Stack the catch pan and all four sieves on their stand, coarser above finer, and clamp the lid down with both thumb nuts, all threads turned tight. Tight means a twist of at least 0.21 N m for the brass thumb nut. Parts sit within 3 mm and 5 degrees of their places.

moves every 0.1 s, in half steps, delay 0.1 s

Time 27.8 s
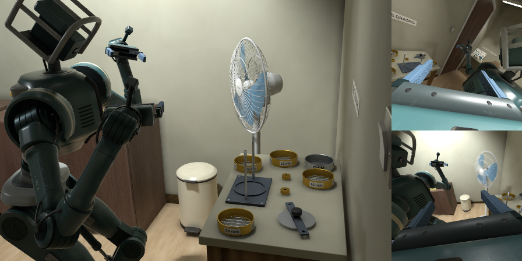C519 R459572510505507600600498495110e413629455 L436556621535508406410474465110e428625680

hold
B504502496
B515505486
B530510473
B544514461
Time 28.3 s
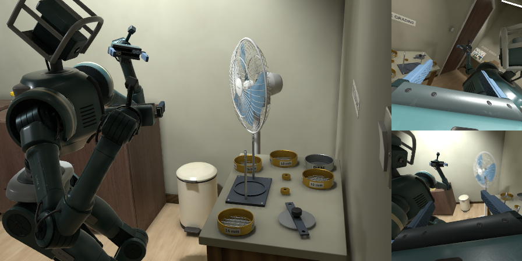C519 R461572509508507599600498492110e414629456 L441556620532508406409475467110e432625680

B553516453
B556517449
B555517450
B548515456
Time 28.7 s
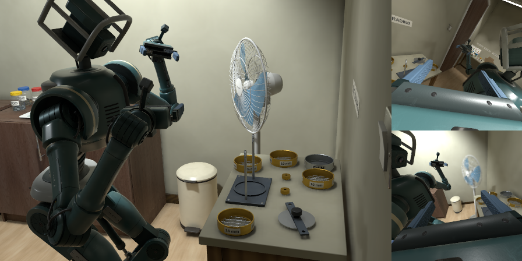C519 R475572503521507597598498479110e420629457 L470556616519508402406474480110e466625677

B537512466
B523507479
hold
hold
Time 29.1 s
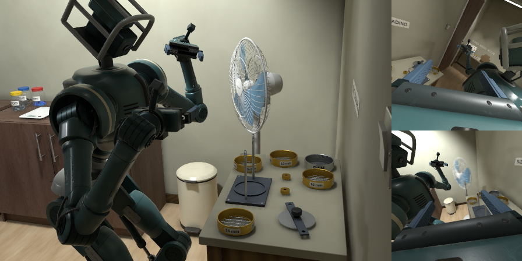C519 R484572499530507595596498470110e425629458 L489556612510508401404474488110e494625672

hold
hold
hold
hold
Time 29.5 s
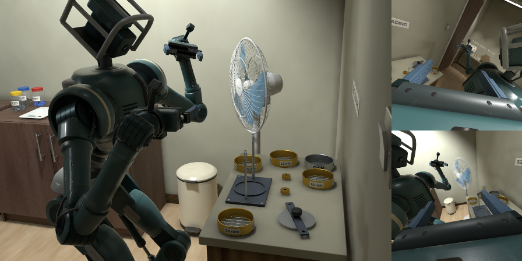C519 R483572499529507595596498471110e424629457 L488556612510508401404474488110e494625671

L518514495504498500460
L539530489510494502460
L564548481513492504460
L579562475517488503460
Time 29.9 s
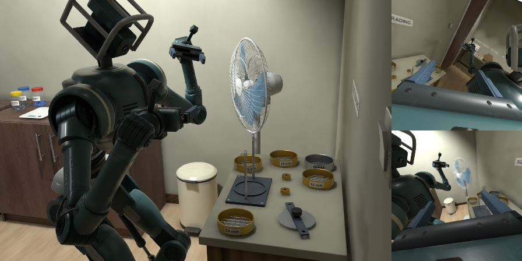C519 R483572499529507595596498471110e425629457 L493560611513512402405474484093e493627671

L588570474520488503460
L590570475520486503460
L592570474520486503460
L592572474521486503463e491510496
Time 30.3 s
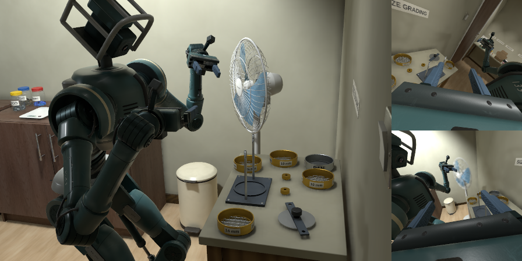C519 R483572499529507595596498471110e425629458 L511574605520525405407475473057e489633668

L591572476521486503500e497504495
L591570476520486503500
L591570476520486503500
L593570475521486503500
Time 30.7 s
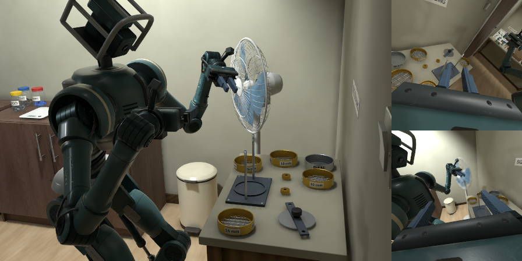C519 R483572499529507595596498471110e425629457 L530589600527539412411477462024e488634667

L591568476521486503500
L591568476521486503500e524492486
L591568476520486503500e528492479
L591568476520486503500e531492473
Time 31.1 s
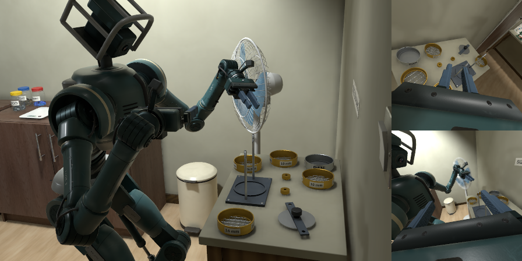C519 R483572499529507595596498471110e425629457 L549603595534553422415481451024e491632666

L591568476521486503500
L591568476521486503500
L591566476520486503500
L592566478519486502500
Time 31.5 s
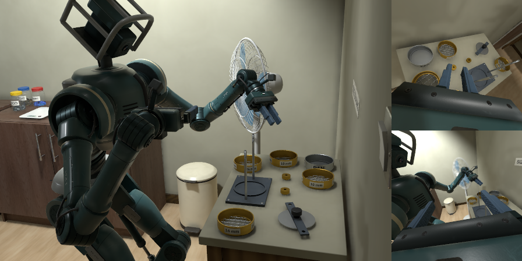C519 R483572499529507595596498471110e425629457 L568618590539564434421487441024e498630660

L589566477519486502500
L589566477521486503500e538486443
L589564477521486503500e539482435
L586562479519486502500
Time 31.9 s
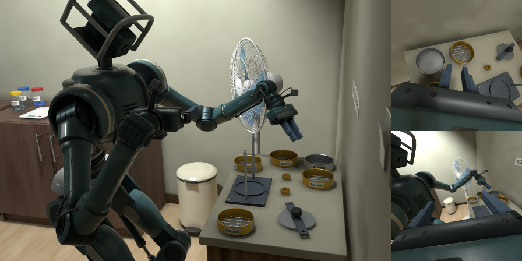C519 R483572499529507595596498471110e425629457 L586632585542574448427494432024e506627650

L566554484514490502500
L546544490509492500500
L527534495
L510526497502498499500
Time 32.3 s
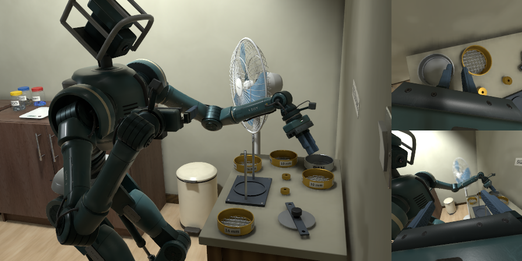C519 R483572499529507595596498471110e425629457 L598643582544579457431499427024e512624640

L503516501
L500508500
L500504500
hold
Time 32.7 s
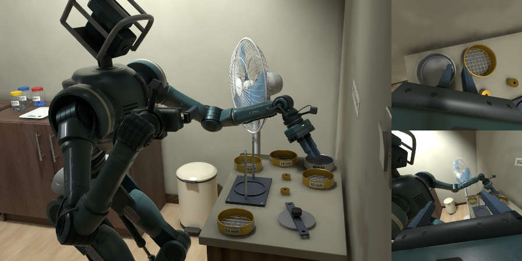C519 R483572499529507595596498471110e425629457 L599647582544579458431500427024e512624639

hold
L499516503
L496530504498498501500
L496538504
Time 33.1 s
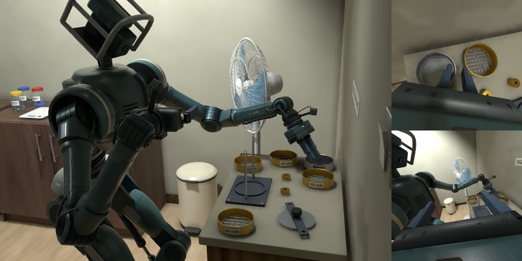C519 R483572499529507595596498471110e425629457 L599649582545579458431500427024e511625639

L498532501
L500528500
L500520500
L500512500
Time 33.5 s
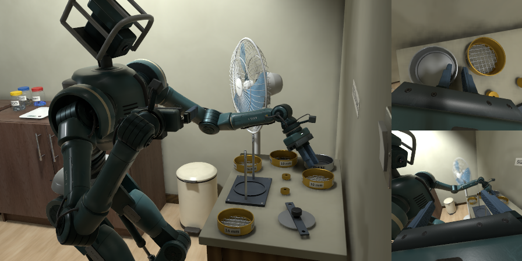C519 R483572499529507595596498471110e425629457 L598655582545579458432499427024e509627640

L500508500
hold
hold
L500500500500500500476
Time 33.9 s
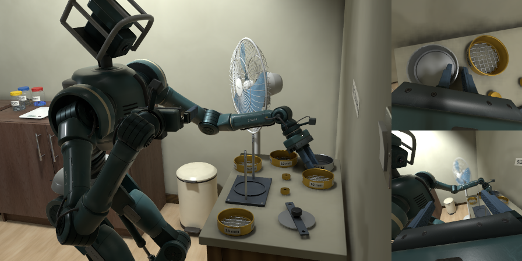C519 R483572499529507595596498471110e425629457 L598657582545579458432499427024e509628639

hold
hold
hold
hold
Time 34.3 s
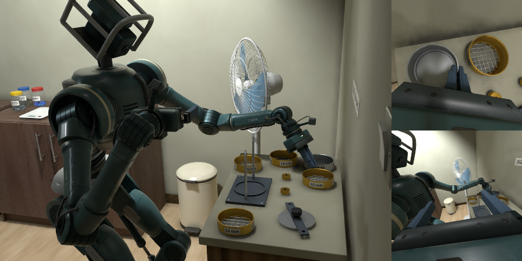C519 R483572499529507595596498471110e425629457 L598657582545579458432499427005e509628639

hold
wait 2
L500476500
L496452497
L485426492500502500500e510486502
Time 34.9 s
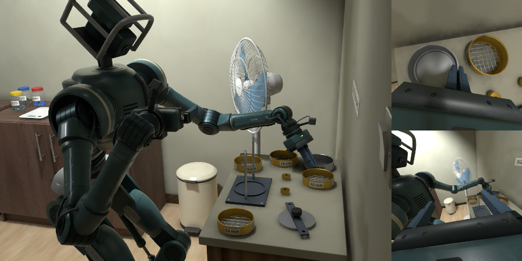C519 R483572499529507595596498471110e425629457 L598656582544579458432499427004e509627640

L470416484500504500500e508488503
L448416473500508500500e503494505
L430426464500510500500
L418436458500512500500
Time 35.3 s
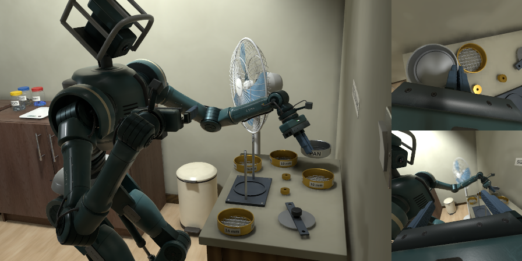C519 R483572499529507595596498471110e425629457 L592639579543579456430499429004e511625640

L415440456500514500500
L414442454500514500500
L413442452500514500500
L413440452500514500500
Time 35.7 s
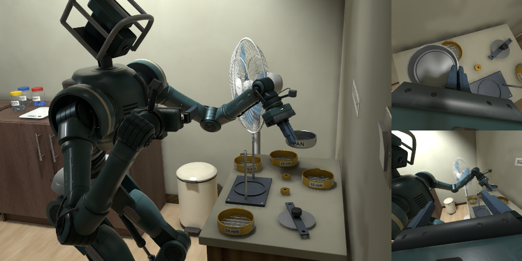C519 R483572499529507595596498471110e425629457 L575626570539579453424499435004e511625640

L414440454500514500500e509492469
L414440454500514500500e514482475
L416440453499512498500e526460494
L414440454500512500500e533446499
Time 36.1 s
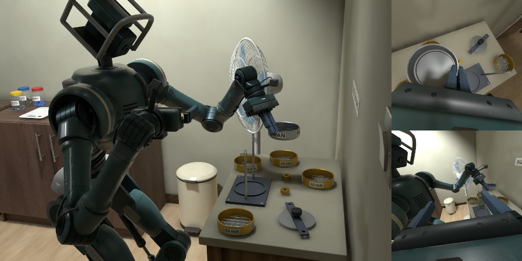C519 R483572499529507595596498471110e425629458 L557614561535579449418499443004e513623636

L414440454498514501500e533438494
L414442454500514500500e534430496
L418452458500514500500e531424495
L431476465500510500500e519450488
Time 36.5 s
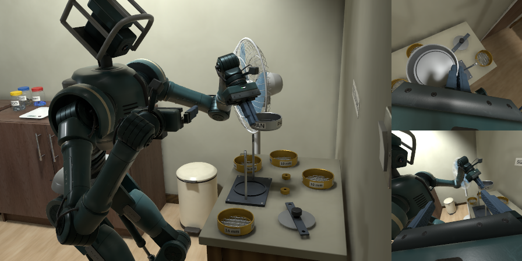C519 R483572499529507595596498471110e425629458 L539602551531579446413500450004e520610635

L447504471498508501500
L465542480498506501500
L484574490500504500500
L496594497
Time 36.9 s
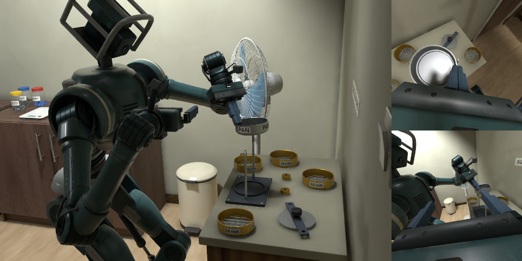C519 R483572499529507595596498471110e425629457 L527602545527579444410499456000e521606633

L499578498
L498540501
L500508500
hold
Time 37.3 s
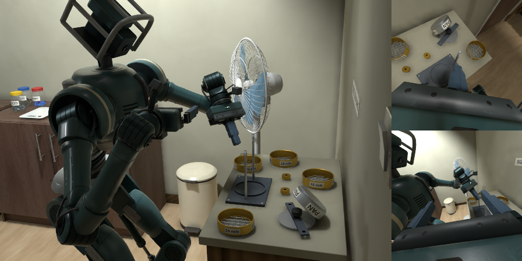C519 R483572499529507595596498471110e425629457 L527617545527579444410499456000e517614638

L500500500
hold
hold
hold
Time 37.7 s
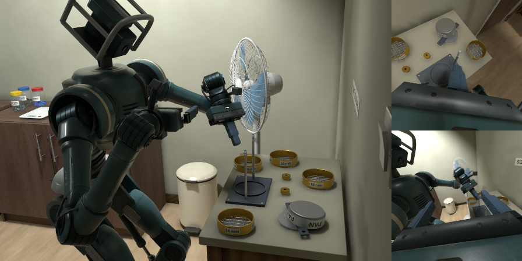C519 R483572499529507595596498471110e425629457 L527617545527579444410499456000e517615638

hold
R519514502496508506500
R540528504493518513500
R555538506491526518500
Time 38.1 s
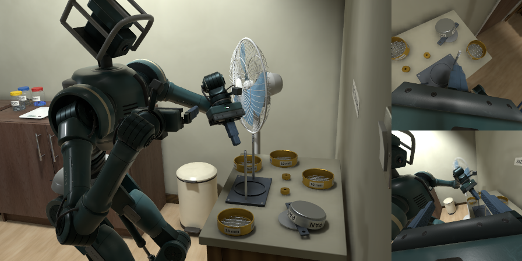C519 R484573499531509595595499469110e424629457 L527617545527579444410499456000e517615638

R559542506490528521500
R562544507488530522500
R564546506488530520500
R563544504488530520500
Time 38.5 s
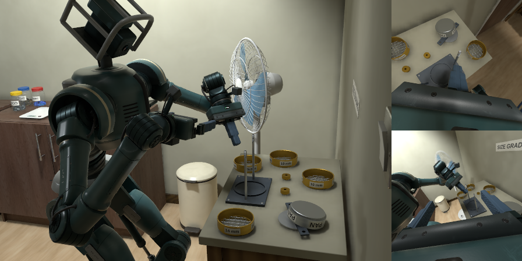C519 R496581501547521586587509451110e422627455 L527617545527579444410499456000e517615638

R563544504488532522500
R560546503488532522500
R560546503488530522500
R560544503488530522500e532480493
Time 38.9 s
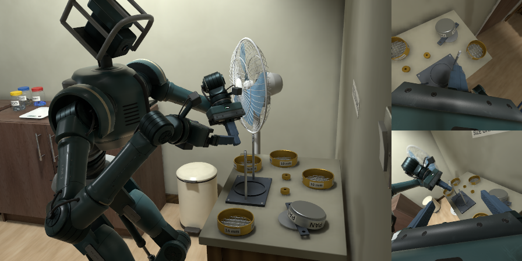C519 R509591502560535572572516432110e422622452 L527617545527579444410500456000e517615638

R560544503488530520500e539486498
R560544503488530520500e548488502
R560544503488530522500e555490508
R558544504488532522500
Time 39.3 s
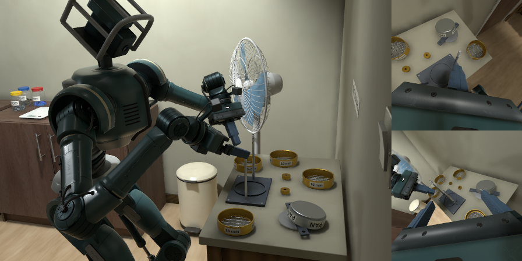C519 R522600503567550555553519418110e430618451 L527617545527579444410500456000e517615638

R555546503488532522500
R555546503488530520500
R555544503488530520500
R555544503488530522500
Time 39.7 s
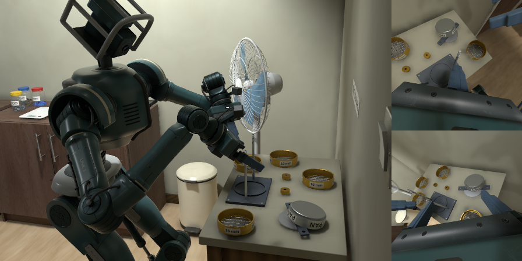C519 R534610503568565535531518407110e443617455 L527617545527579444410500456000e517614638

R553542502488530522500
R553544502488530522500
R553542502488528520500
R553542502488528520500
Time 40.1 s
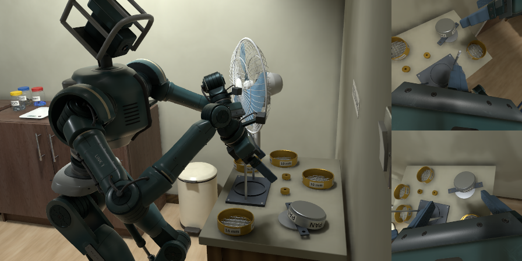C519 R545619504562577515507513401110e457616462 L527617545527579444410500456000e517614638

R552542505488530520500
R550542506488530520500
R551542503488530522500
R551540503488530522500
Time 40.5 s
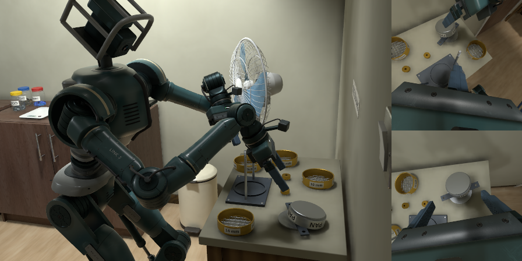C519 R557628505551586495485504401110e470613473 L527617545527579444410500456000e517614638

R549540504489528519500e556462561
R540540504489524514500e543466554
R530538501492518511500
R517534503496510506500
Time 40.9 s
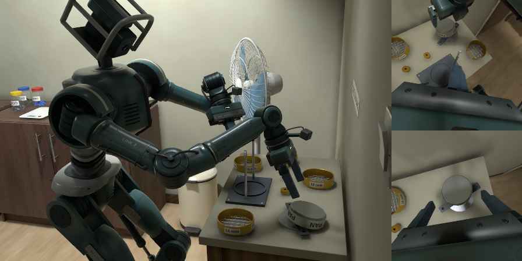C519 R567637505536591479465493407110e481606486 L527617545527579444410500456000e517614638

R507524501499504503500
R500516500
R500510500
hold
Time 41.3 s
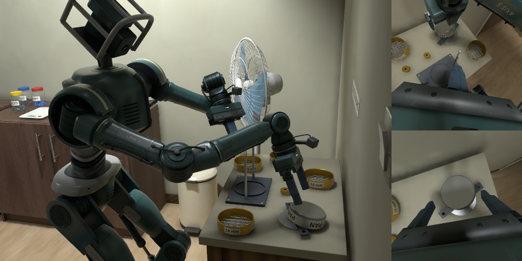C519 R569643506531592476461490408110e484605490 L527617545527579444410500456000e517614638

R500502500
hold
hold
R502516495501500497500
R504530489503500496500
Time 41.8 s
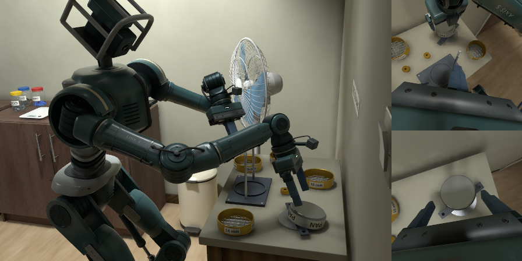C519 R569643506532592476461490408110e483606490 L527617545527579444410499456000e517614638

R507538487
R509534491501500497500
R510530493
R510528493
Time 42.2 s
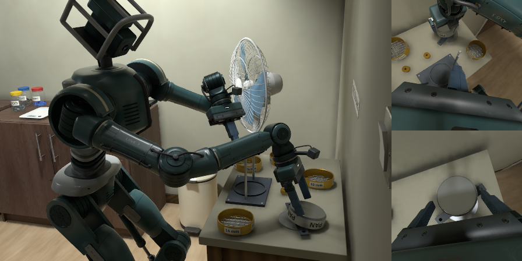C519 R570650504533592477461492408110e482608490 L527617545527579444410499456000e517614638

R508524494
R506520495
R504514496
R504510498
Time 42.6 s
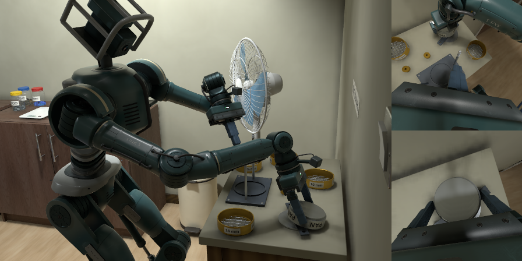C519 R572655502534591477461492408110e482609491 L527617545527579444410499456000e517614638

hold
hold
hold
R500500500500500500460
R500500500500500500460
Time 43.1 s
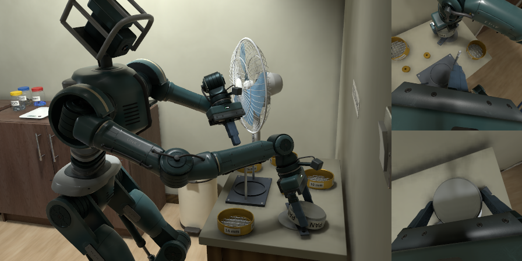C519 R572656502534591477461492408110e482610492 L527617545527579444410499456000e517614638

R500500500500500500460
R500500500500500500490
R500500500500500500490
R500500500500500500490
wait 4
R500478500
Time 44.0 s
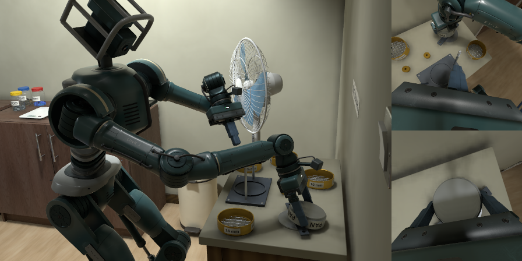C519 R572657502534591477461492408103e482610492 L527617545527579444410499456000e517614638

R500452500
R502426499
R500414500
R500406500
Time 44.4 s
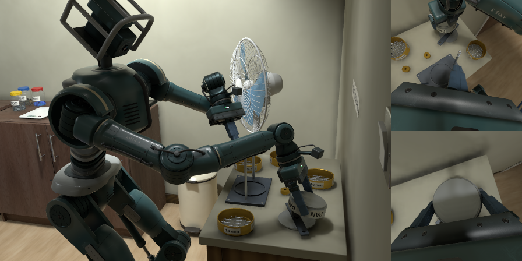C519 R572646502534591477461492408103e483606491 L527617545527579444410499456000e517614638

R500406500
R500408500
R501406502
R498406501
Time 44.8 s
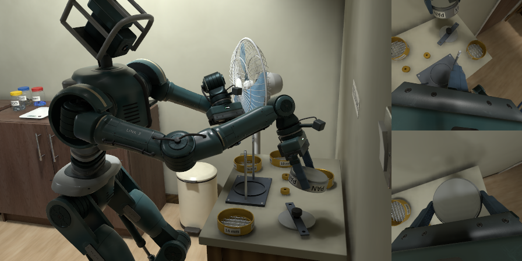C519 R572626502534591477461492408103e486597489 L527617545527579444410499456000e517614638

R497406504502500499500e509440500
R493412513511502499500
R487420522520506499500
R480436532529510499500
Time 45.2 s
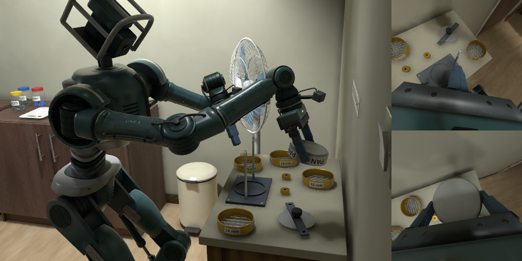C519 R571608503534592481460496408103e487586490 L527617545527579444410499456000e517615638

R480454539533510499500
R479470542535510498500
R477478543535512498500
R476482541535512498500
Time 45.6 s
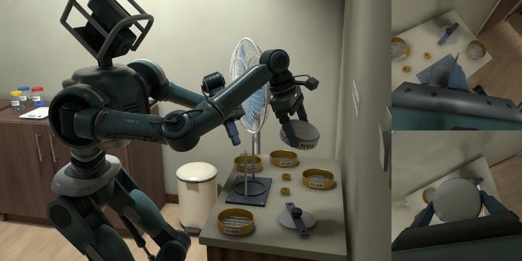C519 R567599512534594501453518413103e487583489 L527617545527579444410499456000e517615638

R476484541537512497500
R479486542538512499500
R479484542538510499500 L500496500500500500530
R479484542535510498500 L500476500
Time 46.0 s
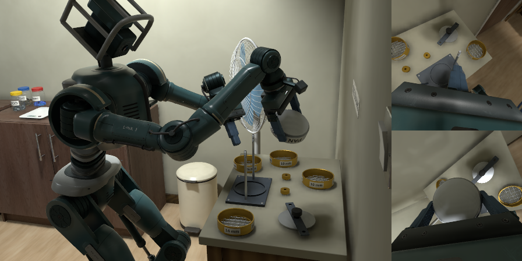C519 R562595520537590523446540426103e486589486 L527617545527579444410499456000e517615638

R476484541535512498500 L499452503497500499500
R476482541537512497500 L501428511487502502500
R479482542537512497500 L504416521476504505500
R479482542535510498500 L506422529468506507500
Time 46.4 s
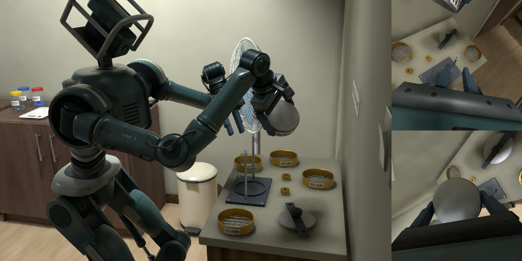C519 R557591529541581542442559444103e484596485 L527605546526575440410496457030e519611637

R479482542536510500500 L506438533465506506500
R478480540538510499500 L505448536463506507500
R480480539537512497500 L506452535462506508500
R478480540535512498500 L506452535462506508500
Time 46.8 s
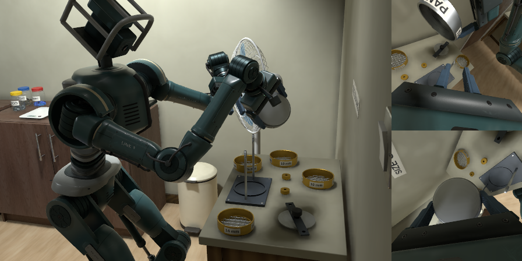C519 R553587537546567558439571466103e482605486 L528592553519559421409481464030e516613647

R478480540535510498500 L506452535462506508500e465538533
R480480539537510497500 L505452536462506508500e464540527
R479480538537512497500 L506452538462506508500e466538522
R479480538537512497500 L506450539462506508500e467536514
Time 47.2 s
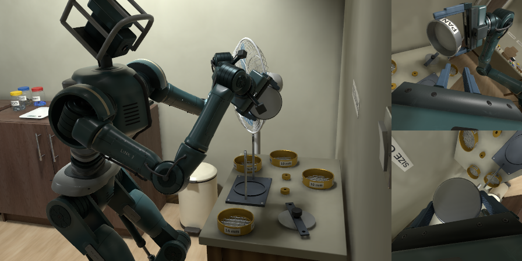C519 R548583546552549569438578491103e479615489 L529582561513536407409467475030e509620655

R479478538535510498500 L506450539462506508500
R479478538535510498500 L506450538462506508500
R478480536535512498500 L507452537463506507500
R480480535537512497500 L506452533463506507500
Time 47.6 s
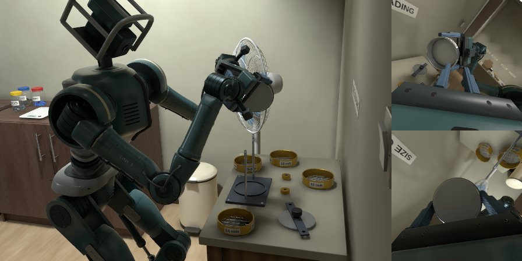C519 R543579553559530575440578517103e475625495 L531571569507509401411456489030e502628657

R480480532535510498500 L503456528463506507500
R484484526528508497500 L498468510468504507500
R488488520520506499500 L494480492473504505500
R491490513513504500500 L492492479484502504500
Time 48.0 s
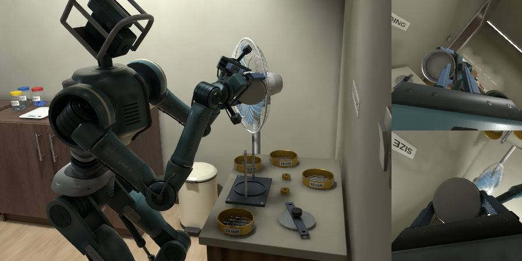C519 R540575559565511575443573538103e470633504 L531563573504485401413451504030e498634653

R495494507508502498500 L494500479494500501500
L495504485
L497504490
hold
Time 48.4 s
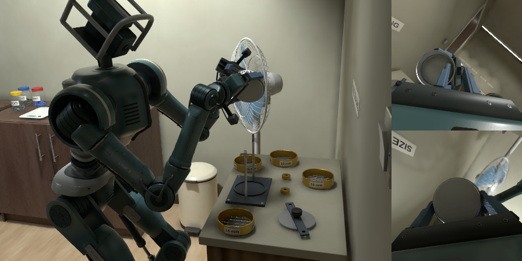C519 R539574560566507575444571543103e469636507 L530563570504480402413451507030e497637649

L499502498
hold
hold
L495504487
L491510473501500497500
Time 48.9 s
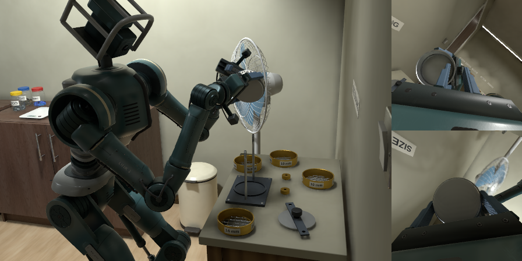C519 R539574561566507575444571543103e469636507 L530564569504480402413451507030e497638649

L489512465e498508479
L491512469
L494510474
L495508482
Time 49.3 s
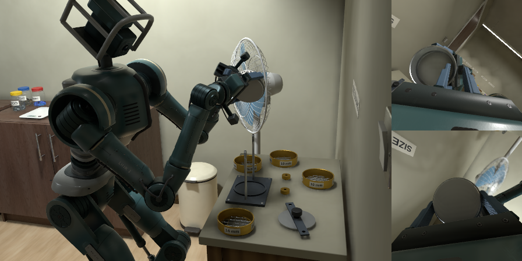C519 R539574560566507575444571543103e469636507 L528566563503480402413452507030e496639645

L496504488
L498502492
hold
L499500498
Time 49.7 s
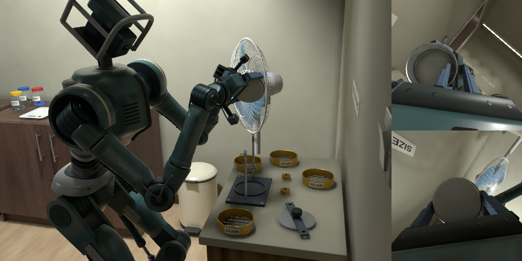C519 R539574560566507575444571543103e469636507 L527567560503480402413452507030e496640644

L500500500500498500470
hold
hold
hold
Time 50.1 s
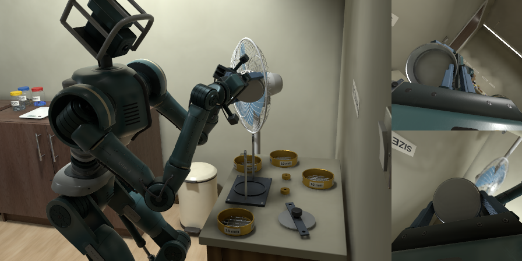C519 R539574560566507575444571543103e469636507 L527567560504480402413452506013e496640644

hold
hold
R503500501
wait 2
R502500499501502502510 L497500499
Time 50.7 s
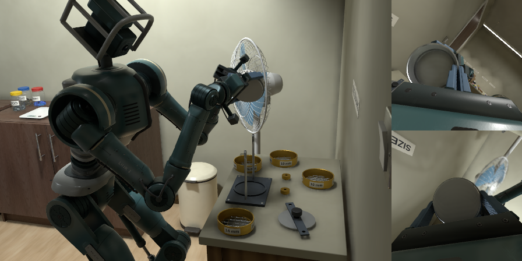C519 R539574561565507575444571542103e469636507 L527567560504480402413452506004e496640644

hold
hold
hold
R493500495
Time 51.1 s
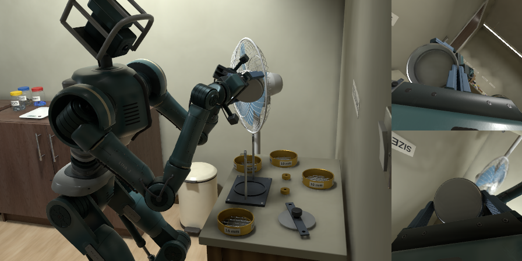C519 R539574561566507575443570543110e469636507 L527567560504481402413451506004e496640644

R482498482
R473498469
R469496464
R469496464
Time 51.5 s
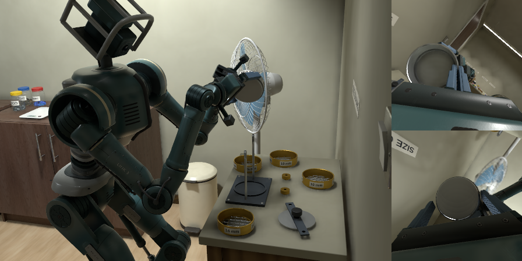C519 R535574556566507575443570543110e468636505 L527567560504481402413451506004e496640644

R469496466497500499500
R474500462492498497500e494500474
R477504460484494495500e496492466
R486510460475492495500
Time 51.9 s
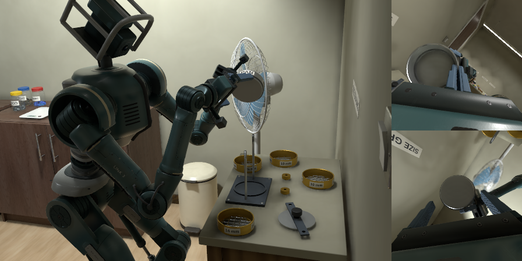C519 R529573548565509575444573540110e465637499 L527567560504481402413451506004e496640644

R494514462468490494500
R500516464464490491500
R503516465464490491500
R503518467464490491500
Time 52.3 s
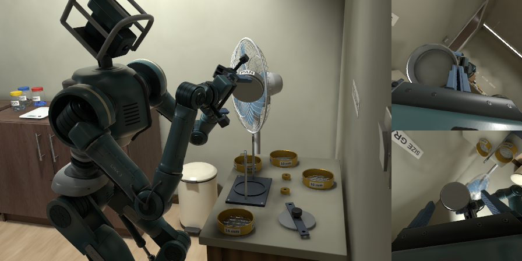C519 R528576541561524575446583518110e466632489 L527567560504481402413451506004e496640644

R503518467464490491500
R505518466462490492500
R504518464462490492500
R504518464464490491500
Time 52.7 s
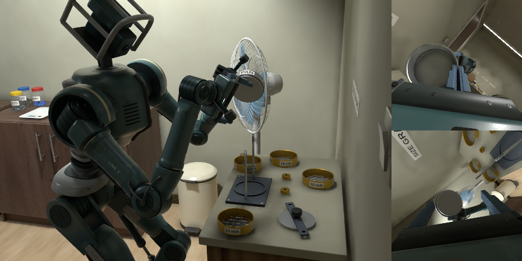C519 R529580534558540571451587491110e466626481 L527567560504481402413451506004e496640644

R503518465464490491500
R503516465463490489500
R504516464462490492500
R506516463462490492500
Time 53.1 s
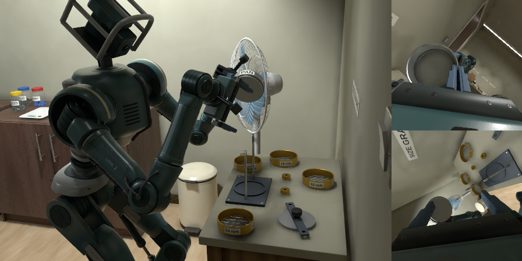C519 R529584526556554563459584465110e466620474 L527567560504481402413451506004e496640644

R505516462464490491500
R503518462464490491500e486468464
R503516462464490491500e486464463
R505516462464490491500
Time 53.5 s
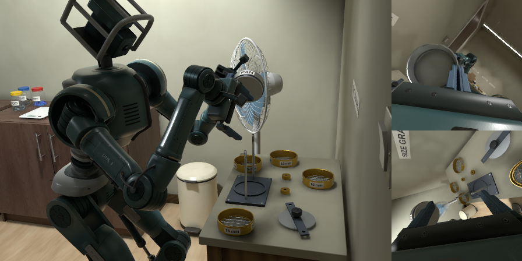C519 R530588519555566551467573440110e465614468 L527567560504481402413451506004e496640644

R505514462464490491500
R505514462462490492500
R505514462462490492500
R506514463464490491500
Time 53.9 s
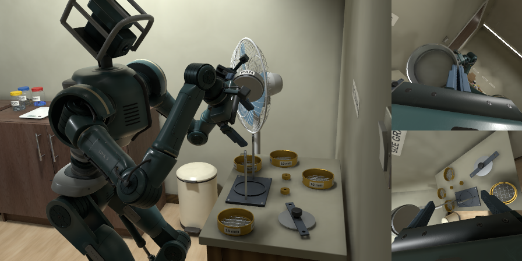C519 R532591511556574536477556421110e463608463 L527567560504481402413451506004e496640644

R506514463464490491500
R505514462464490491500
R505512462463490489500
R505512462463490489500
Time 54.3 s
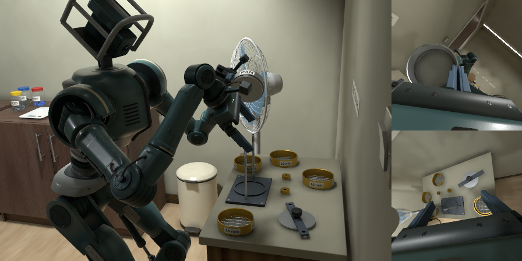C519 R533594503559578520486535407110e460605459 L527567560504481402413451506004e496640644

R505512462462490492500
R505512466465490493500
R505508470472492494500
R504506478479494495500
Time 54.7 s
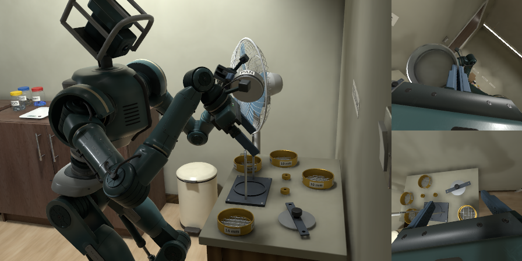C519 R534596495563577505495510401110e457603456 L527567560504481402413451506004e496640644

R504504485485496496500
R501502493
R501500497
R499500498500500500500
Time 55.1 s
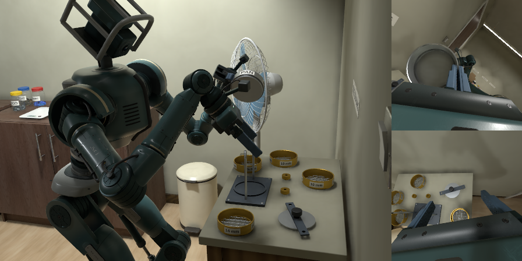C519 R535597492565576499497501400110e455602454 L527567560504481402413451506004e496640644

hold
hold
L499508498504502498500
L499516498507502496500
L498520496507502496500
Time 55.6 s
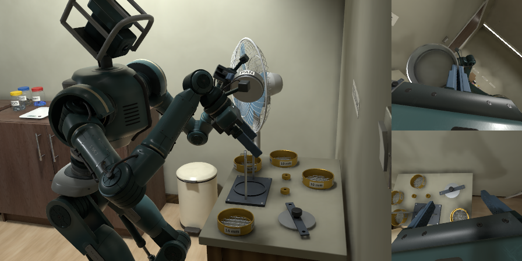C519 R535597492565576499498501400110e455602454 L527568560504481402413452506004e496640644

L498520496507502496500
L500520496507500496500
L500520496507500496500
L498520496507502496500
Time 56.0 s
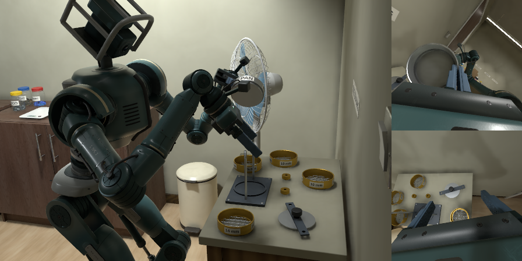C519 R535597492565576499497501400110e455602454 L527572559502487401412454504004e496640646

L499520498509502495500
L501520497510502497500
L500518496507500496500
L498518496507500496500
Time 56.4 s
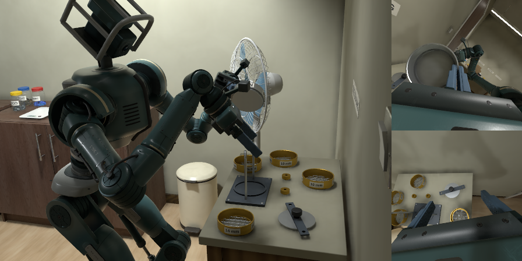C519 R535597492565576499497501400110e455602454 L527576559501493400411455502004e496639648

L498520496507502496500
L498520496507502496500
L498520496507502496500
L499518498507500496500
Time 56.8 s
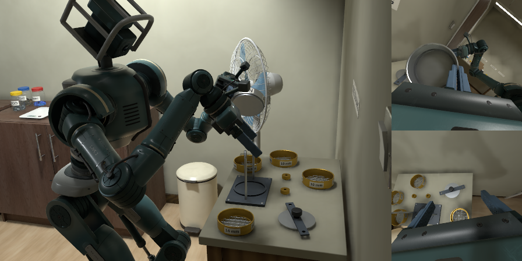C519 R535597492565576499497501400110e455602454 L527580558500498400410457501004e495639649

L501520497507500496500
L500520496507502496500
L498520496508502498500
L498520496510502497500
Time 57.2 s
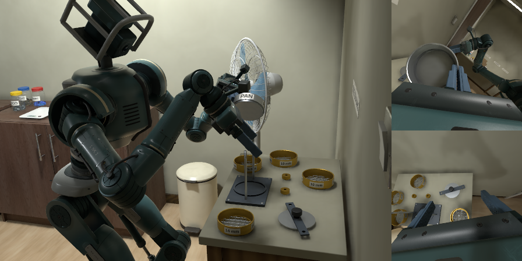C519 R535597492565576499497501400110e455602454 L526585557499504400409459499004e495639650

L499520498509500495500
L501518497507500496500e497502499
L498520496507502496500
L498520496507502496500
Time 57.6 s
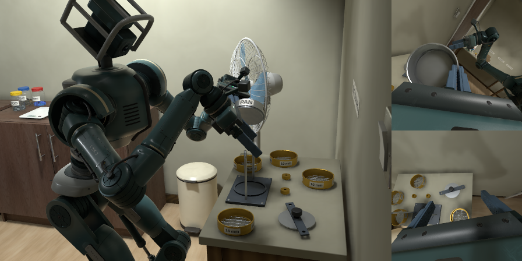C519 R535597492565576499498501400110e455602454 L526589557499510401408462497004e495638651

L501520497507502496500
L501518497507500496500
L499520498507500496500
L498520496507502496500
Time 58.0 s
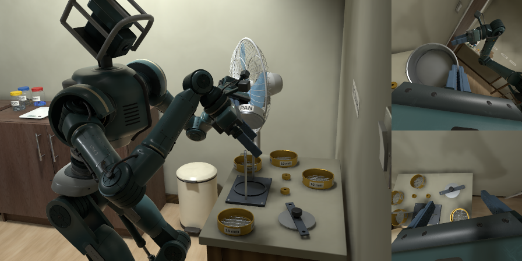C519 R535597492565576499498501400110e455602454 L526593556498515401407464496004e495638651

L498520496507502496500
L501518497509502495500
L499520498509502495500
L499520498507500496500
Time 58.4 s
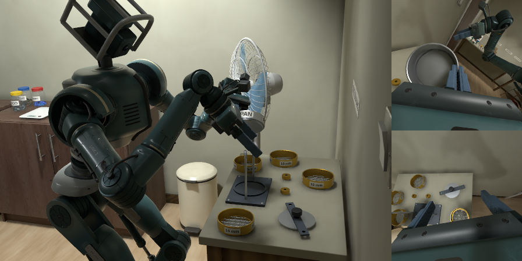C519 R535597492565576499497501400110e455602454 L526598555497521402406466495004e495637652

L499520498508500498500
L499518498508502498500
L500518496507502496500
L500520496507502496500
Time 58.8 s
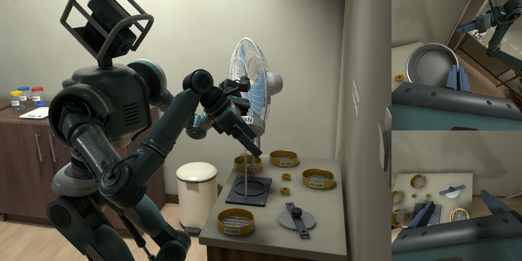C519 R535597492565576499497501400110e455602454 L526602555497527404405468494004e496637653

L499520498507500496500
L499518498507500496500
L499520498507502496500
L501520497509502495500
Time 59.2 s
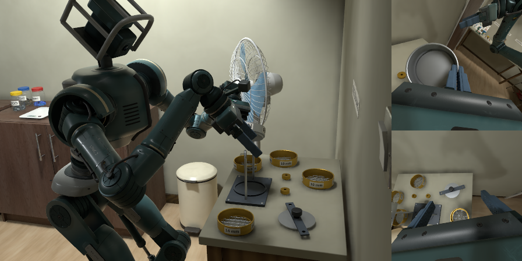C519 R535597492565576499497501400110e455602454 L526606554497532405405471493004e496636654

L501520497509500495500
L499518498507500496500
L499518498507502496500
hold
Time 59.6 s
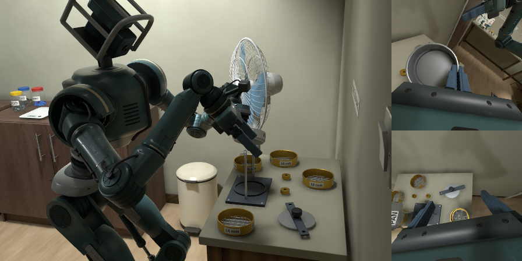C519 R535597492565576499497501400110e455602454 L526610554497538407404474492004e496636654

L500504500
hold
hold
L499506498504500498500
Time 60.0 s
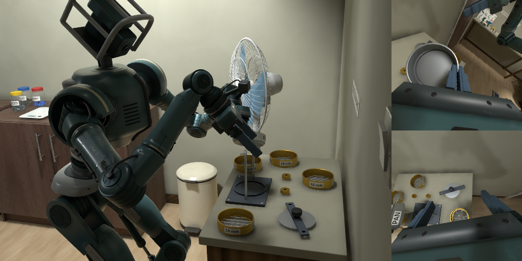C519 R535597492565576499497501400110e455602454 L526612553497540408404475493004e496636654

L499514498505500497500
L499520498507502496500
L499520498507502496500
L501520497507502496500
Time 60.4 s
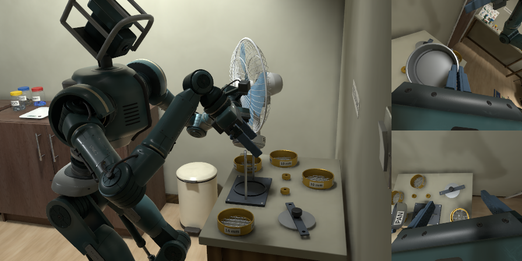C519 R535597492565576499497501400110e455602454 L525615553497543410403476492004e496635654

L501520497508500498500
L499518498508500498500
L499518498509502495500
L501518497509502495500
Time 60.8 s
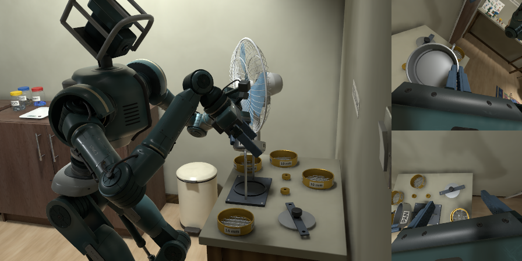C519 R535597492565576499497501400110e455602454 L525619553497548412403478492004e497635654

L501518497507500496500
L499520498507500496500
L499520498507502496500e499504494
L499520498507502496500
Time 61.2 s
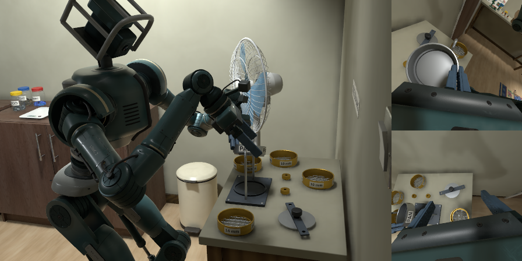C519 R535597492565576499497501400110e455602454 L525623552498553415402482491004e498635654

L499520498507502496500
L499518498507502496500
L501518497507500496500
L501518497509500495500
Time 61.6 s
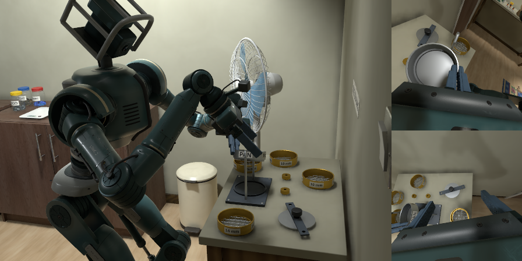C519 R535597492565576499497501400110e455602454 L525627552497558418402484492004e498635653

L499520498509502495500
L499518498507502496500
L500518500507502496500
L500518500508500498500
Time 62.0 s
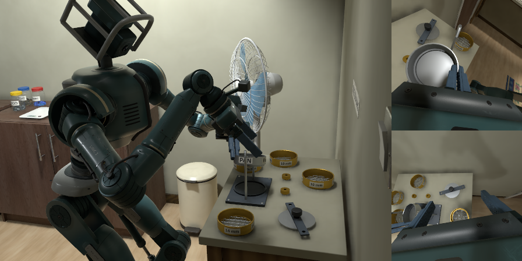C519 R535597492565576499497501400110e455602454 L525631551498563422401487492004e498635652

L501520497508500498500
L501520497507502496500
L499518498509502495500
L499518498509500495500
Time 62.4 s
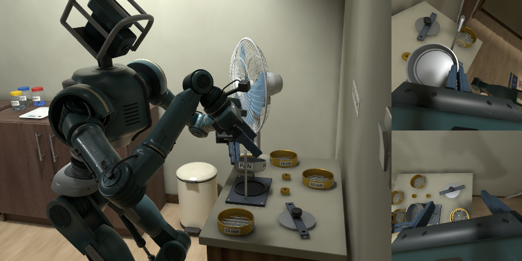C519 R535597492565576499497501400110e455602454 L525636551499567426401489492004e499635651

L499518498507500496500
L499518498507502496500
L499518498507502496500
L501520497507502496500
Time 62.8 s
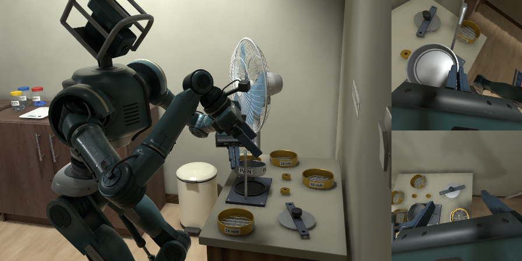C519 R535597492565576499497501400110e455602454 L525640550500571430401492492004e500634650

L502520499507502496500
L500518500507500496500
L499518498509500495500
L499518498509502495500
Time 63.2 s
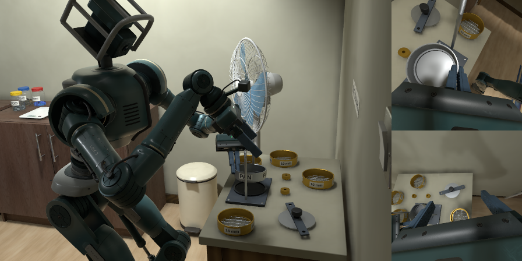C519 R535597492565576499497501400110e455602454 L525644550501575434400495493004e500635649

L501518497507502496500
L502518499507502496500
L500518500507500496500
L499518498507500496500
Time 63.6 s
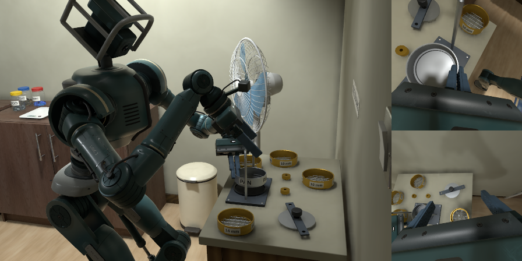C519 R535597492565576499497501400110e455602454 L525648550502579438400498494004e501634648

L499520498507502496500
L500518500
L500518500502500499500
L501514502
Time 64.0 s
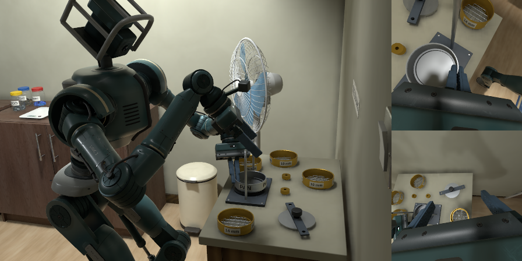C519 R535597492565576499497501400110e455602454 L525652549503581442400500495004e501635647

L500510500
hold
hold
hold
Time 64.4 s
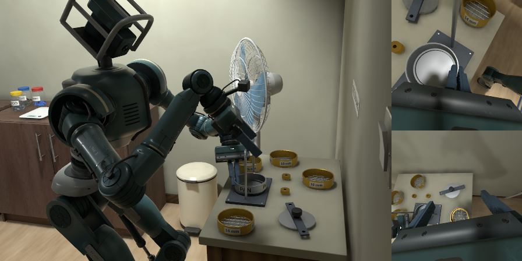C519 R534597492565576499498501400110e455602454 L525654549504581442400501494004e500635647

L502498499
L500494500
L498494501502500504500
L496496500
L496502502499500503500
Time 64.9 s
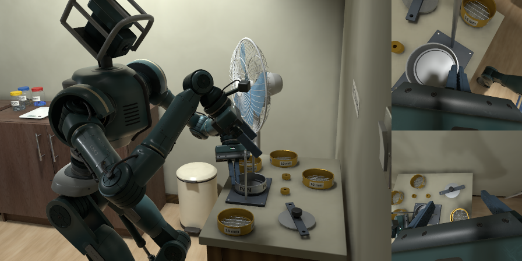C519 R535597492565576499497501400110e455602454 L525653550503582443400499494004e500635647

L498506501
L501508502
L500508500
hold
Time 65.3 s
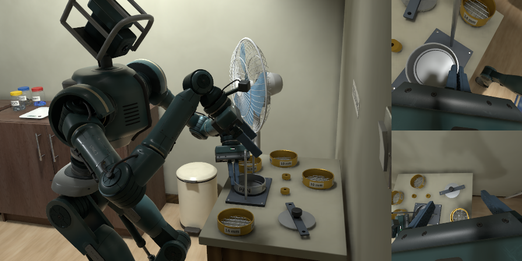C519 R535597492565576499497501400110e455602454 L525654550502582442400498494004e500635647

L500504500500500500500
hold
hold
L500504500500500500520
hold
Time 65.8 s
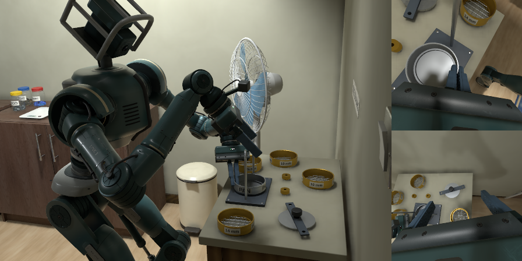C519 R534597492565576499498501400110e455602454 L525654550502582442400498494005e500635647

hold
hold
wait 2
L500488500
L500468500
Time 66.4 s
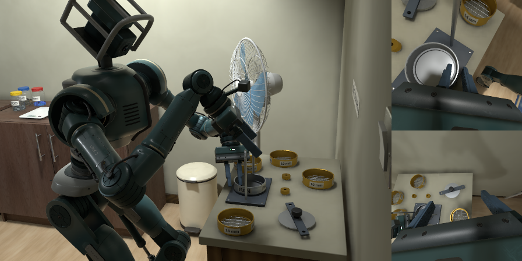C519 R535597492565576499497501400110e455602454 L525655550502582442400498494024e500635647

L500442500e518486486
L499420498e526478480
L499404498e537468475
L502398499e541462475
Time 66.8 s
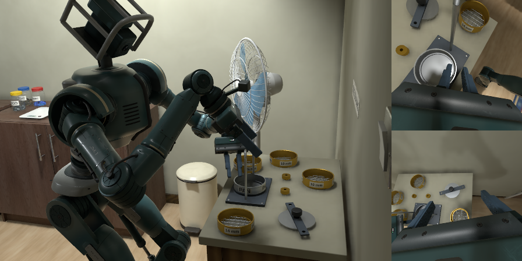C519 R535597492565576499498501400110e455602454 L524644550502582442400498494024e503633645

L510406502500496500500
L526420503500492500500
L552444501498486501500
L579474501498480501500
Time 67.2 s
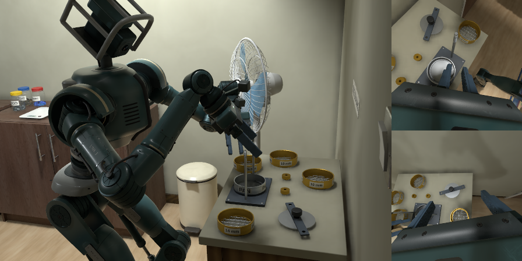C519 R534597492565576499497501400110e455602454 L527624550504582443400499491024e511624640

L598498504499474498500
L608510506499472498500
L613516506499472498500e507494487
L613520506499470498500
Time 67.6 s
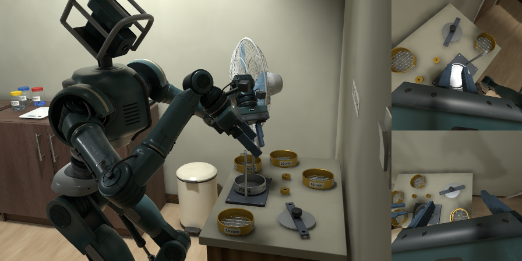C519 R534597492565576499497501400110e455602454 L546622550513581443403498475024e515620638

L613520506499470498500
L613518506498470496500
L606526505498472496500
L591536503498476496500
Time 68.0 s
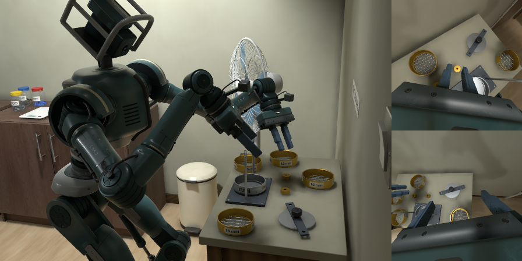C519 R534597492565576499497501400110e455602454 L569626552525581447411499455024e517617634

L569546503499482498500
L547554503499488498500
L525558501499492498500
L512556501
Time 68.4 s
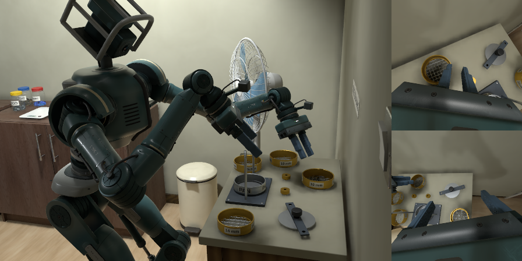C519 R535597492565576499497501400110e455602454 L585635552533580450418499443024e517616630

L503546501
L500532500
L500520500
L500514500
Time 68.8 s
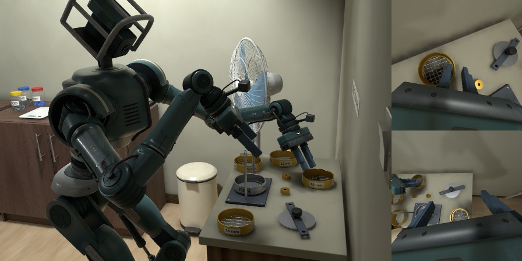C519 R535597492565576499498501400110e455602454 L586644552534580451419499442024e516620630

hold
hold
L500500500
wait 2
L502514499498500501500
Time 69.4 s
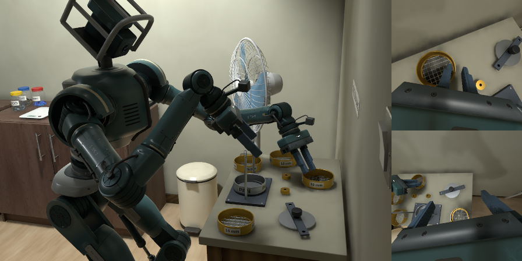C519 R535597492565576499497501400110e455602454 L586646552535580451419499442024e515620630

L502530499e490516494
L502536499
L500534500
L500524500
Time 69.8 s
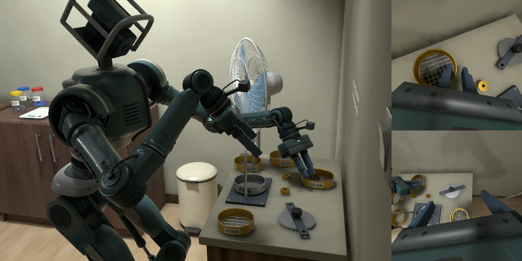C519 R535597492565576499497501400110e455602454 L586651552534580450419498442024e514623629

L500520500
L500512500
L500508500
L500504500
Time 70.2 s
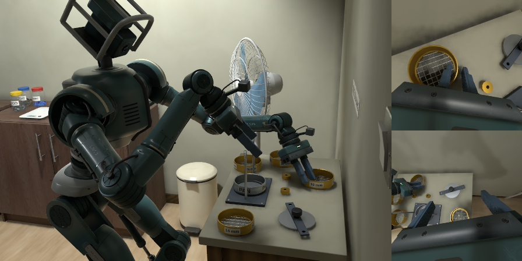C519 R535597492565576499497501400110e455602454 L586656552534580450419498442024e513624629

hold
hold
L500498500500500500476
hold
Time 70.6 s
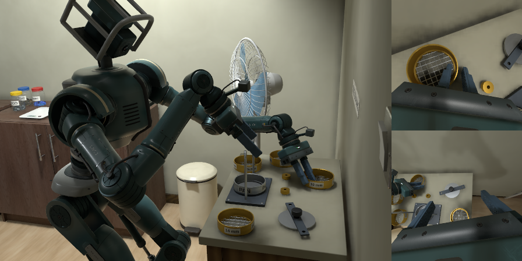C519 R535597492565576499497501400110e455602454 L586656552534580450419498442024e513624629

hold
hold
hold
hold
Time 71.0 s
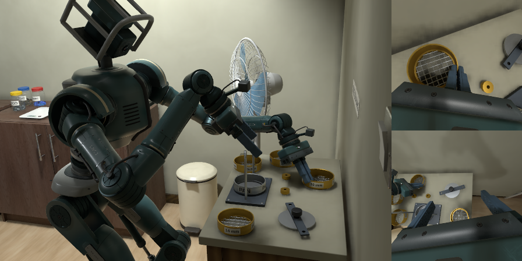C519 R535597492565576499497501400110e455602454 L586656552534580450419498442004e513624629

hold
hold
L500476500
L497452499499500498500
L484424499499502498500
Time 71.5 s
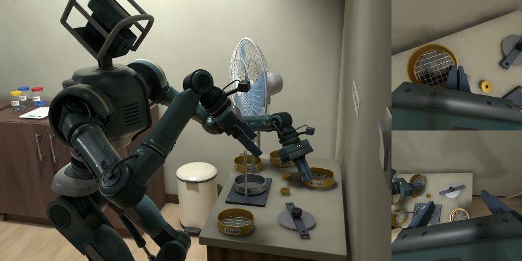C519 R535597492565576499497501400110e455602454 L586653552534579450419498442004e513624629

L467414497
L445412492500504500500
L423424490500506500500
L411430489500508500500
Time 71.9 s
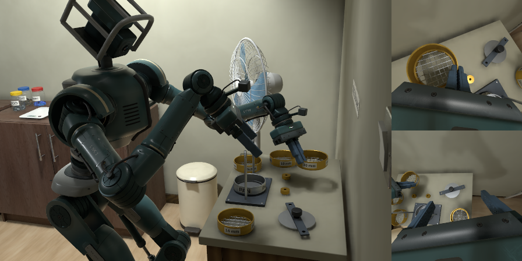C519 R535597492565576499498501400110e455602454 L578636551533579449417498444004e515620632

L410434490501508502500e498500505
L406432487501508502500
L406434487500508500500
L408434486500508500500
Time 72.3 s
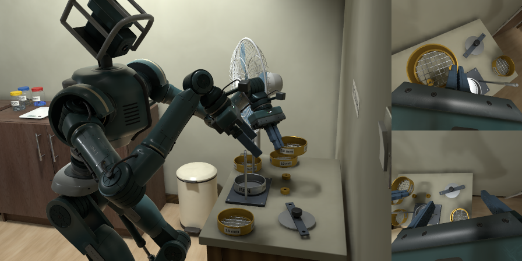C519 R535597492565576499498501400110e455602454 L559622549530580448415498448004e515620634

L409432488500508500500
L408432486500508500500
L409436488498508501500e521460487
L419458490499508503500e522452504
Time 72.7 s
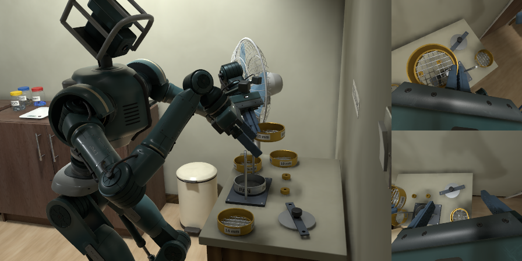C519 R535597492565576499497501400110e455602454 L540608547528579446412499452004e517616631

L433484491501506502500e514466511
L454524494500504500500
L473558496
L488586499500502500500
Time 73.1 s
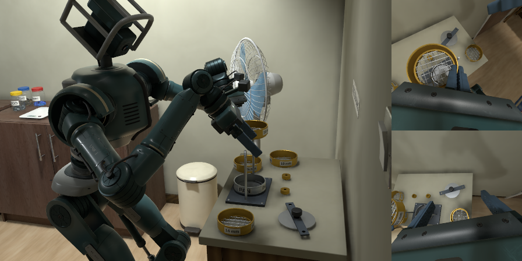C519 R534597492565576499497501400110e455602454 L527608545526579445410498456004e520610632

L497596499
L498602501
L500598500
L500582500
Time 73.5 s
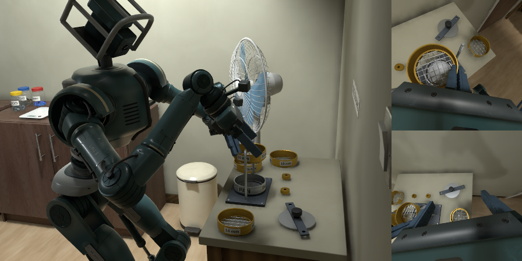C519 R535597492565576499498501400110e455602454 L526628545525579445410498456004e513621639

L500564500
L500542500
L500528500
L501516502
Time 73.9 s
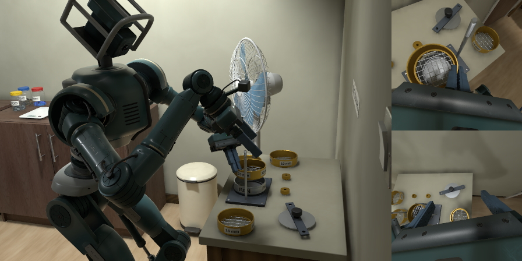C519 R535597492565576499497501400110e455602454 L526640545525579445410498456004e508627643

L501510502
hold
hold
hold
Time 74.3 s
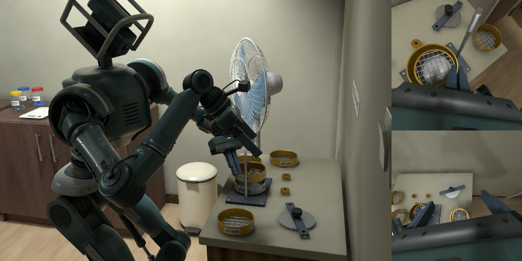C519 R535597492565576499497501400110e455602454 L526642545525579445410498456004e507628644

L498506501
L498514501
L499520503
L501518502
L500514500
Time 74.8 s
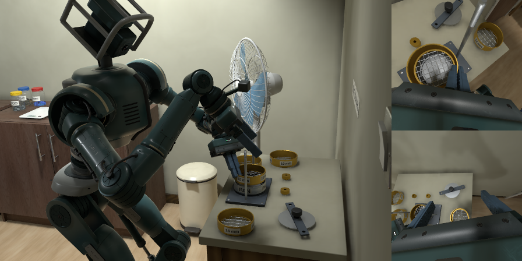C519 R535597492565576499497501400110e455602454 L526645545525579445410498456004e506629645

L499510498
hold
hold
L498502501501500502520
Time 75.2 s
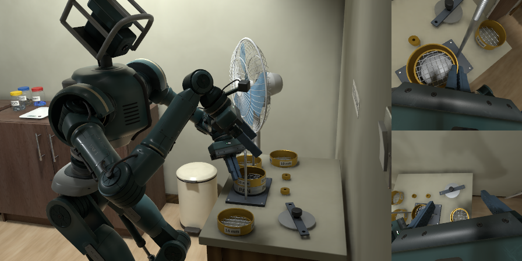C519 R534597492565576499498501400110e455602454 L526647545525579445410498456004e506630645

hold
hold
L500502500
hold
hold
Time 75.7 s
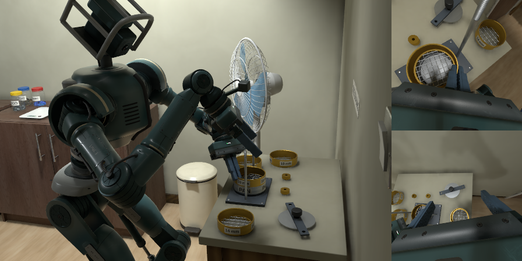C519 R534597492565576499497501400110e455602454 L526647545525580445410497456004e506630645

hold
hold
R496508509500500500460 L500488500
R488524522499498503460 L500468500
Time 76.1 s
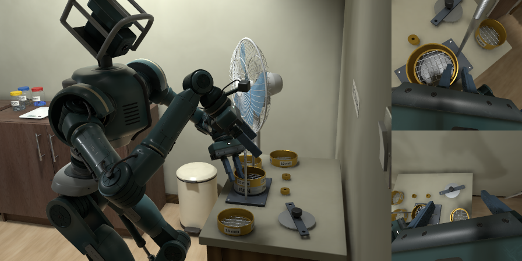C519 R534597492565576499497501400110e455602454 L526647545525580445410498456024e506630645

R479546538500498504460 L500442500
R468564552499496507460 L500420500
R464576561499496507460 L500408500
R464582565500496509460e497544517 L500402500
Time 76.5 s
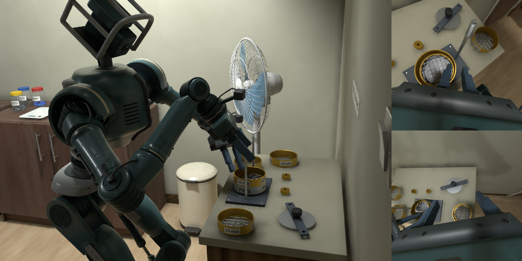C519 R530605499563578500499501400082e454606455 L526636545525580445410498456024e510626643

R466584557500496509460e494548519 L505408506500498500500
R474586542501496506460 L517416516500494500500
R483588529500498504500 L533434535501488502500
R490588516 L550458555503480501500
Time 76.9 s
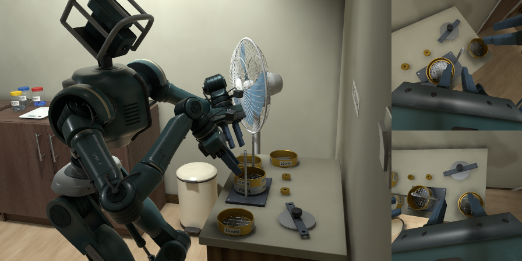C519 R523623511558581502502501400046e452615458 L528617547526580446411498454024e516617638

R496582506 L566480572503474501500
R498568501 L571494578503472501500e490496552
R499552498 L576500583503472501500
R500534500 L576502585503470501500
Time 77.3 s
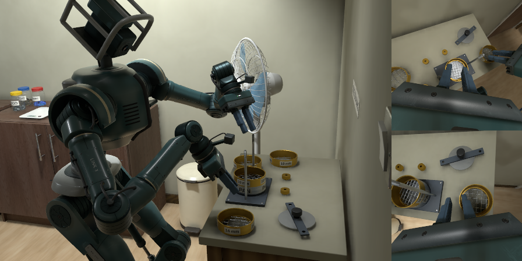C519 R522640513557582502502501400024e445622459 L540611560534581452420498440024e517612646

R500520500 L576502585502470499500
R500512500 L574504584502470499500
R500508500 L573506582503472501500
L573508582501472502500
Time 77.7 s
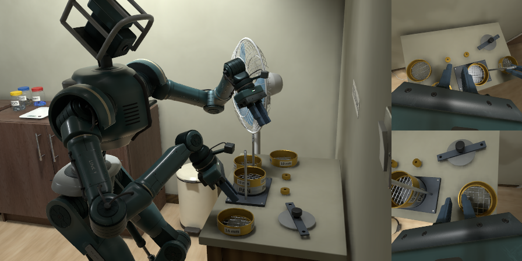C519 R522645513557582502502501400024e443624459 L556612578543582461434499425024e514611657

L564522573503474501500
L549544556502480499500
L531564534502488499500
L516578519500494500500
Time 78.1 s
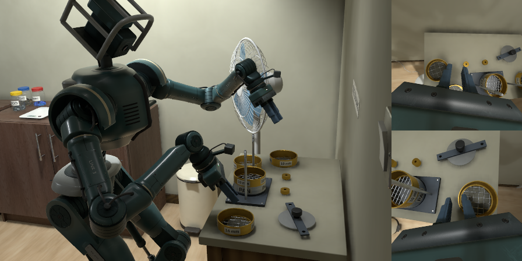C519 R522645513557582502502501400024e443624459 L569617593548582470449499414024e510610664

L505576506500498500500
L501566502
L500548500
L499532498
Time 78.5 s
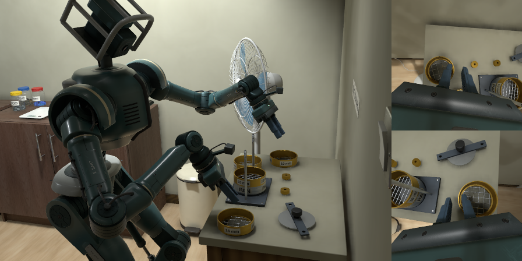C519 R522645513557582502502501400024e443624459 L571632595549583472451499413024e505616667

L500518500
L499512498
L500506500
hold
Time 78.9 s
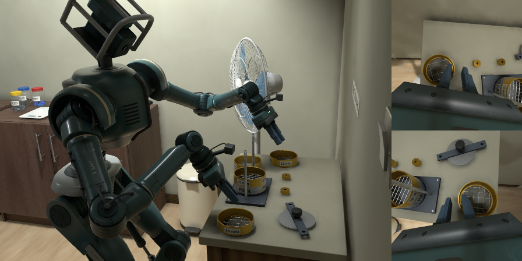C519 R522645513557582502502501400024e443624459 L571637595549583472451499413024e504617668

hold
hold
R499516498
R496532497497500499500
R495540498
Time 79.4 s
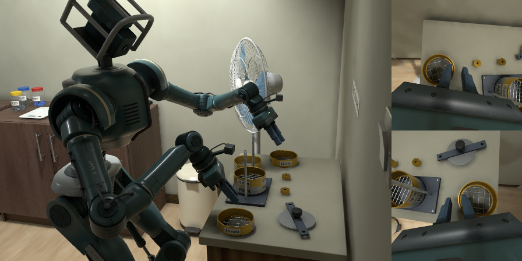C519 R522646513557582502502501400024e442624459 L571637595549583472451499413024e503617668

R497536499
R500528500
R500520500
R500512500
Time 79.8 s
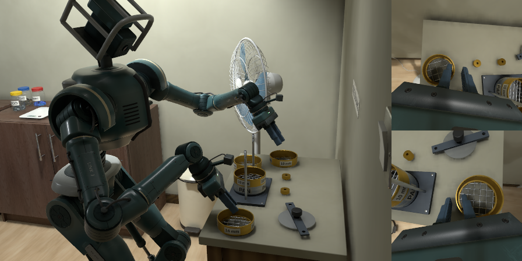C519 R521654513558582501502500400024e439626460 L571637595549583472451499413024e503617668

R500508500
R500504500
hold
R500500500500500500476
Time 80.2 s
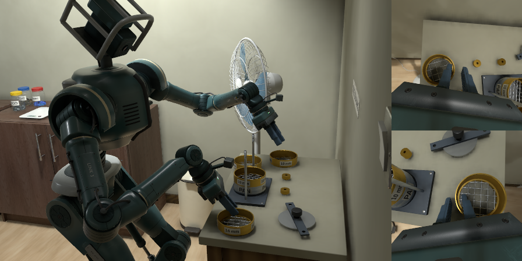C519 R521656513558582501502500400024e439627460 L571637595549583472451499413024e503617668

hold
hold
hold
hold
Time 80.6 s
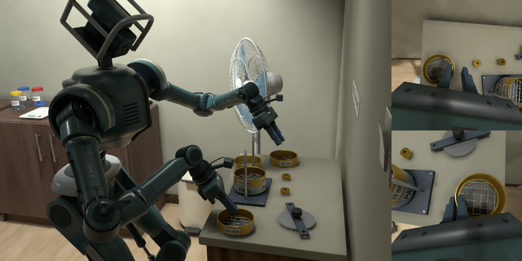C519 R521656513558582501502500400004e439627460 L571637595549583472451499413024e503617668

hold
hold
hold
R500478500
R500452500
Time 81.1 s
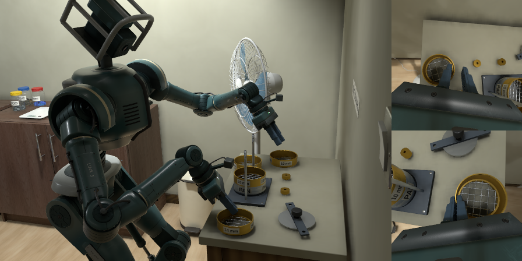C519 R521656513558582501502500400004e439627460 L571637595549583472451499413024e503617668

R501424502
R501408502
R500398500
R501398502
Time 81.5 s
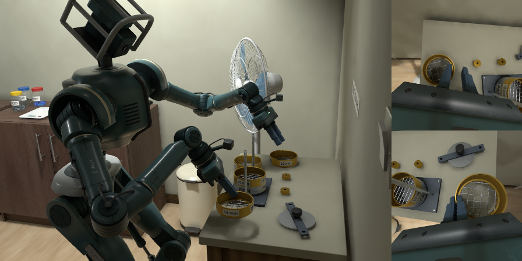C519 R521639513558582501502500400004e444623459 L571637595549583472451499413024e503617668

R501400511500496500500
R505402524500492500500e561452510
R511412548500486500500e569436512
R516424572499480498500e573428519
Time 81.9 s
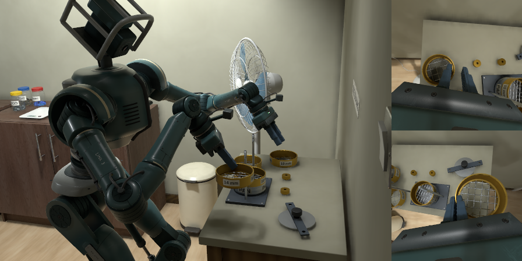C519 R522619516558582503506500400004e455615460 L571637595549583472451499413024e503617668

R520438588499476498500e572434531
R522446596500472500500
R521450599500470500500
R519450600500470500500
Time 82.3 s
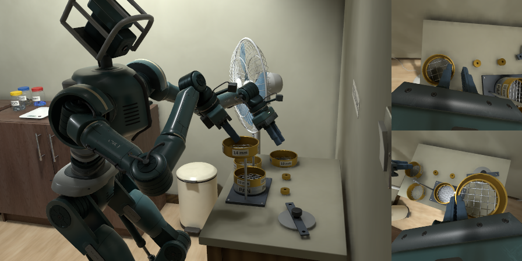C519 R526606535556582514524500403004e470601467 L571637595549583472451499413024e503618668

R519450600500472500500
R520456597500472500500
R517476583499476498500
R513502565499480498500
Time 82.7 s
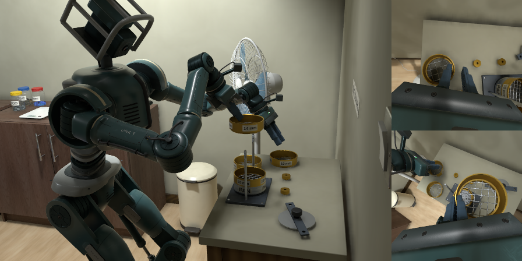C519 R530597556552582524543500410004e482594481 L571637595549583472451499413024e503617668

R509538545500486500500
R505570524
R503590510
R501596502
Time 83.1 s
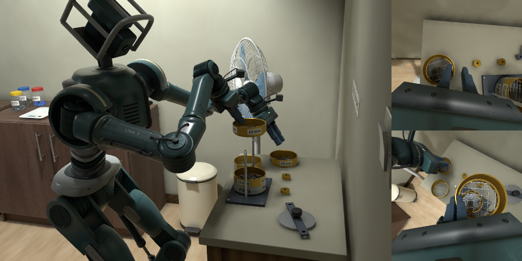C519 R532607564549582528550500414004e485597487 L571637595549583472451499413024e503617668

R499600498499498498500
R501596497
R499578498
R500558500
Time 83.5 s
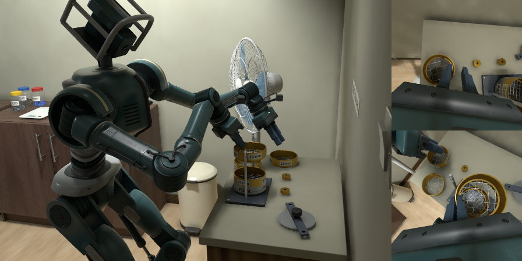C519 R532627564550582529551499414004e479608484 L571637595549583472451499413024e503617668

R498540501
R499526498
R499514498
R500508500
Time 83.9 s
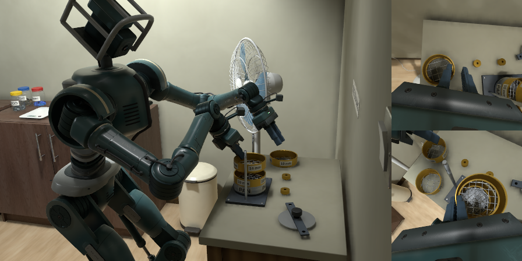C519 R532635564550582529551499414004e477613483 L571637595549583472451499413024e503617668

R500504500
hold
hold
R499506498502500499500
R497514499504500500500
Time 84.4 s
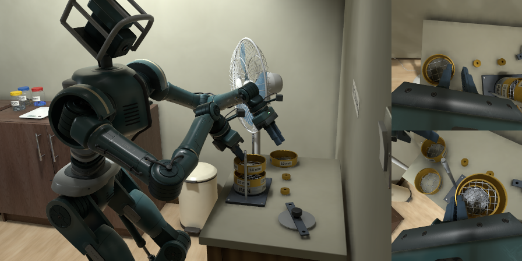C519 R532636564550582529551499414004e476614483 L571637595549583472451499413024e503617668

R497520499
R498518501
R500516500
R500510500
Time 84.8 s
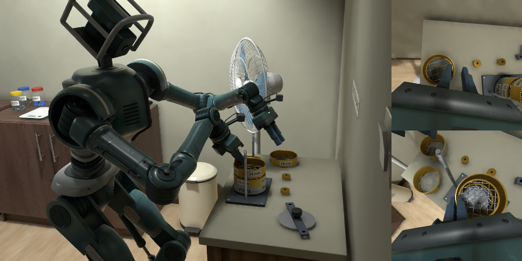C519 R532639564549581531551501414004e474616482 L571637595549583472451499413024e503617668

R500504500
hold
hold
R500504500
R500506500
R500508500
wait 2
R500506500
R500502500500500500520
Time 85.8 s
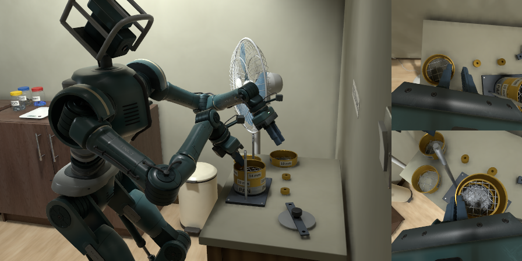C519 R532640564550581531551501414004e474616482 L571637595549583472451499413024e503617668

hold
hold
hold
hold
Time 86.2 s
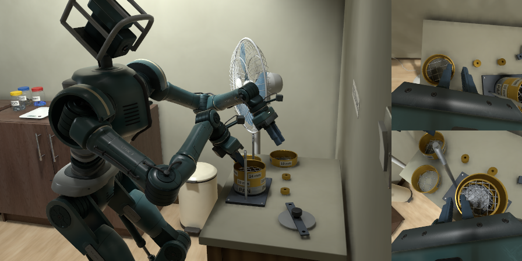C519 R532641564550581531551501414023e474617482 L571637595549583472451499413024e503618668

hold
R500496500 L500502500
R500478500 L500516500
R500456500 L500532500
R500430500 L498536501
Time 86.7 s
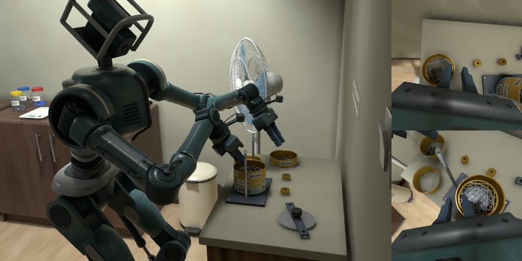C519 R532638564550581531551501414024e474616482 L571639595549583472451499413024e503618668

R500412500 L500532500
R499406494501502502500 L500524500
R501410484 L500518500500502500500
R502424461502502499500 L500512500
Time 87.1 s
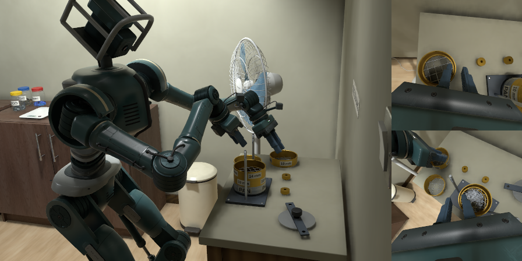C519 R532620563550581530550502414024e479608483 L571645595549583472451499413024e501620668

R505444435500504500500 L500508500
R506468410500506500500
R507484398500506500500
R507494394500506500500e449508439
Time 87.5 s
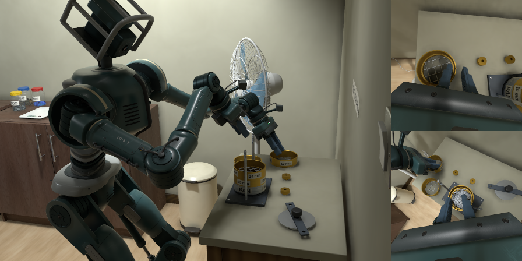C519 R533610548551581529548501412024e477601475 L571647595549583471450499413024e501620669

R508494393500506500500
R507496394500506500500
R506496392500508500500
R507500394500508500500
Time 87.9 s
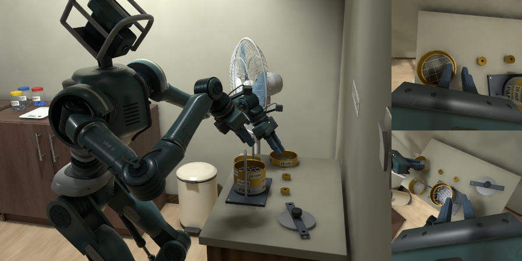C519 R534608526552581527544502410024e466602463 L571647595549583471450499413024e501620669

R508508400500506500500
R505528417500504500500
R505550439500504500500
R503570467
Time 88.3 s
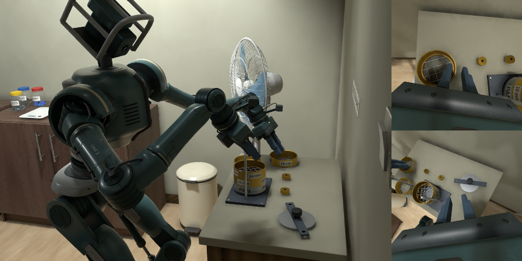C519 R535612507553581525540502409024e454603454 L571647595549583471450499413024e501620669

R502580486
R500572496
R500556500
R500538500
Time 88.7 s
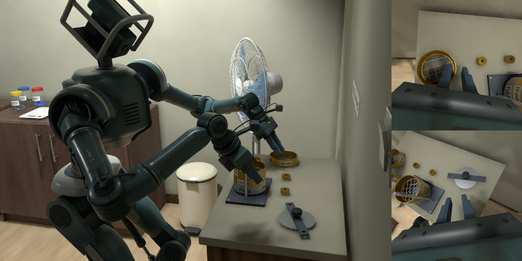C519 R536627503553581525540502408024e447608453 L571647595549583472450499413024e501620669

R500526500
R499516498
R500508500
R500504500
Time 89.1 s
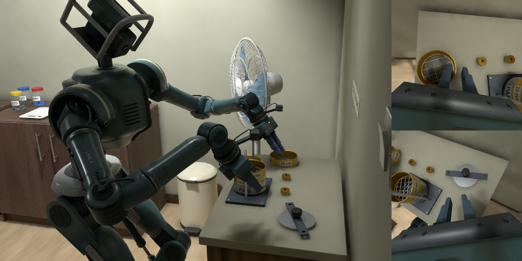C519 R536632503553581524540502408024e446611453 L571647595549583472450499413024e501620669

hold
hold
hold
L500516500
L499532498499498498500
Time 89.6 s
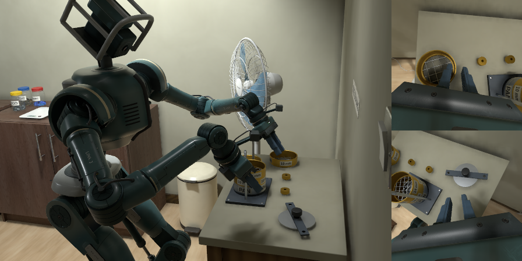C519 R536632503553581524540502408024e445611453 L571647595549583472450499413024e501620669

L499538498
L500532500
L500526500
L500520500
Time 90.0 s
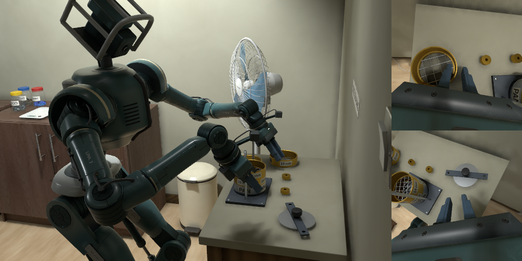C519 R536632503553581524540502408024e445611453 L571653595550582472451499413024e499623669

L500514500
L500510500
hold
hold
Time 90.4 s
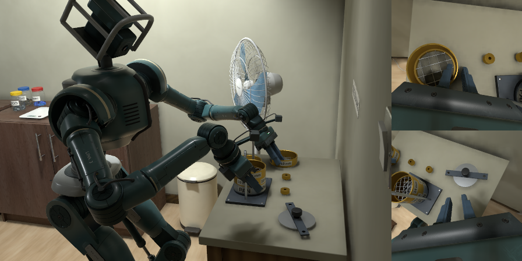C519 R536632503553581524540502408024e445611453 L571656595550582472451499413024e498624669

L500500500500500500476
hold
hold
hold
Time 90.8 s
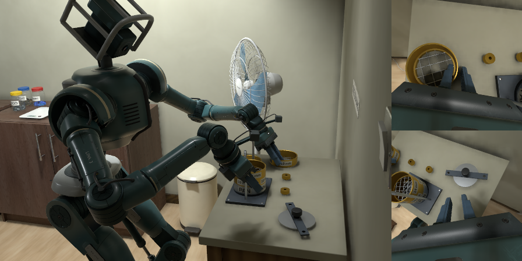C519 R536632503553581524540502408024e445611453 L571657595550582472451499413015e498624669

hold
hold
hold
hold
L501476502
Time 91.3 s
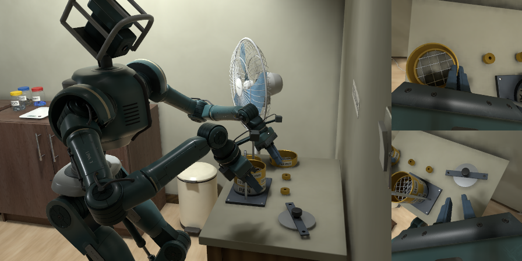C519 R536632503553581524540502408024e445611453 L571657595550582471451499413004e498624669

L501452502
L500422500499500498500
L499408498
L498396496
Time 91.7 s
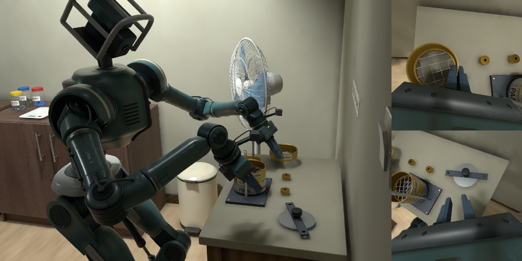C519 R536632503553581524540502408024e445611453 L571648595550582471451499413004e500621669

L493398490500504500500
L478404475500508500500
L463414458500514500500
L448428441502520499500e531488460
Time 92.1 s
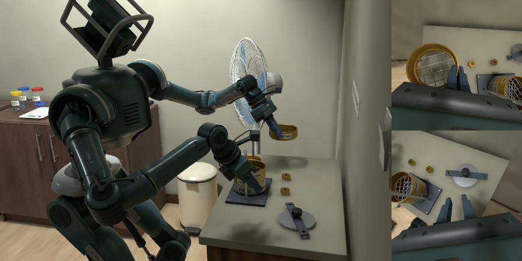C519 R536632503553581524540502408024e445611453 L569627593549582470449499414004e506615667

L437442429502526499500e530492453
L432448423500528500500
L431450421500528500500
L432452423500526500500
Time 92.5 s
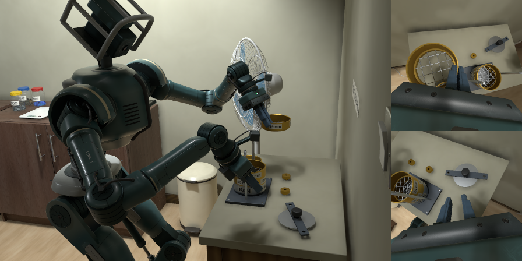C519 R536632503553581524540502408024e445611453 L556614579543582462435499424004e513612657

L432452423500526500500e533468445
L430450423500528500500e532456448
L429450422500528500500e531446451
L433456424500526500500e527444451
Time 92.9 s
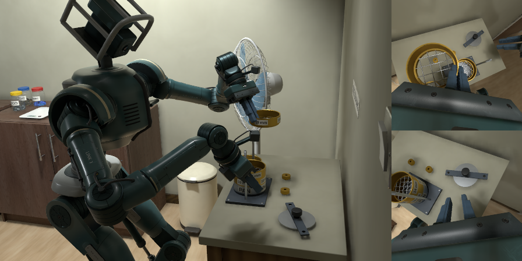C519 R536633503553581524540502408024e446611453 L542604563535582455422499438004e520605646

L437466429500524500500
L449494443499520498500
L461526459499516498500
L479562477
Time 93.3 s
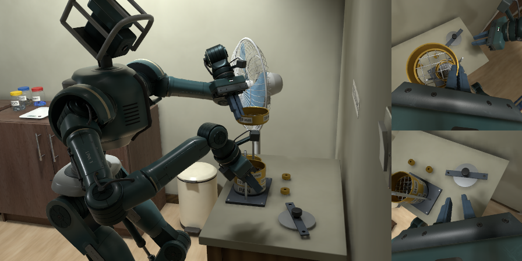C519 R536632503553581524540502408024e445611453 L529597548527582449412500452004e524597635

L491584491498504501500
L497598499
L501596502
L500580500
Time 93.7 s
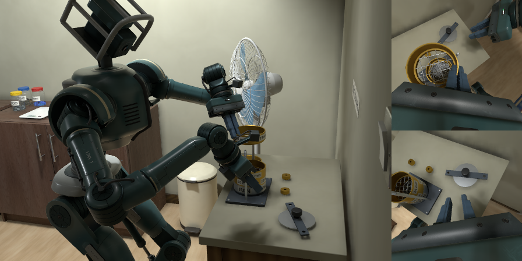C519 R536632503553581524540502408024e445611453 L526614545524582448410499456004e521607637

L500562500
L500542500
L501526502
L501516502
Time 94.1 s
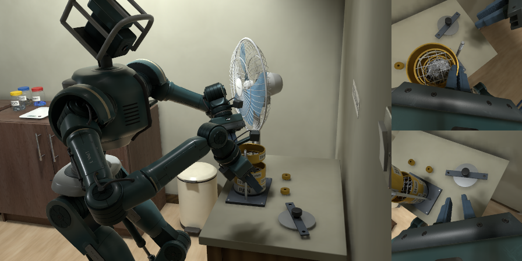C519 R536632503553581524540502408024e445611453 L526628545524582448410499456004e517615641

L500508500
hold
L500500500
hold
hold
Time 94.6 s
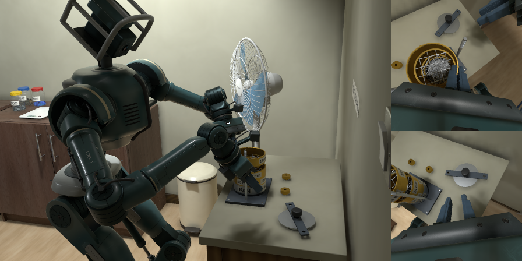C519 R536632503553581524540502408024e445611453 L526630545524582448410499456004e516616642

L500504500502500499500
L501510502
L501516502
L501516502
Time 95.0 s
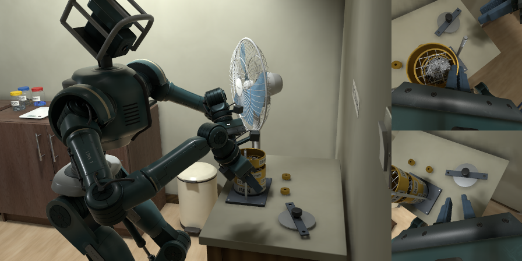C519 R536632503553581524540502408024e445611453 L526631545525582448410499456004e516616642

L500514500
L500512500500500500500
L501510502
L501506502
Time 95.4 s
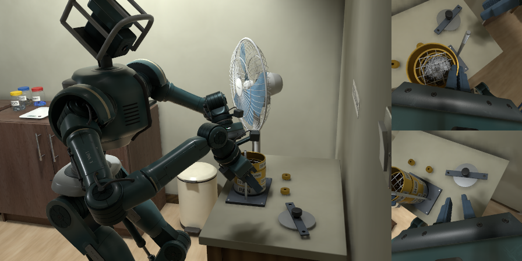C519 R536632503553581524540502408024e445611453 L526635545524582448410499456004e515617643

hold
hold
L500504500500500500520
hold
hold
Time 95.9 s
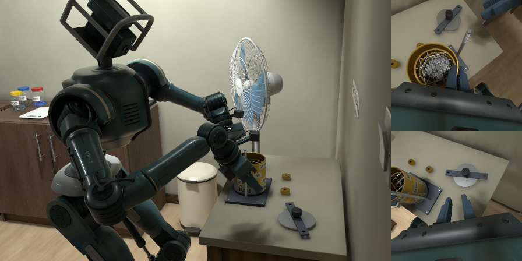C519 R536632503553581524540502408024e445611453 L526635545524582448410499456009e515618643

hold
hold
hold
L500486500
L501464502
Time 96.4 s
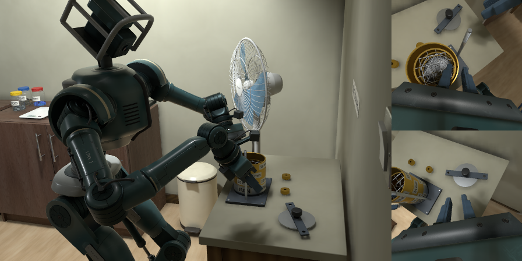C519 R536632503553581524540502408024e445611453 L526635545524582448410499456024e515618643

L503452514501496502500
L506452533501490502500
L512468559501482502500
L519490587501472502500
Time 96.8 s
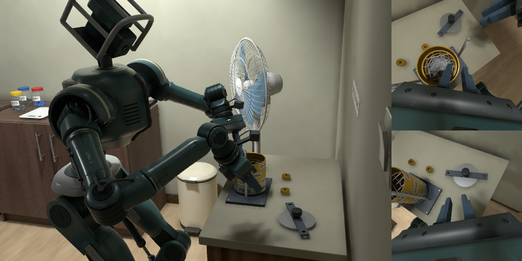C519 R536632503553581525540502408024e445611453 L527627549525582449412498453024e516614644

L520508606504466503500
L522514614504464503500
L521520608502466504500
L519530600502470504500
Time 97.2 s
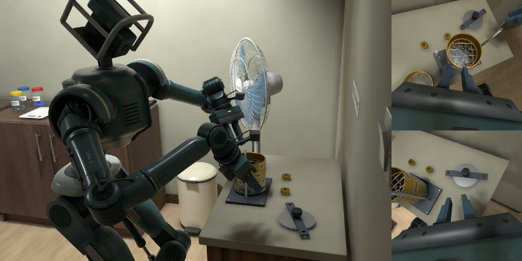C519 R536632503553581525540502408024e445611453 L531627569535583457424498435024e511612660

L515540582503476501500
L510550555503484501500
L506556530503490501500
R500500500 L503558514
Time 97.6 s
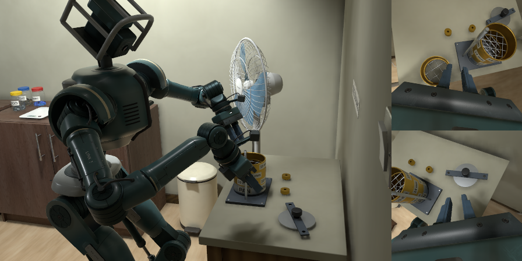C519 R536632503553581525540502408024e445611453 L534635586541584465437498422024e501611676

L500548504500498500500
L501536502
L500522500
L500514500
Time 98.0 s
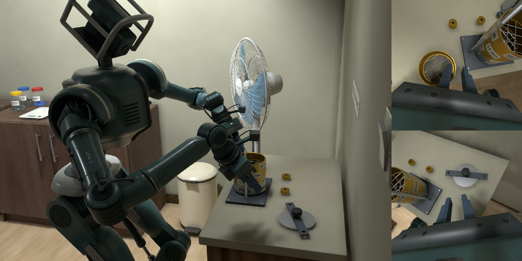C519 R536632503553581524540502408024e445611453 L534645588541585466439498421024e497613678

L500508500
hold
hold
hold
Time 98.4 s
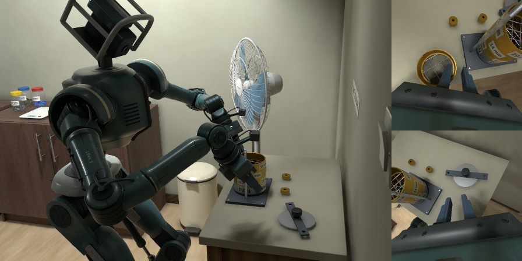C519 R536632503553581524540502408024e445611453 L534647588541585466439498421024e496614678

L499514498499500498500
L497530499
L497538499501500497500
L500534500
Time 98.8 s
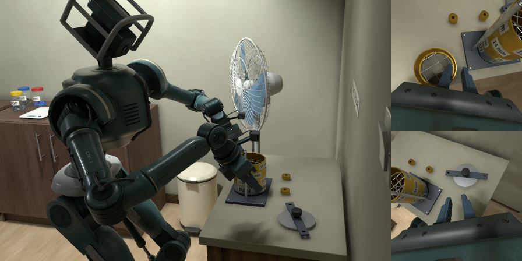C519 R536632503553581524540502408024e445611453 L534651588542584466439498421024e495615679

L500526500
L500518500
L500512500
L500508500
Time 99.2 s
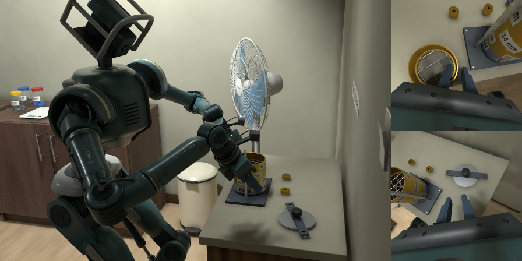C519 R536632503553581524540502408024e445611453 L534656588543584467439499421024e494617679

L500504500
L500502500
L500502500500500500476
L500500500
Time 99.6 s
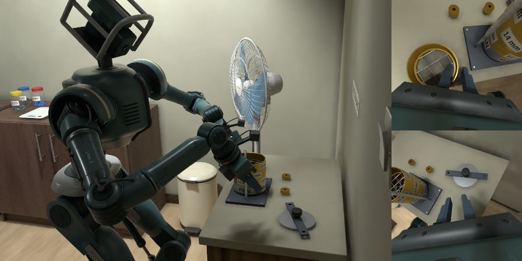C519 R536632503553581524540502408024e445611453 L534656588543584467439499421024e493617679

hold
hold
hold
hold
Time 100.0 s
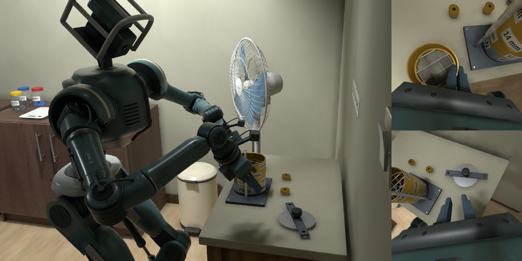C519 R536632503553581524540502408024e445611453 L534656588543584467439499421004e493617679

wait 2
L500478500
L500452500
L500424500
L500406500500500500500
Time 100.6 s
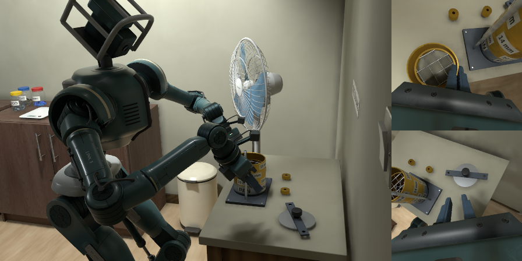C519 R536632503553581524540502408024e445611453 L534652588543584466439499421004e495616679

L500396500
L500396500
L500398500
L499398498
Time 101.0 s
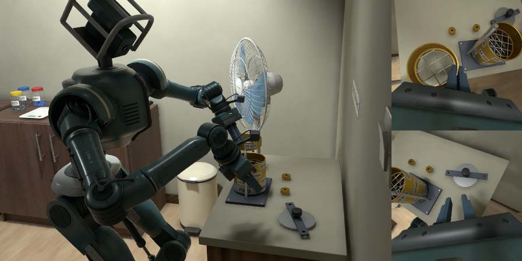C519 R536632503553581524540502408024e445611453 L534632588542584466439499421004e501610676

L499400489500502500500
L496404475500508500500
L492422448500516500500e553464437
L486440424499524498500e552454434
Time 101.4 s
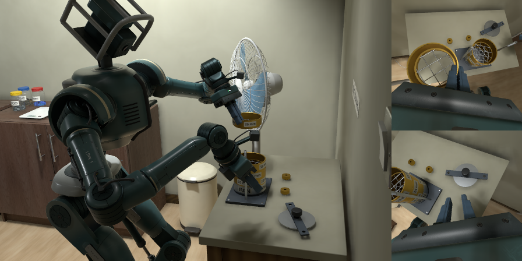C519 R536632503553581524540502408024e445611453 L534611586541584465437499422004e510603669

L483462403499530498500e547464425
L480476394499534498500e540478410
L479484387500534500500e534488404
L479490392499534498500
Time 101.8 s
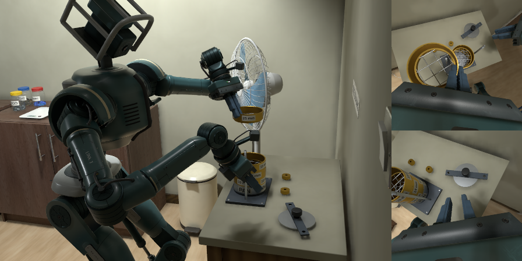C519 R536632503553581524540502408024e446611453 L530602567534584457423499437004e520596652

L483510410499528498500
L488534432499522498500
L493562459500514500500
L497578481
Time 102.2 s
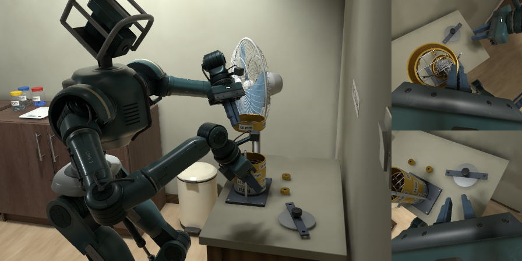C519 R536632503553581524540502408024e445611453 L527604548524584451411499454004e524597637

L498576496499502498500
L498562501
L500542500
L501526502
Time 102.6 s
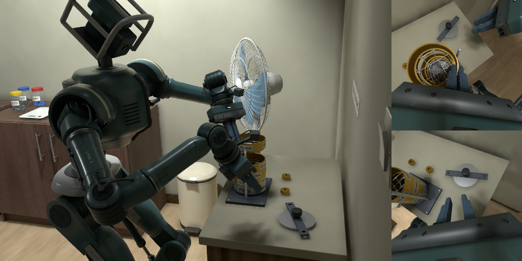C519 R536632504553581524540502408024e445611453 L526619545523584450410499457004e521605639

L501516502
L500508500
L500504500
hold
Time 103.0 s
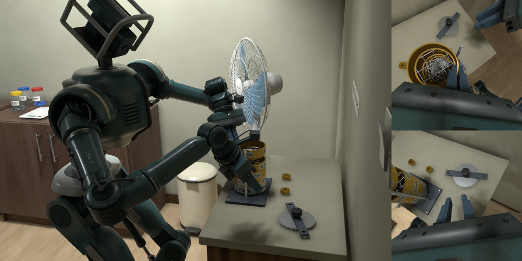C519 R536632503553581524540502408024e445611453 L526623545523584450410499457004e520608641

hold
hold
L500504500
L501510502503500501500
L501516502
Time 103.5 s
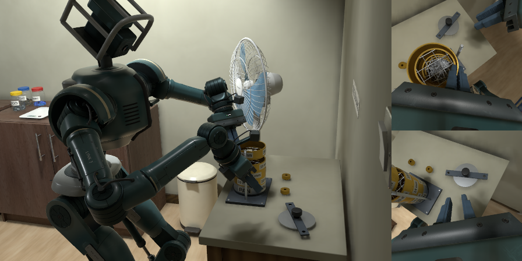C519 R536632503553581524540502408024e445611453 L526623545523584450410499457004e520608641

L501516502
L500514500
L500510500
L500508500
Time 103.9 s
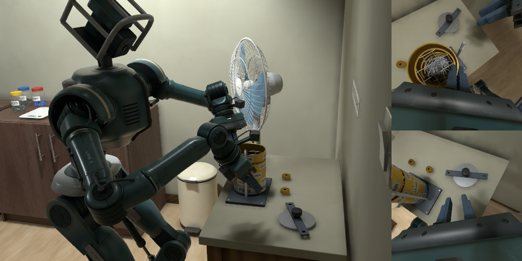C519 R536632503553581524540502408024e445611453 L526627546523584451410499457004e519609641

L500506500
hold
hold
L498502501501500502520
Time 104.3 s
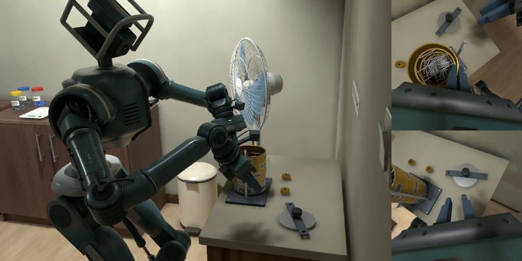C519 R536632503553581524540502408024e445611453 L526628545523584451410499457004e519610641

hold
hold
hold
R503500501500500500526 L500496500
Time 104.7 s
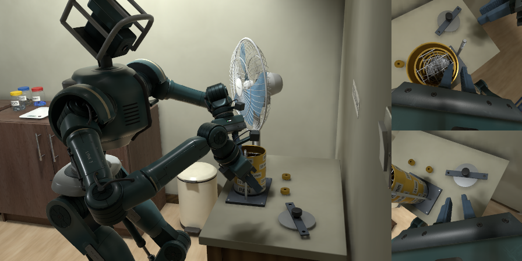C519 R536632503553581524540502408024e445611453 L526628546522584451410499457024e519610641

R521504501501498497500 L500478500
R541508502501494497500 L503458501
R569512503501490497500 L510440506501496502500
R588514505501486497500 L519434515504492504500
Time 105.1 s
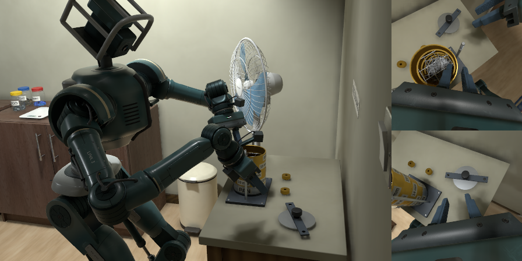C519 R540633504554580526541502409043e448612454 L526624546522584451410499457024e520608641

R595516506501486497500 L537452528509486509500
R591518503501486497500 L551478539513480513500
R572522504501490497500 L566504550515474517500
R548524502499494498500 L569518552515474517500
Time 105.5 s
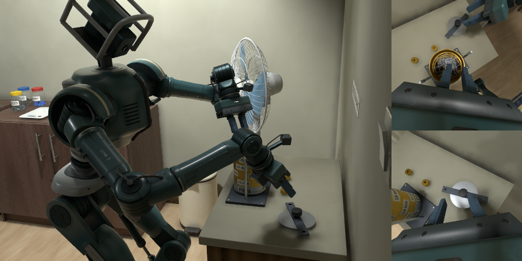C519 R559637505552579532550502413050e461611463 L533614551521588458415496448024e522600640

R525524501 L571526556517472516500
R509520500500498500500 L569526557517472516500
R502516499 L568526555518472518500
R500510500 L568526555518472518500
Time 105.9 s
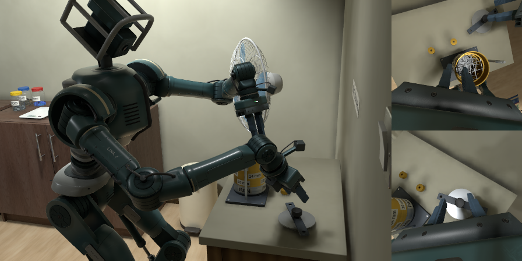C519 R565641505551579533553502415050e466612468 L548619562517595473427493432024e522598643

L567526553517472516500e506478495
L567524553517474516500e506472495
L568526555517472516500e508474485
L565530552517474516500
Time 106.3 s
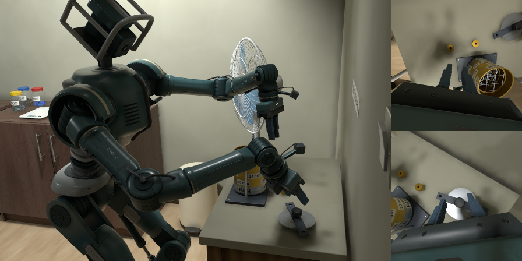C519 R565643505551579534553502415050e466612468 L562624574508599488443494418024e523594642

L552540541513480513500
L538546530511486508500
L522550518506490504500
L511546508
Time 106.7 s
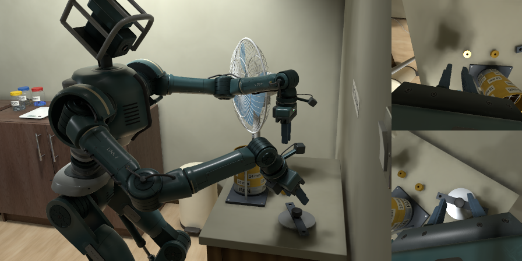C519 R565643505551579534553502415050e466612468 L573632582498600498456498410024e524593637

L504536503
L503524501
L500514500
L500510500
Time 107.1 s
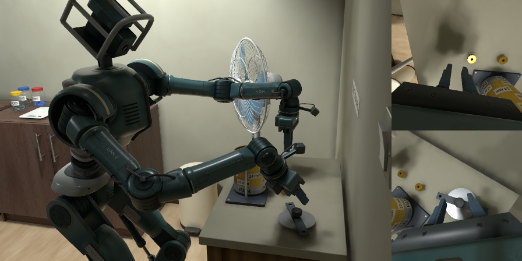C519 R565643505551579534553502415050e466612468 L575640584498600499458499409024e524595637

L500504500
hold
hold
R502520499
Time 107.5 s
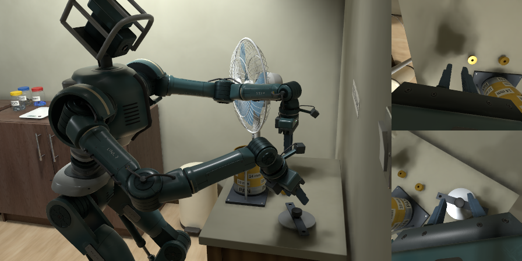C519 R565643505551579534553502415050e466612468 L575641584498600499458499409024e524596637

R504538500499500498500
R504548500
R502542499497500499500
R500534500
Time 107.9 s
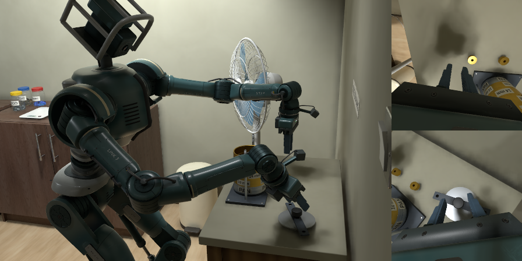C519 R566649505552579533553501415050e465615469 L575641584498600499458499409024e524596637

R500526500
R500518500
R500510500
R501504502
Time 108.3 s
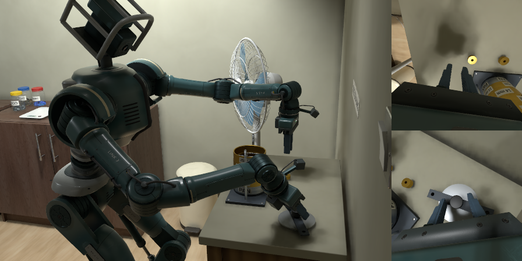C519 R566655505552579533553500415050e465617470 L575641584498600499458499409024e524596637

hold
hold
R500500500500500500460
R500500500500500500460
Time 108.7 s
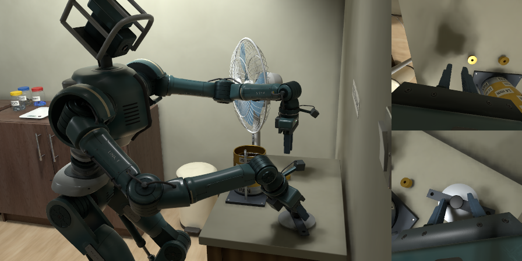C519 R566655505552579533553500415050e465617470 L575641584498600499458499409024e524596637

R500500500500500500460
R500498500500500500460
hold
hold
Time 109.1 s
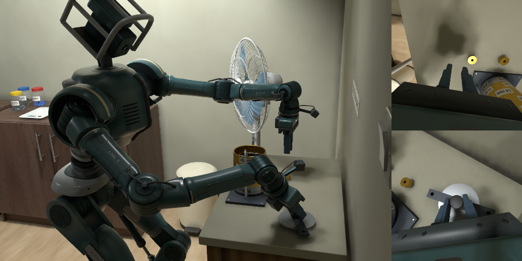C519 R566655505552579533553500415029e465617470 L575641584498600499458499409024e524596637

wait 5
R499496498
hold
hold
hold
R500476500
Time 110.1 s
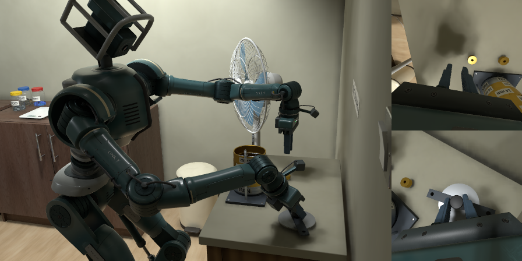C519 R566655505552579533553500415029e465617470 L575641584498600499458499409024e524596637

R500450500
R500422500
R500406500
R500396500
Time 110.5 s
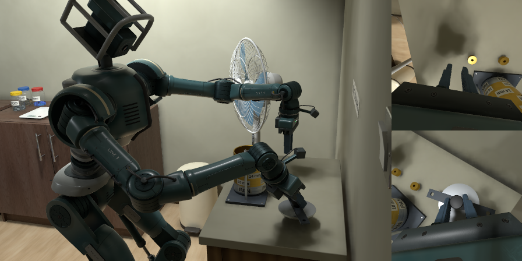C519 R566644505552579532553500415029e466613469 L575641584498600499458499409024e524596637

R498396501
R499396503
R496398509502502499500
R486410525502504499500
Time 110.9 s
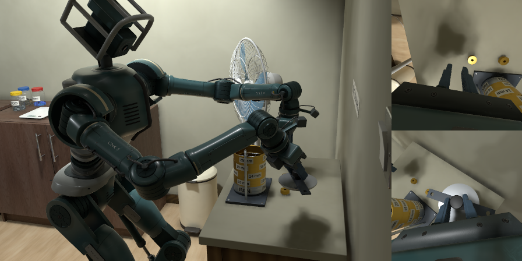C519 R566622505552579532553500415029e469604467 L575641584498600499458499409024e524596637

R475426544500508500500
R465450567500512500500e512494510
R456472585500516500500e508506512
R449484593500518500500
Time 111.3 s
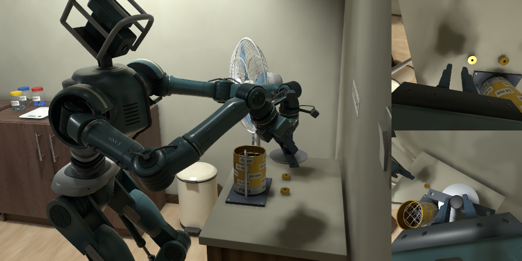C519 R560609516554579529547500412029e471598467 L575641584498600499458499409024e524596637

R448486596500518500500
R447488594500518500500
R449488593500518500500
R449488591500518500500
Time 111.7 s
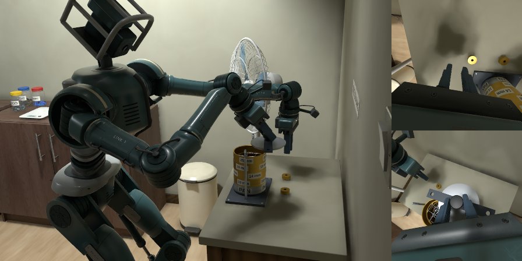C519 R549606535557579521535500406029e475599472 L575641584498600499458499409024e524596637

R453492584500518500500
R464504565500514500500
R477516543500508500500
R488522520
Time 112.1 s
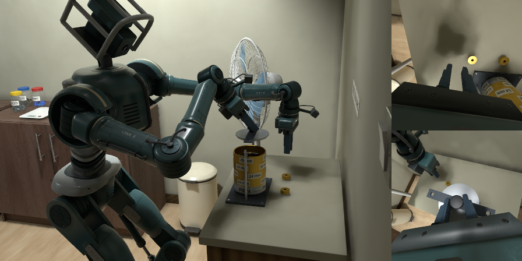C519 R540606551560579514524500403029e482598481 L575641584498600499458499409024e524596637

R495520507
R498516501
R500510500
R500504500
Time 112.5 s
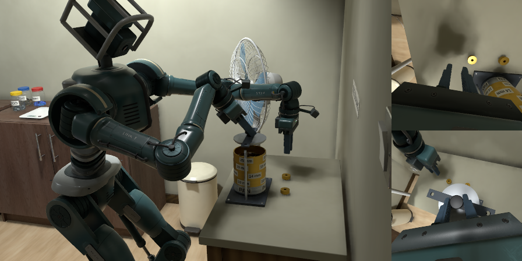C519 R539610553559579514523500403029e482600483 L575641584498600499458499409024e524596637

hold
hold
hold
R499506498501500502500
R497514499
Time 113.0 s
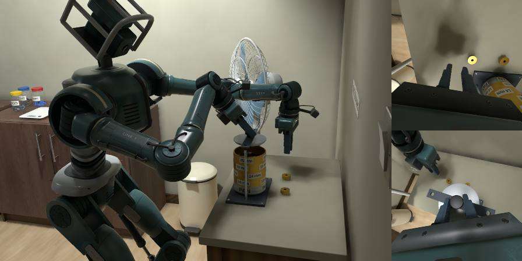C519 R539611553559579514523500403029e482600483 L575641584498600499458499409024e524596637

R497520499
R498520501502500499500
R500522500
R500524500
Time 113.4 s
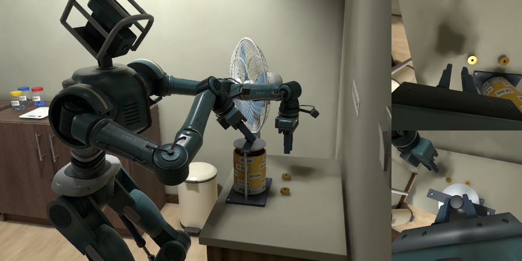C519 R539615553559579515523501403029e480603482 L575641584498600499458499409024e524596637

R500522500
R500518500
R499512498
R499508498
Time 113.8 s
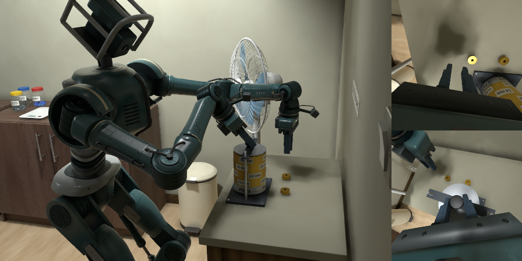C519 R539620553559579515523501403029e479605481 L575641584498600499458499409024e524596637

hold
hold
R500504500500500500521
hold
hold
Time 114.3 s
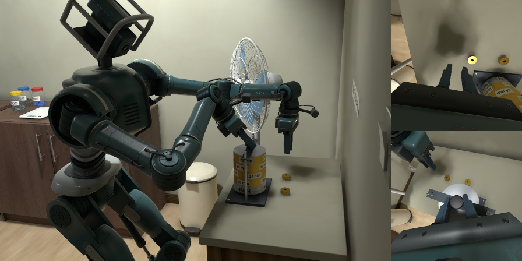C519 R539620553559579515523501403032e479606481 L575641584498600499458499409024e524596637

hold
hold
hold
R500488500 L498504492500500500522
R497464499 L493510477
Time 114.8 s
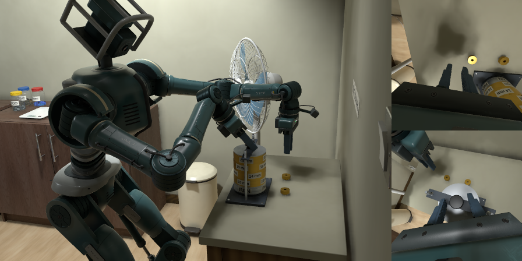C519 R539621553559579515523501403050e479606481 L575641584498600499458499409024e524596637

R494450488 L486518460
R487450471501498502500 L483524448
R476468445499496503500 L486528451
R467490421498494501500 L492528466
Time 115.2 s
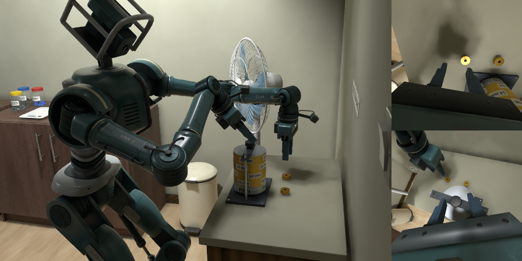C519 R537612550559579516524501403050e479602479 L572644576498600499458499409046e524598632

R459506406500492500500 L496526484
R456512399501492502500 L497520495
R454514396501492502500 L499514498
R455514397499492503500 L500510500
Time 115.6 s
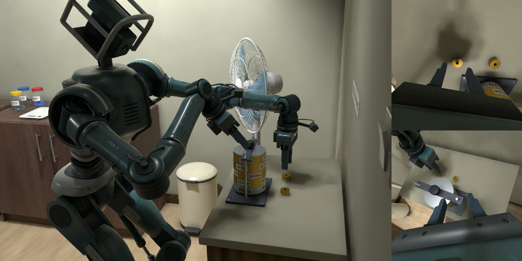C519 R529612531558580518529501404050e466603463 L571650572498600499458499409046e523600629

R455514397499492503500
R455512397501494502500
R455512397500494500500
R457512398498492501500 L500500500
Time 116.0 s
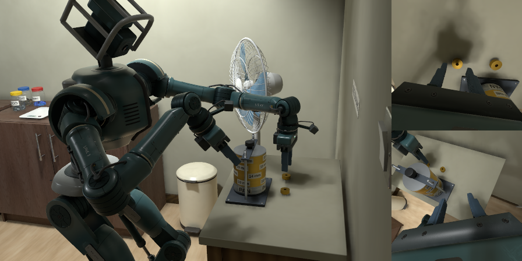C519 R520615510556580521534501406050e443603449 L571651572498600499458499409046e523600629

R461512410498492501500
R469510426
R477506446501496502500
R485504465
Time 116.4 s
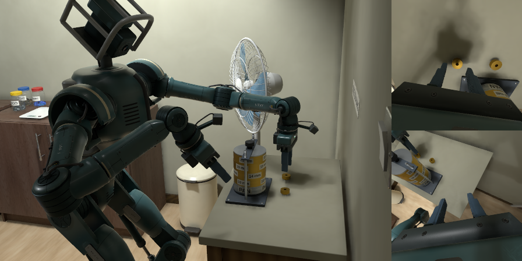C519 R512617491554581523538501408050e421597442 L571651572498600499458499409046e523600629

R492502479
R495504489
R496502493
hold
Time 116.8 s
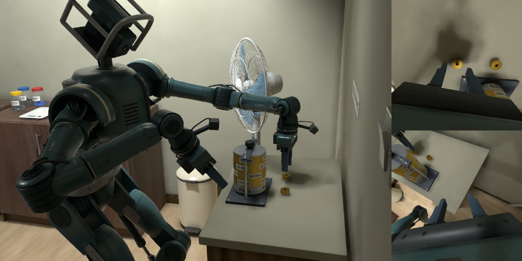C519 R510618486553581524540501408050e415594441 L571651572498600499458499409046e523600629

hold
hold
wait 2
R501502502
hold
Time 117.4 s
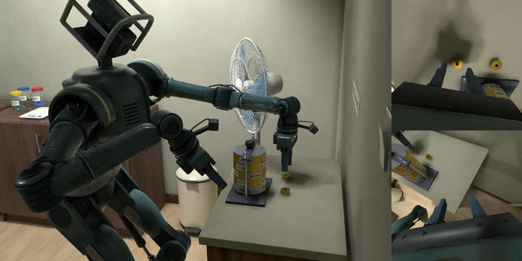C519 R509618485553581524540501408050e415594441 L571651572498600499458499409046e523600629

hold
hold
L499516498
L496530497
L497538499
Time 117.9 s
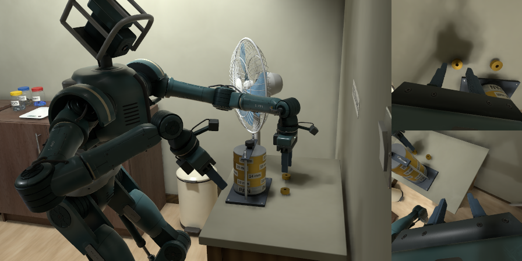C519 R509618486553581524540501408050e415594441 L571653571498600499458499409046e523601628

L499534498
L500526500
L499518498
L500512500
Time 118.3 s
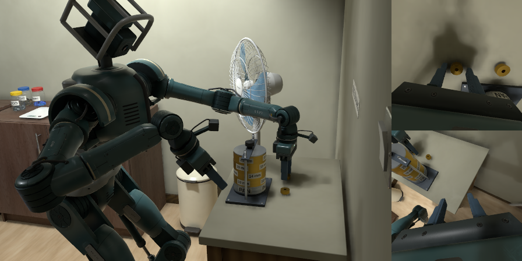C519 R509618486553581524540501408050e415594441 L571659571498600499458499409046e522604628

L500508500
hold
L500502500
L500500500499498498460
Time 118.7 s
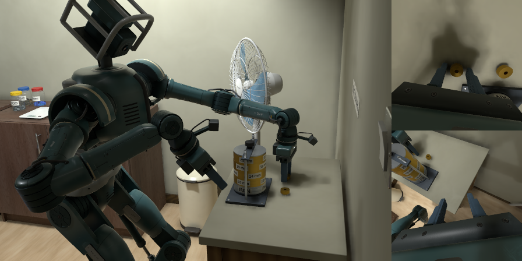C519 R509618486553581524540501408050e415594441 L571661571498600499458499409046e522605628

L500500500499498498460
L500500500500500500460
L500500500500500500466
hold
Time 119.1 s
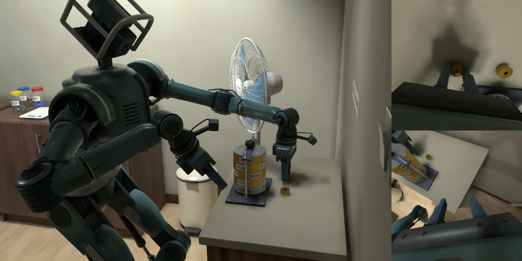C519 R509618486553581524540501408050e415594441 L571661571499600499459499409029e522605628

hold
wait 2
L500478500
L500452500
L500424500
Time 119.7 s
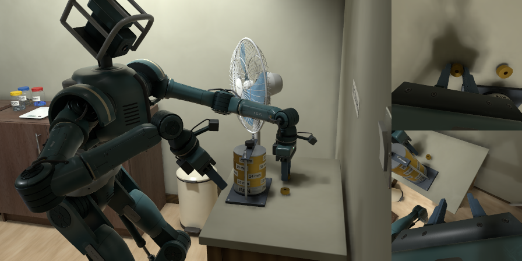C519 R509618486553581524540501408050e415594441 L570660571499600499459499409029e522604628

L497410499
L488400499501502502500
L477402498
L458406497500506500500
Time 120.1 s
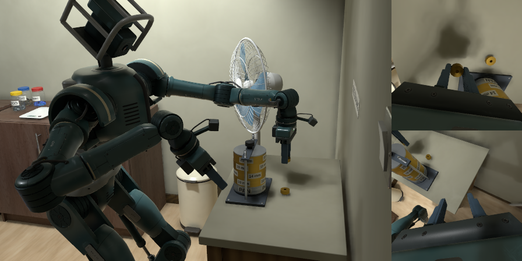C519 R509618486553581524540501408050e415594441 L570642571499600499459499409029e524597630

L439410495500508500500e506448529
L426418495500510500500e505430536
L421424495501510502500e502424535
L423434494499508503500e497424529
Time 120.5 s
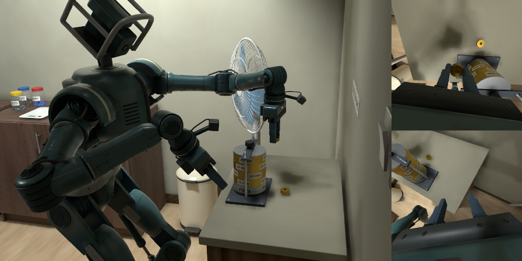C519 R509618486553581524540501408050e415594441 L558623570500600499454499411029e525586635

L432442494499508503500e493422522
L446466496e493446517
L462488497500504500500e496474509
L481508498e498494505
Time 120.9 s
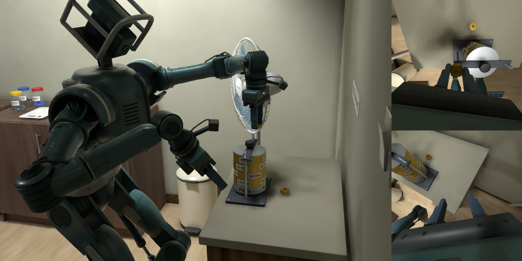C519 R509618486553581524540501408050e415594441 L544611569499600499449499414029e524571640

L494518501
L500516500
L500510500
L499504498
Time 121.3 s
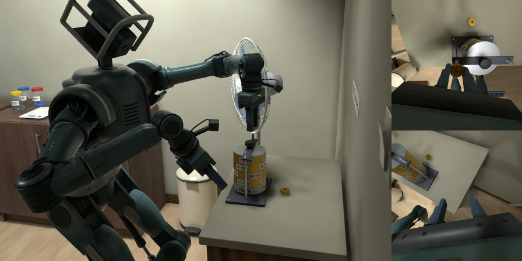C519 R509618486553581524540501408050e415594441 L542614569499600499448499414029e524571641

hold
hold
hold
L503506501501502502500
L504510503
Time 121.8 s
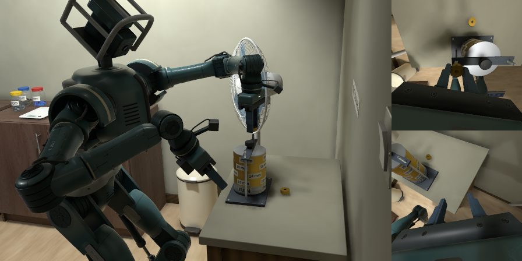C519 R509618486553581524540501408050e415594441 L541614569499600499448499414029e524572641

L501514502
L501514502
L500512500
L500508500
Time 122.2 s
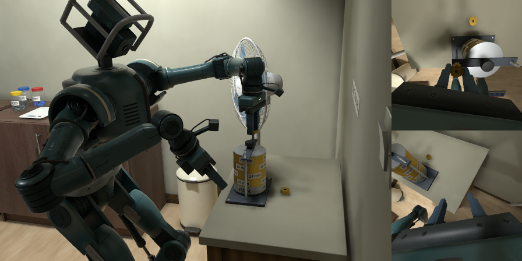C519 R509618486553581524540501408050e415594441 L542617569498600500448499415029e524573641

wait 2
L500500500
hold
L500502500
L500508500
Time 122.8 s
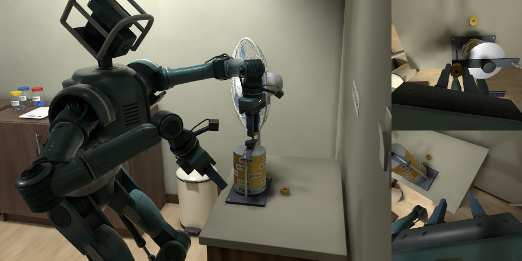C519 R509618486553581524540501408050e415594441 L542618569498600500447499415029e524574641

L500514500500492500500
L500512500500458500500
L500506500500420500500
L500502500501402502500
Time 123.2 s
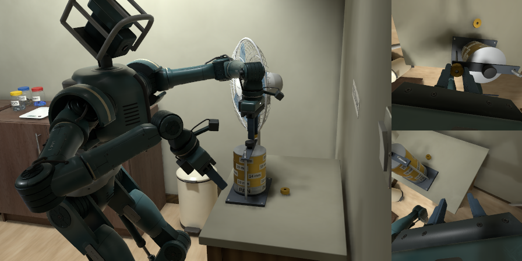C519 R509618486553581524540501408050e415594441 L542620569498600499465499406029e524575642

L500502500501398502500
L499502498500398500500
L499502498500398500500
L502502499500396500500
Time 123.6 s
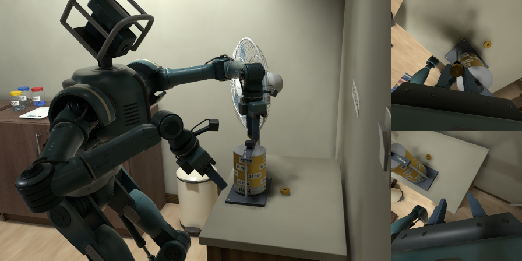C519 R509618486553581524540501408050e415594441 L542621569498600499537500407029e524574642

L500500500501396502500
L502502499503394501500e499490498
L500504500503408501500
L500504500500480500500
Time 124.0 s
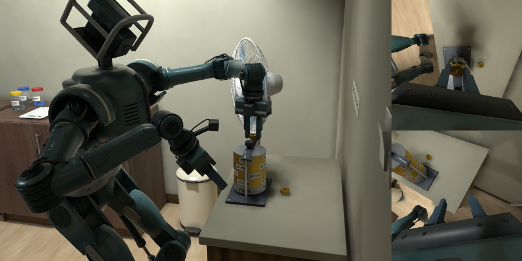C519 R509618486553581524540501408050e415594441 L542621569498600500590502456030e524573642

L500502500500560500500
L500502500500606500500
L500502500498616501500
L501502502497616499500
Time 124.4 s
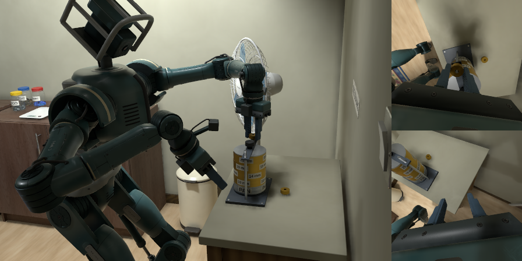C519 R509618486553581524540501408050e415595441 L542621569498600500564501423029e524574641

L501502502497614499500
L501502502499614498500
L500502500499614498500
L500502500498616501500
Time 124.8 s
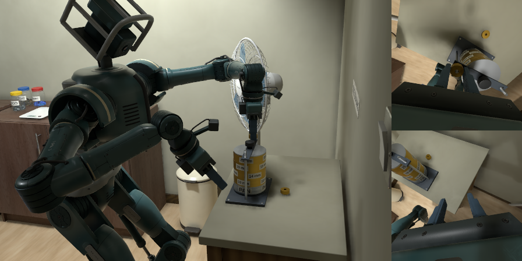C519 R509618486553581524540501408050e415595441 L542621569498600500487500401029e524575641

L502502499498616501500
L502502499498616501500
L502502499497616499500
L502502499497616499500e499498503
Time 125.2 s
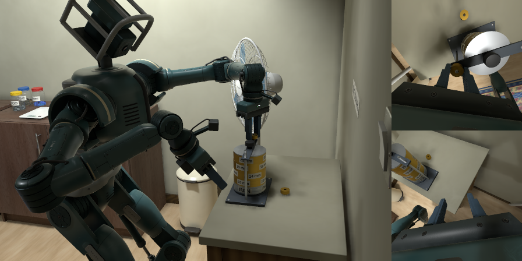C519 R509618486553581524540501408050e415595441 L542621570498600500418498443029e524576641

L502502499498616501500
L502502499498614501500
L501502497498616501500
L501502497498616501500
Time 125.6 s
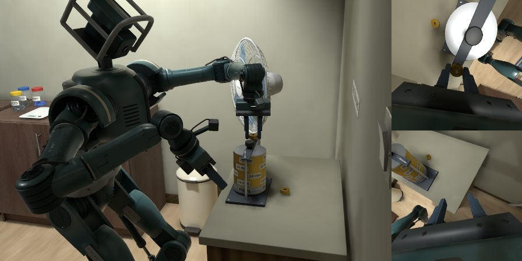C519 R509618486553581524540501408050e415595441 L542621570498600500403498522029e524576642

L501502497498616501500
L501502497498614501500
L499502498498614501500
L499502498498614501500
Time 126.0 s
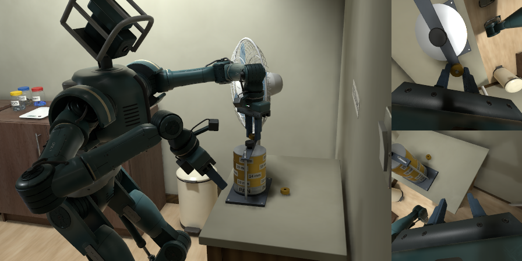C519 R509618486553581524540501408050e415595441 L542621570498600500451499587029e524578641

L499502498498616501500
L499502498498616501500
L499502498498616501500
L499502498497616499500
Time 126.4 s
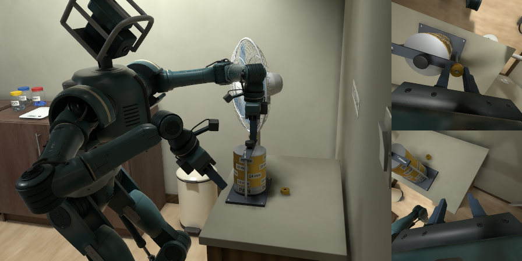C519 R509618486553581524540501408050e415595441 L542621569498600500530501595029e525579641

L499502498497610499500e500496500
L499502498498570501500
L500502500498528501500
hold
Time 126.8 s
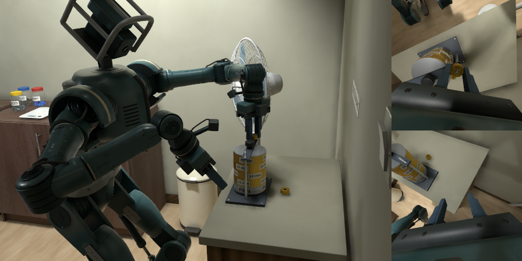C519 R509618486553581524540501408050e415595441 L542621569498600500580502560029e525578641

hold
L500502500500500500510
L500502500500500500508
hold
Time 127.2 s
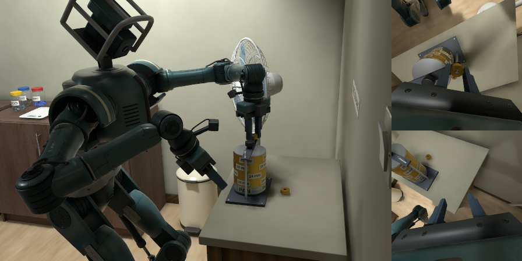C519 R509618486553581524540501408050e415595441 L542622569498600500581502559034e525578641

hold
L500498500498492501500
L500500500500454500500
L500500500501412502500
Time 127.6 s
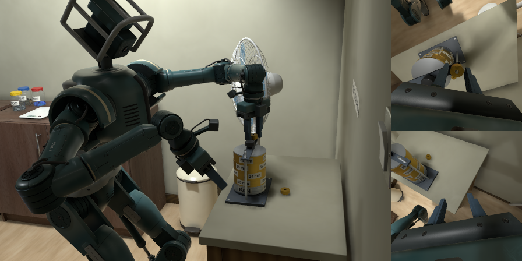C519 R509618486553581524540501408050e415595441 L542622569498600499578502563037e525578641

L500500500501388502500
L500498500500386500500
L500498500502386499500
L500500500502384499500
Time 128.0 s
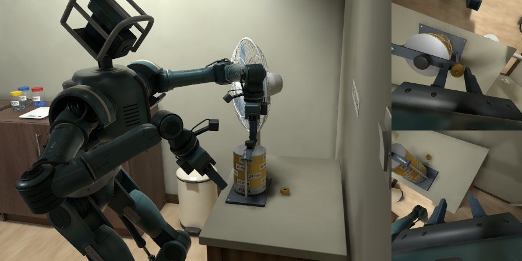C519 R509618486553581524540501408050e415595441 L542621569498600499511501599037e525578641

L500500500501384502500
L500500500500386500500
L500500500500384500500
L498500501500384500500e500490500
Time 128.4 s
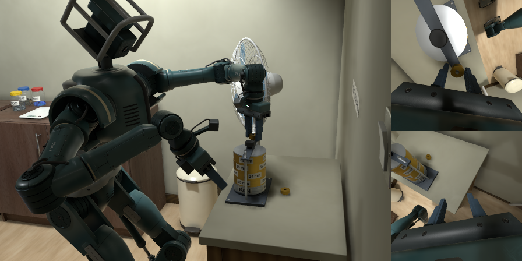C519 R509618486553581524540501408050e415595441 L542621569498600500434499575037e525578641

L500500500501384502500
L500498500500386500500
L500500500500386500500
L500498500500384500500
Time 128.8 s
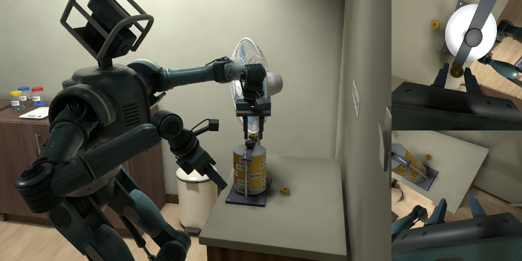C519 R509618486553581524540501408050e415595441 L542621569498600499400498502037e524577641

L500500500501384502500
L500500500501386502500
L500500500503386501500
L500498500502384499500e500490500
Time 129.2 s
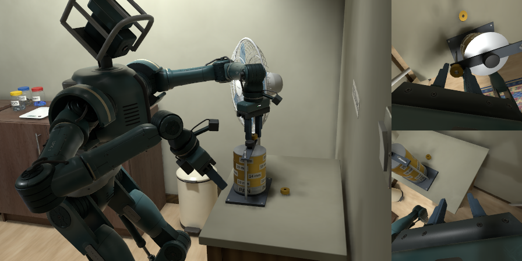C519 R509618486553581524540501408050e415595441 L542621569497600499431498428037e524576641

L500500500502384499500
L498500501500384500500
L500502500501384502500
L500500500501386502500
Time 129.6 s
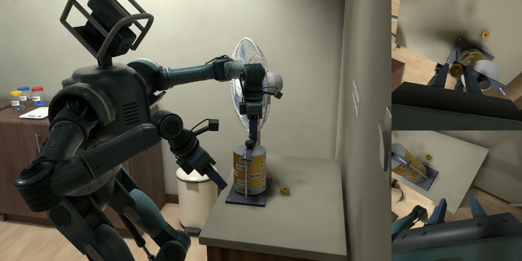C519 R509618486553581524540501408050e415594441 L542621569498600499508499400037e524575642

L500500500500386500500e498486501
L500498500502384499500
L500498500500384500500
L500498500501392502500
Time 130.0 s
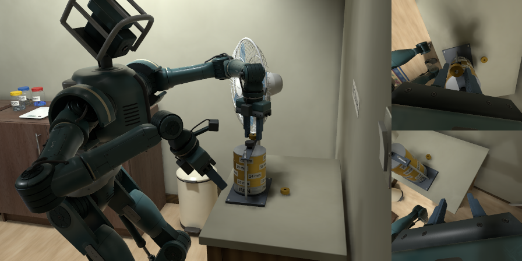C519 R509618486553581524540501408050e415595441 L542621569498600500578501438037e524573642

L501500502501432502500
L500500500500472500500
hold
L500500500500500500463
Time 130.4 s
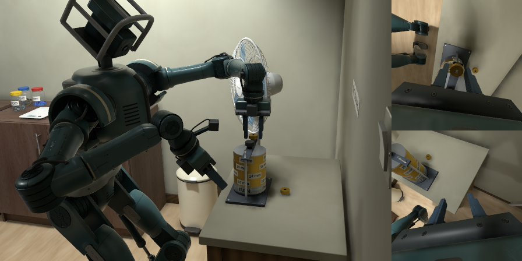C519 R509618486553581524540501408050e415595441 L542621569498600499597502475037e524572642

hold
hold
hold
L500500500500508500500
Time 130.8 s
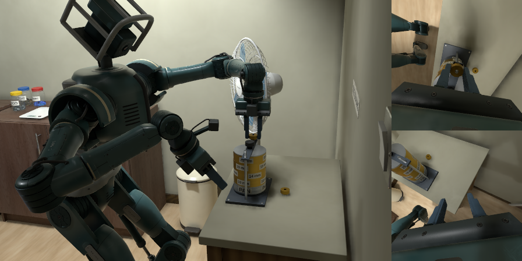C519 R509618486553581524540501408050e415595441 L542621569498600499597502475029e524572642

L500500500500546500500
L500500500500588500500
L500500500499610498500
L500500500499616498500
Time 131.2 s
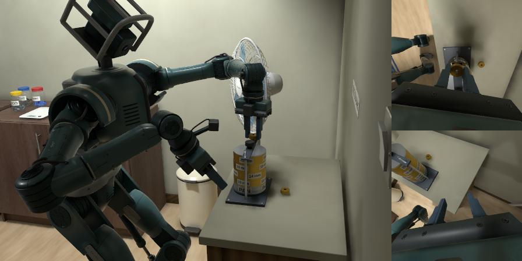C519 R509618486553581524540501408050e415595441 L542621569498600500578502438029e524573642

L500500500500616500500
L500500500498614501500
L500500500497616499500
L500500500497616499500
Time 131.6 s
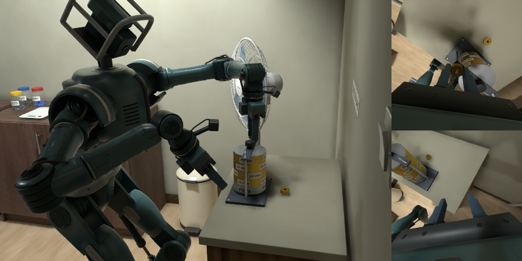C519 R509618486553581524540501408050e415595441 L542621569497600500507500400029e524575641

L500500500497614499500
L500500500498616501500
L500500500498616501500
L500500500498616501500
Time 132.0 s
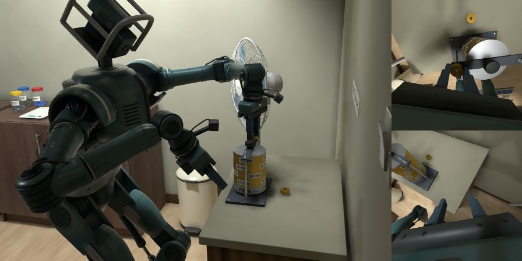C519 R509618486553581524540501408050e415595441 L542621569498600500431499428029e524576641

L500500500498616501500
L499500498498614501500
L499500498498614501500
L499500498498616501500
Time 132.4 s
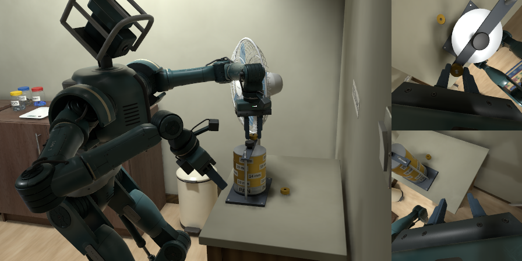C519 R509618486553581524540501408050e415595441 L542621569498600500400498502029e525577641

L499500498498616501500e500498500
L500500500498616501500
L500500500498614501500
L500500500498614501500
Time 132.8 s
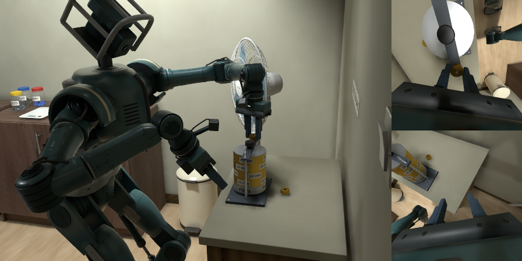C519 R509618486553581524540501408050e415594441 L542621569498600500434499575029e525577641

L499500498498616501500
L499500498497616499500
L499500498497616499500
L500500500498614501500
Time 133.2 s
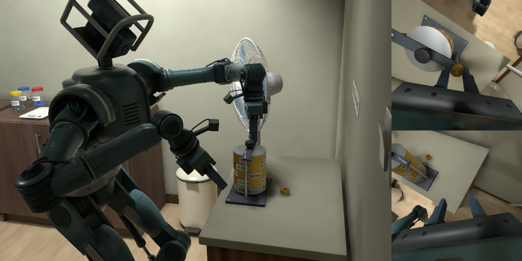C519 R509618486553581524540501408050e415594441 L542621569498600500511501599029e525578641

L500500500498616501500
L500500500498608501500
L500500500498570501500
hold
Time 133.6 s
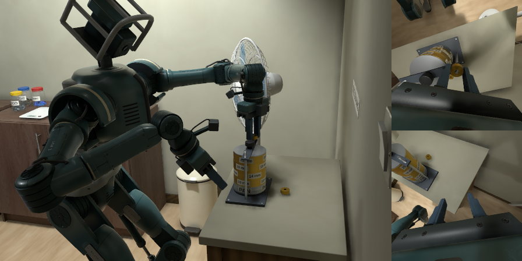C519 R509618486553581524540501408050e415594441 L542621569498600500578502563029e525579641

L500500500498504501500
hold
L500500500500500500510
L500500500500500500508
hold
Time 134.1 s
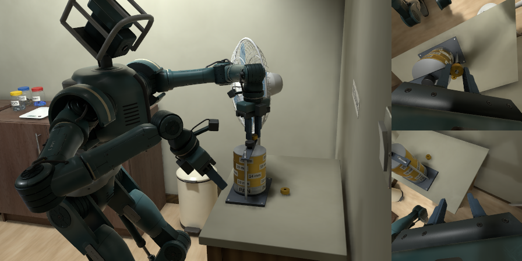C519 R509618486553581524540501408050e415594441 L542621569498600500581502559031e525579641

hold
L500500500498492501500
L500500500500454500500
L500500500500412500500
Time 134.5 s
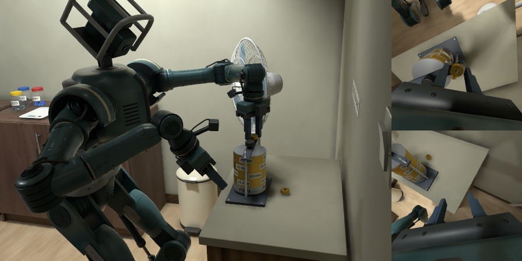C519 R509618486553581524540501408050e415594441 L542621569498600499580502561037e525579641

L499500498500390500500e499492503
L500500500501386502500
L500500500501386502500
L500500500501384502500
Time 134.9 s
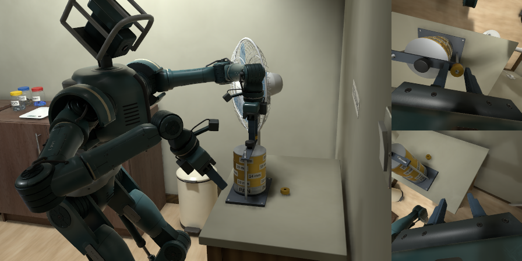C519 R509618486553581524540501408050e415594441 L542621569498600499521501598037e525578641

L500500500502384499500
L500500500502384499500
L500500500500386500500
L500500500500386500500
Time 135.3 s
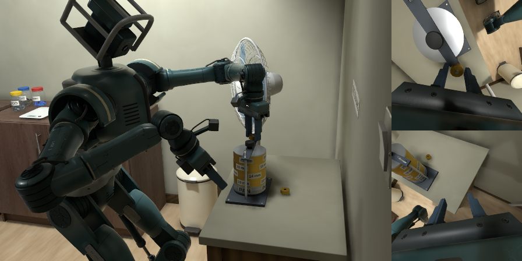C519 R509618486553581524540501408050e415594441 L542621569498600500442499581037e525578641

L500500500501384502500e499494503
L500500500501384502500
L500500500500386500500
L500502500502386499500
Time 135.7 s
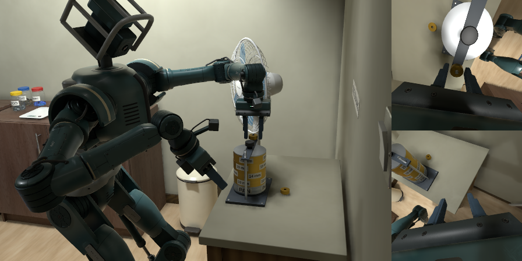C519 R509618486553581524540501408050e415594441 L542621569497600499401498512037e525577641

L500500500502384499500
L500500500501384502500e499492503
L500500500500386500500
L500500500500384500500
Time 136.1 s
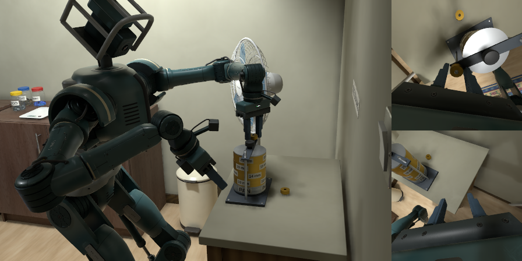C519 R509618486553581524540501408050e415594441 L542621569498600500424498435037e524576641

L500500500500386500500
L500500500501386502500
L500500500501386502500
L500500500503386501500
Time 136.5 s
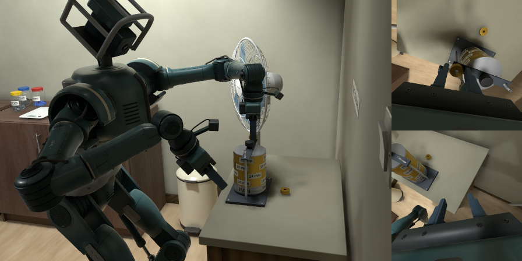C519 R509618486553581524540501408050e415594441 L542621569498600499496499400037e524575642

L500500500502384499500e498486501
L500500500500384500500
L500498500500386500500
L500500500501392502500
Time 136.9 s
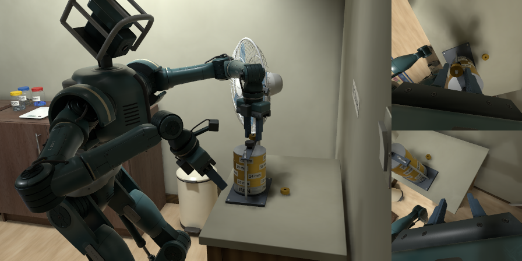C519 R509618486553581524540501408050e415595441 L542621569498600499571501430037e524573642

L500500500501432502500
L500500500500472500500
hold
L500500500500500500463
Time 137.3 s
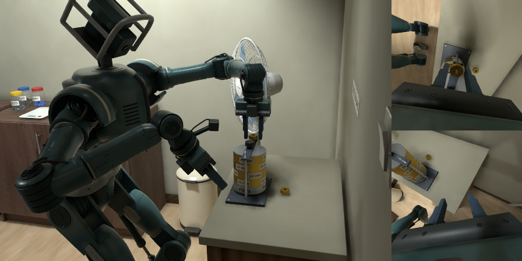C519 R509618486553581524540501408050e415594441 L542621569498600499597502474037e524573642

hold
hold
hold
L500500500500508500500
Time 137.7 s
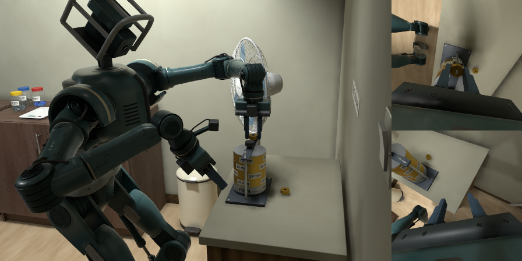C519 R509618486553581524540501408050e415594441 L542621569498600499597502474029e524573642

L500500500500546500500
L500500500500588500500
L500500500499612498500
L500500500497616499500
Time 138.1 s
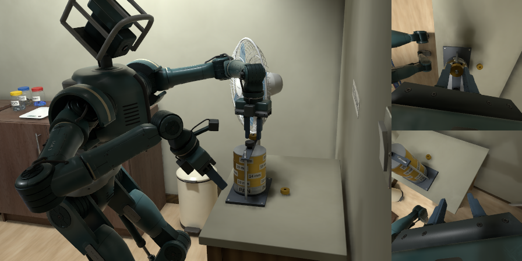C519 R509618486553581524540501408050e415594441 L542621569497600500584502446029e524574642

L500500500498614501500
L500500500497616499500
L500500500497616499500
L500500500497616499500
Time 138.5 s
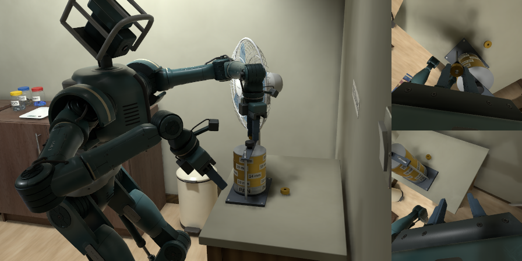C519 R509618486553581524540501408050e415594441 L542621569497600500517500401029e524575641

L500500500497616499500
L500500500497616499500
L500500500497616499500
L500500500498616501500
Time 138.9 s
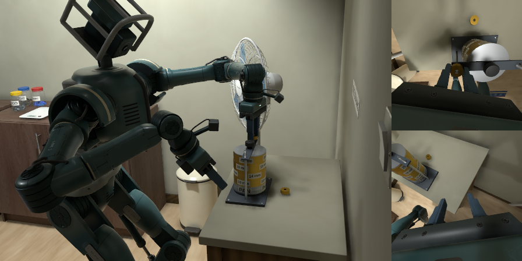C519 R509618486553581524540501408050e415594441 L542621569498600500438499421029e524576641

L500500500498614501500
L500500500498614501500
L499500498498616501500e500500500
L499500498498616501500
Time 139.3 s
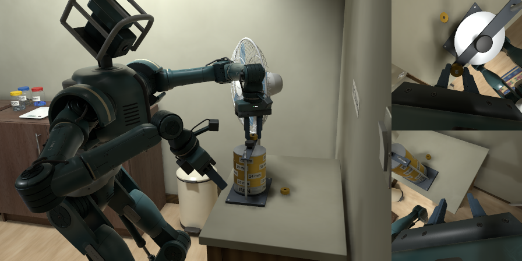C519 R509618486553581524540501408050e415594441 L542621569498600500400498492029e525577641

L499500498498616501500
L499500498498614501500
L499500498498616501500
L499500498498616501500
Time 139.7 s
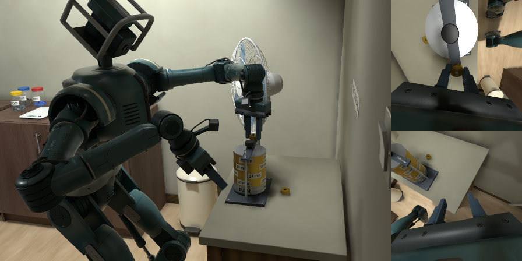C519 R509618486553581524540501408050e415594441 L542621569498600500427499568029e525577641

L499500498498614501500
L499500498498616501500
L500500500498616501500
L500500500498616501500
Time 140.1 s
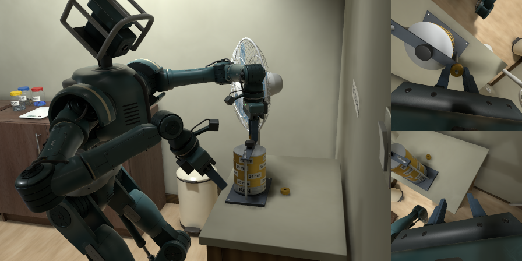C519 R509618486553581524540501408050e415594441 L542622569498600500501500600029e525578641

L500500500498616501500
L500500500498608501500
L500500500498570501500
hold
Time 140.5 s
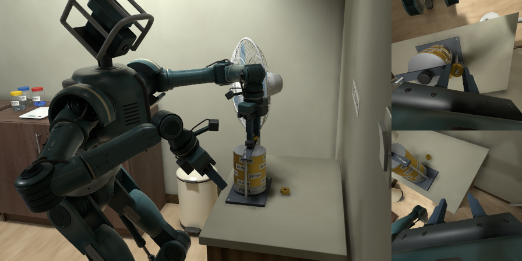C519 R509618486553581524540501408050e415594441 L542622569498600500574501568029e525579641

L500500500498504501500
hold
L500500500498500501510
L500500500498500501509
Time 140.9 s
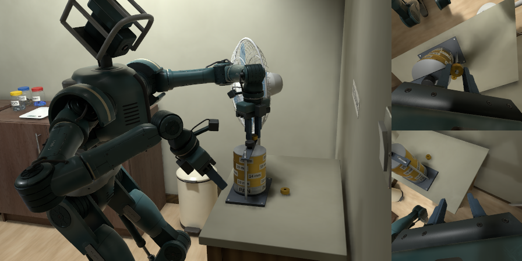C519 R509618486553581524540501408050e415594441 L542622569498600500581501558029e525579641

hold
hold
L500500500500492500500
L500500500500454500500
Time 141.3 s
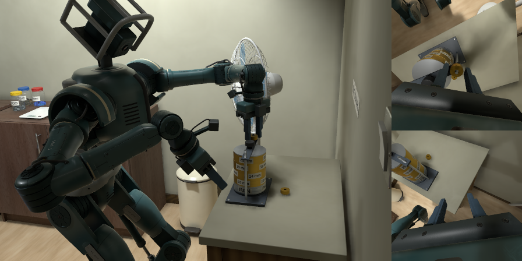C519 R509618486553581524540501408050e415594441 L542622569498600499581502559038e525579641

L500500500500412500500e499492503
L500500500501388502500
L500500500501386502500
L500500500501384502500
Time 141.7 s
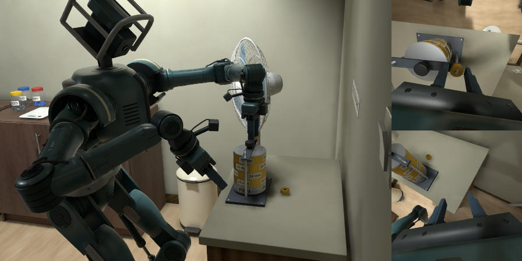C519 R509618486553581524540501408050e415594441 L542622569497600499531502595038e525578641

L500500500502384499500
L500500500502384499500
L499500498500386500500
L500500500500386500500
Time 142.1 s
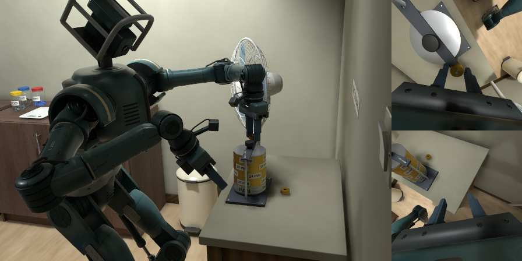C519 R509618486553581524540501408050e415594441 L542622569498600500451499587038e525578641

L500500500501384502500e499494503
L500500500501384502500
L500500500500386500500
L500500500502386499500
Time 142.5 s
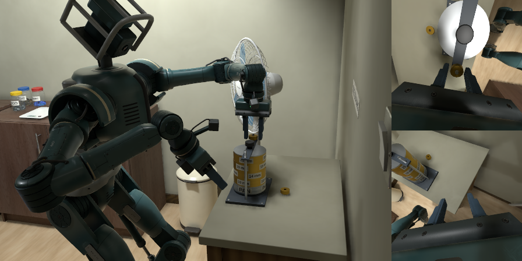C519 R509618486553581524540501408050e415594441 L542622569497600499403498523038e525577641

L500500500502384499500
L500500500501384502500
L500500500500384500500e498490505
L500500500500384500500
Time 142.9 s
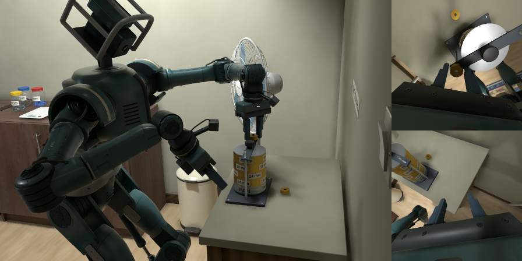C519 R509618486553581524540501408050e415594441 L542622569497600499417498444038e525577641

L500500500500384500500
L500500500501386502500
L500500500501386502500
L500500500503386501500
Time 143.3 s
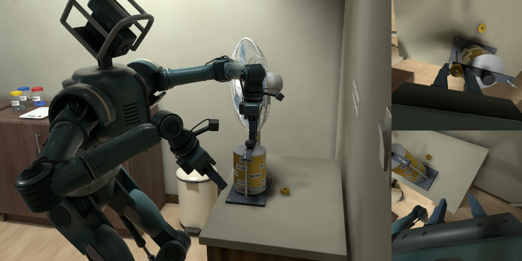C519 R509618486553581524540501408050e415594441 L542622569498600499486499401038e524575642

L500500500502384499500
L500500500500384500500
L500500500500384500500e498490505
L500500500501386502500
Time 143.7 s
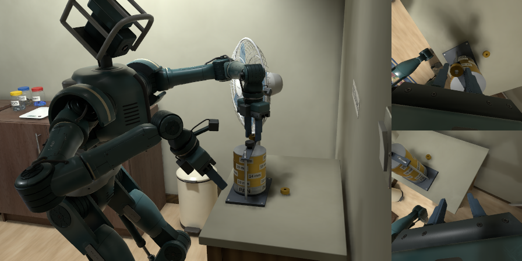C519 R509618486553581524540501408050e415594441 L542622569498600499564501423038e524575642

L500500500501392502500
L500500500500430500500
hold
hold
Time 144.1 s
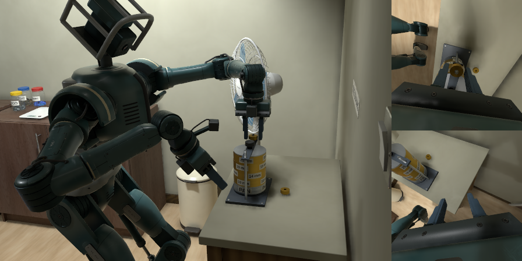C519 R509618486553581524540501408050e415594441 L542622569498600499597502474038e524574642

L500500500501500502463
hold
hold
hold
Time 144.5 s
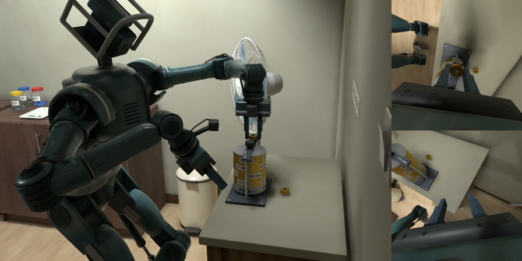C519 R509618486553581524540501408050e415594441 L542622569497600499597502474029e524573642

L500500500500508500500
L500500500499546498500
L500500500499588498500
L500500500499610498500
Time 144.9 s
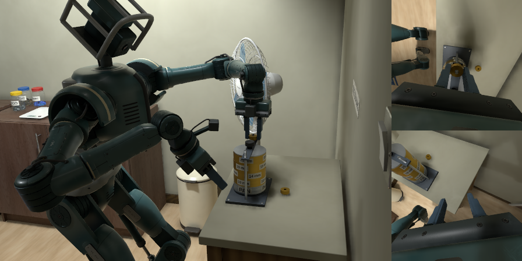C519 R509618486553581524540501408050e415594441 L542622569498600499589502454029e524574642

L500500500499616498500
L500500500497616499500
L500500500497616499500
L500500500497616499500
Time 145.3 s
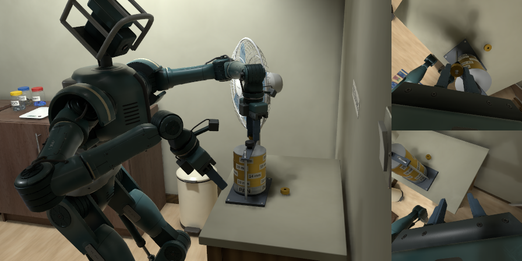C519 R509618486553581524540501408050e415594441 L542622569497600500526500404029e524575642

L500500500499614498500
L500500500497616499500
L500500500498616501500
L500500500498614501500
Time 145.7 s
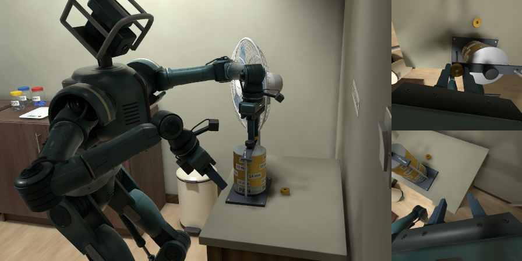C519 R509618486553581524540501408050e415594441 L542622569498600500447499415029e524576641

L500500500498616501500
L500500500497616499500
L500500500498616501500
L500502500498614501500
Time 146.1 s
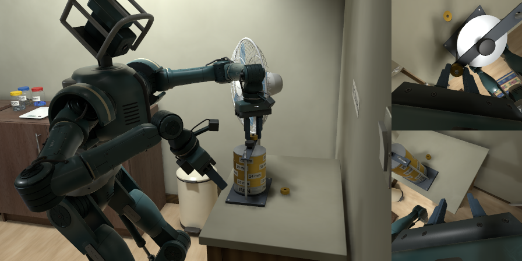C519 R509618486553581524540501408050e415594441 L542622569498600500402498483029e525577641

L500502500498614501500
L500500500498616501500
L500500500500616500500
L500500500500614500500
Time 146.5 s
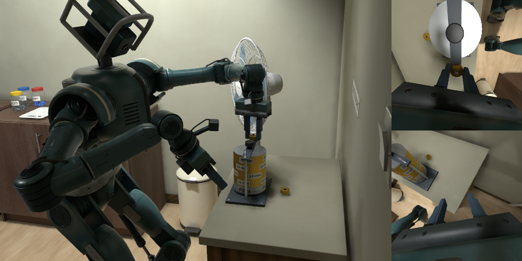C519 R509618486553581524540501408050e415594441 L542622569498600499420499560029e525578641

L500500500500616500500
L500500500498616501500
L500500500497616499500
L500500500497616499500
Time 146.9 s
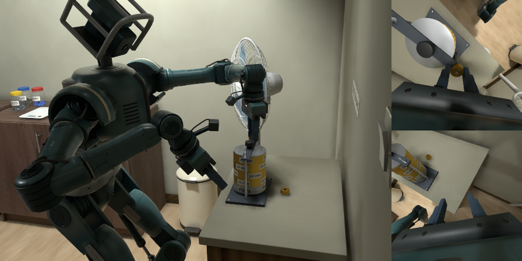C519 R509618486553581524540501408050e415594441 L542622569497600500491500600029e525579641

L500500500497616499500
L500502500498614501500
L500502500498608501500
L500500500498570501500
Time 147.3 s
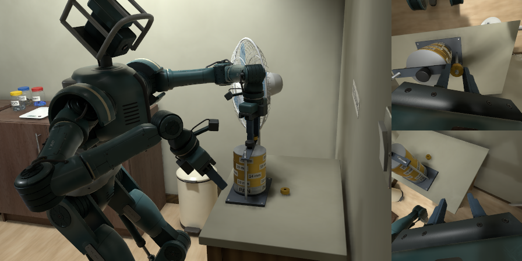C519 R509618486553581524540501408050e415594441 L542622569498600500567502574029e525579641

L500500500500528500500
hold
hold
L500500500500500500510
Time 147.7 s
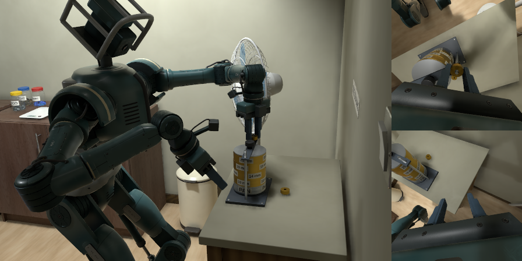C519 R509618486553581524540501408050e415594441 L542622569498600500581502558029e525579641

L500500500500500500508
hold
hold
L500500500500492500500
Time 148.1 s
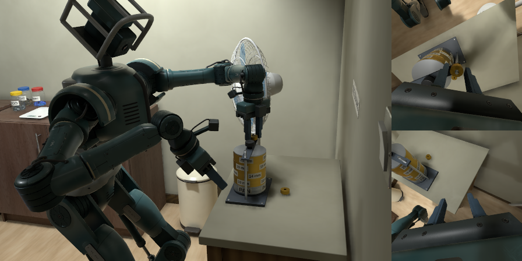C519 R509618486553581524540501408050e415594441 L542622569498600500581502558037e525579641

L500500500500456500500e499494503
L500500500500416500500
L500500500500396500500
L500500500500392500500
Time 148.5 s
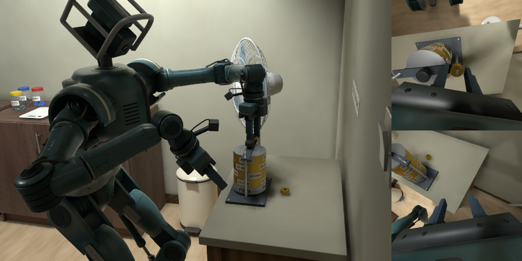C519 R509618486553581524540501408050e415594441 L542622569498600500552502585037e525579641

L500500500500392500500
L500500500500392500500
L500500500501392502500e499492503
L500500500501392502500
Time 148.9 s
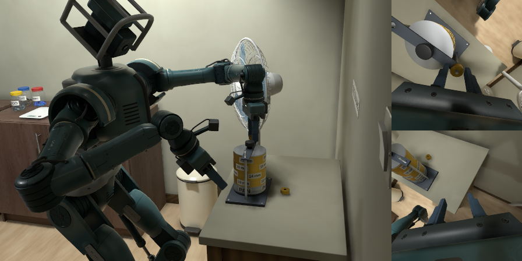C519 R509618486553581524540501408050e415594441 L542622569498600499477500597037e525579641

L500500500500392500500
L500500500502392499500
L500500500501392502500
L499500498501392502500
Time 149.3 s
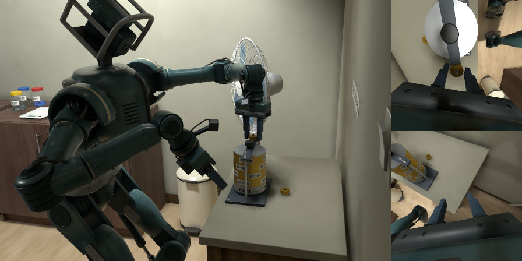C519 R509618486553581524540501408050e415594441 L542622569498600500415498553037e525578641

L500500500500392500500
L500500500502394499500
L500500500502392499500e499494503
Re500506500 L500500500500390500500
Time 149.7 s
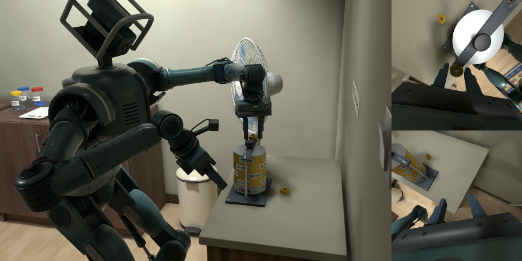C519 R509618486553581524540501408050e415594441 L542622569498600500402498479037e525577641

L500500500500392500500
L500500500501392502500e500494500
L500500500501392502500
L500500500500392500500
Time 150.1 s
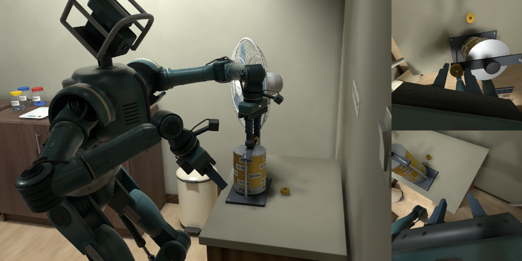C519 R509618486553581524540501408050e415594441 L542622569498600499446498416037e524576642

L500502500502392499500
L500500500503392501500
L500500500501392502500
L500500500500400500500e498488501
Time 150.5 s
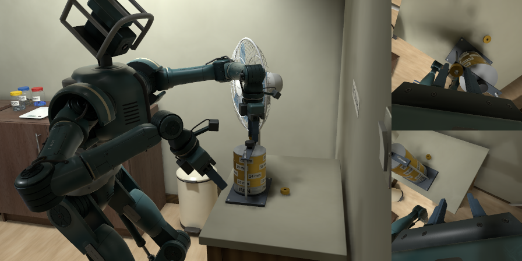C519 R509618486553581524540501408050e415594441 L542622569498600500521500402037e524576641

L500500500500434500500
L500498500500474500500
hold
L500500500500500500463
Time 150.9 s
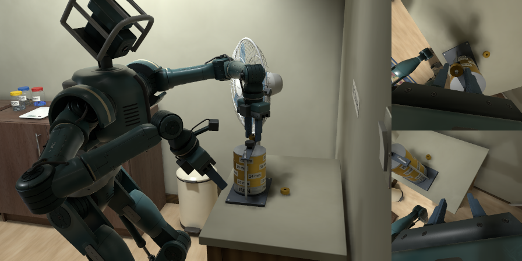C519 R509618486553581524539501408050e415595441 L542622569498600499556501417037e524574642

hold
hold
hold
L500500500500508500500
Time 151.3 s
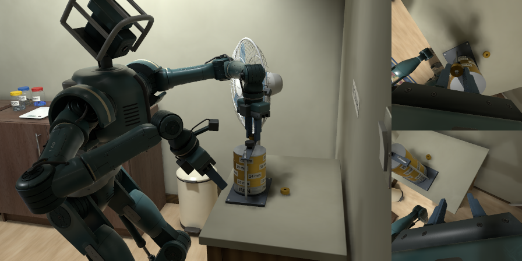C519 R509618486553581524540501408050e415595441 L542622569498600499556501417029e524574642

L500500500500542500500
L500502500500580500500
L500502500500600500500
L500500500498604501500
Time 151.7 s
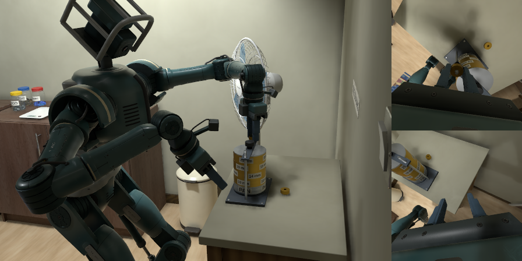C519 R509618486553581524540501408050e415595441 L542622569498600500522500402029e524575642

L500500500497604499500
L500500500497606499500
L500500500499608498500
L500502500500608500500
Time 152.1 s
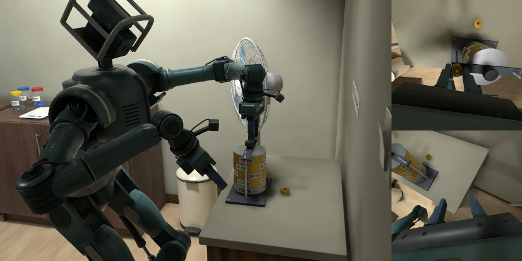C519 R509618486553581524540501408050e415595441 L542622569498600499450498413030e524576642

L500502500500606500500
L500502500498606501500
L500500500498608501500
L500500500499606498500
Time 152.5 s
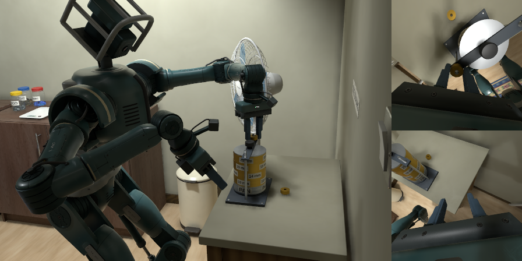C519 R509618486553581524540501408050e415595441 L542622569497600499404497472030e524577641

L500500500499604498500
L500500500500606500500
L500500500498606501500
L499500498498606501500
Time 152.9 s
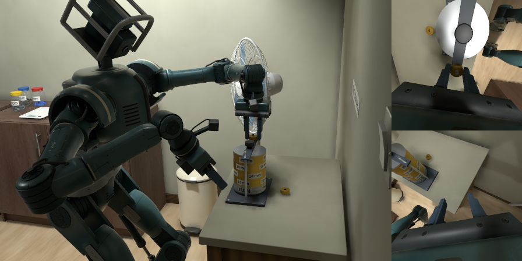C519 R509618486553581524540501408050e415595441 L542622569498600500410498544030e525578641

L500500500500608500500
L500502500500600500500e500498500
L500500500500564500500
hold
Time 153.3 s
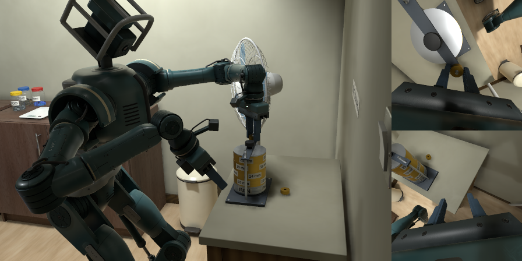C519 R509618486553581524539501408050e415595441 L542622569497600499460499592030e525578641

L500500500500506500500
hold
hold
L500500500500500500517
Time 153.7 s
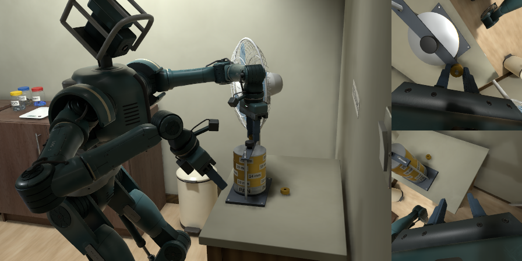C519 R509618486553581524540501408050e415595441 L542622569497600500465499594029e525578641

hold
hold
hold
L500496500
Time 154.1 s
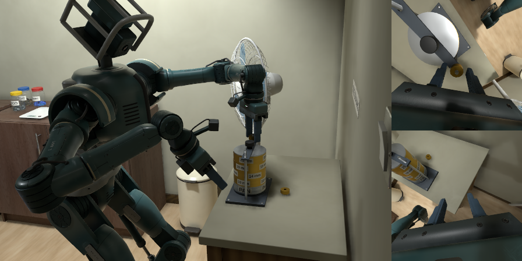C519 R509618486553581524540501408050e415595441 L542622569497600500465499594046e525578641

L500478500
L501458497500496500500
L505454493500484500500
L508462489500472500500
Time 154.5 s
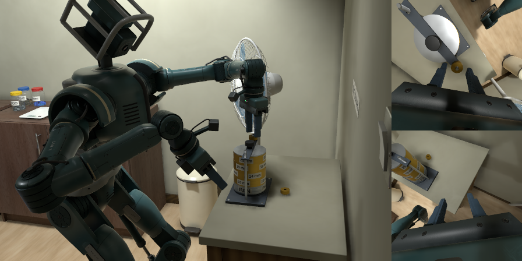C519 R509618486553581524540501408050e415595441 L542616569498600499463500593046e525576641

L512476489500464500500
L513488487500460500500
L513500487500460500500
L513504487500460500500
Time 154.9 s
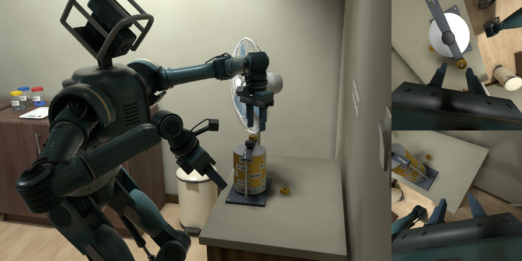C519 R509618486553581524540501408050e415595441 L545612566497600499440499580046e525573637

L513506487500462500500
L513506487502460499500
L512506487502460499500
L511506486500462500500
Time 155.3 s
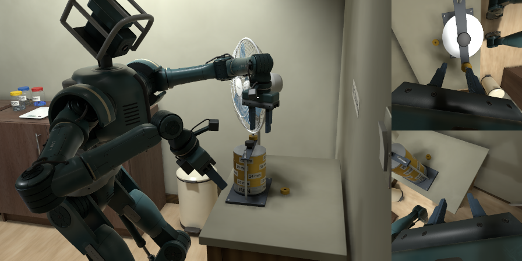C519 R509618486553581524540501408050e415595441 L547613564498600500419498559046e525573634

L513506487500462500500
L513506487500462500500
L513504487500460500500
L513504487500460500500
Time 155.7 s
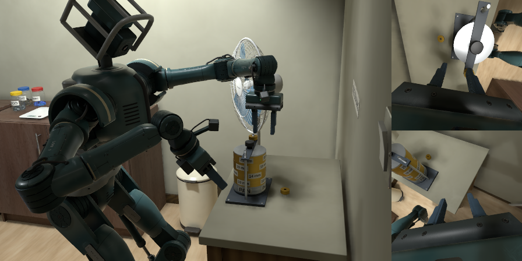C519 R509618486553581524540501408050e415595441 L550614561497600500406498534046e525573630

L511506486500462500500
L512506487500462500500
L513506487500460500500
L513506487500460500500
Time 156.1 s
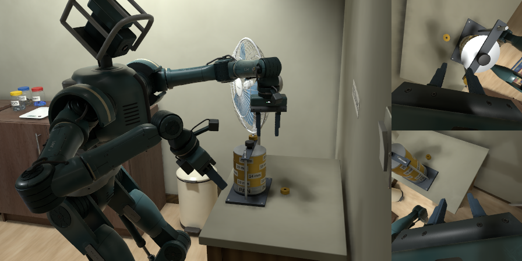C519 R509618486553581524540501408050e415595441 L553615558497600499400497506046e525573627

L513506487502462499500
L513504487501462497500
L512504485499462498500
L513504487500460500500
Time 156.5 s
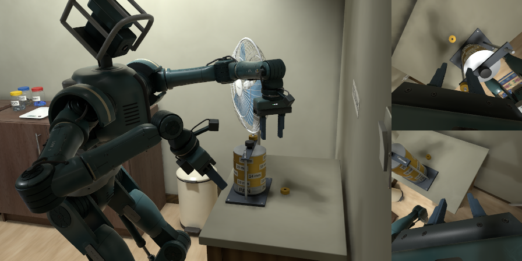C519 R509618486553581524540501408050e415595441 L555617555498600500403498478046e525573623

L513506487500460500500
L512506487500462500500
L512506487500462500500
L513506487500460500500
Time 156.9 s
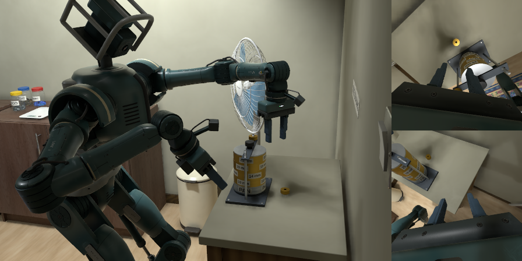C519 R509618486553581524540501408050e415595441 L558618552498600499413498451046e525573619

L513506487500460500500
L512506485500462500500
L513508487502462499500
L513512487502462499500
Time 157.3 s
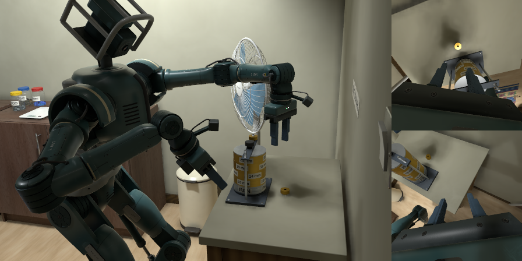C519 R509618486553581524540501408050e415595441 L561619549497600499430498428046e524574614

L513518487500460500500
L512526487500462500500
L510542488500464500500
L510560488500470500500
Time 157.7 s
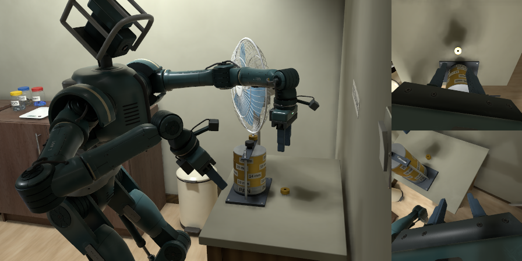C519 R509618486553581524540501408050e415595441 L563624547497600500453499412046e524575609

L508580494500480500500
L503592496
L502586499
L500566500
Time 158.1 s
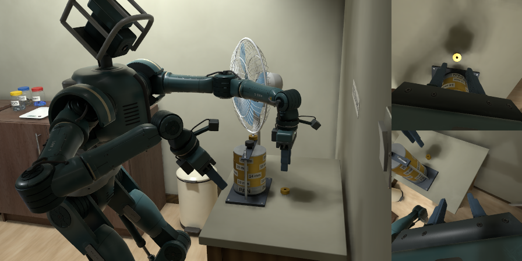C519 R509618486553581524540501408050e415595441 L564641545497600500465499406046e523583607

L500546500499500498500
L500530500
L500516500
L500510500
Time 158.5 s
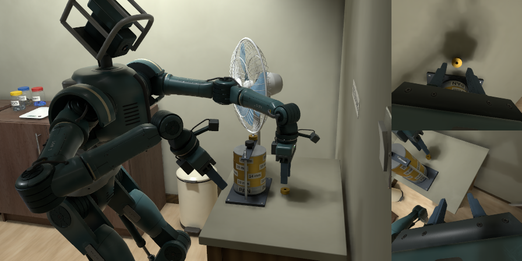C519 R509618486553581524540501408050e415595441 L564650545498600499465498406046e523588607

hold
hold
hold
L500516500
L500532500
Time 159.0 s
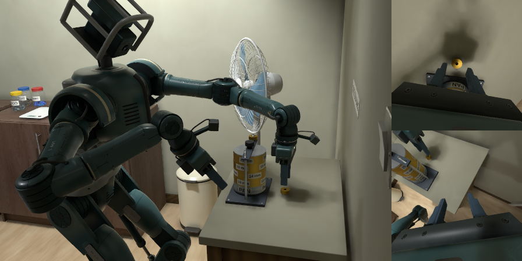C519 R509618486553581524540501408050e415595441 L564651545498600499465498406046e523589607

L499540498
L499534498
L498528501
L500520500
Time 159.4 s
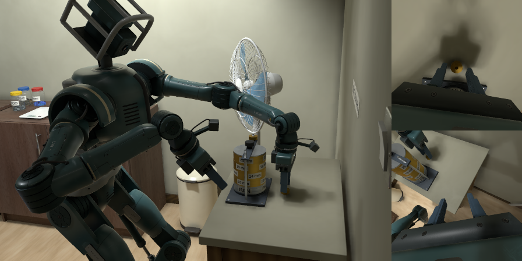C519 R509618486553581524540501408050e415595441 L564657545498600499465498406046e522592605

L500514500
L499508498
L500504500
hold
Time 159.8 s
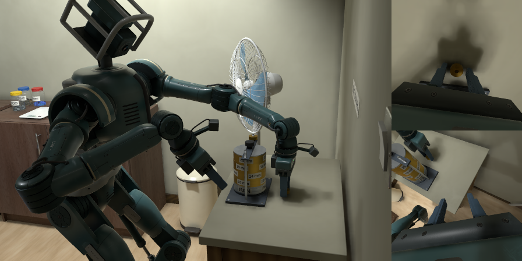C519 R509618486553581524540501408050e415595441 L564661545498600499465499406046e521594605

hold
L500500500502500499460
L500500500502500499460
L500500500500500500460
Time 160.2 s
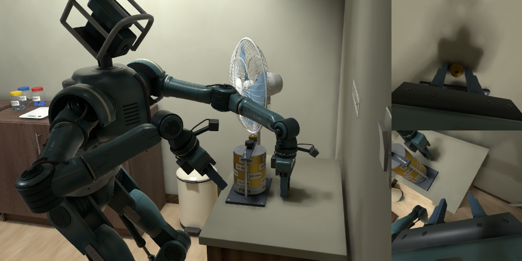C519 R509618486553581524540501408050e415595441 L564661545498600500465499406038e521594605

L500500500500500500467
hold
hold
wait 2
L500478500
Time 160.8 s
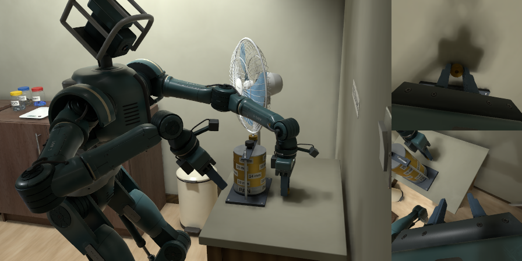C519 R509618486553581524540501408050e415595441 L564661545498600500465499406029e521594605

L500454500
L500426500
L500410500
L500400500
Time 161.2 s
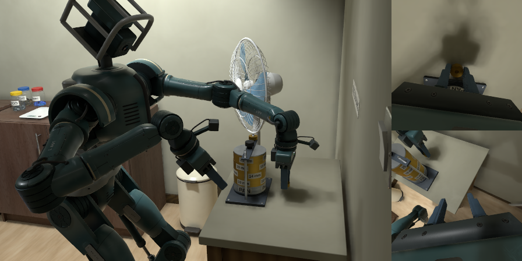C519 R509618486553581524540501408050e415595441 L564653545498600500465499406029e522590606

L498400501
L489400496
L476404492500504500500
L452418484500508500500
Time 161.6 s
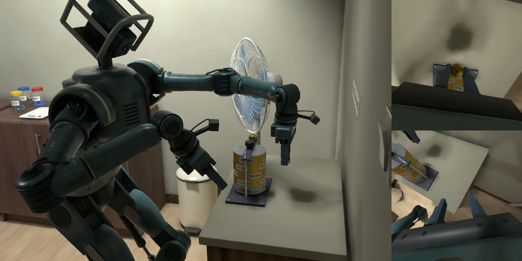C519 R509618486553581524540501408050e415595441 L564632545498600500465499407029e523579607

L433432478500512500500
L416444471500516500500
L409454470500518500500
L409462470501518502500e495476494
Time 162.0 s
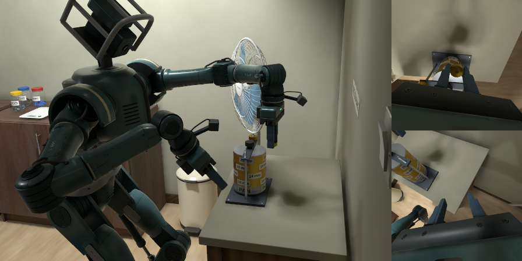C519 R509618486553581524540501408050e415595441 L551616540499600500457499410029e523572609

L419468474501516502500e494478488
L438488480499512503500e496490493
L459506485498508501500
L480518492500504500500
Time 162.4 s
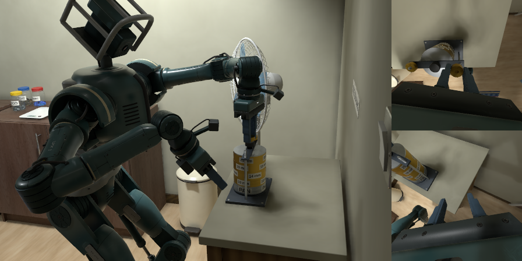C519 R509618486553581524540501408050e415595441 L534610535499600500447499415029e522568608

L494520496
L499516498
L500510500
hold
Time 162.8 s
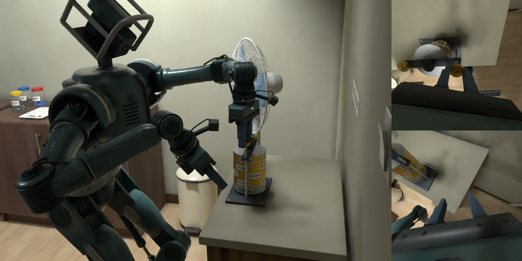C519 R509618486553581524540501408050e415595441 L531614534499600500445499416029e522570607

hold
hold
L501506502498500501500
L502510504
L502514504499500503500
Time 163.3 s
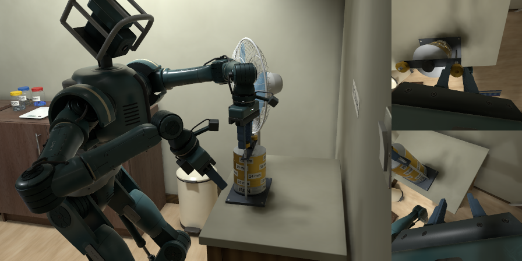C519 R509618486553581524540501408050e415595441 L531615534499600500445499416029e523570608

L501514502
L500512500
L500508500
hold
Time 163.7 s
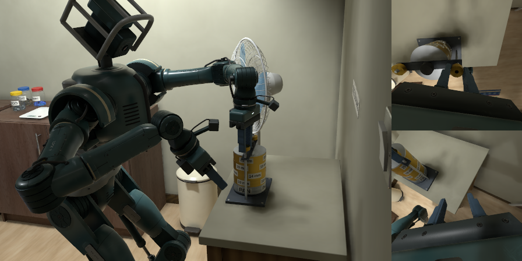C519 R509618486553581524540501408050e415595441 L531617535497600499445498416029e523572609

L501502502
hold
hold
L500508500
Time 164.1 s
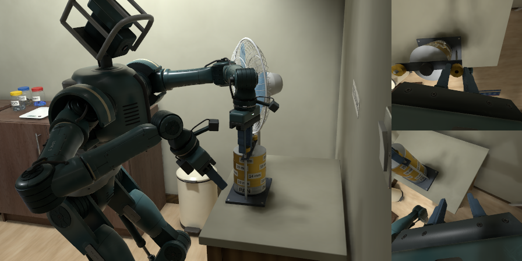C519 R509618486553581524540501408050e415595441 L531618535497600499445498416029e523572609

L500514500500494500500
L500512500500462500500
L500506500500426500500
L500502500500406500500
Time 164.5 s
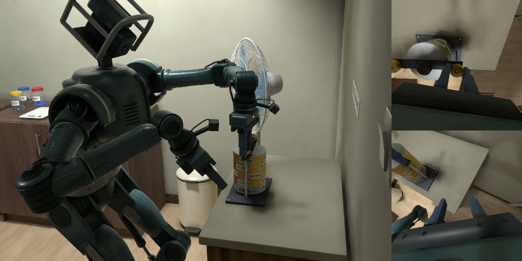C519 R509618486553581524540501408050e415595441 L531620535497600499461498408029e523573609

L500502500500402500500
L500502500503404501500
L500502500503402501500
L500504500501402502500
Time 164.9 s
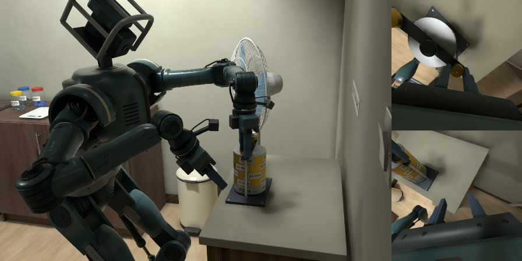C519 R509618486553581524540501408050e415595441 L531621535497600499529500404029e523573609

L500504500500402500500
L501504502500400500500
L500504500501412502500
L498504501501484502500
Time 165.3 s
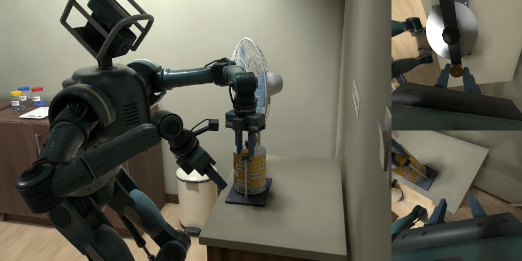C519 R509618486553581524540501408050e415595441 L532621535498600499584501446030e523572609

L500502500500564500500
L500502500500606500500
L500502500499616498500
L500502500499618498500
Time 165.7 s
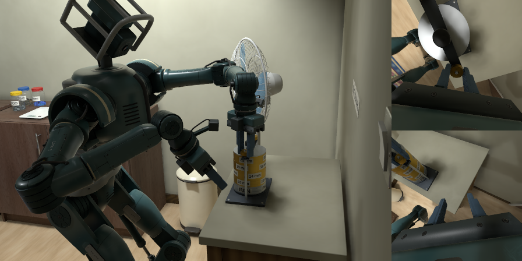C519 R509618486553581524540501408050e415595441 L532621535497600499554501416029e523573609

L500502500499616498500
L498502501497616499500
L498502501497616499500
L498502501497616499500
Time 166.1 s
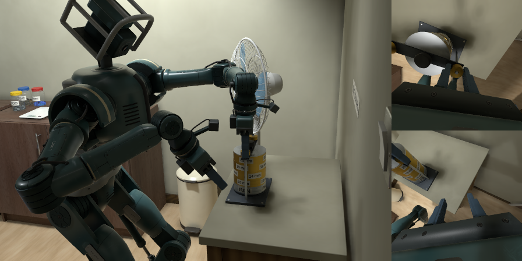C519 R509618486553581524540501408050e415595441 L532621534498600499473499404029e523573609

L498502501500614500500
L499502503500616500500
L499502503498616501500
L501502502500616500500
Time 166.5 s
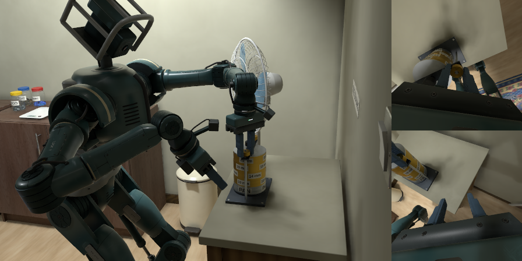C519 R509618486553581524540501408050e415595441 L532621534498600499411498455029e523574609

L501502502500614500500
L501502502498616501500
L501502502497616499500
L501502502499614498500
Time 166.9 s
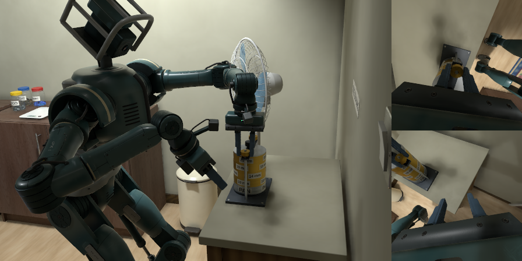C519 R509618486553581524540501408050e415595441 L531621534497600499407498536029e523575608

L501502502499614498500
L501502502499616498500
L501502502499616498500
L501502502499614498500
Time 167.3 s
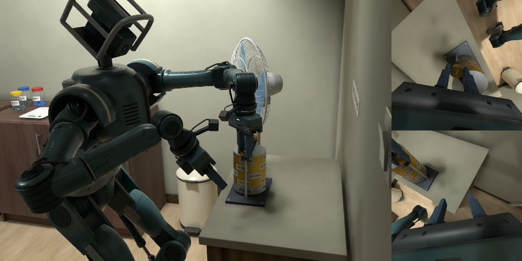C519 R509618486553581524540501408050e415595441 L531621534497600499463500593029e523575609

L501502502499616498500
L500502500497616499500
L500502500497614499500
L500502500497616499500
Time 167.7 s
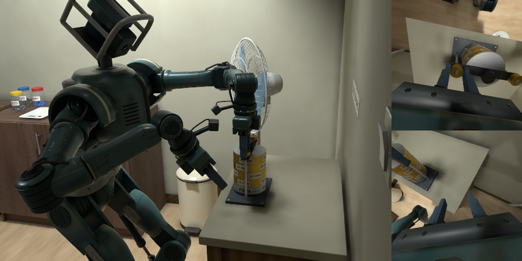C519 R509618486553581524540501408050e415595441 L531622535498600500543501590029e523576609

L500502500498608501500
L500502500500570500500
L500502500500526500500
hold
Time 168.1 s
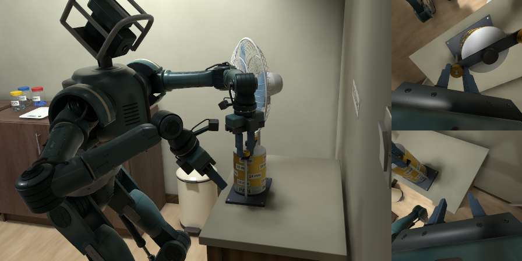C519 R509618486553581524540501408050e415595441 L531622535498600500587502549029e523576609

hold
L500502500498500501510
L500502500498500501509
L500500500500500500500
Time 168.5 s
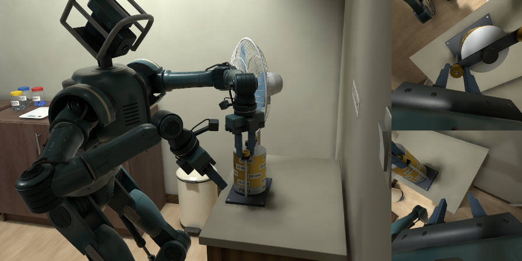C519 R509618486553581524540501408050e415595441 L531622535497600499588503548037e523576609

hold
L499500498500492500500
L500500500500454500500
L500500500500412500500
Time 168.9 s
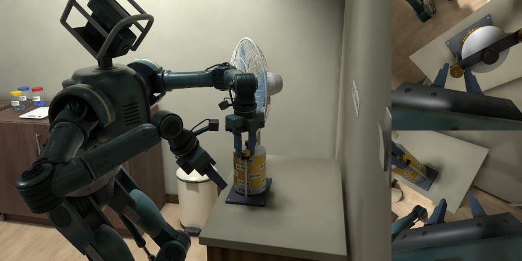C519 R509618486553581524540501408050e415595441 L531622535497600499585503552038e523576609

L500498500500390500500
L500498500501384502500
L500500500501384502500
L500500500501384502500
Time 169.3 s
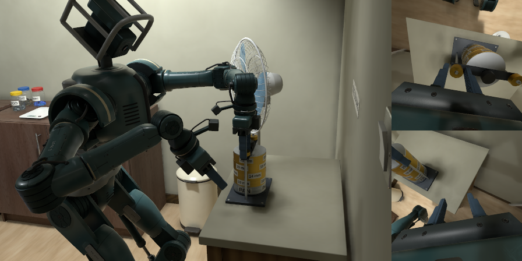C519 R509618486553581524540501408050e415595441 L531622535498600499523501597038e523576609

L500500500500386500500
L502500499500384500500
L502500499501384502500
L500500500501386502500
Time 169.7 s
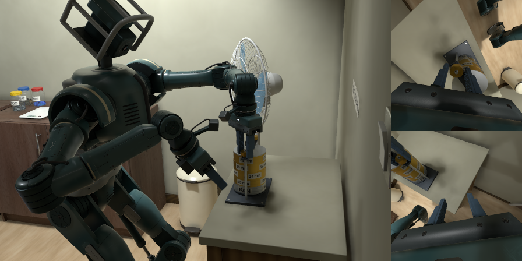C519 R509618486553581524540501408050e415595441 L532622535498600499444500583038e523575609

L500500500501386502500
L500500500500386500500
L500500500500384500500
L500500500503384501500
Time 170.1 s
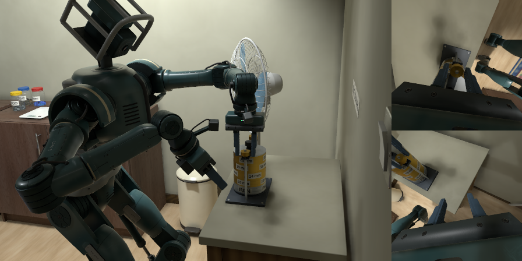C519 R509618486553581524540501408050e415595441 L531622535498600499401498515038e523575609

L500500500501384502500
L500498500501386502500
L500498500500386500500
L500500500503386501500
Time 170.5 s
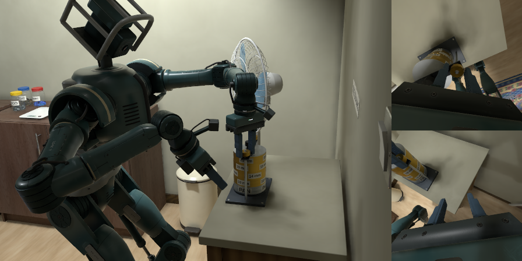C519 R509618486553581524540501408050e415595441 L532621535497600499422497437038e523574609

L500500500501386502500
L500500500500384500500
L500500500500384500500
L500500500501384502500
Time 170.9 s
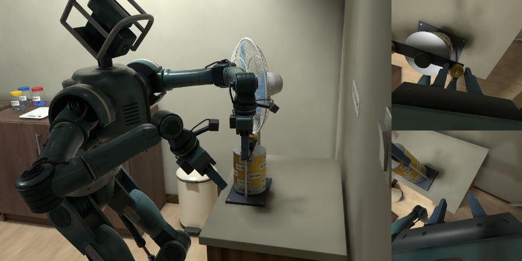C519 R509618486553581524540501408050e415595441 L531621535498600499494499400038e523573609

L500498500501384502500
L500498500503384501500
L500500500503386501500
L500500500501394502500
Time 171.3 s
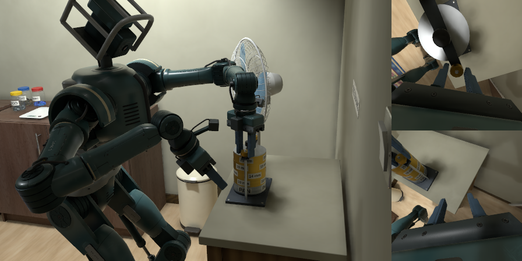C519 R509618486553581524540501408050e415595441 L531621535498600499570501428038e523572609

L500500500500432500500
L500500500500472500500
hold
L500500500500500500463
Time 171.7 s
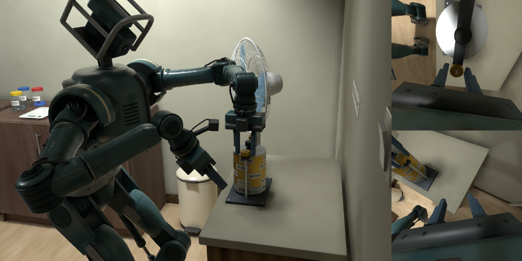C519 R509618486553581524540501408050e415595441 L531621535498600499593502462038e523572609

hold
hold
hold
L500500500500508500500
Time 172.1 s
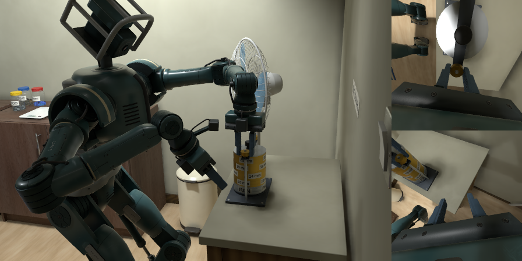C519 R509618486553581524540501408050e415595441 L531621535498600499593502462029e523572609

L500500500500546500500
L500500500500588500500
L500500500499610498500
L500500500497614499500
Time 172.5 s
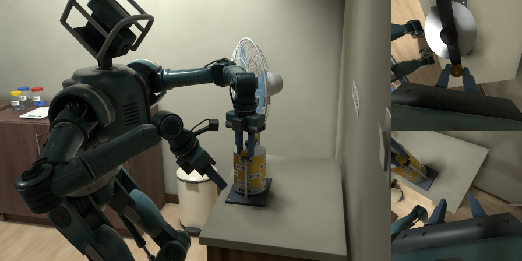C519 R509618486553581524540501408050e415595441 L531621535497600500569501428029e523572609

L500500500497616499500
L500500500499616498500
L500500500499616498500
L500500500497616499500
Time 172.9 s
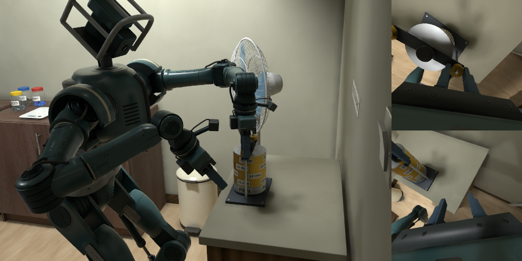C519 R509618486553581524540501408050e415595441 L531621534498600500493499400029e523573609

L500500500497614499500
L500500500497616499500
L500500500498616501500
L500500500498616501500
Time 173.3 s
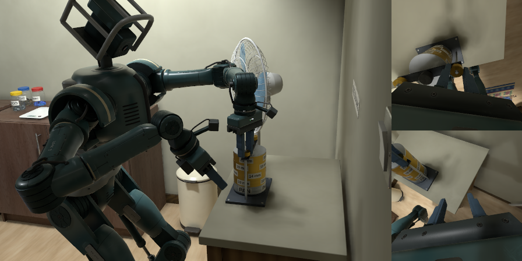C519 R509618486553581524540501408050e415595441 L531621534498600499422498438029e523574609

L500500500498616501500
L500500500497616499500
L500500500497614499500
L500500500500614500500
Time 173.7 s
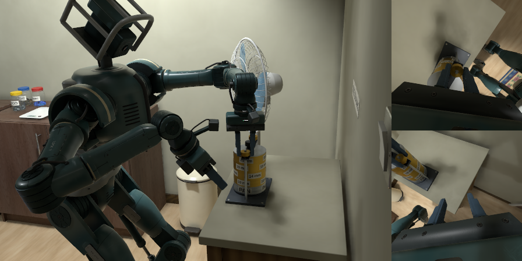C519 R509618486553581524540501408050e415595441 L531621534498600499401498516029e523575609

L501500502500616500500
L501500502499616498500
L500500500499616498500
L500500500499616498500
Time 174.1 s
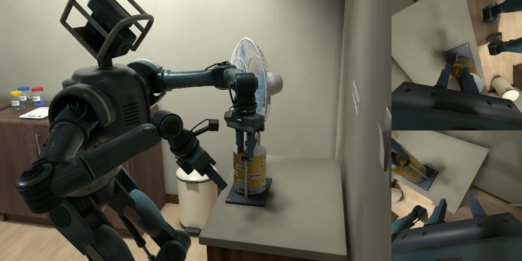C519 R509618486553581524540501408050e415595441 L531621534498600499445499583029e523575609

L500500500499614498500
L500500500499614498500
L500500500497616499500
L500500500498616501500
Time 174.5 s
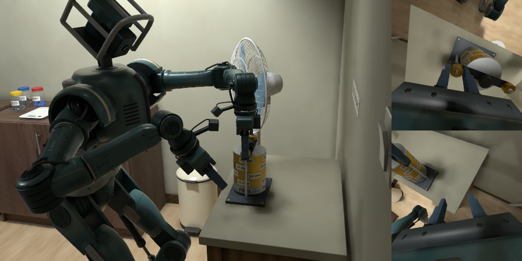C519 R509618486553581524540501408050e415595441 L531621535498600500524501597029e523576609

L500500500498616501500
L500500500497608499500
L500500500499568498500
L500500500500528500500
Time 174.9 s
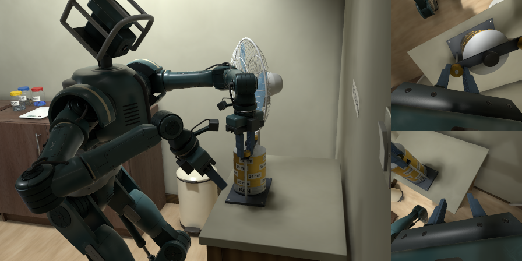C519 R509618486553581524540501408050e415595441 L531621535498600499585502552029e523576609

hold
hold
L500500500500500500510
L500500500500500500508
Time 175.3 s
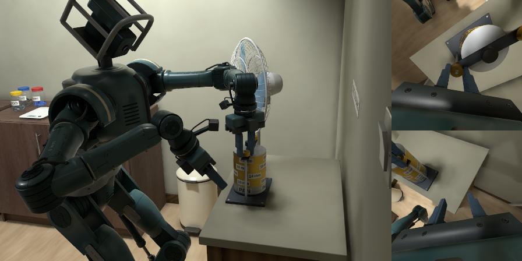C519 R509618486553581524540501408050e415595441 L531621535498600499588502547029e523576609

hold
hold
L500500500500492500500
L500500500500454500500
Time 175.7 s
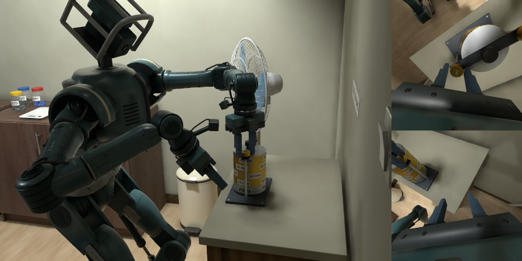C519 R509618486553581524540501408050e415595441 L531621534498600499588502548037e523576609

L500500500500412500500
L500500500501390502500
L500500500501386502500
L500500500501384502500
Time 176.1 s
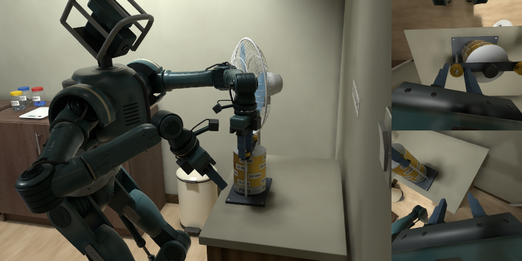C519 R509618486553581524540501408050e415595441 L531622534497600499544502590037e523576609

L500500500500384500500
L500500500500386500500
L500500500500386500500
L500500500501384502500
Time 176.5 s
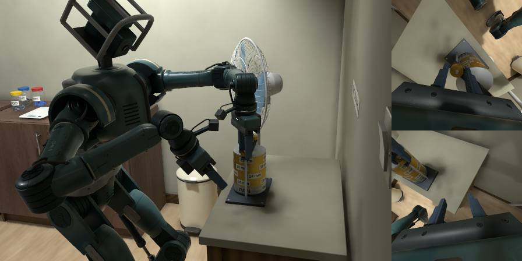C519 R509618486553581524540501408050e415595441 L531622534498600499463500593037e523575609

L500500500501384502500
L500500500501384502500
L500500500500384500500
L500500500502384499500
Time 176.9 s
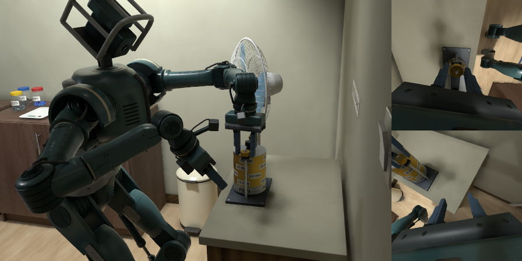C519 R509618486553581524540501408050e415595441 L531621534497600499406498535037e523575609

L500500500503386501500
L500500500501386502500
L500500500500384500500
L500500500500384500500
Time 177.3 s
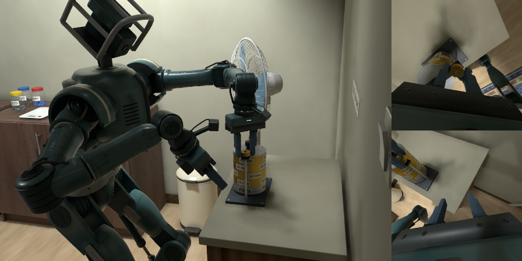C519 R509618486553581524540501408050e415595441 L531621535497600499411497455037e523574609

L500500500501384502500
L501500502501384502500
L500500500500384500500
L500500500500386500500
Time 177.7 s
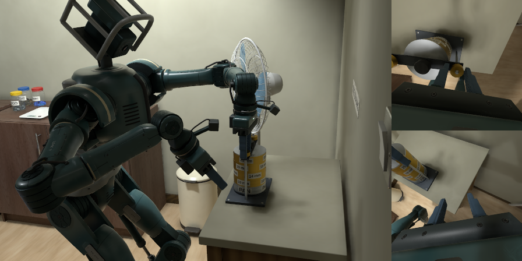C519 R509618486553581524540501408050e415595441 L532622535497600499473498404037e523574609

L500500500501386502500
L500500500501386502500
L500500500503384501500
L500500500503384501500
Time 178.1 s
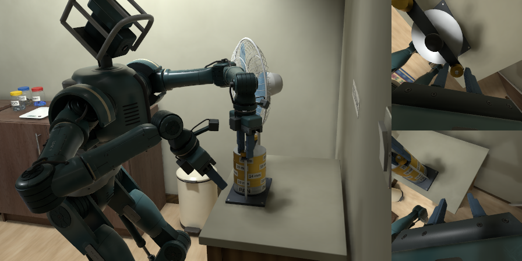C519 R509618486553581524540501408050e415595441 L532622535498600499553500415037e523573609

L500500500501392502500
L500500500500432500500
L500500500500474500500
L500500500500496500500
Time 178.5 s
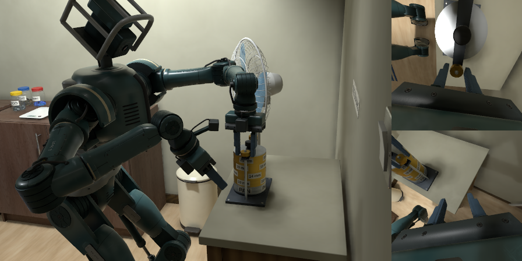C519 R509618486553581524540501408050e415595441 L532622535498600499592502461037e523572609

L500500500500500500463
hold
hold
hold
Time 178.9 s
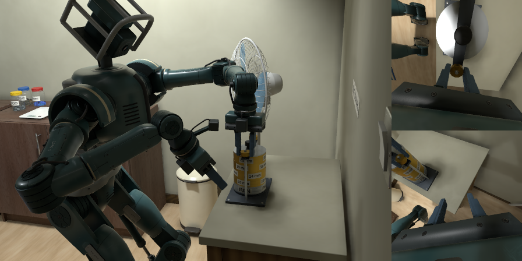C519 R509618486553581524540501408050e415595441 L531622535498600499592502462030e523572609

L500500500500508500500
L500500500500546500500
L500500500500588500500
L500500500499610498500
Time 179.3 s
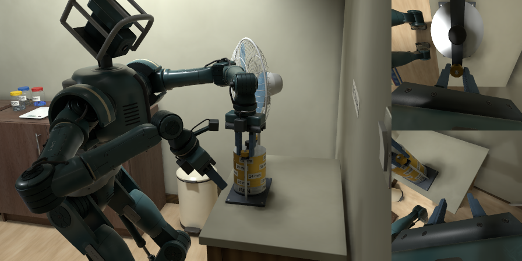C519 R509618486553581524540501408050e415595441 L531622535498600499582502443029e523572609

L500500500497614499500
L500500500497616499500
L500500500499616498500
L500500500499616498500
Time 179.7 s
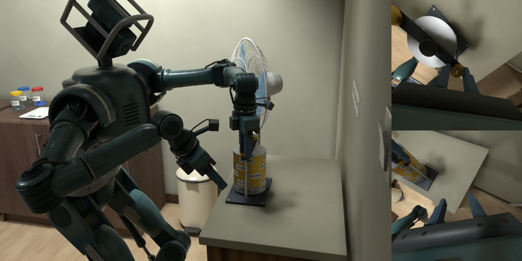C519 R509618486553581524540501408050e415595441 L532622535497600499514500401029e523573609

L498500501497614499500
L498500501497614499500
L498500501497616499500
L498500501498616501500
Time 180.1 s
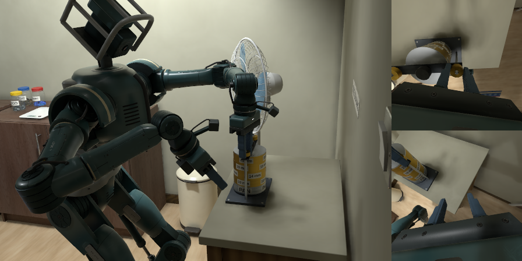C519 R509618486553581524540501408050e415595441 L532622534498600499437498423029e523574609

L498500501500616500500
L499500503500614500500
L499500503500616500500
L501500502500616500500
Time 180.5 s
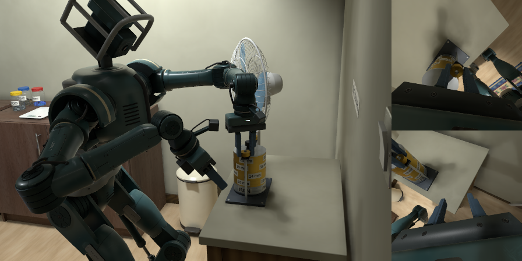C519 R509618486553581524540501408050e415595441 L531622534498600499400498495029e523575609

L501500502497616499500
L501500502497616499500
L501500502499614498500
L501500502499614498500
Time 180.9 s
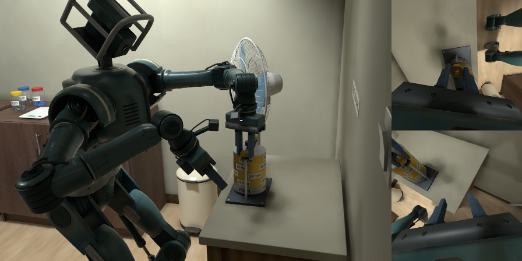C519 R509618486553581524540501408050e415595441 L531622534497600499429499570029e523575609

L501500502499616498500
L501500502499616498500
L501500502499616498500
L501500502497616499500
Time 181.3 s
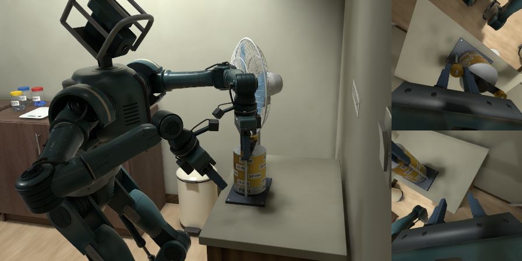C519 R509618486553581524540501408050e415595441 L531622535497600500504500600029e523576609

L500500500497616499500
L500500500497614499500
L500500500497606499500
L500500500498570501500
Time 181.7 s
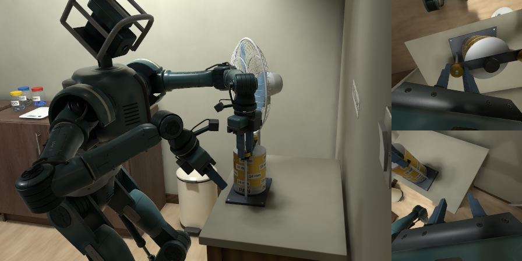C519 R509618486553581524540501408050e415595441 L531622535498600499576502565029e523576609

L500500500500528500500
hold
hold
L500500500500500500510
L500500500500500500508
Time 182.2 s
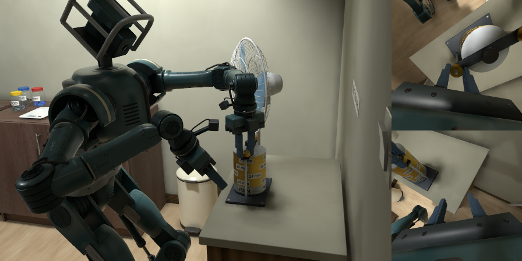C519 R509618486553581524540501408050e415595441 L531622535498600499588502548029e523576609

hold
hold
L500500500500476500500
L500500500500432500500
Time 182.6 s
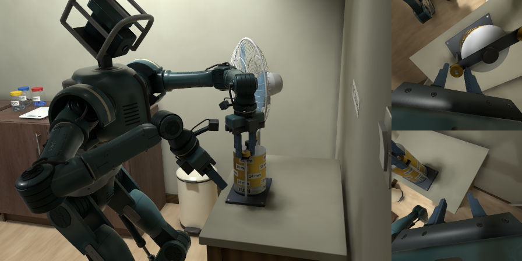C519 R509618486553581524540501408050e415595441 L531622535498600499588502548037e523576609

L500500500501398502500
L500500500501386502500
L500500500501384502500
L500500500500384500500
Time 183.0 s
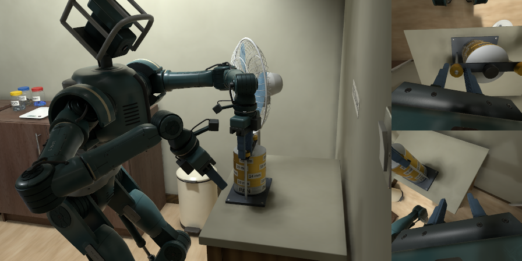C519 R509618486553581524540501408050e415595441 L531622535497600499544502590037e523576609

L500500500500384500500
L500500500501384502500
L500500500501384502500
L500500500501384502500
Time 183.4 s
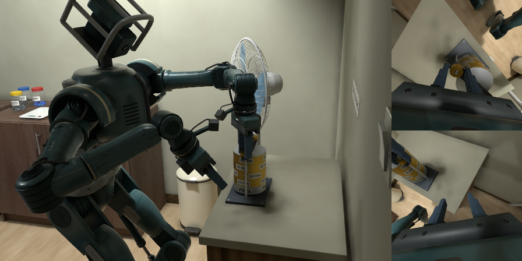C519 R509618486553581524540501408050e415595441 L531622535497600499463500593037e523576609

L500500500500386500500
L500500500502386499500
L500500500503386501500
L500500500501384502500
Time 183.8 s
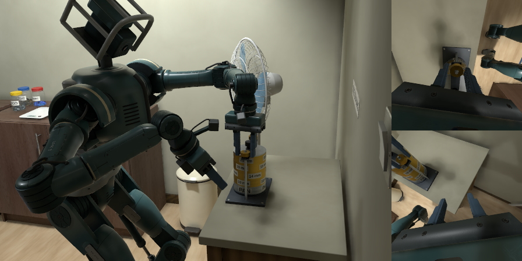C519 R509618486553581524540501408050e415595441 L531622535498600499406498535037e523575609

L500500500500384500500
L500500500500386500500
L500500500501386502500
L500500500501386502500
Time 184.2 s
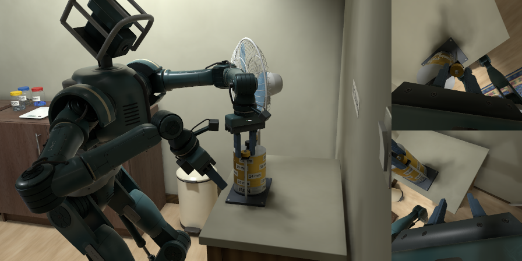C519 R509618486553581524540501408050e415595441 L531622535498600499411498455037e523574609

L500500500501386502500
L500500500502384499500
L500500500502384499500
L500500500500384500500
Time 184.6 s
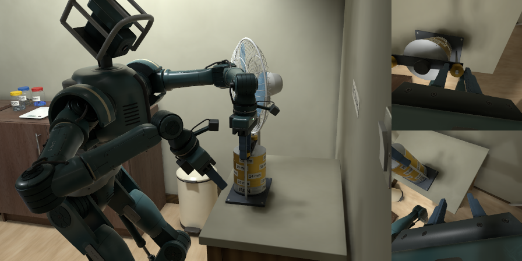C519 R509618486553581524540501408050e415595441 L531622535497600499473498404037e523574609

L500500500501384502500
L500500500501384502500
L500500500501384502500
L500500500500384500500
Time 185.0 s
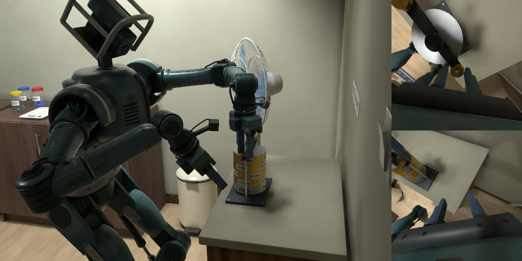C519 R509618486553581524540501408050e415595441 L531622535498600499553501415037e523573609

L500500500500410500500
L500500500501454502500
hold
hold
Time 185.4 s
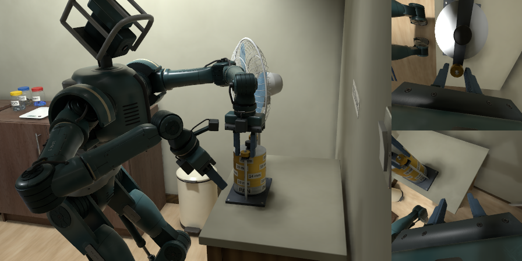C519 R509618486553581524540501408050e415595441 L531622535498600499592502461037e523572609

L500500500500502500463
hold
hold
hold
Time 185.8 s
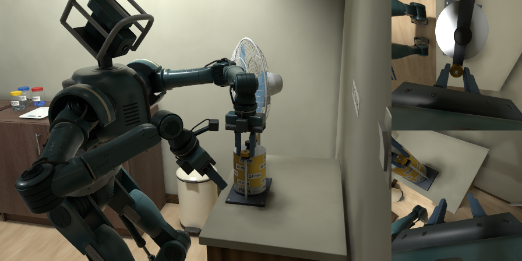C519 R509618486553581524540501408050e415595441 L531622535497600499592502462030e523572609

hold
hold
L500500500499524498500
L500500500499568498500
L500500500499602498500
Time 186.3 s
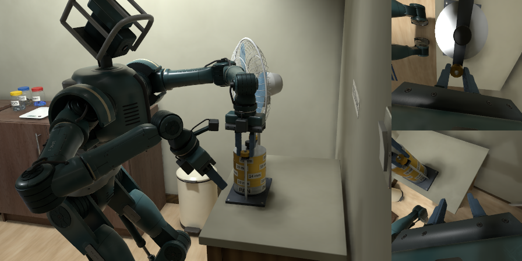C519 R509618486553581524540501408050e415595441 L531622535497600499590502456029e523572609

L500500500499612498500
L500500500499616498500
L500500500497616499500
L498500501498616501500
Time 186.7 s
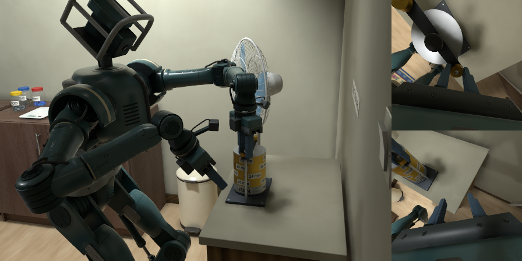C519 R509618486553581524540501408050e415595441 L532622535498600500534500406029e523573609

L498500501499616498500
L498500501499616498500
L498500501500616500500
L498500501500614500500
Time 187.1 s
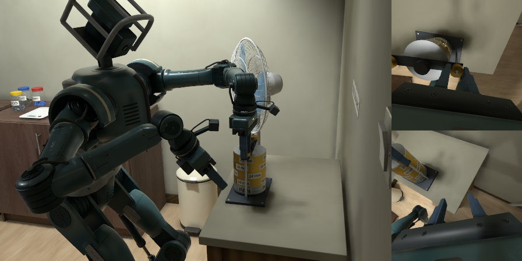C519 R509618486553581524540501408050e415595441 L532622534498600499453498412029e523574609

L498500501500616500500
L499500503500616500500
L499500503500616500500
L499500503500614500500
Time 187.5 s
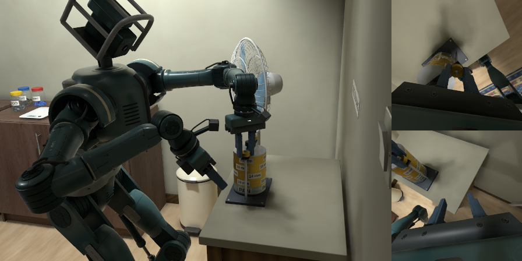C519 R509618486553581524540501408050e415595441 L531622534498600499403498475029e523575609

L501500502500614500500
L501500502500616500500
L501500502497616499500
L501500502497616499500
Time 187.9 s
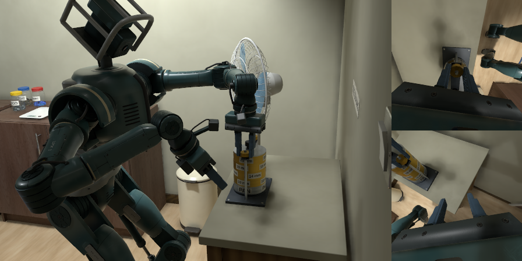C519 R509618486553581524540501408050e415595441 L531622534498600500416498554029e523575608

L501500502499616498500
L501500502499616498500
L501500502499616498500
L501500502499614498500
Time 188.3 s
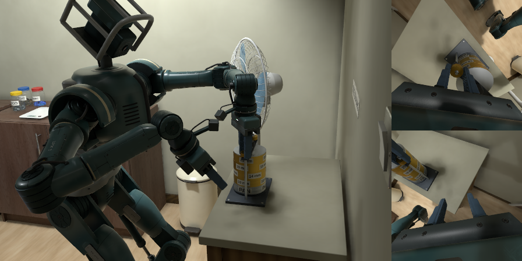C519 R509618486553581524540501408050e415595441 L531622534498600499484500599029e523576609

L500500500497614499500
L500500500498614501500
L500500500498616501500
L500500500498592501500
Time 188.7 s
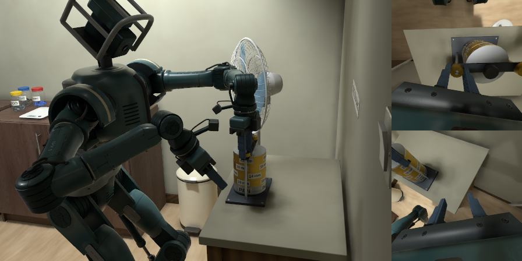C519 R509618486553581524540501408050e415595441 L531622535498600499561502579029e523576609

L500500500500546500500
L500500500500512500500
hold
hold
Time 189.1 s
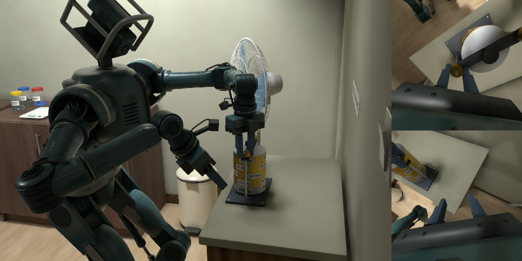C519 R509618486553581524540501408050e415595441 L531622535498600499588502548029e523576609

L500500500500500500510
L500500500500500500509
hold
hold
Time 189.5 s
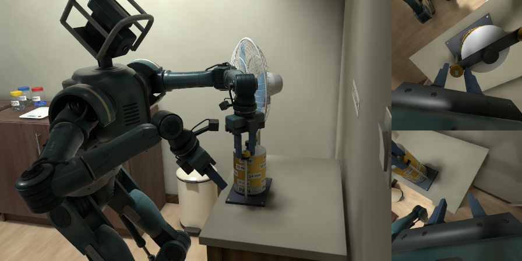C519 R509618486553581524540501408050e415595441 L531622535498600500588502548038e523576609

L500500500500476500500
L500500500500432500500
L500500500500398500500
L500500500501386502500
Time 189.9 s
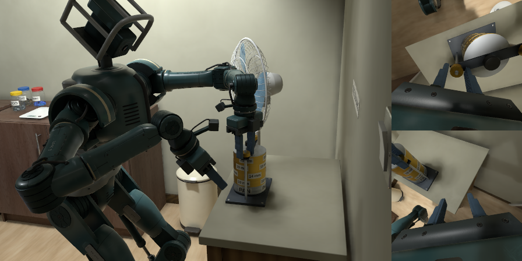C519 R509618486553581524540501408050e415595441 L531622535498600499569502573038e523576609

L500500500501384502500
L500500500500386500500
L500500500500386500500
L500500500501386502500
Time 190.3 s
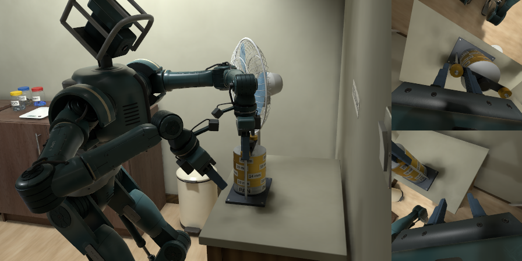C519 R509618486553581524540501408050e415595441 L531622535498600499493501600038e523576609

L500500500501386502500
L500500500500384500500
L500500500500384500500
L500500500501384502500
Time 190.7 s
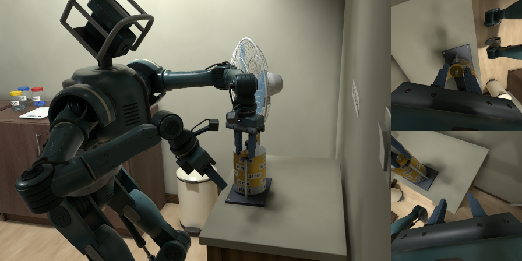C519 R509618486553581524540501408050e415595441 L531622535498600499422499562038e523575609

L500500500501384502500
L500500500502386499500
L500500500502386499500
L500500500501384502500
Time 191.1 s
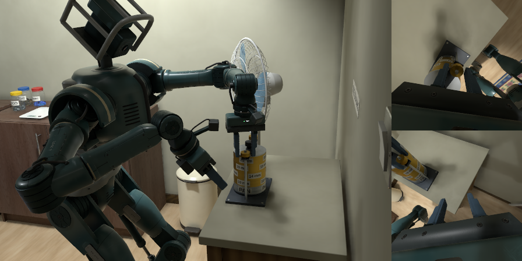C519 R509618486553581524540501408050e415595441 L531622535498600499401498484038e523575609

L500500500501386502500
L500500500500386500500
L500500500500384500500
L500500500501384502500
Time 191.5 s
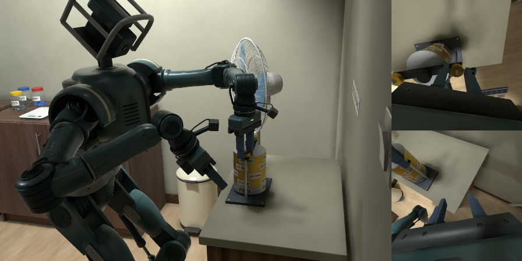C519 R509618486553581524540501408050e415595441 L531622535498600499445498417038e523574609

L500500500501386502500
L500500500501386502500
L500500500502386499500
L502500499502384499500
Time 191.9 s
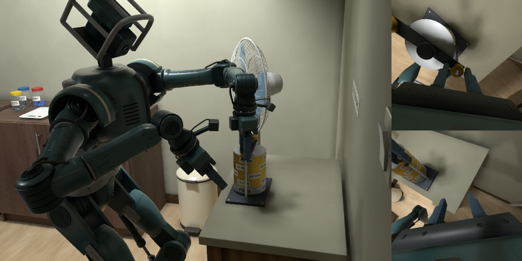C519 R509618486553581524540501408050e415595441 L531622535497600499524500403038e523574609

L500500500501384502500
L500500500501384502500
L500500500500410500500
L499500498500454500500
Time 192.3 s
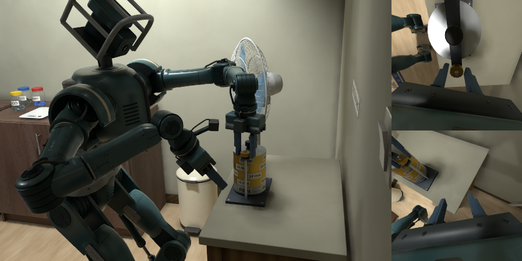C519 R509618486553581524540501408050e415595441 L532622535498600499587502451038e523573609

hold
hold
L500500500500502500463
hold
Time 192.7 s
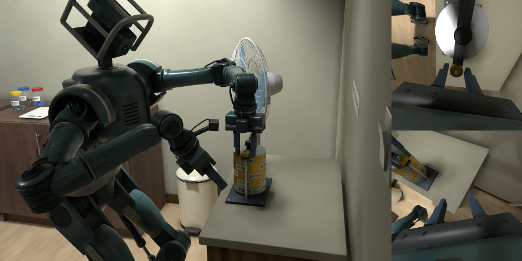C519 R509618486553581524540501408050e415595441 L532622534498600499592502462037e523572609

L500500500500500500500
hold
L500500500500524500500
L500500500500566500500
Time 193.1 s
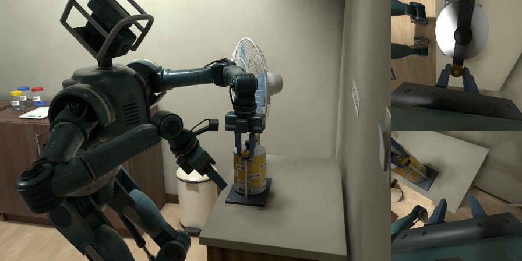C519 R509618486553581524540501408050e415595441 L531622534498600499592502461029e523572609

L500500500500600500500
L500500500499610498500
L500500500499612498500
L500500500497612499500
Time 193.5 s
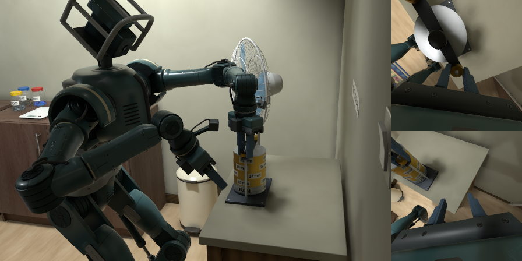C519 R509618486553581524540501408050e415595441 L531622535498600499546501411029e523573609

L500500500498614501500
L500500500499616498500
L500500500499614498500
L500500500499612498500
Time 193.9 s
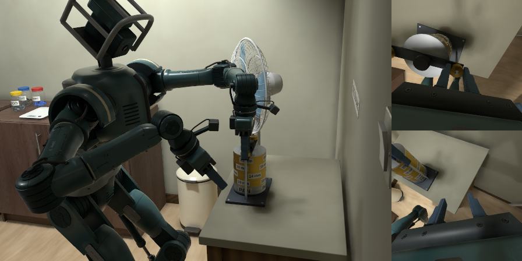C519 R509618486553581524540501408050e415595441 L532622534498600499468499405030e523574609

L500500500500614500500
L498500501500614500500
L500500500498614501500
L500500500497614499500
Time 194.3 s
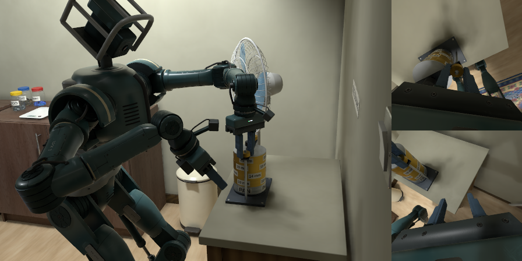C519 R509618486553581524540501408050e415595441 L531622535498600500410498457030e523575609

L500500500497614499500
L500500500500614500500
L500500500500614500500
L500502500500612500500
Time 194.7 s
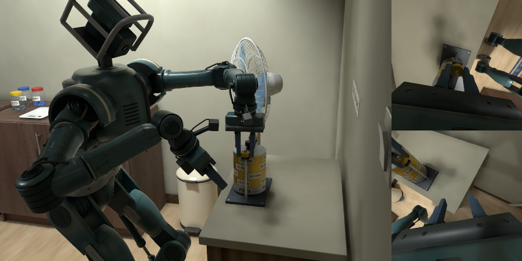C519 R509618486553581524540501408050e415595441 L531622535498600499406498535030e523575609

L500502500499616498500
L500502500499614498500
L500500500498614501500
L500500500500614500500
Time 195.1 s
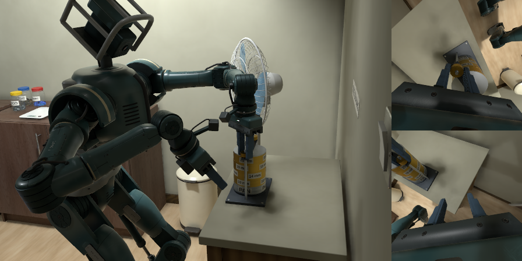C519 R509618486553581524540501408050e415595441 L531622534498600499460500592030e523576609

L500500500500590500500
L498500501499548498500
hold
L500500500500502500500
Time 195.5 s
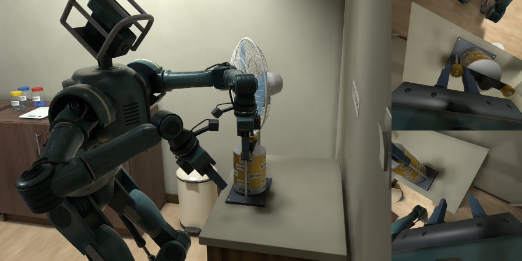C519 R509618486553581524540501408050e415595441 L531622534498600499510501600029e523576609

hold
hold
L500500500500538500500
L500500500500574500500
L500500500500586500500
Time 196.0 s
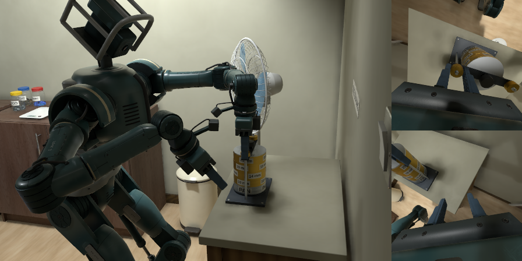C519 R509618486553581524540501408050e415595441 L531622534498600499527501596029e523576609

L500500500500584500500
L500500500500572500500
L500500500497556499500
L500500500497540499500
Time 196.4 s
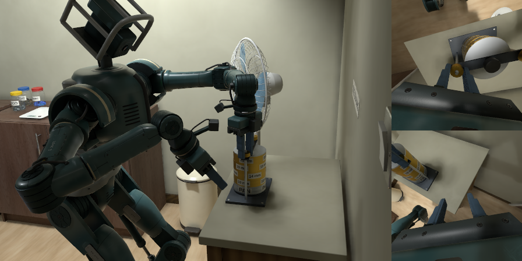C519 R509618486553581524540501408050e415595441 L531622534498600500572502569029e523576608

L500500500500530500500
hold
L500500500500506500500
hold
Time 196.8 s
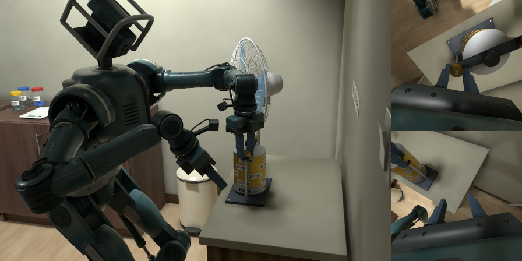C519 R509618486553581524540501408050e415595441 L531622534498600499582502557029e523576608

hold
L500500500500502500517
hold
hold
hold
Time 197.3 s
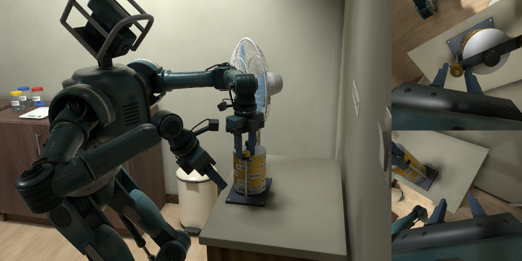C519 R509618486553581524540501408050e415595441 L531622534498600499583502556044e523576609

L500490500500494500500
L500474500500480500500
L499462503500470500500
L499458503500466500500
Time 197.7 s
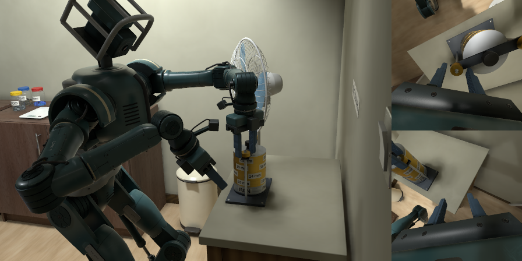C519 R509618486553581524540501408050e415595441 L532620534498600499579502561046e523575609

L503460510500464500500
L507468519501464502500
L510480533501464502500
L514490545500464500500
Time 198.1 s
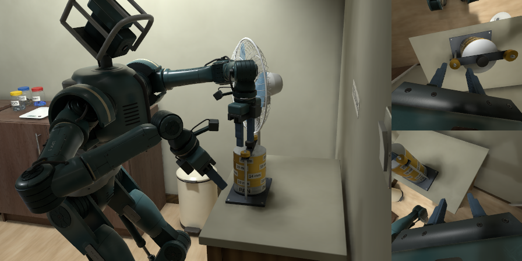C519 R509618486553581524540501408050e415595441 L532612537498600499561502579046e523571610

L516496554500464500500
L518500558500464500500
L518502558501464502500
L518502558501464502500
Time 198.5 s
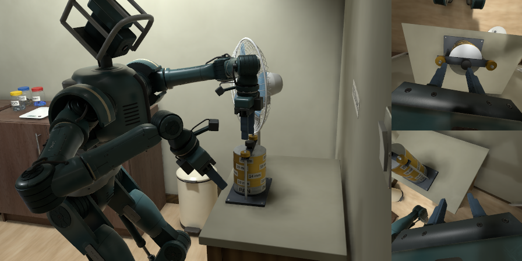C519 R509618486553581524540501408050e415595441 L535611547498600499539502592046e525571620

L516500559501466502500
L516500559500464500500
L517500556500464500500
L517504552502464499500
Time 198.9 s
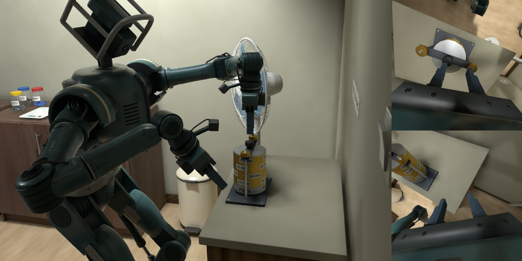C519 R509618486553581524540501408050e415595441 L539611559497600499513502599046e525572632

L513512543503466501500
L509522531501468502500
L507526519500472500500
L504524507500480500500
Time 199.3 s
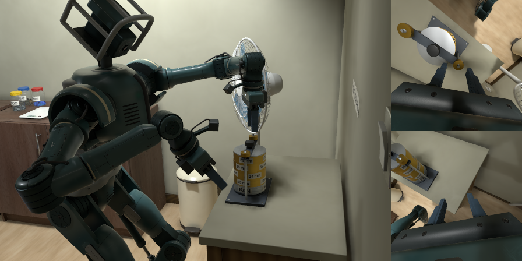C519 R509618486553581524540501408050e415595441 L542613569497600499488501599046e524573640

L501518502500488500500
L500512500500492500500
L500508500
hold
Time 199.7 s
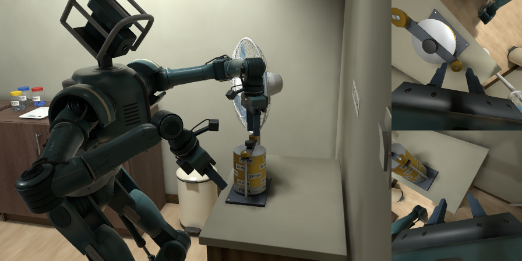C519 R509618486553581524540501408050e415595441 L542617570498600499477501597046e524575641

hold
hold
L499508498502500499500
L499518498
L499524498
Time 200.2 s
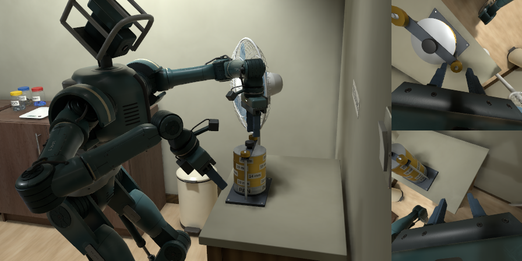C519 R509618486553581524540501408050e415595441 L542618570498600499477500597046e524575641

L500520500503498501500
L500512500
hold
hold
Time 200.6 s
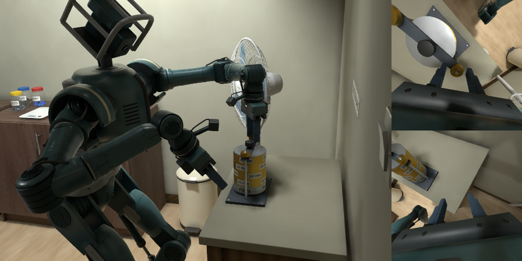C519 R509618486553581524540501408050e415595441 L542622569498600501476499597046e525577641

L500500500500500500460
L500500500500500500460
L500500500500500500460
L500500500500500500463
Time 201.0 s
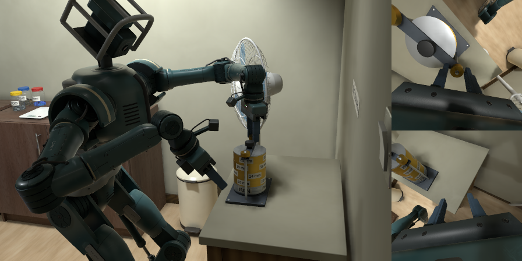C519 R509618486553581524540501408050e415595441 L542622569498600501476499597033e525577641

hold
hold
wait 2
L502500499500500500510
L502500499500500500509
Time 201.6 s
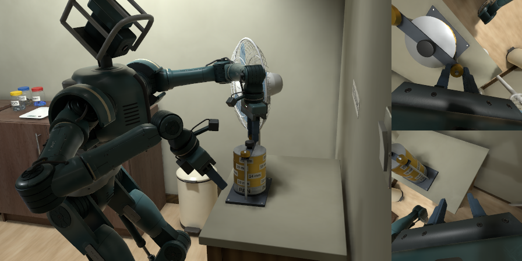C519 R509618486553581524540501408050e415595441 L542622569498600501476499597029e525577641

hold
hold
L500500500500476500500
L500500500499432498500
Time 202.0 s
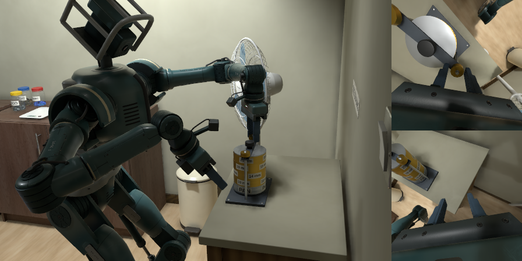C519 R509618486553581524540501408050e415595441 L542622569498600501475498597038e525577640

L500500500499398498500
L500500500500386500500
L500500500502384499500
L500500500502386499500
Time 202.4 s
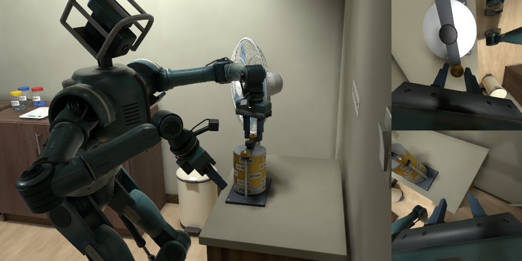C519 R509618486553581524540501408050e415595441 L542622569498600500417498556038e525577641

L500500500502386499500
L500500500500384500500
L500500500499384498500e499492503
L500500500501386497500
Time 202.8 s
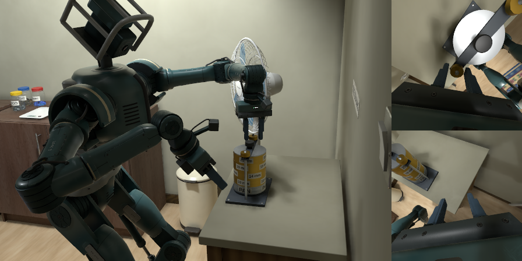C519 R509618486553581524540501408050e415595441 L542622569497600500403498477038e525577641

L500500500502386499500
L498500501500384500500
L500500500500384500500
L500500500502384499500
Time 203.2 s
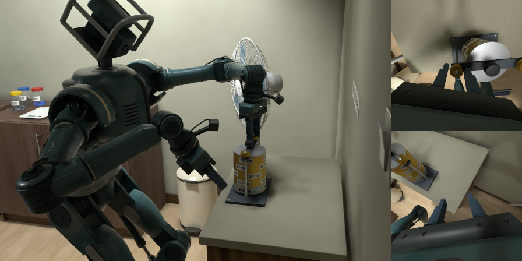C519 R509618486553581524540501408050e415595441 L542622569498600500451499413038e524576641

L500500500502386499500
L500500500502386499500e498490505
L500500500500410500500
L500500500500454500500
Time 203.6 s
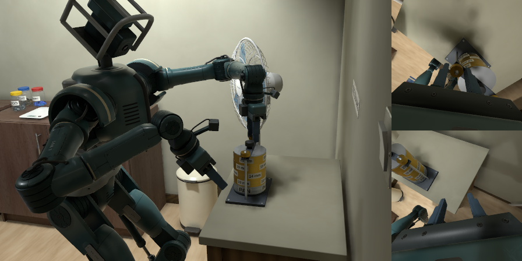C519 R509618486553581524540501408050e415595441 L542622569498600501530501405038e524575641

hold
hold
L500500500500500500463
hold
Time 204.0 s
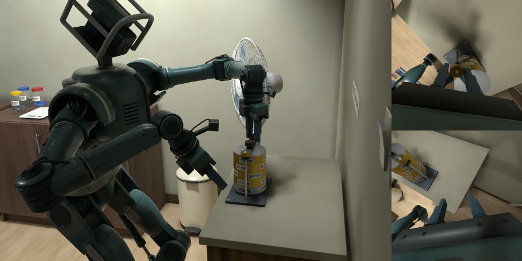C519 R509618486553581524540501408050e415594441 L542622569498600501541502409038e524574641

hold
hold
hold
hold
L500500500500522500500
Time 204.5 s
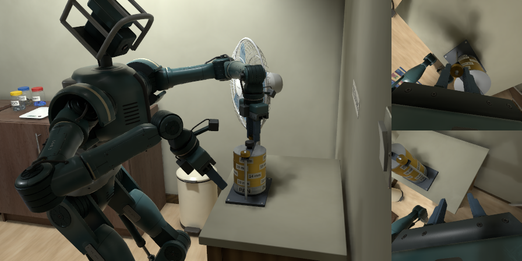C519 R509618486553581524540501408050e415594441 L542622569497600501541502409029e524574641

L500500500500562500500
L500500500500592500500
L500500500498602501500
L500500500498606501500
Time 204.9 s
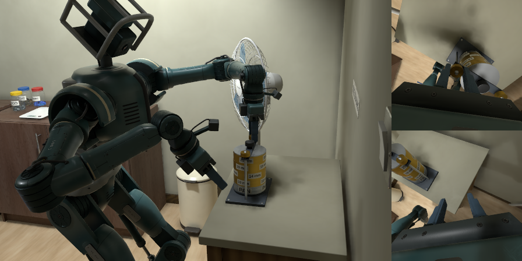C519 R509618486553581524540501408050e415594441 L542622569498600501497501400030e524575641

L500500500498604501500
L500500500500602500500
L500500500500604500500
L500500500500604500500
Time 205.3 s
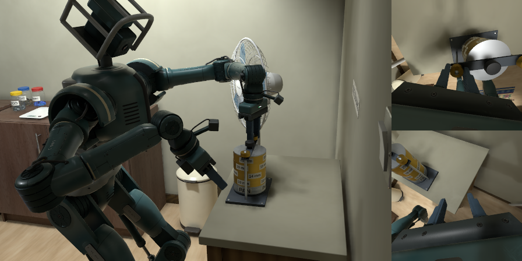C519 R509618486553581524540501408050e415594441 L542622569498600500431499428030e524576641

L500500500500604500500
L500500500500582500500
L500500500501544502500
hold
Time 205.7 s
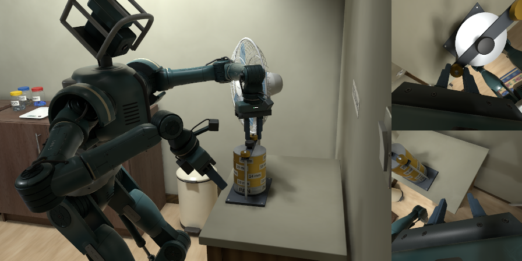C519 R509618486553581524540501408050e415594441 L542622569498600501402498482029e525576641

hold
hold
L500500500498534501500
L500500500498568501500
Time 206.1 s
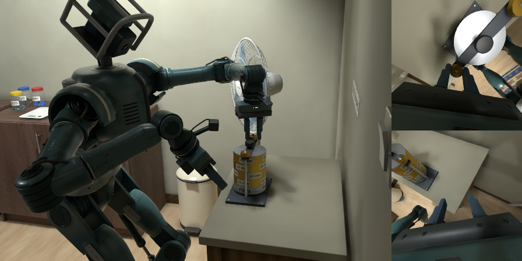C519 R509618486553581524540501408050e415594441 L542622569498600501401498485029e525576641

L500500500498582501500
L500500500500576500500
L500500500500562500500
L500500500500550500500
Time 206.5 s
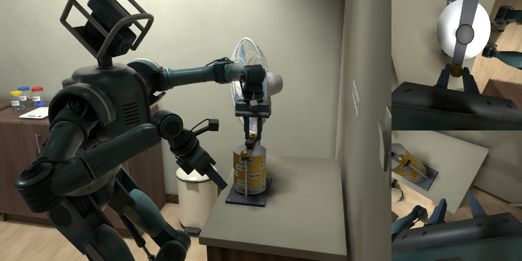C519 R509618486553581524540501408050e415594441 L542622569498600501407498537029e525577641

L500500500500538500500
L500500500500526500500
hold
L500500500501506502500
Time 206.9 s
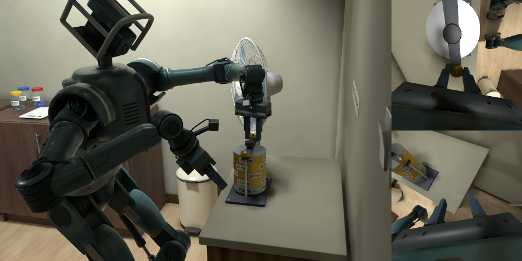C519 R509618486553581524540501408050e415594441 L542622569498600501418498558029e525577641

hold
hold
L500500500500500500517
hold
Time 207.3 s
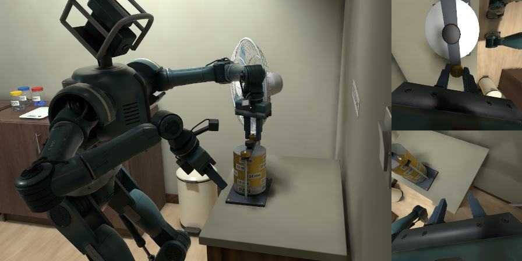C519 R509618486553581524540501408050e415594441 L542622569498600501419498559029e525577641

hold
hold
L500498500
L500480500
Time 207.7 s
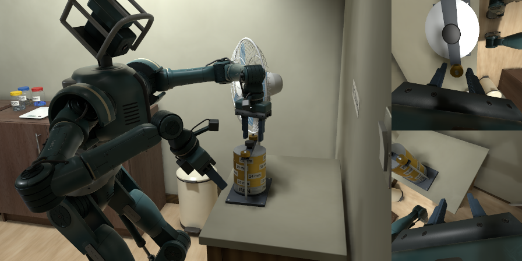C519 R509618486553581524540501408050e415594441 L542622569498600501419498559046e525577641

L502462504497498499500
L503450510495490494500
L505450520490482489500
L506462526488476486500
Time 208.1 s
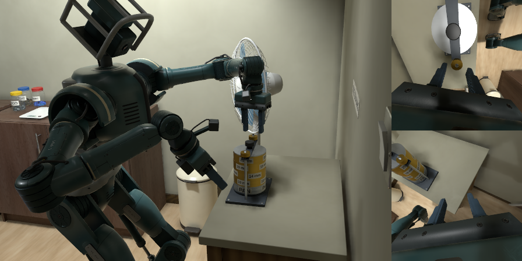C519 R509618486553581524540501408050e415594441 L542614571501600498416502555046e524575642

L506476529487472484500
L506486529486472482500
L507490528485472483500
L508492529485472483500e480494548
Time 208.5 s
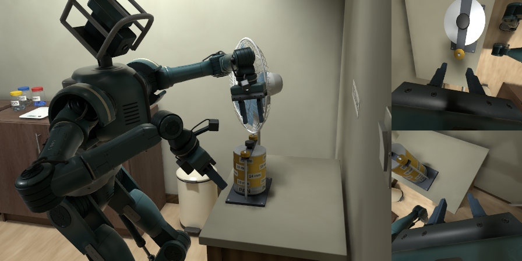C519 R509618486553581524540501408050e415594441 L544609577514598490408517537046e522573652

L508492529486472485500e479494547
L506492530487472484500e480500544
L506492530486472482500
L507492532486472482500
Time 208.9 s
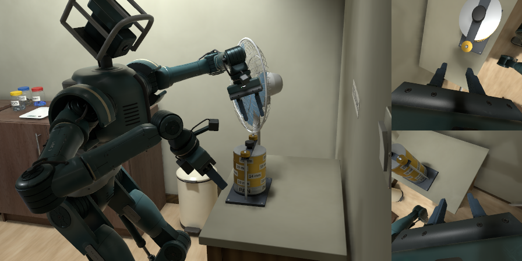C519 R509618486553581524540501408050e415595441 L545608583529595485406531515046e517572662

L508492529487472484500
L506494526489478488500
L504496521491484491500
L503496514494488492500
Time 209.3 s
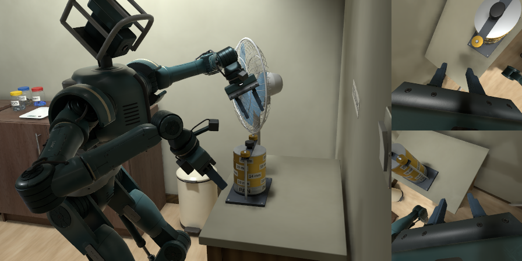C519 R509618486553581524540501408050e415595441 L547606589541590483409541495046e513574669

L502496508497492495500
L502498504499496498500
hold
hold
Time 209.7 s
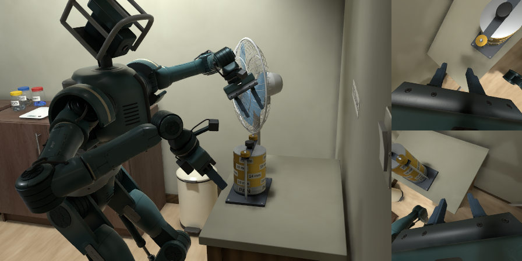C519 R509618486553581524540501408050e415595441 L547606590545588483411544489046e512574672

hold
hold
hold
hold
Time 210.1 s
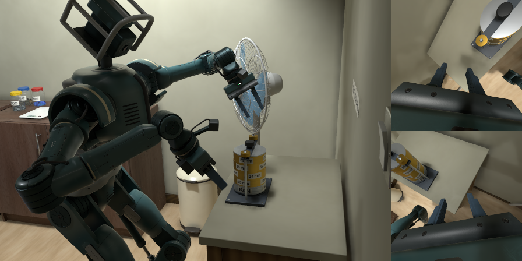C519 R509618486553581524540501408050e415595441 L547606590545588483411543489046e512574672

hold
hold
hold
hold
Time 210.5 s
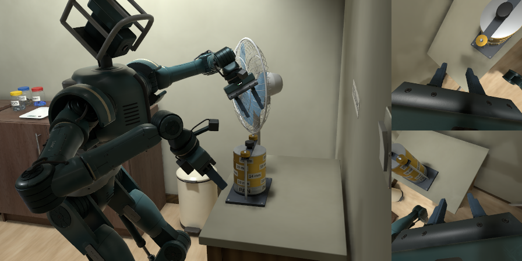C519 R509618486553581524540501408050e415595441 L547606590545588483411543489046e512574672

done
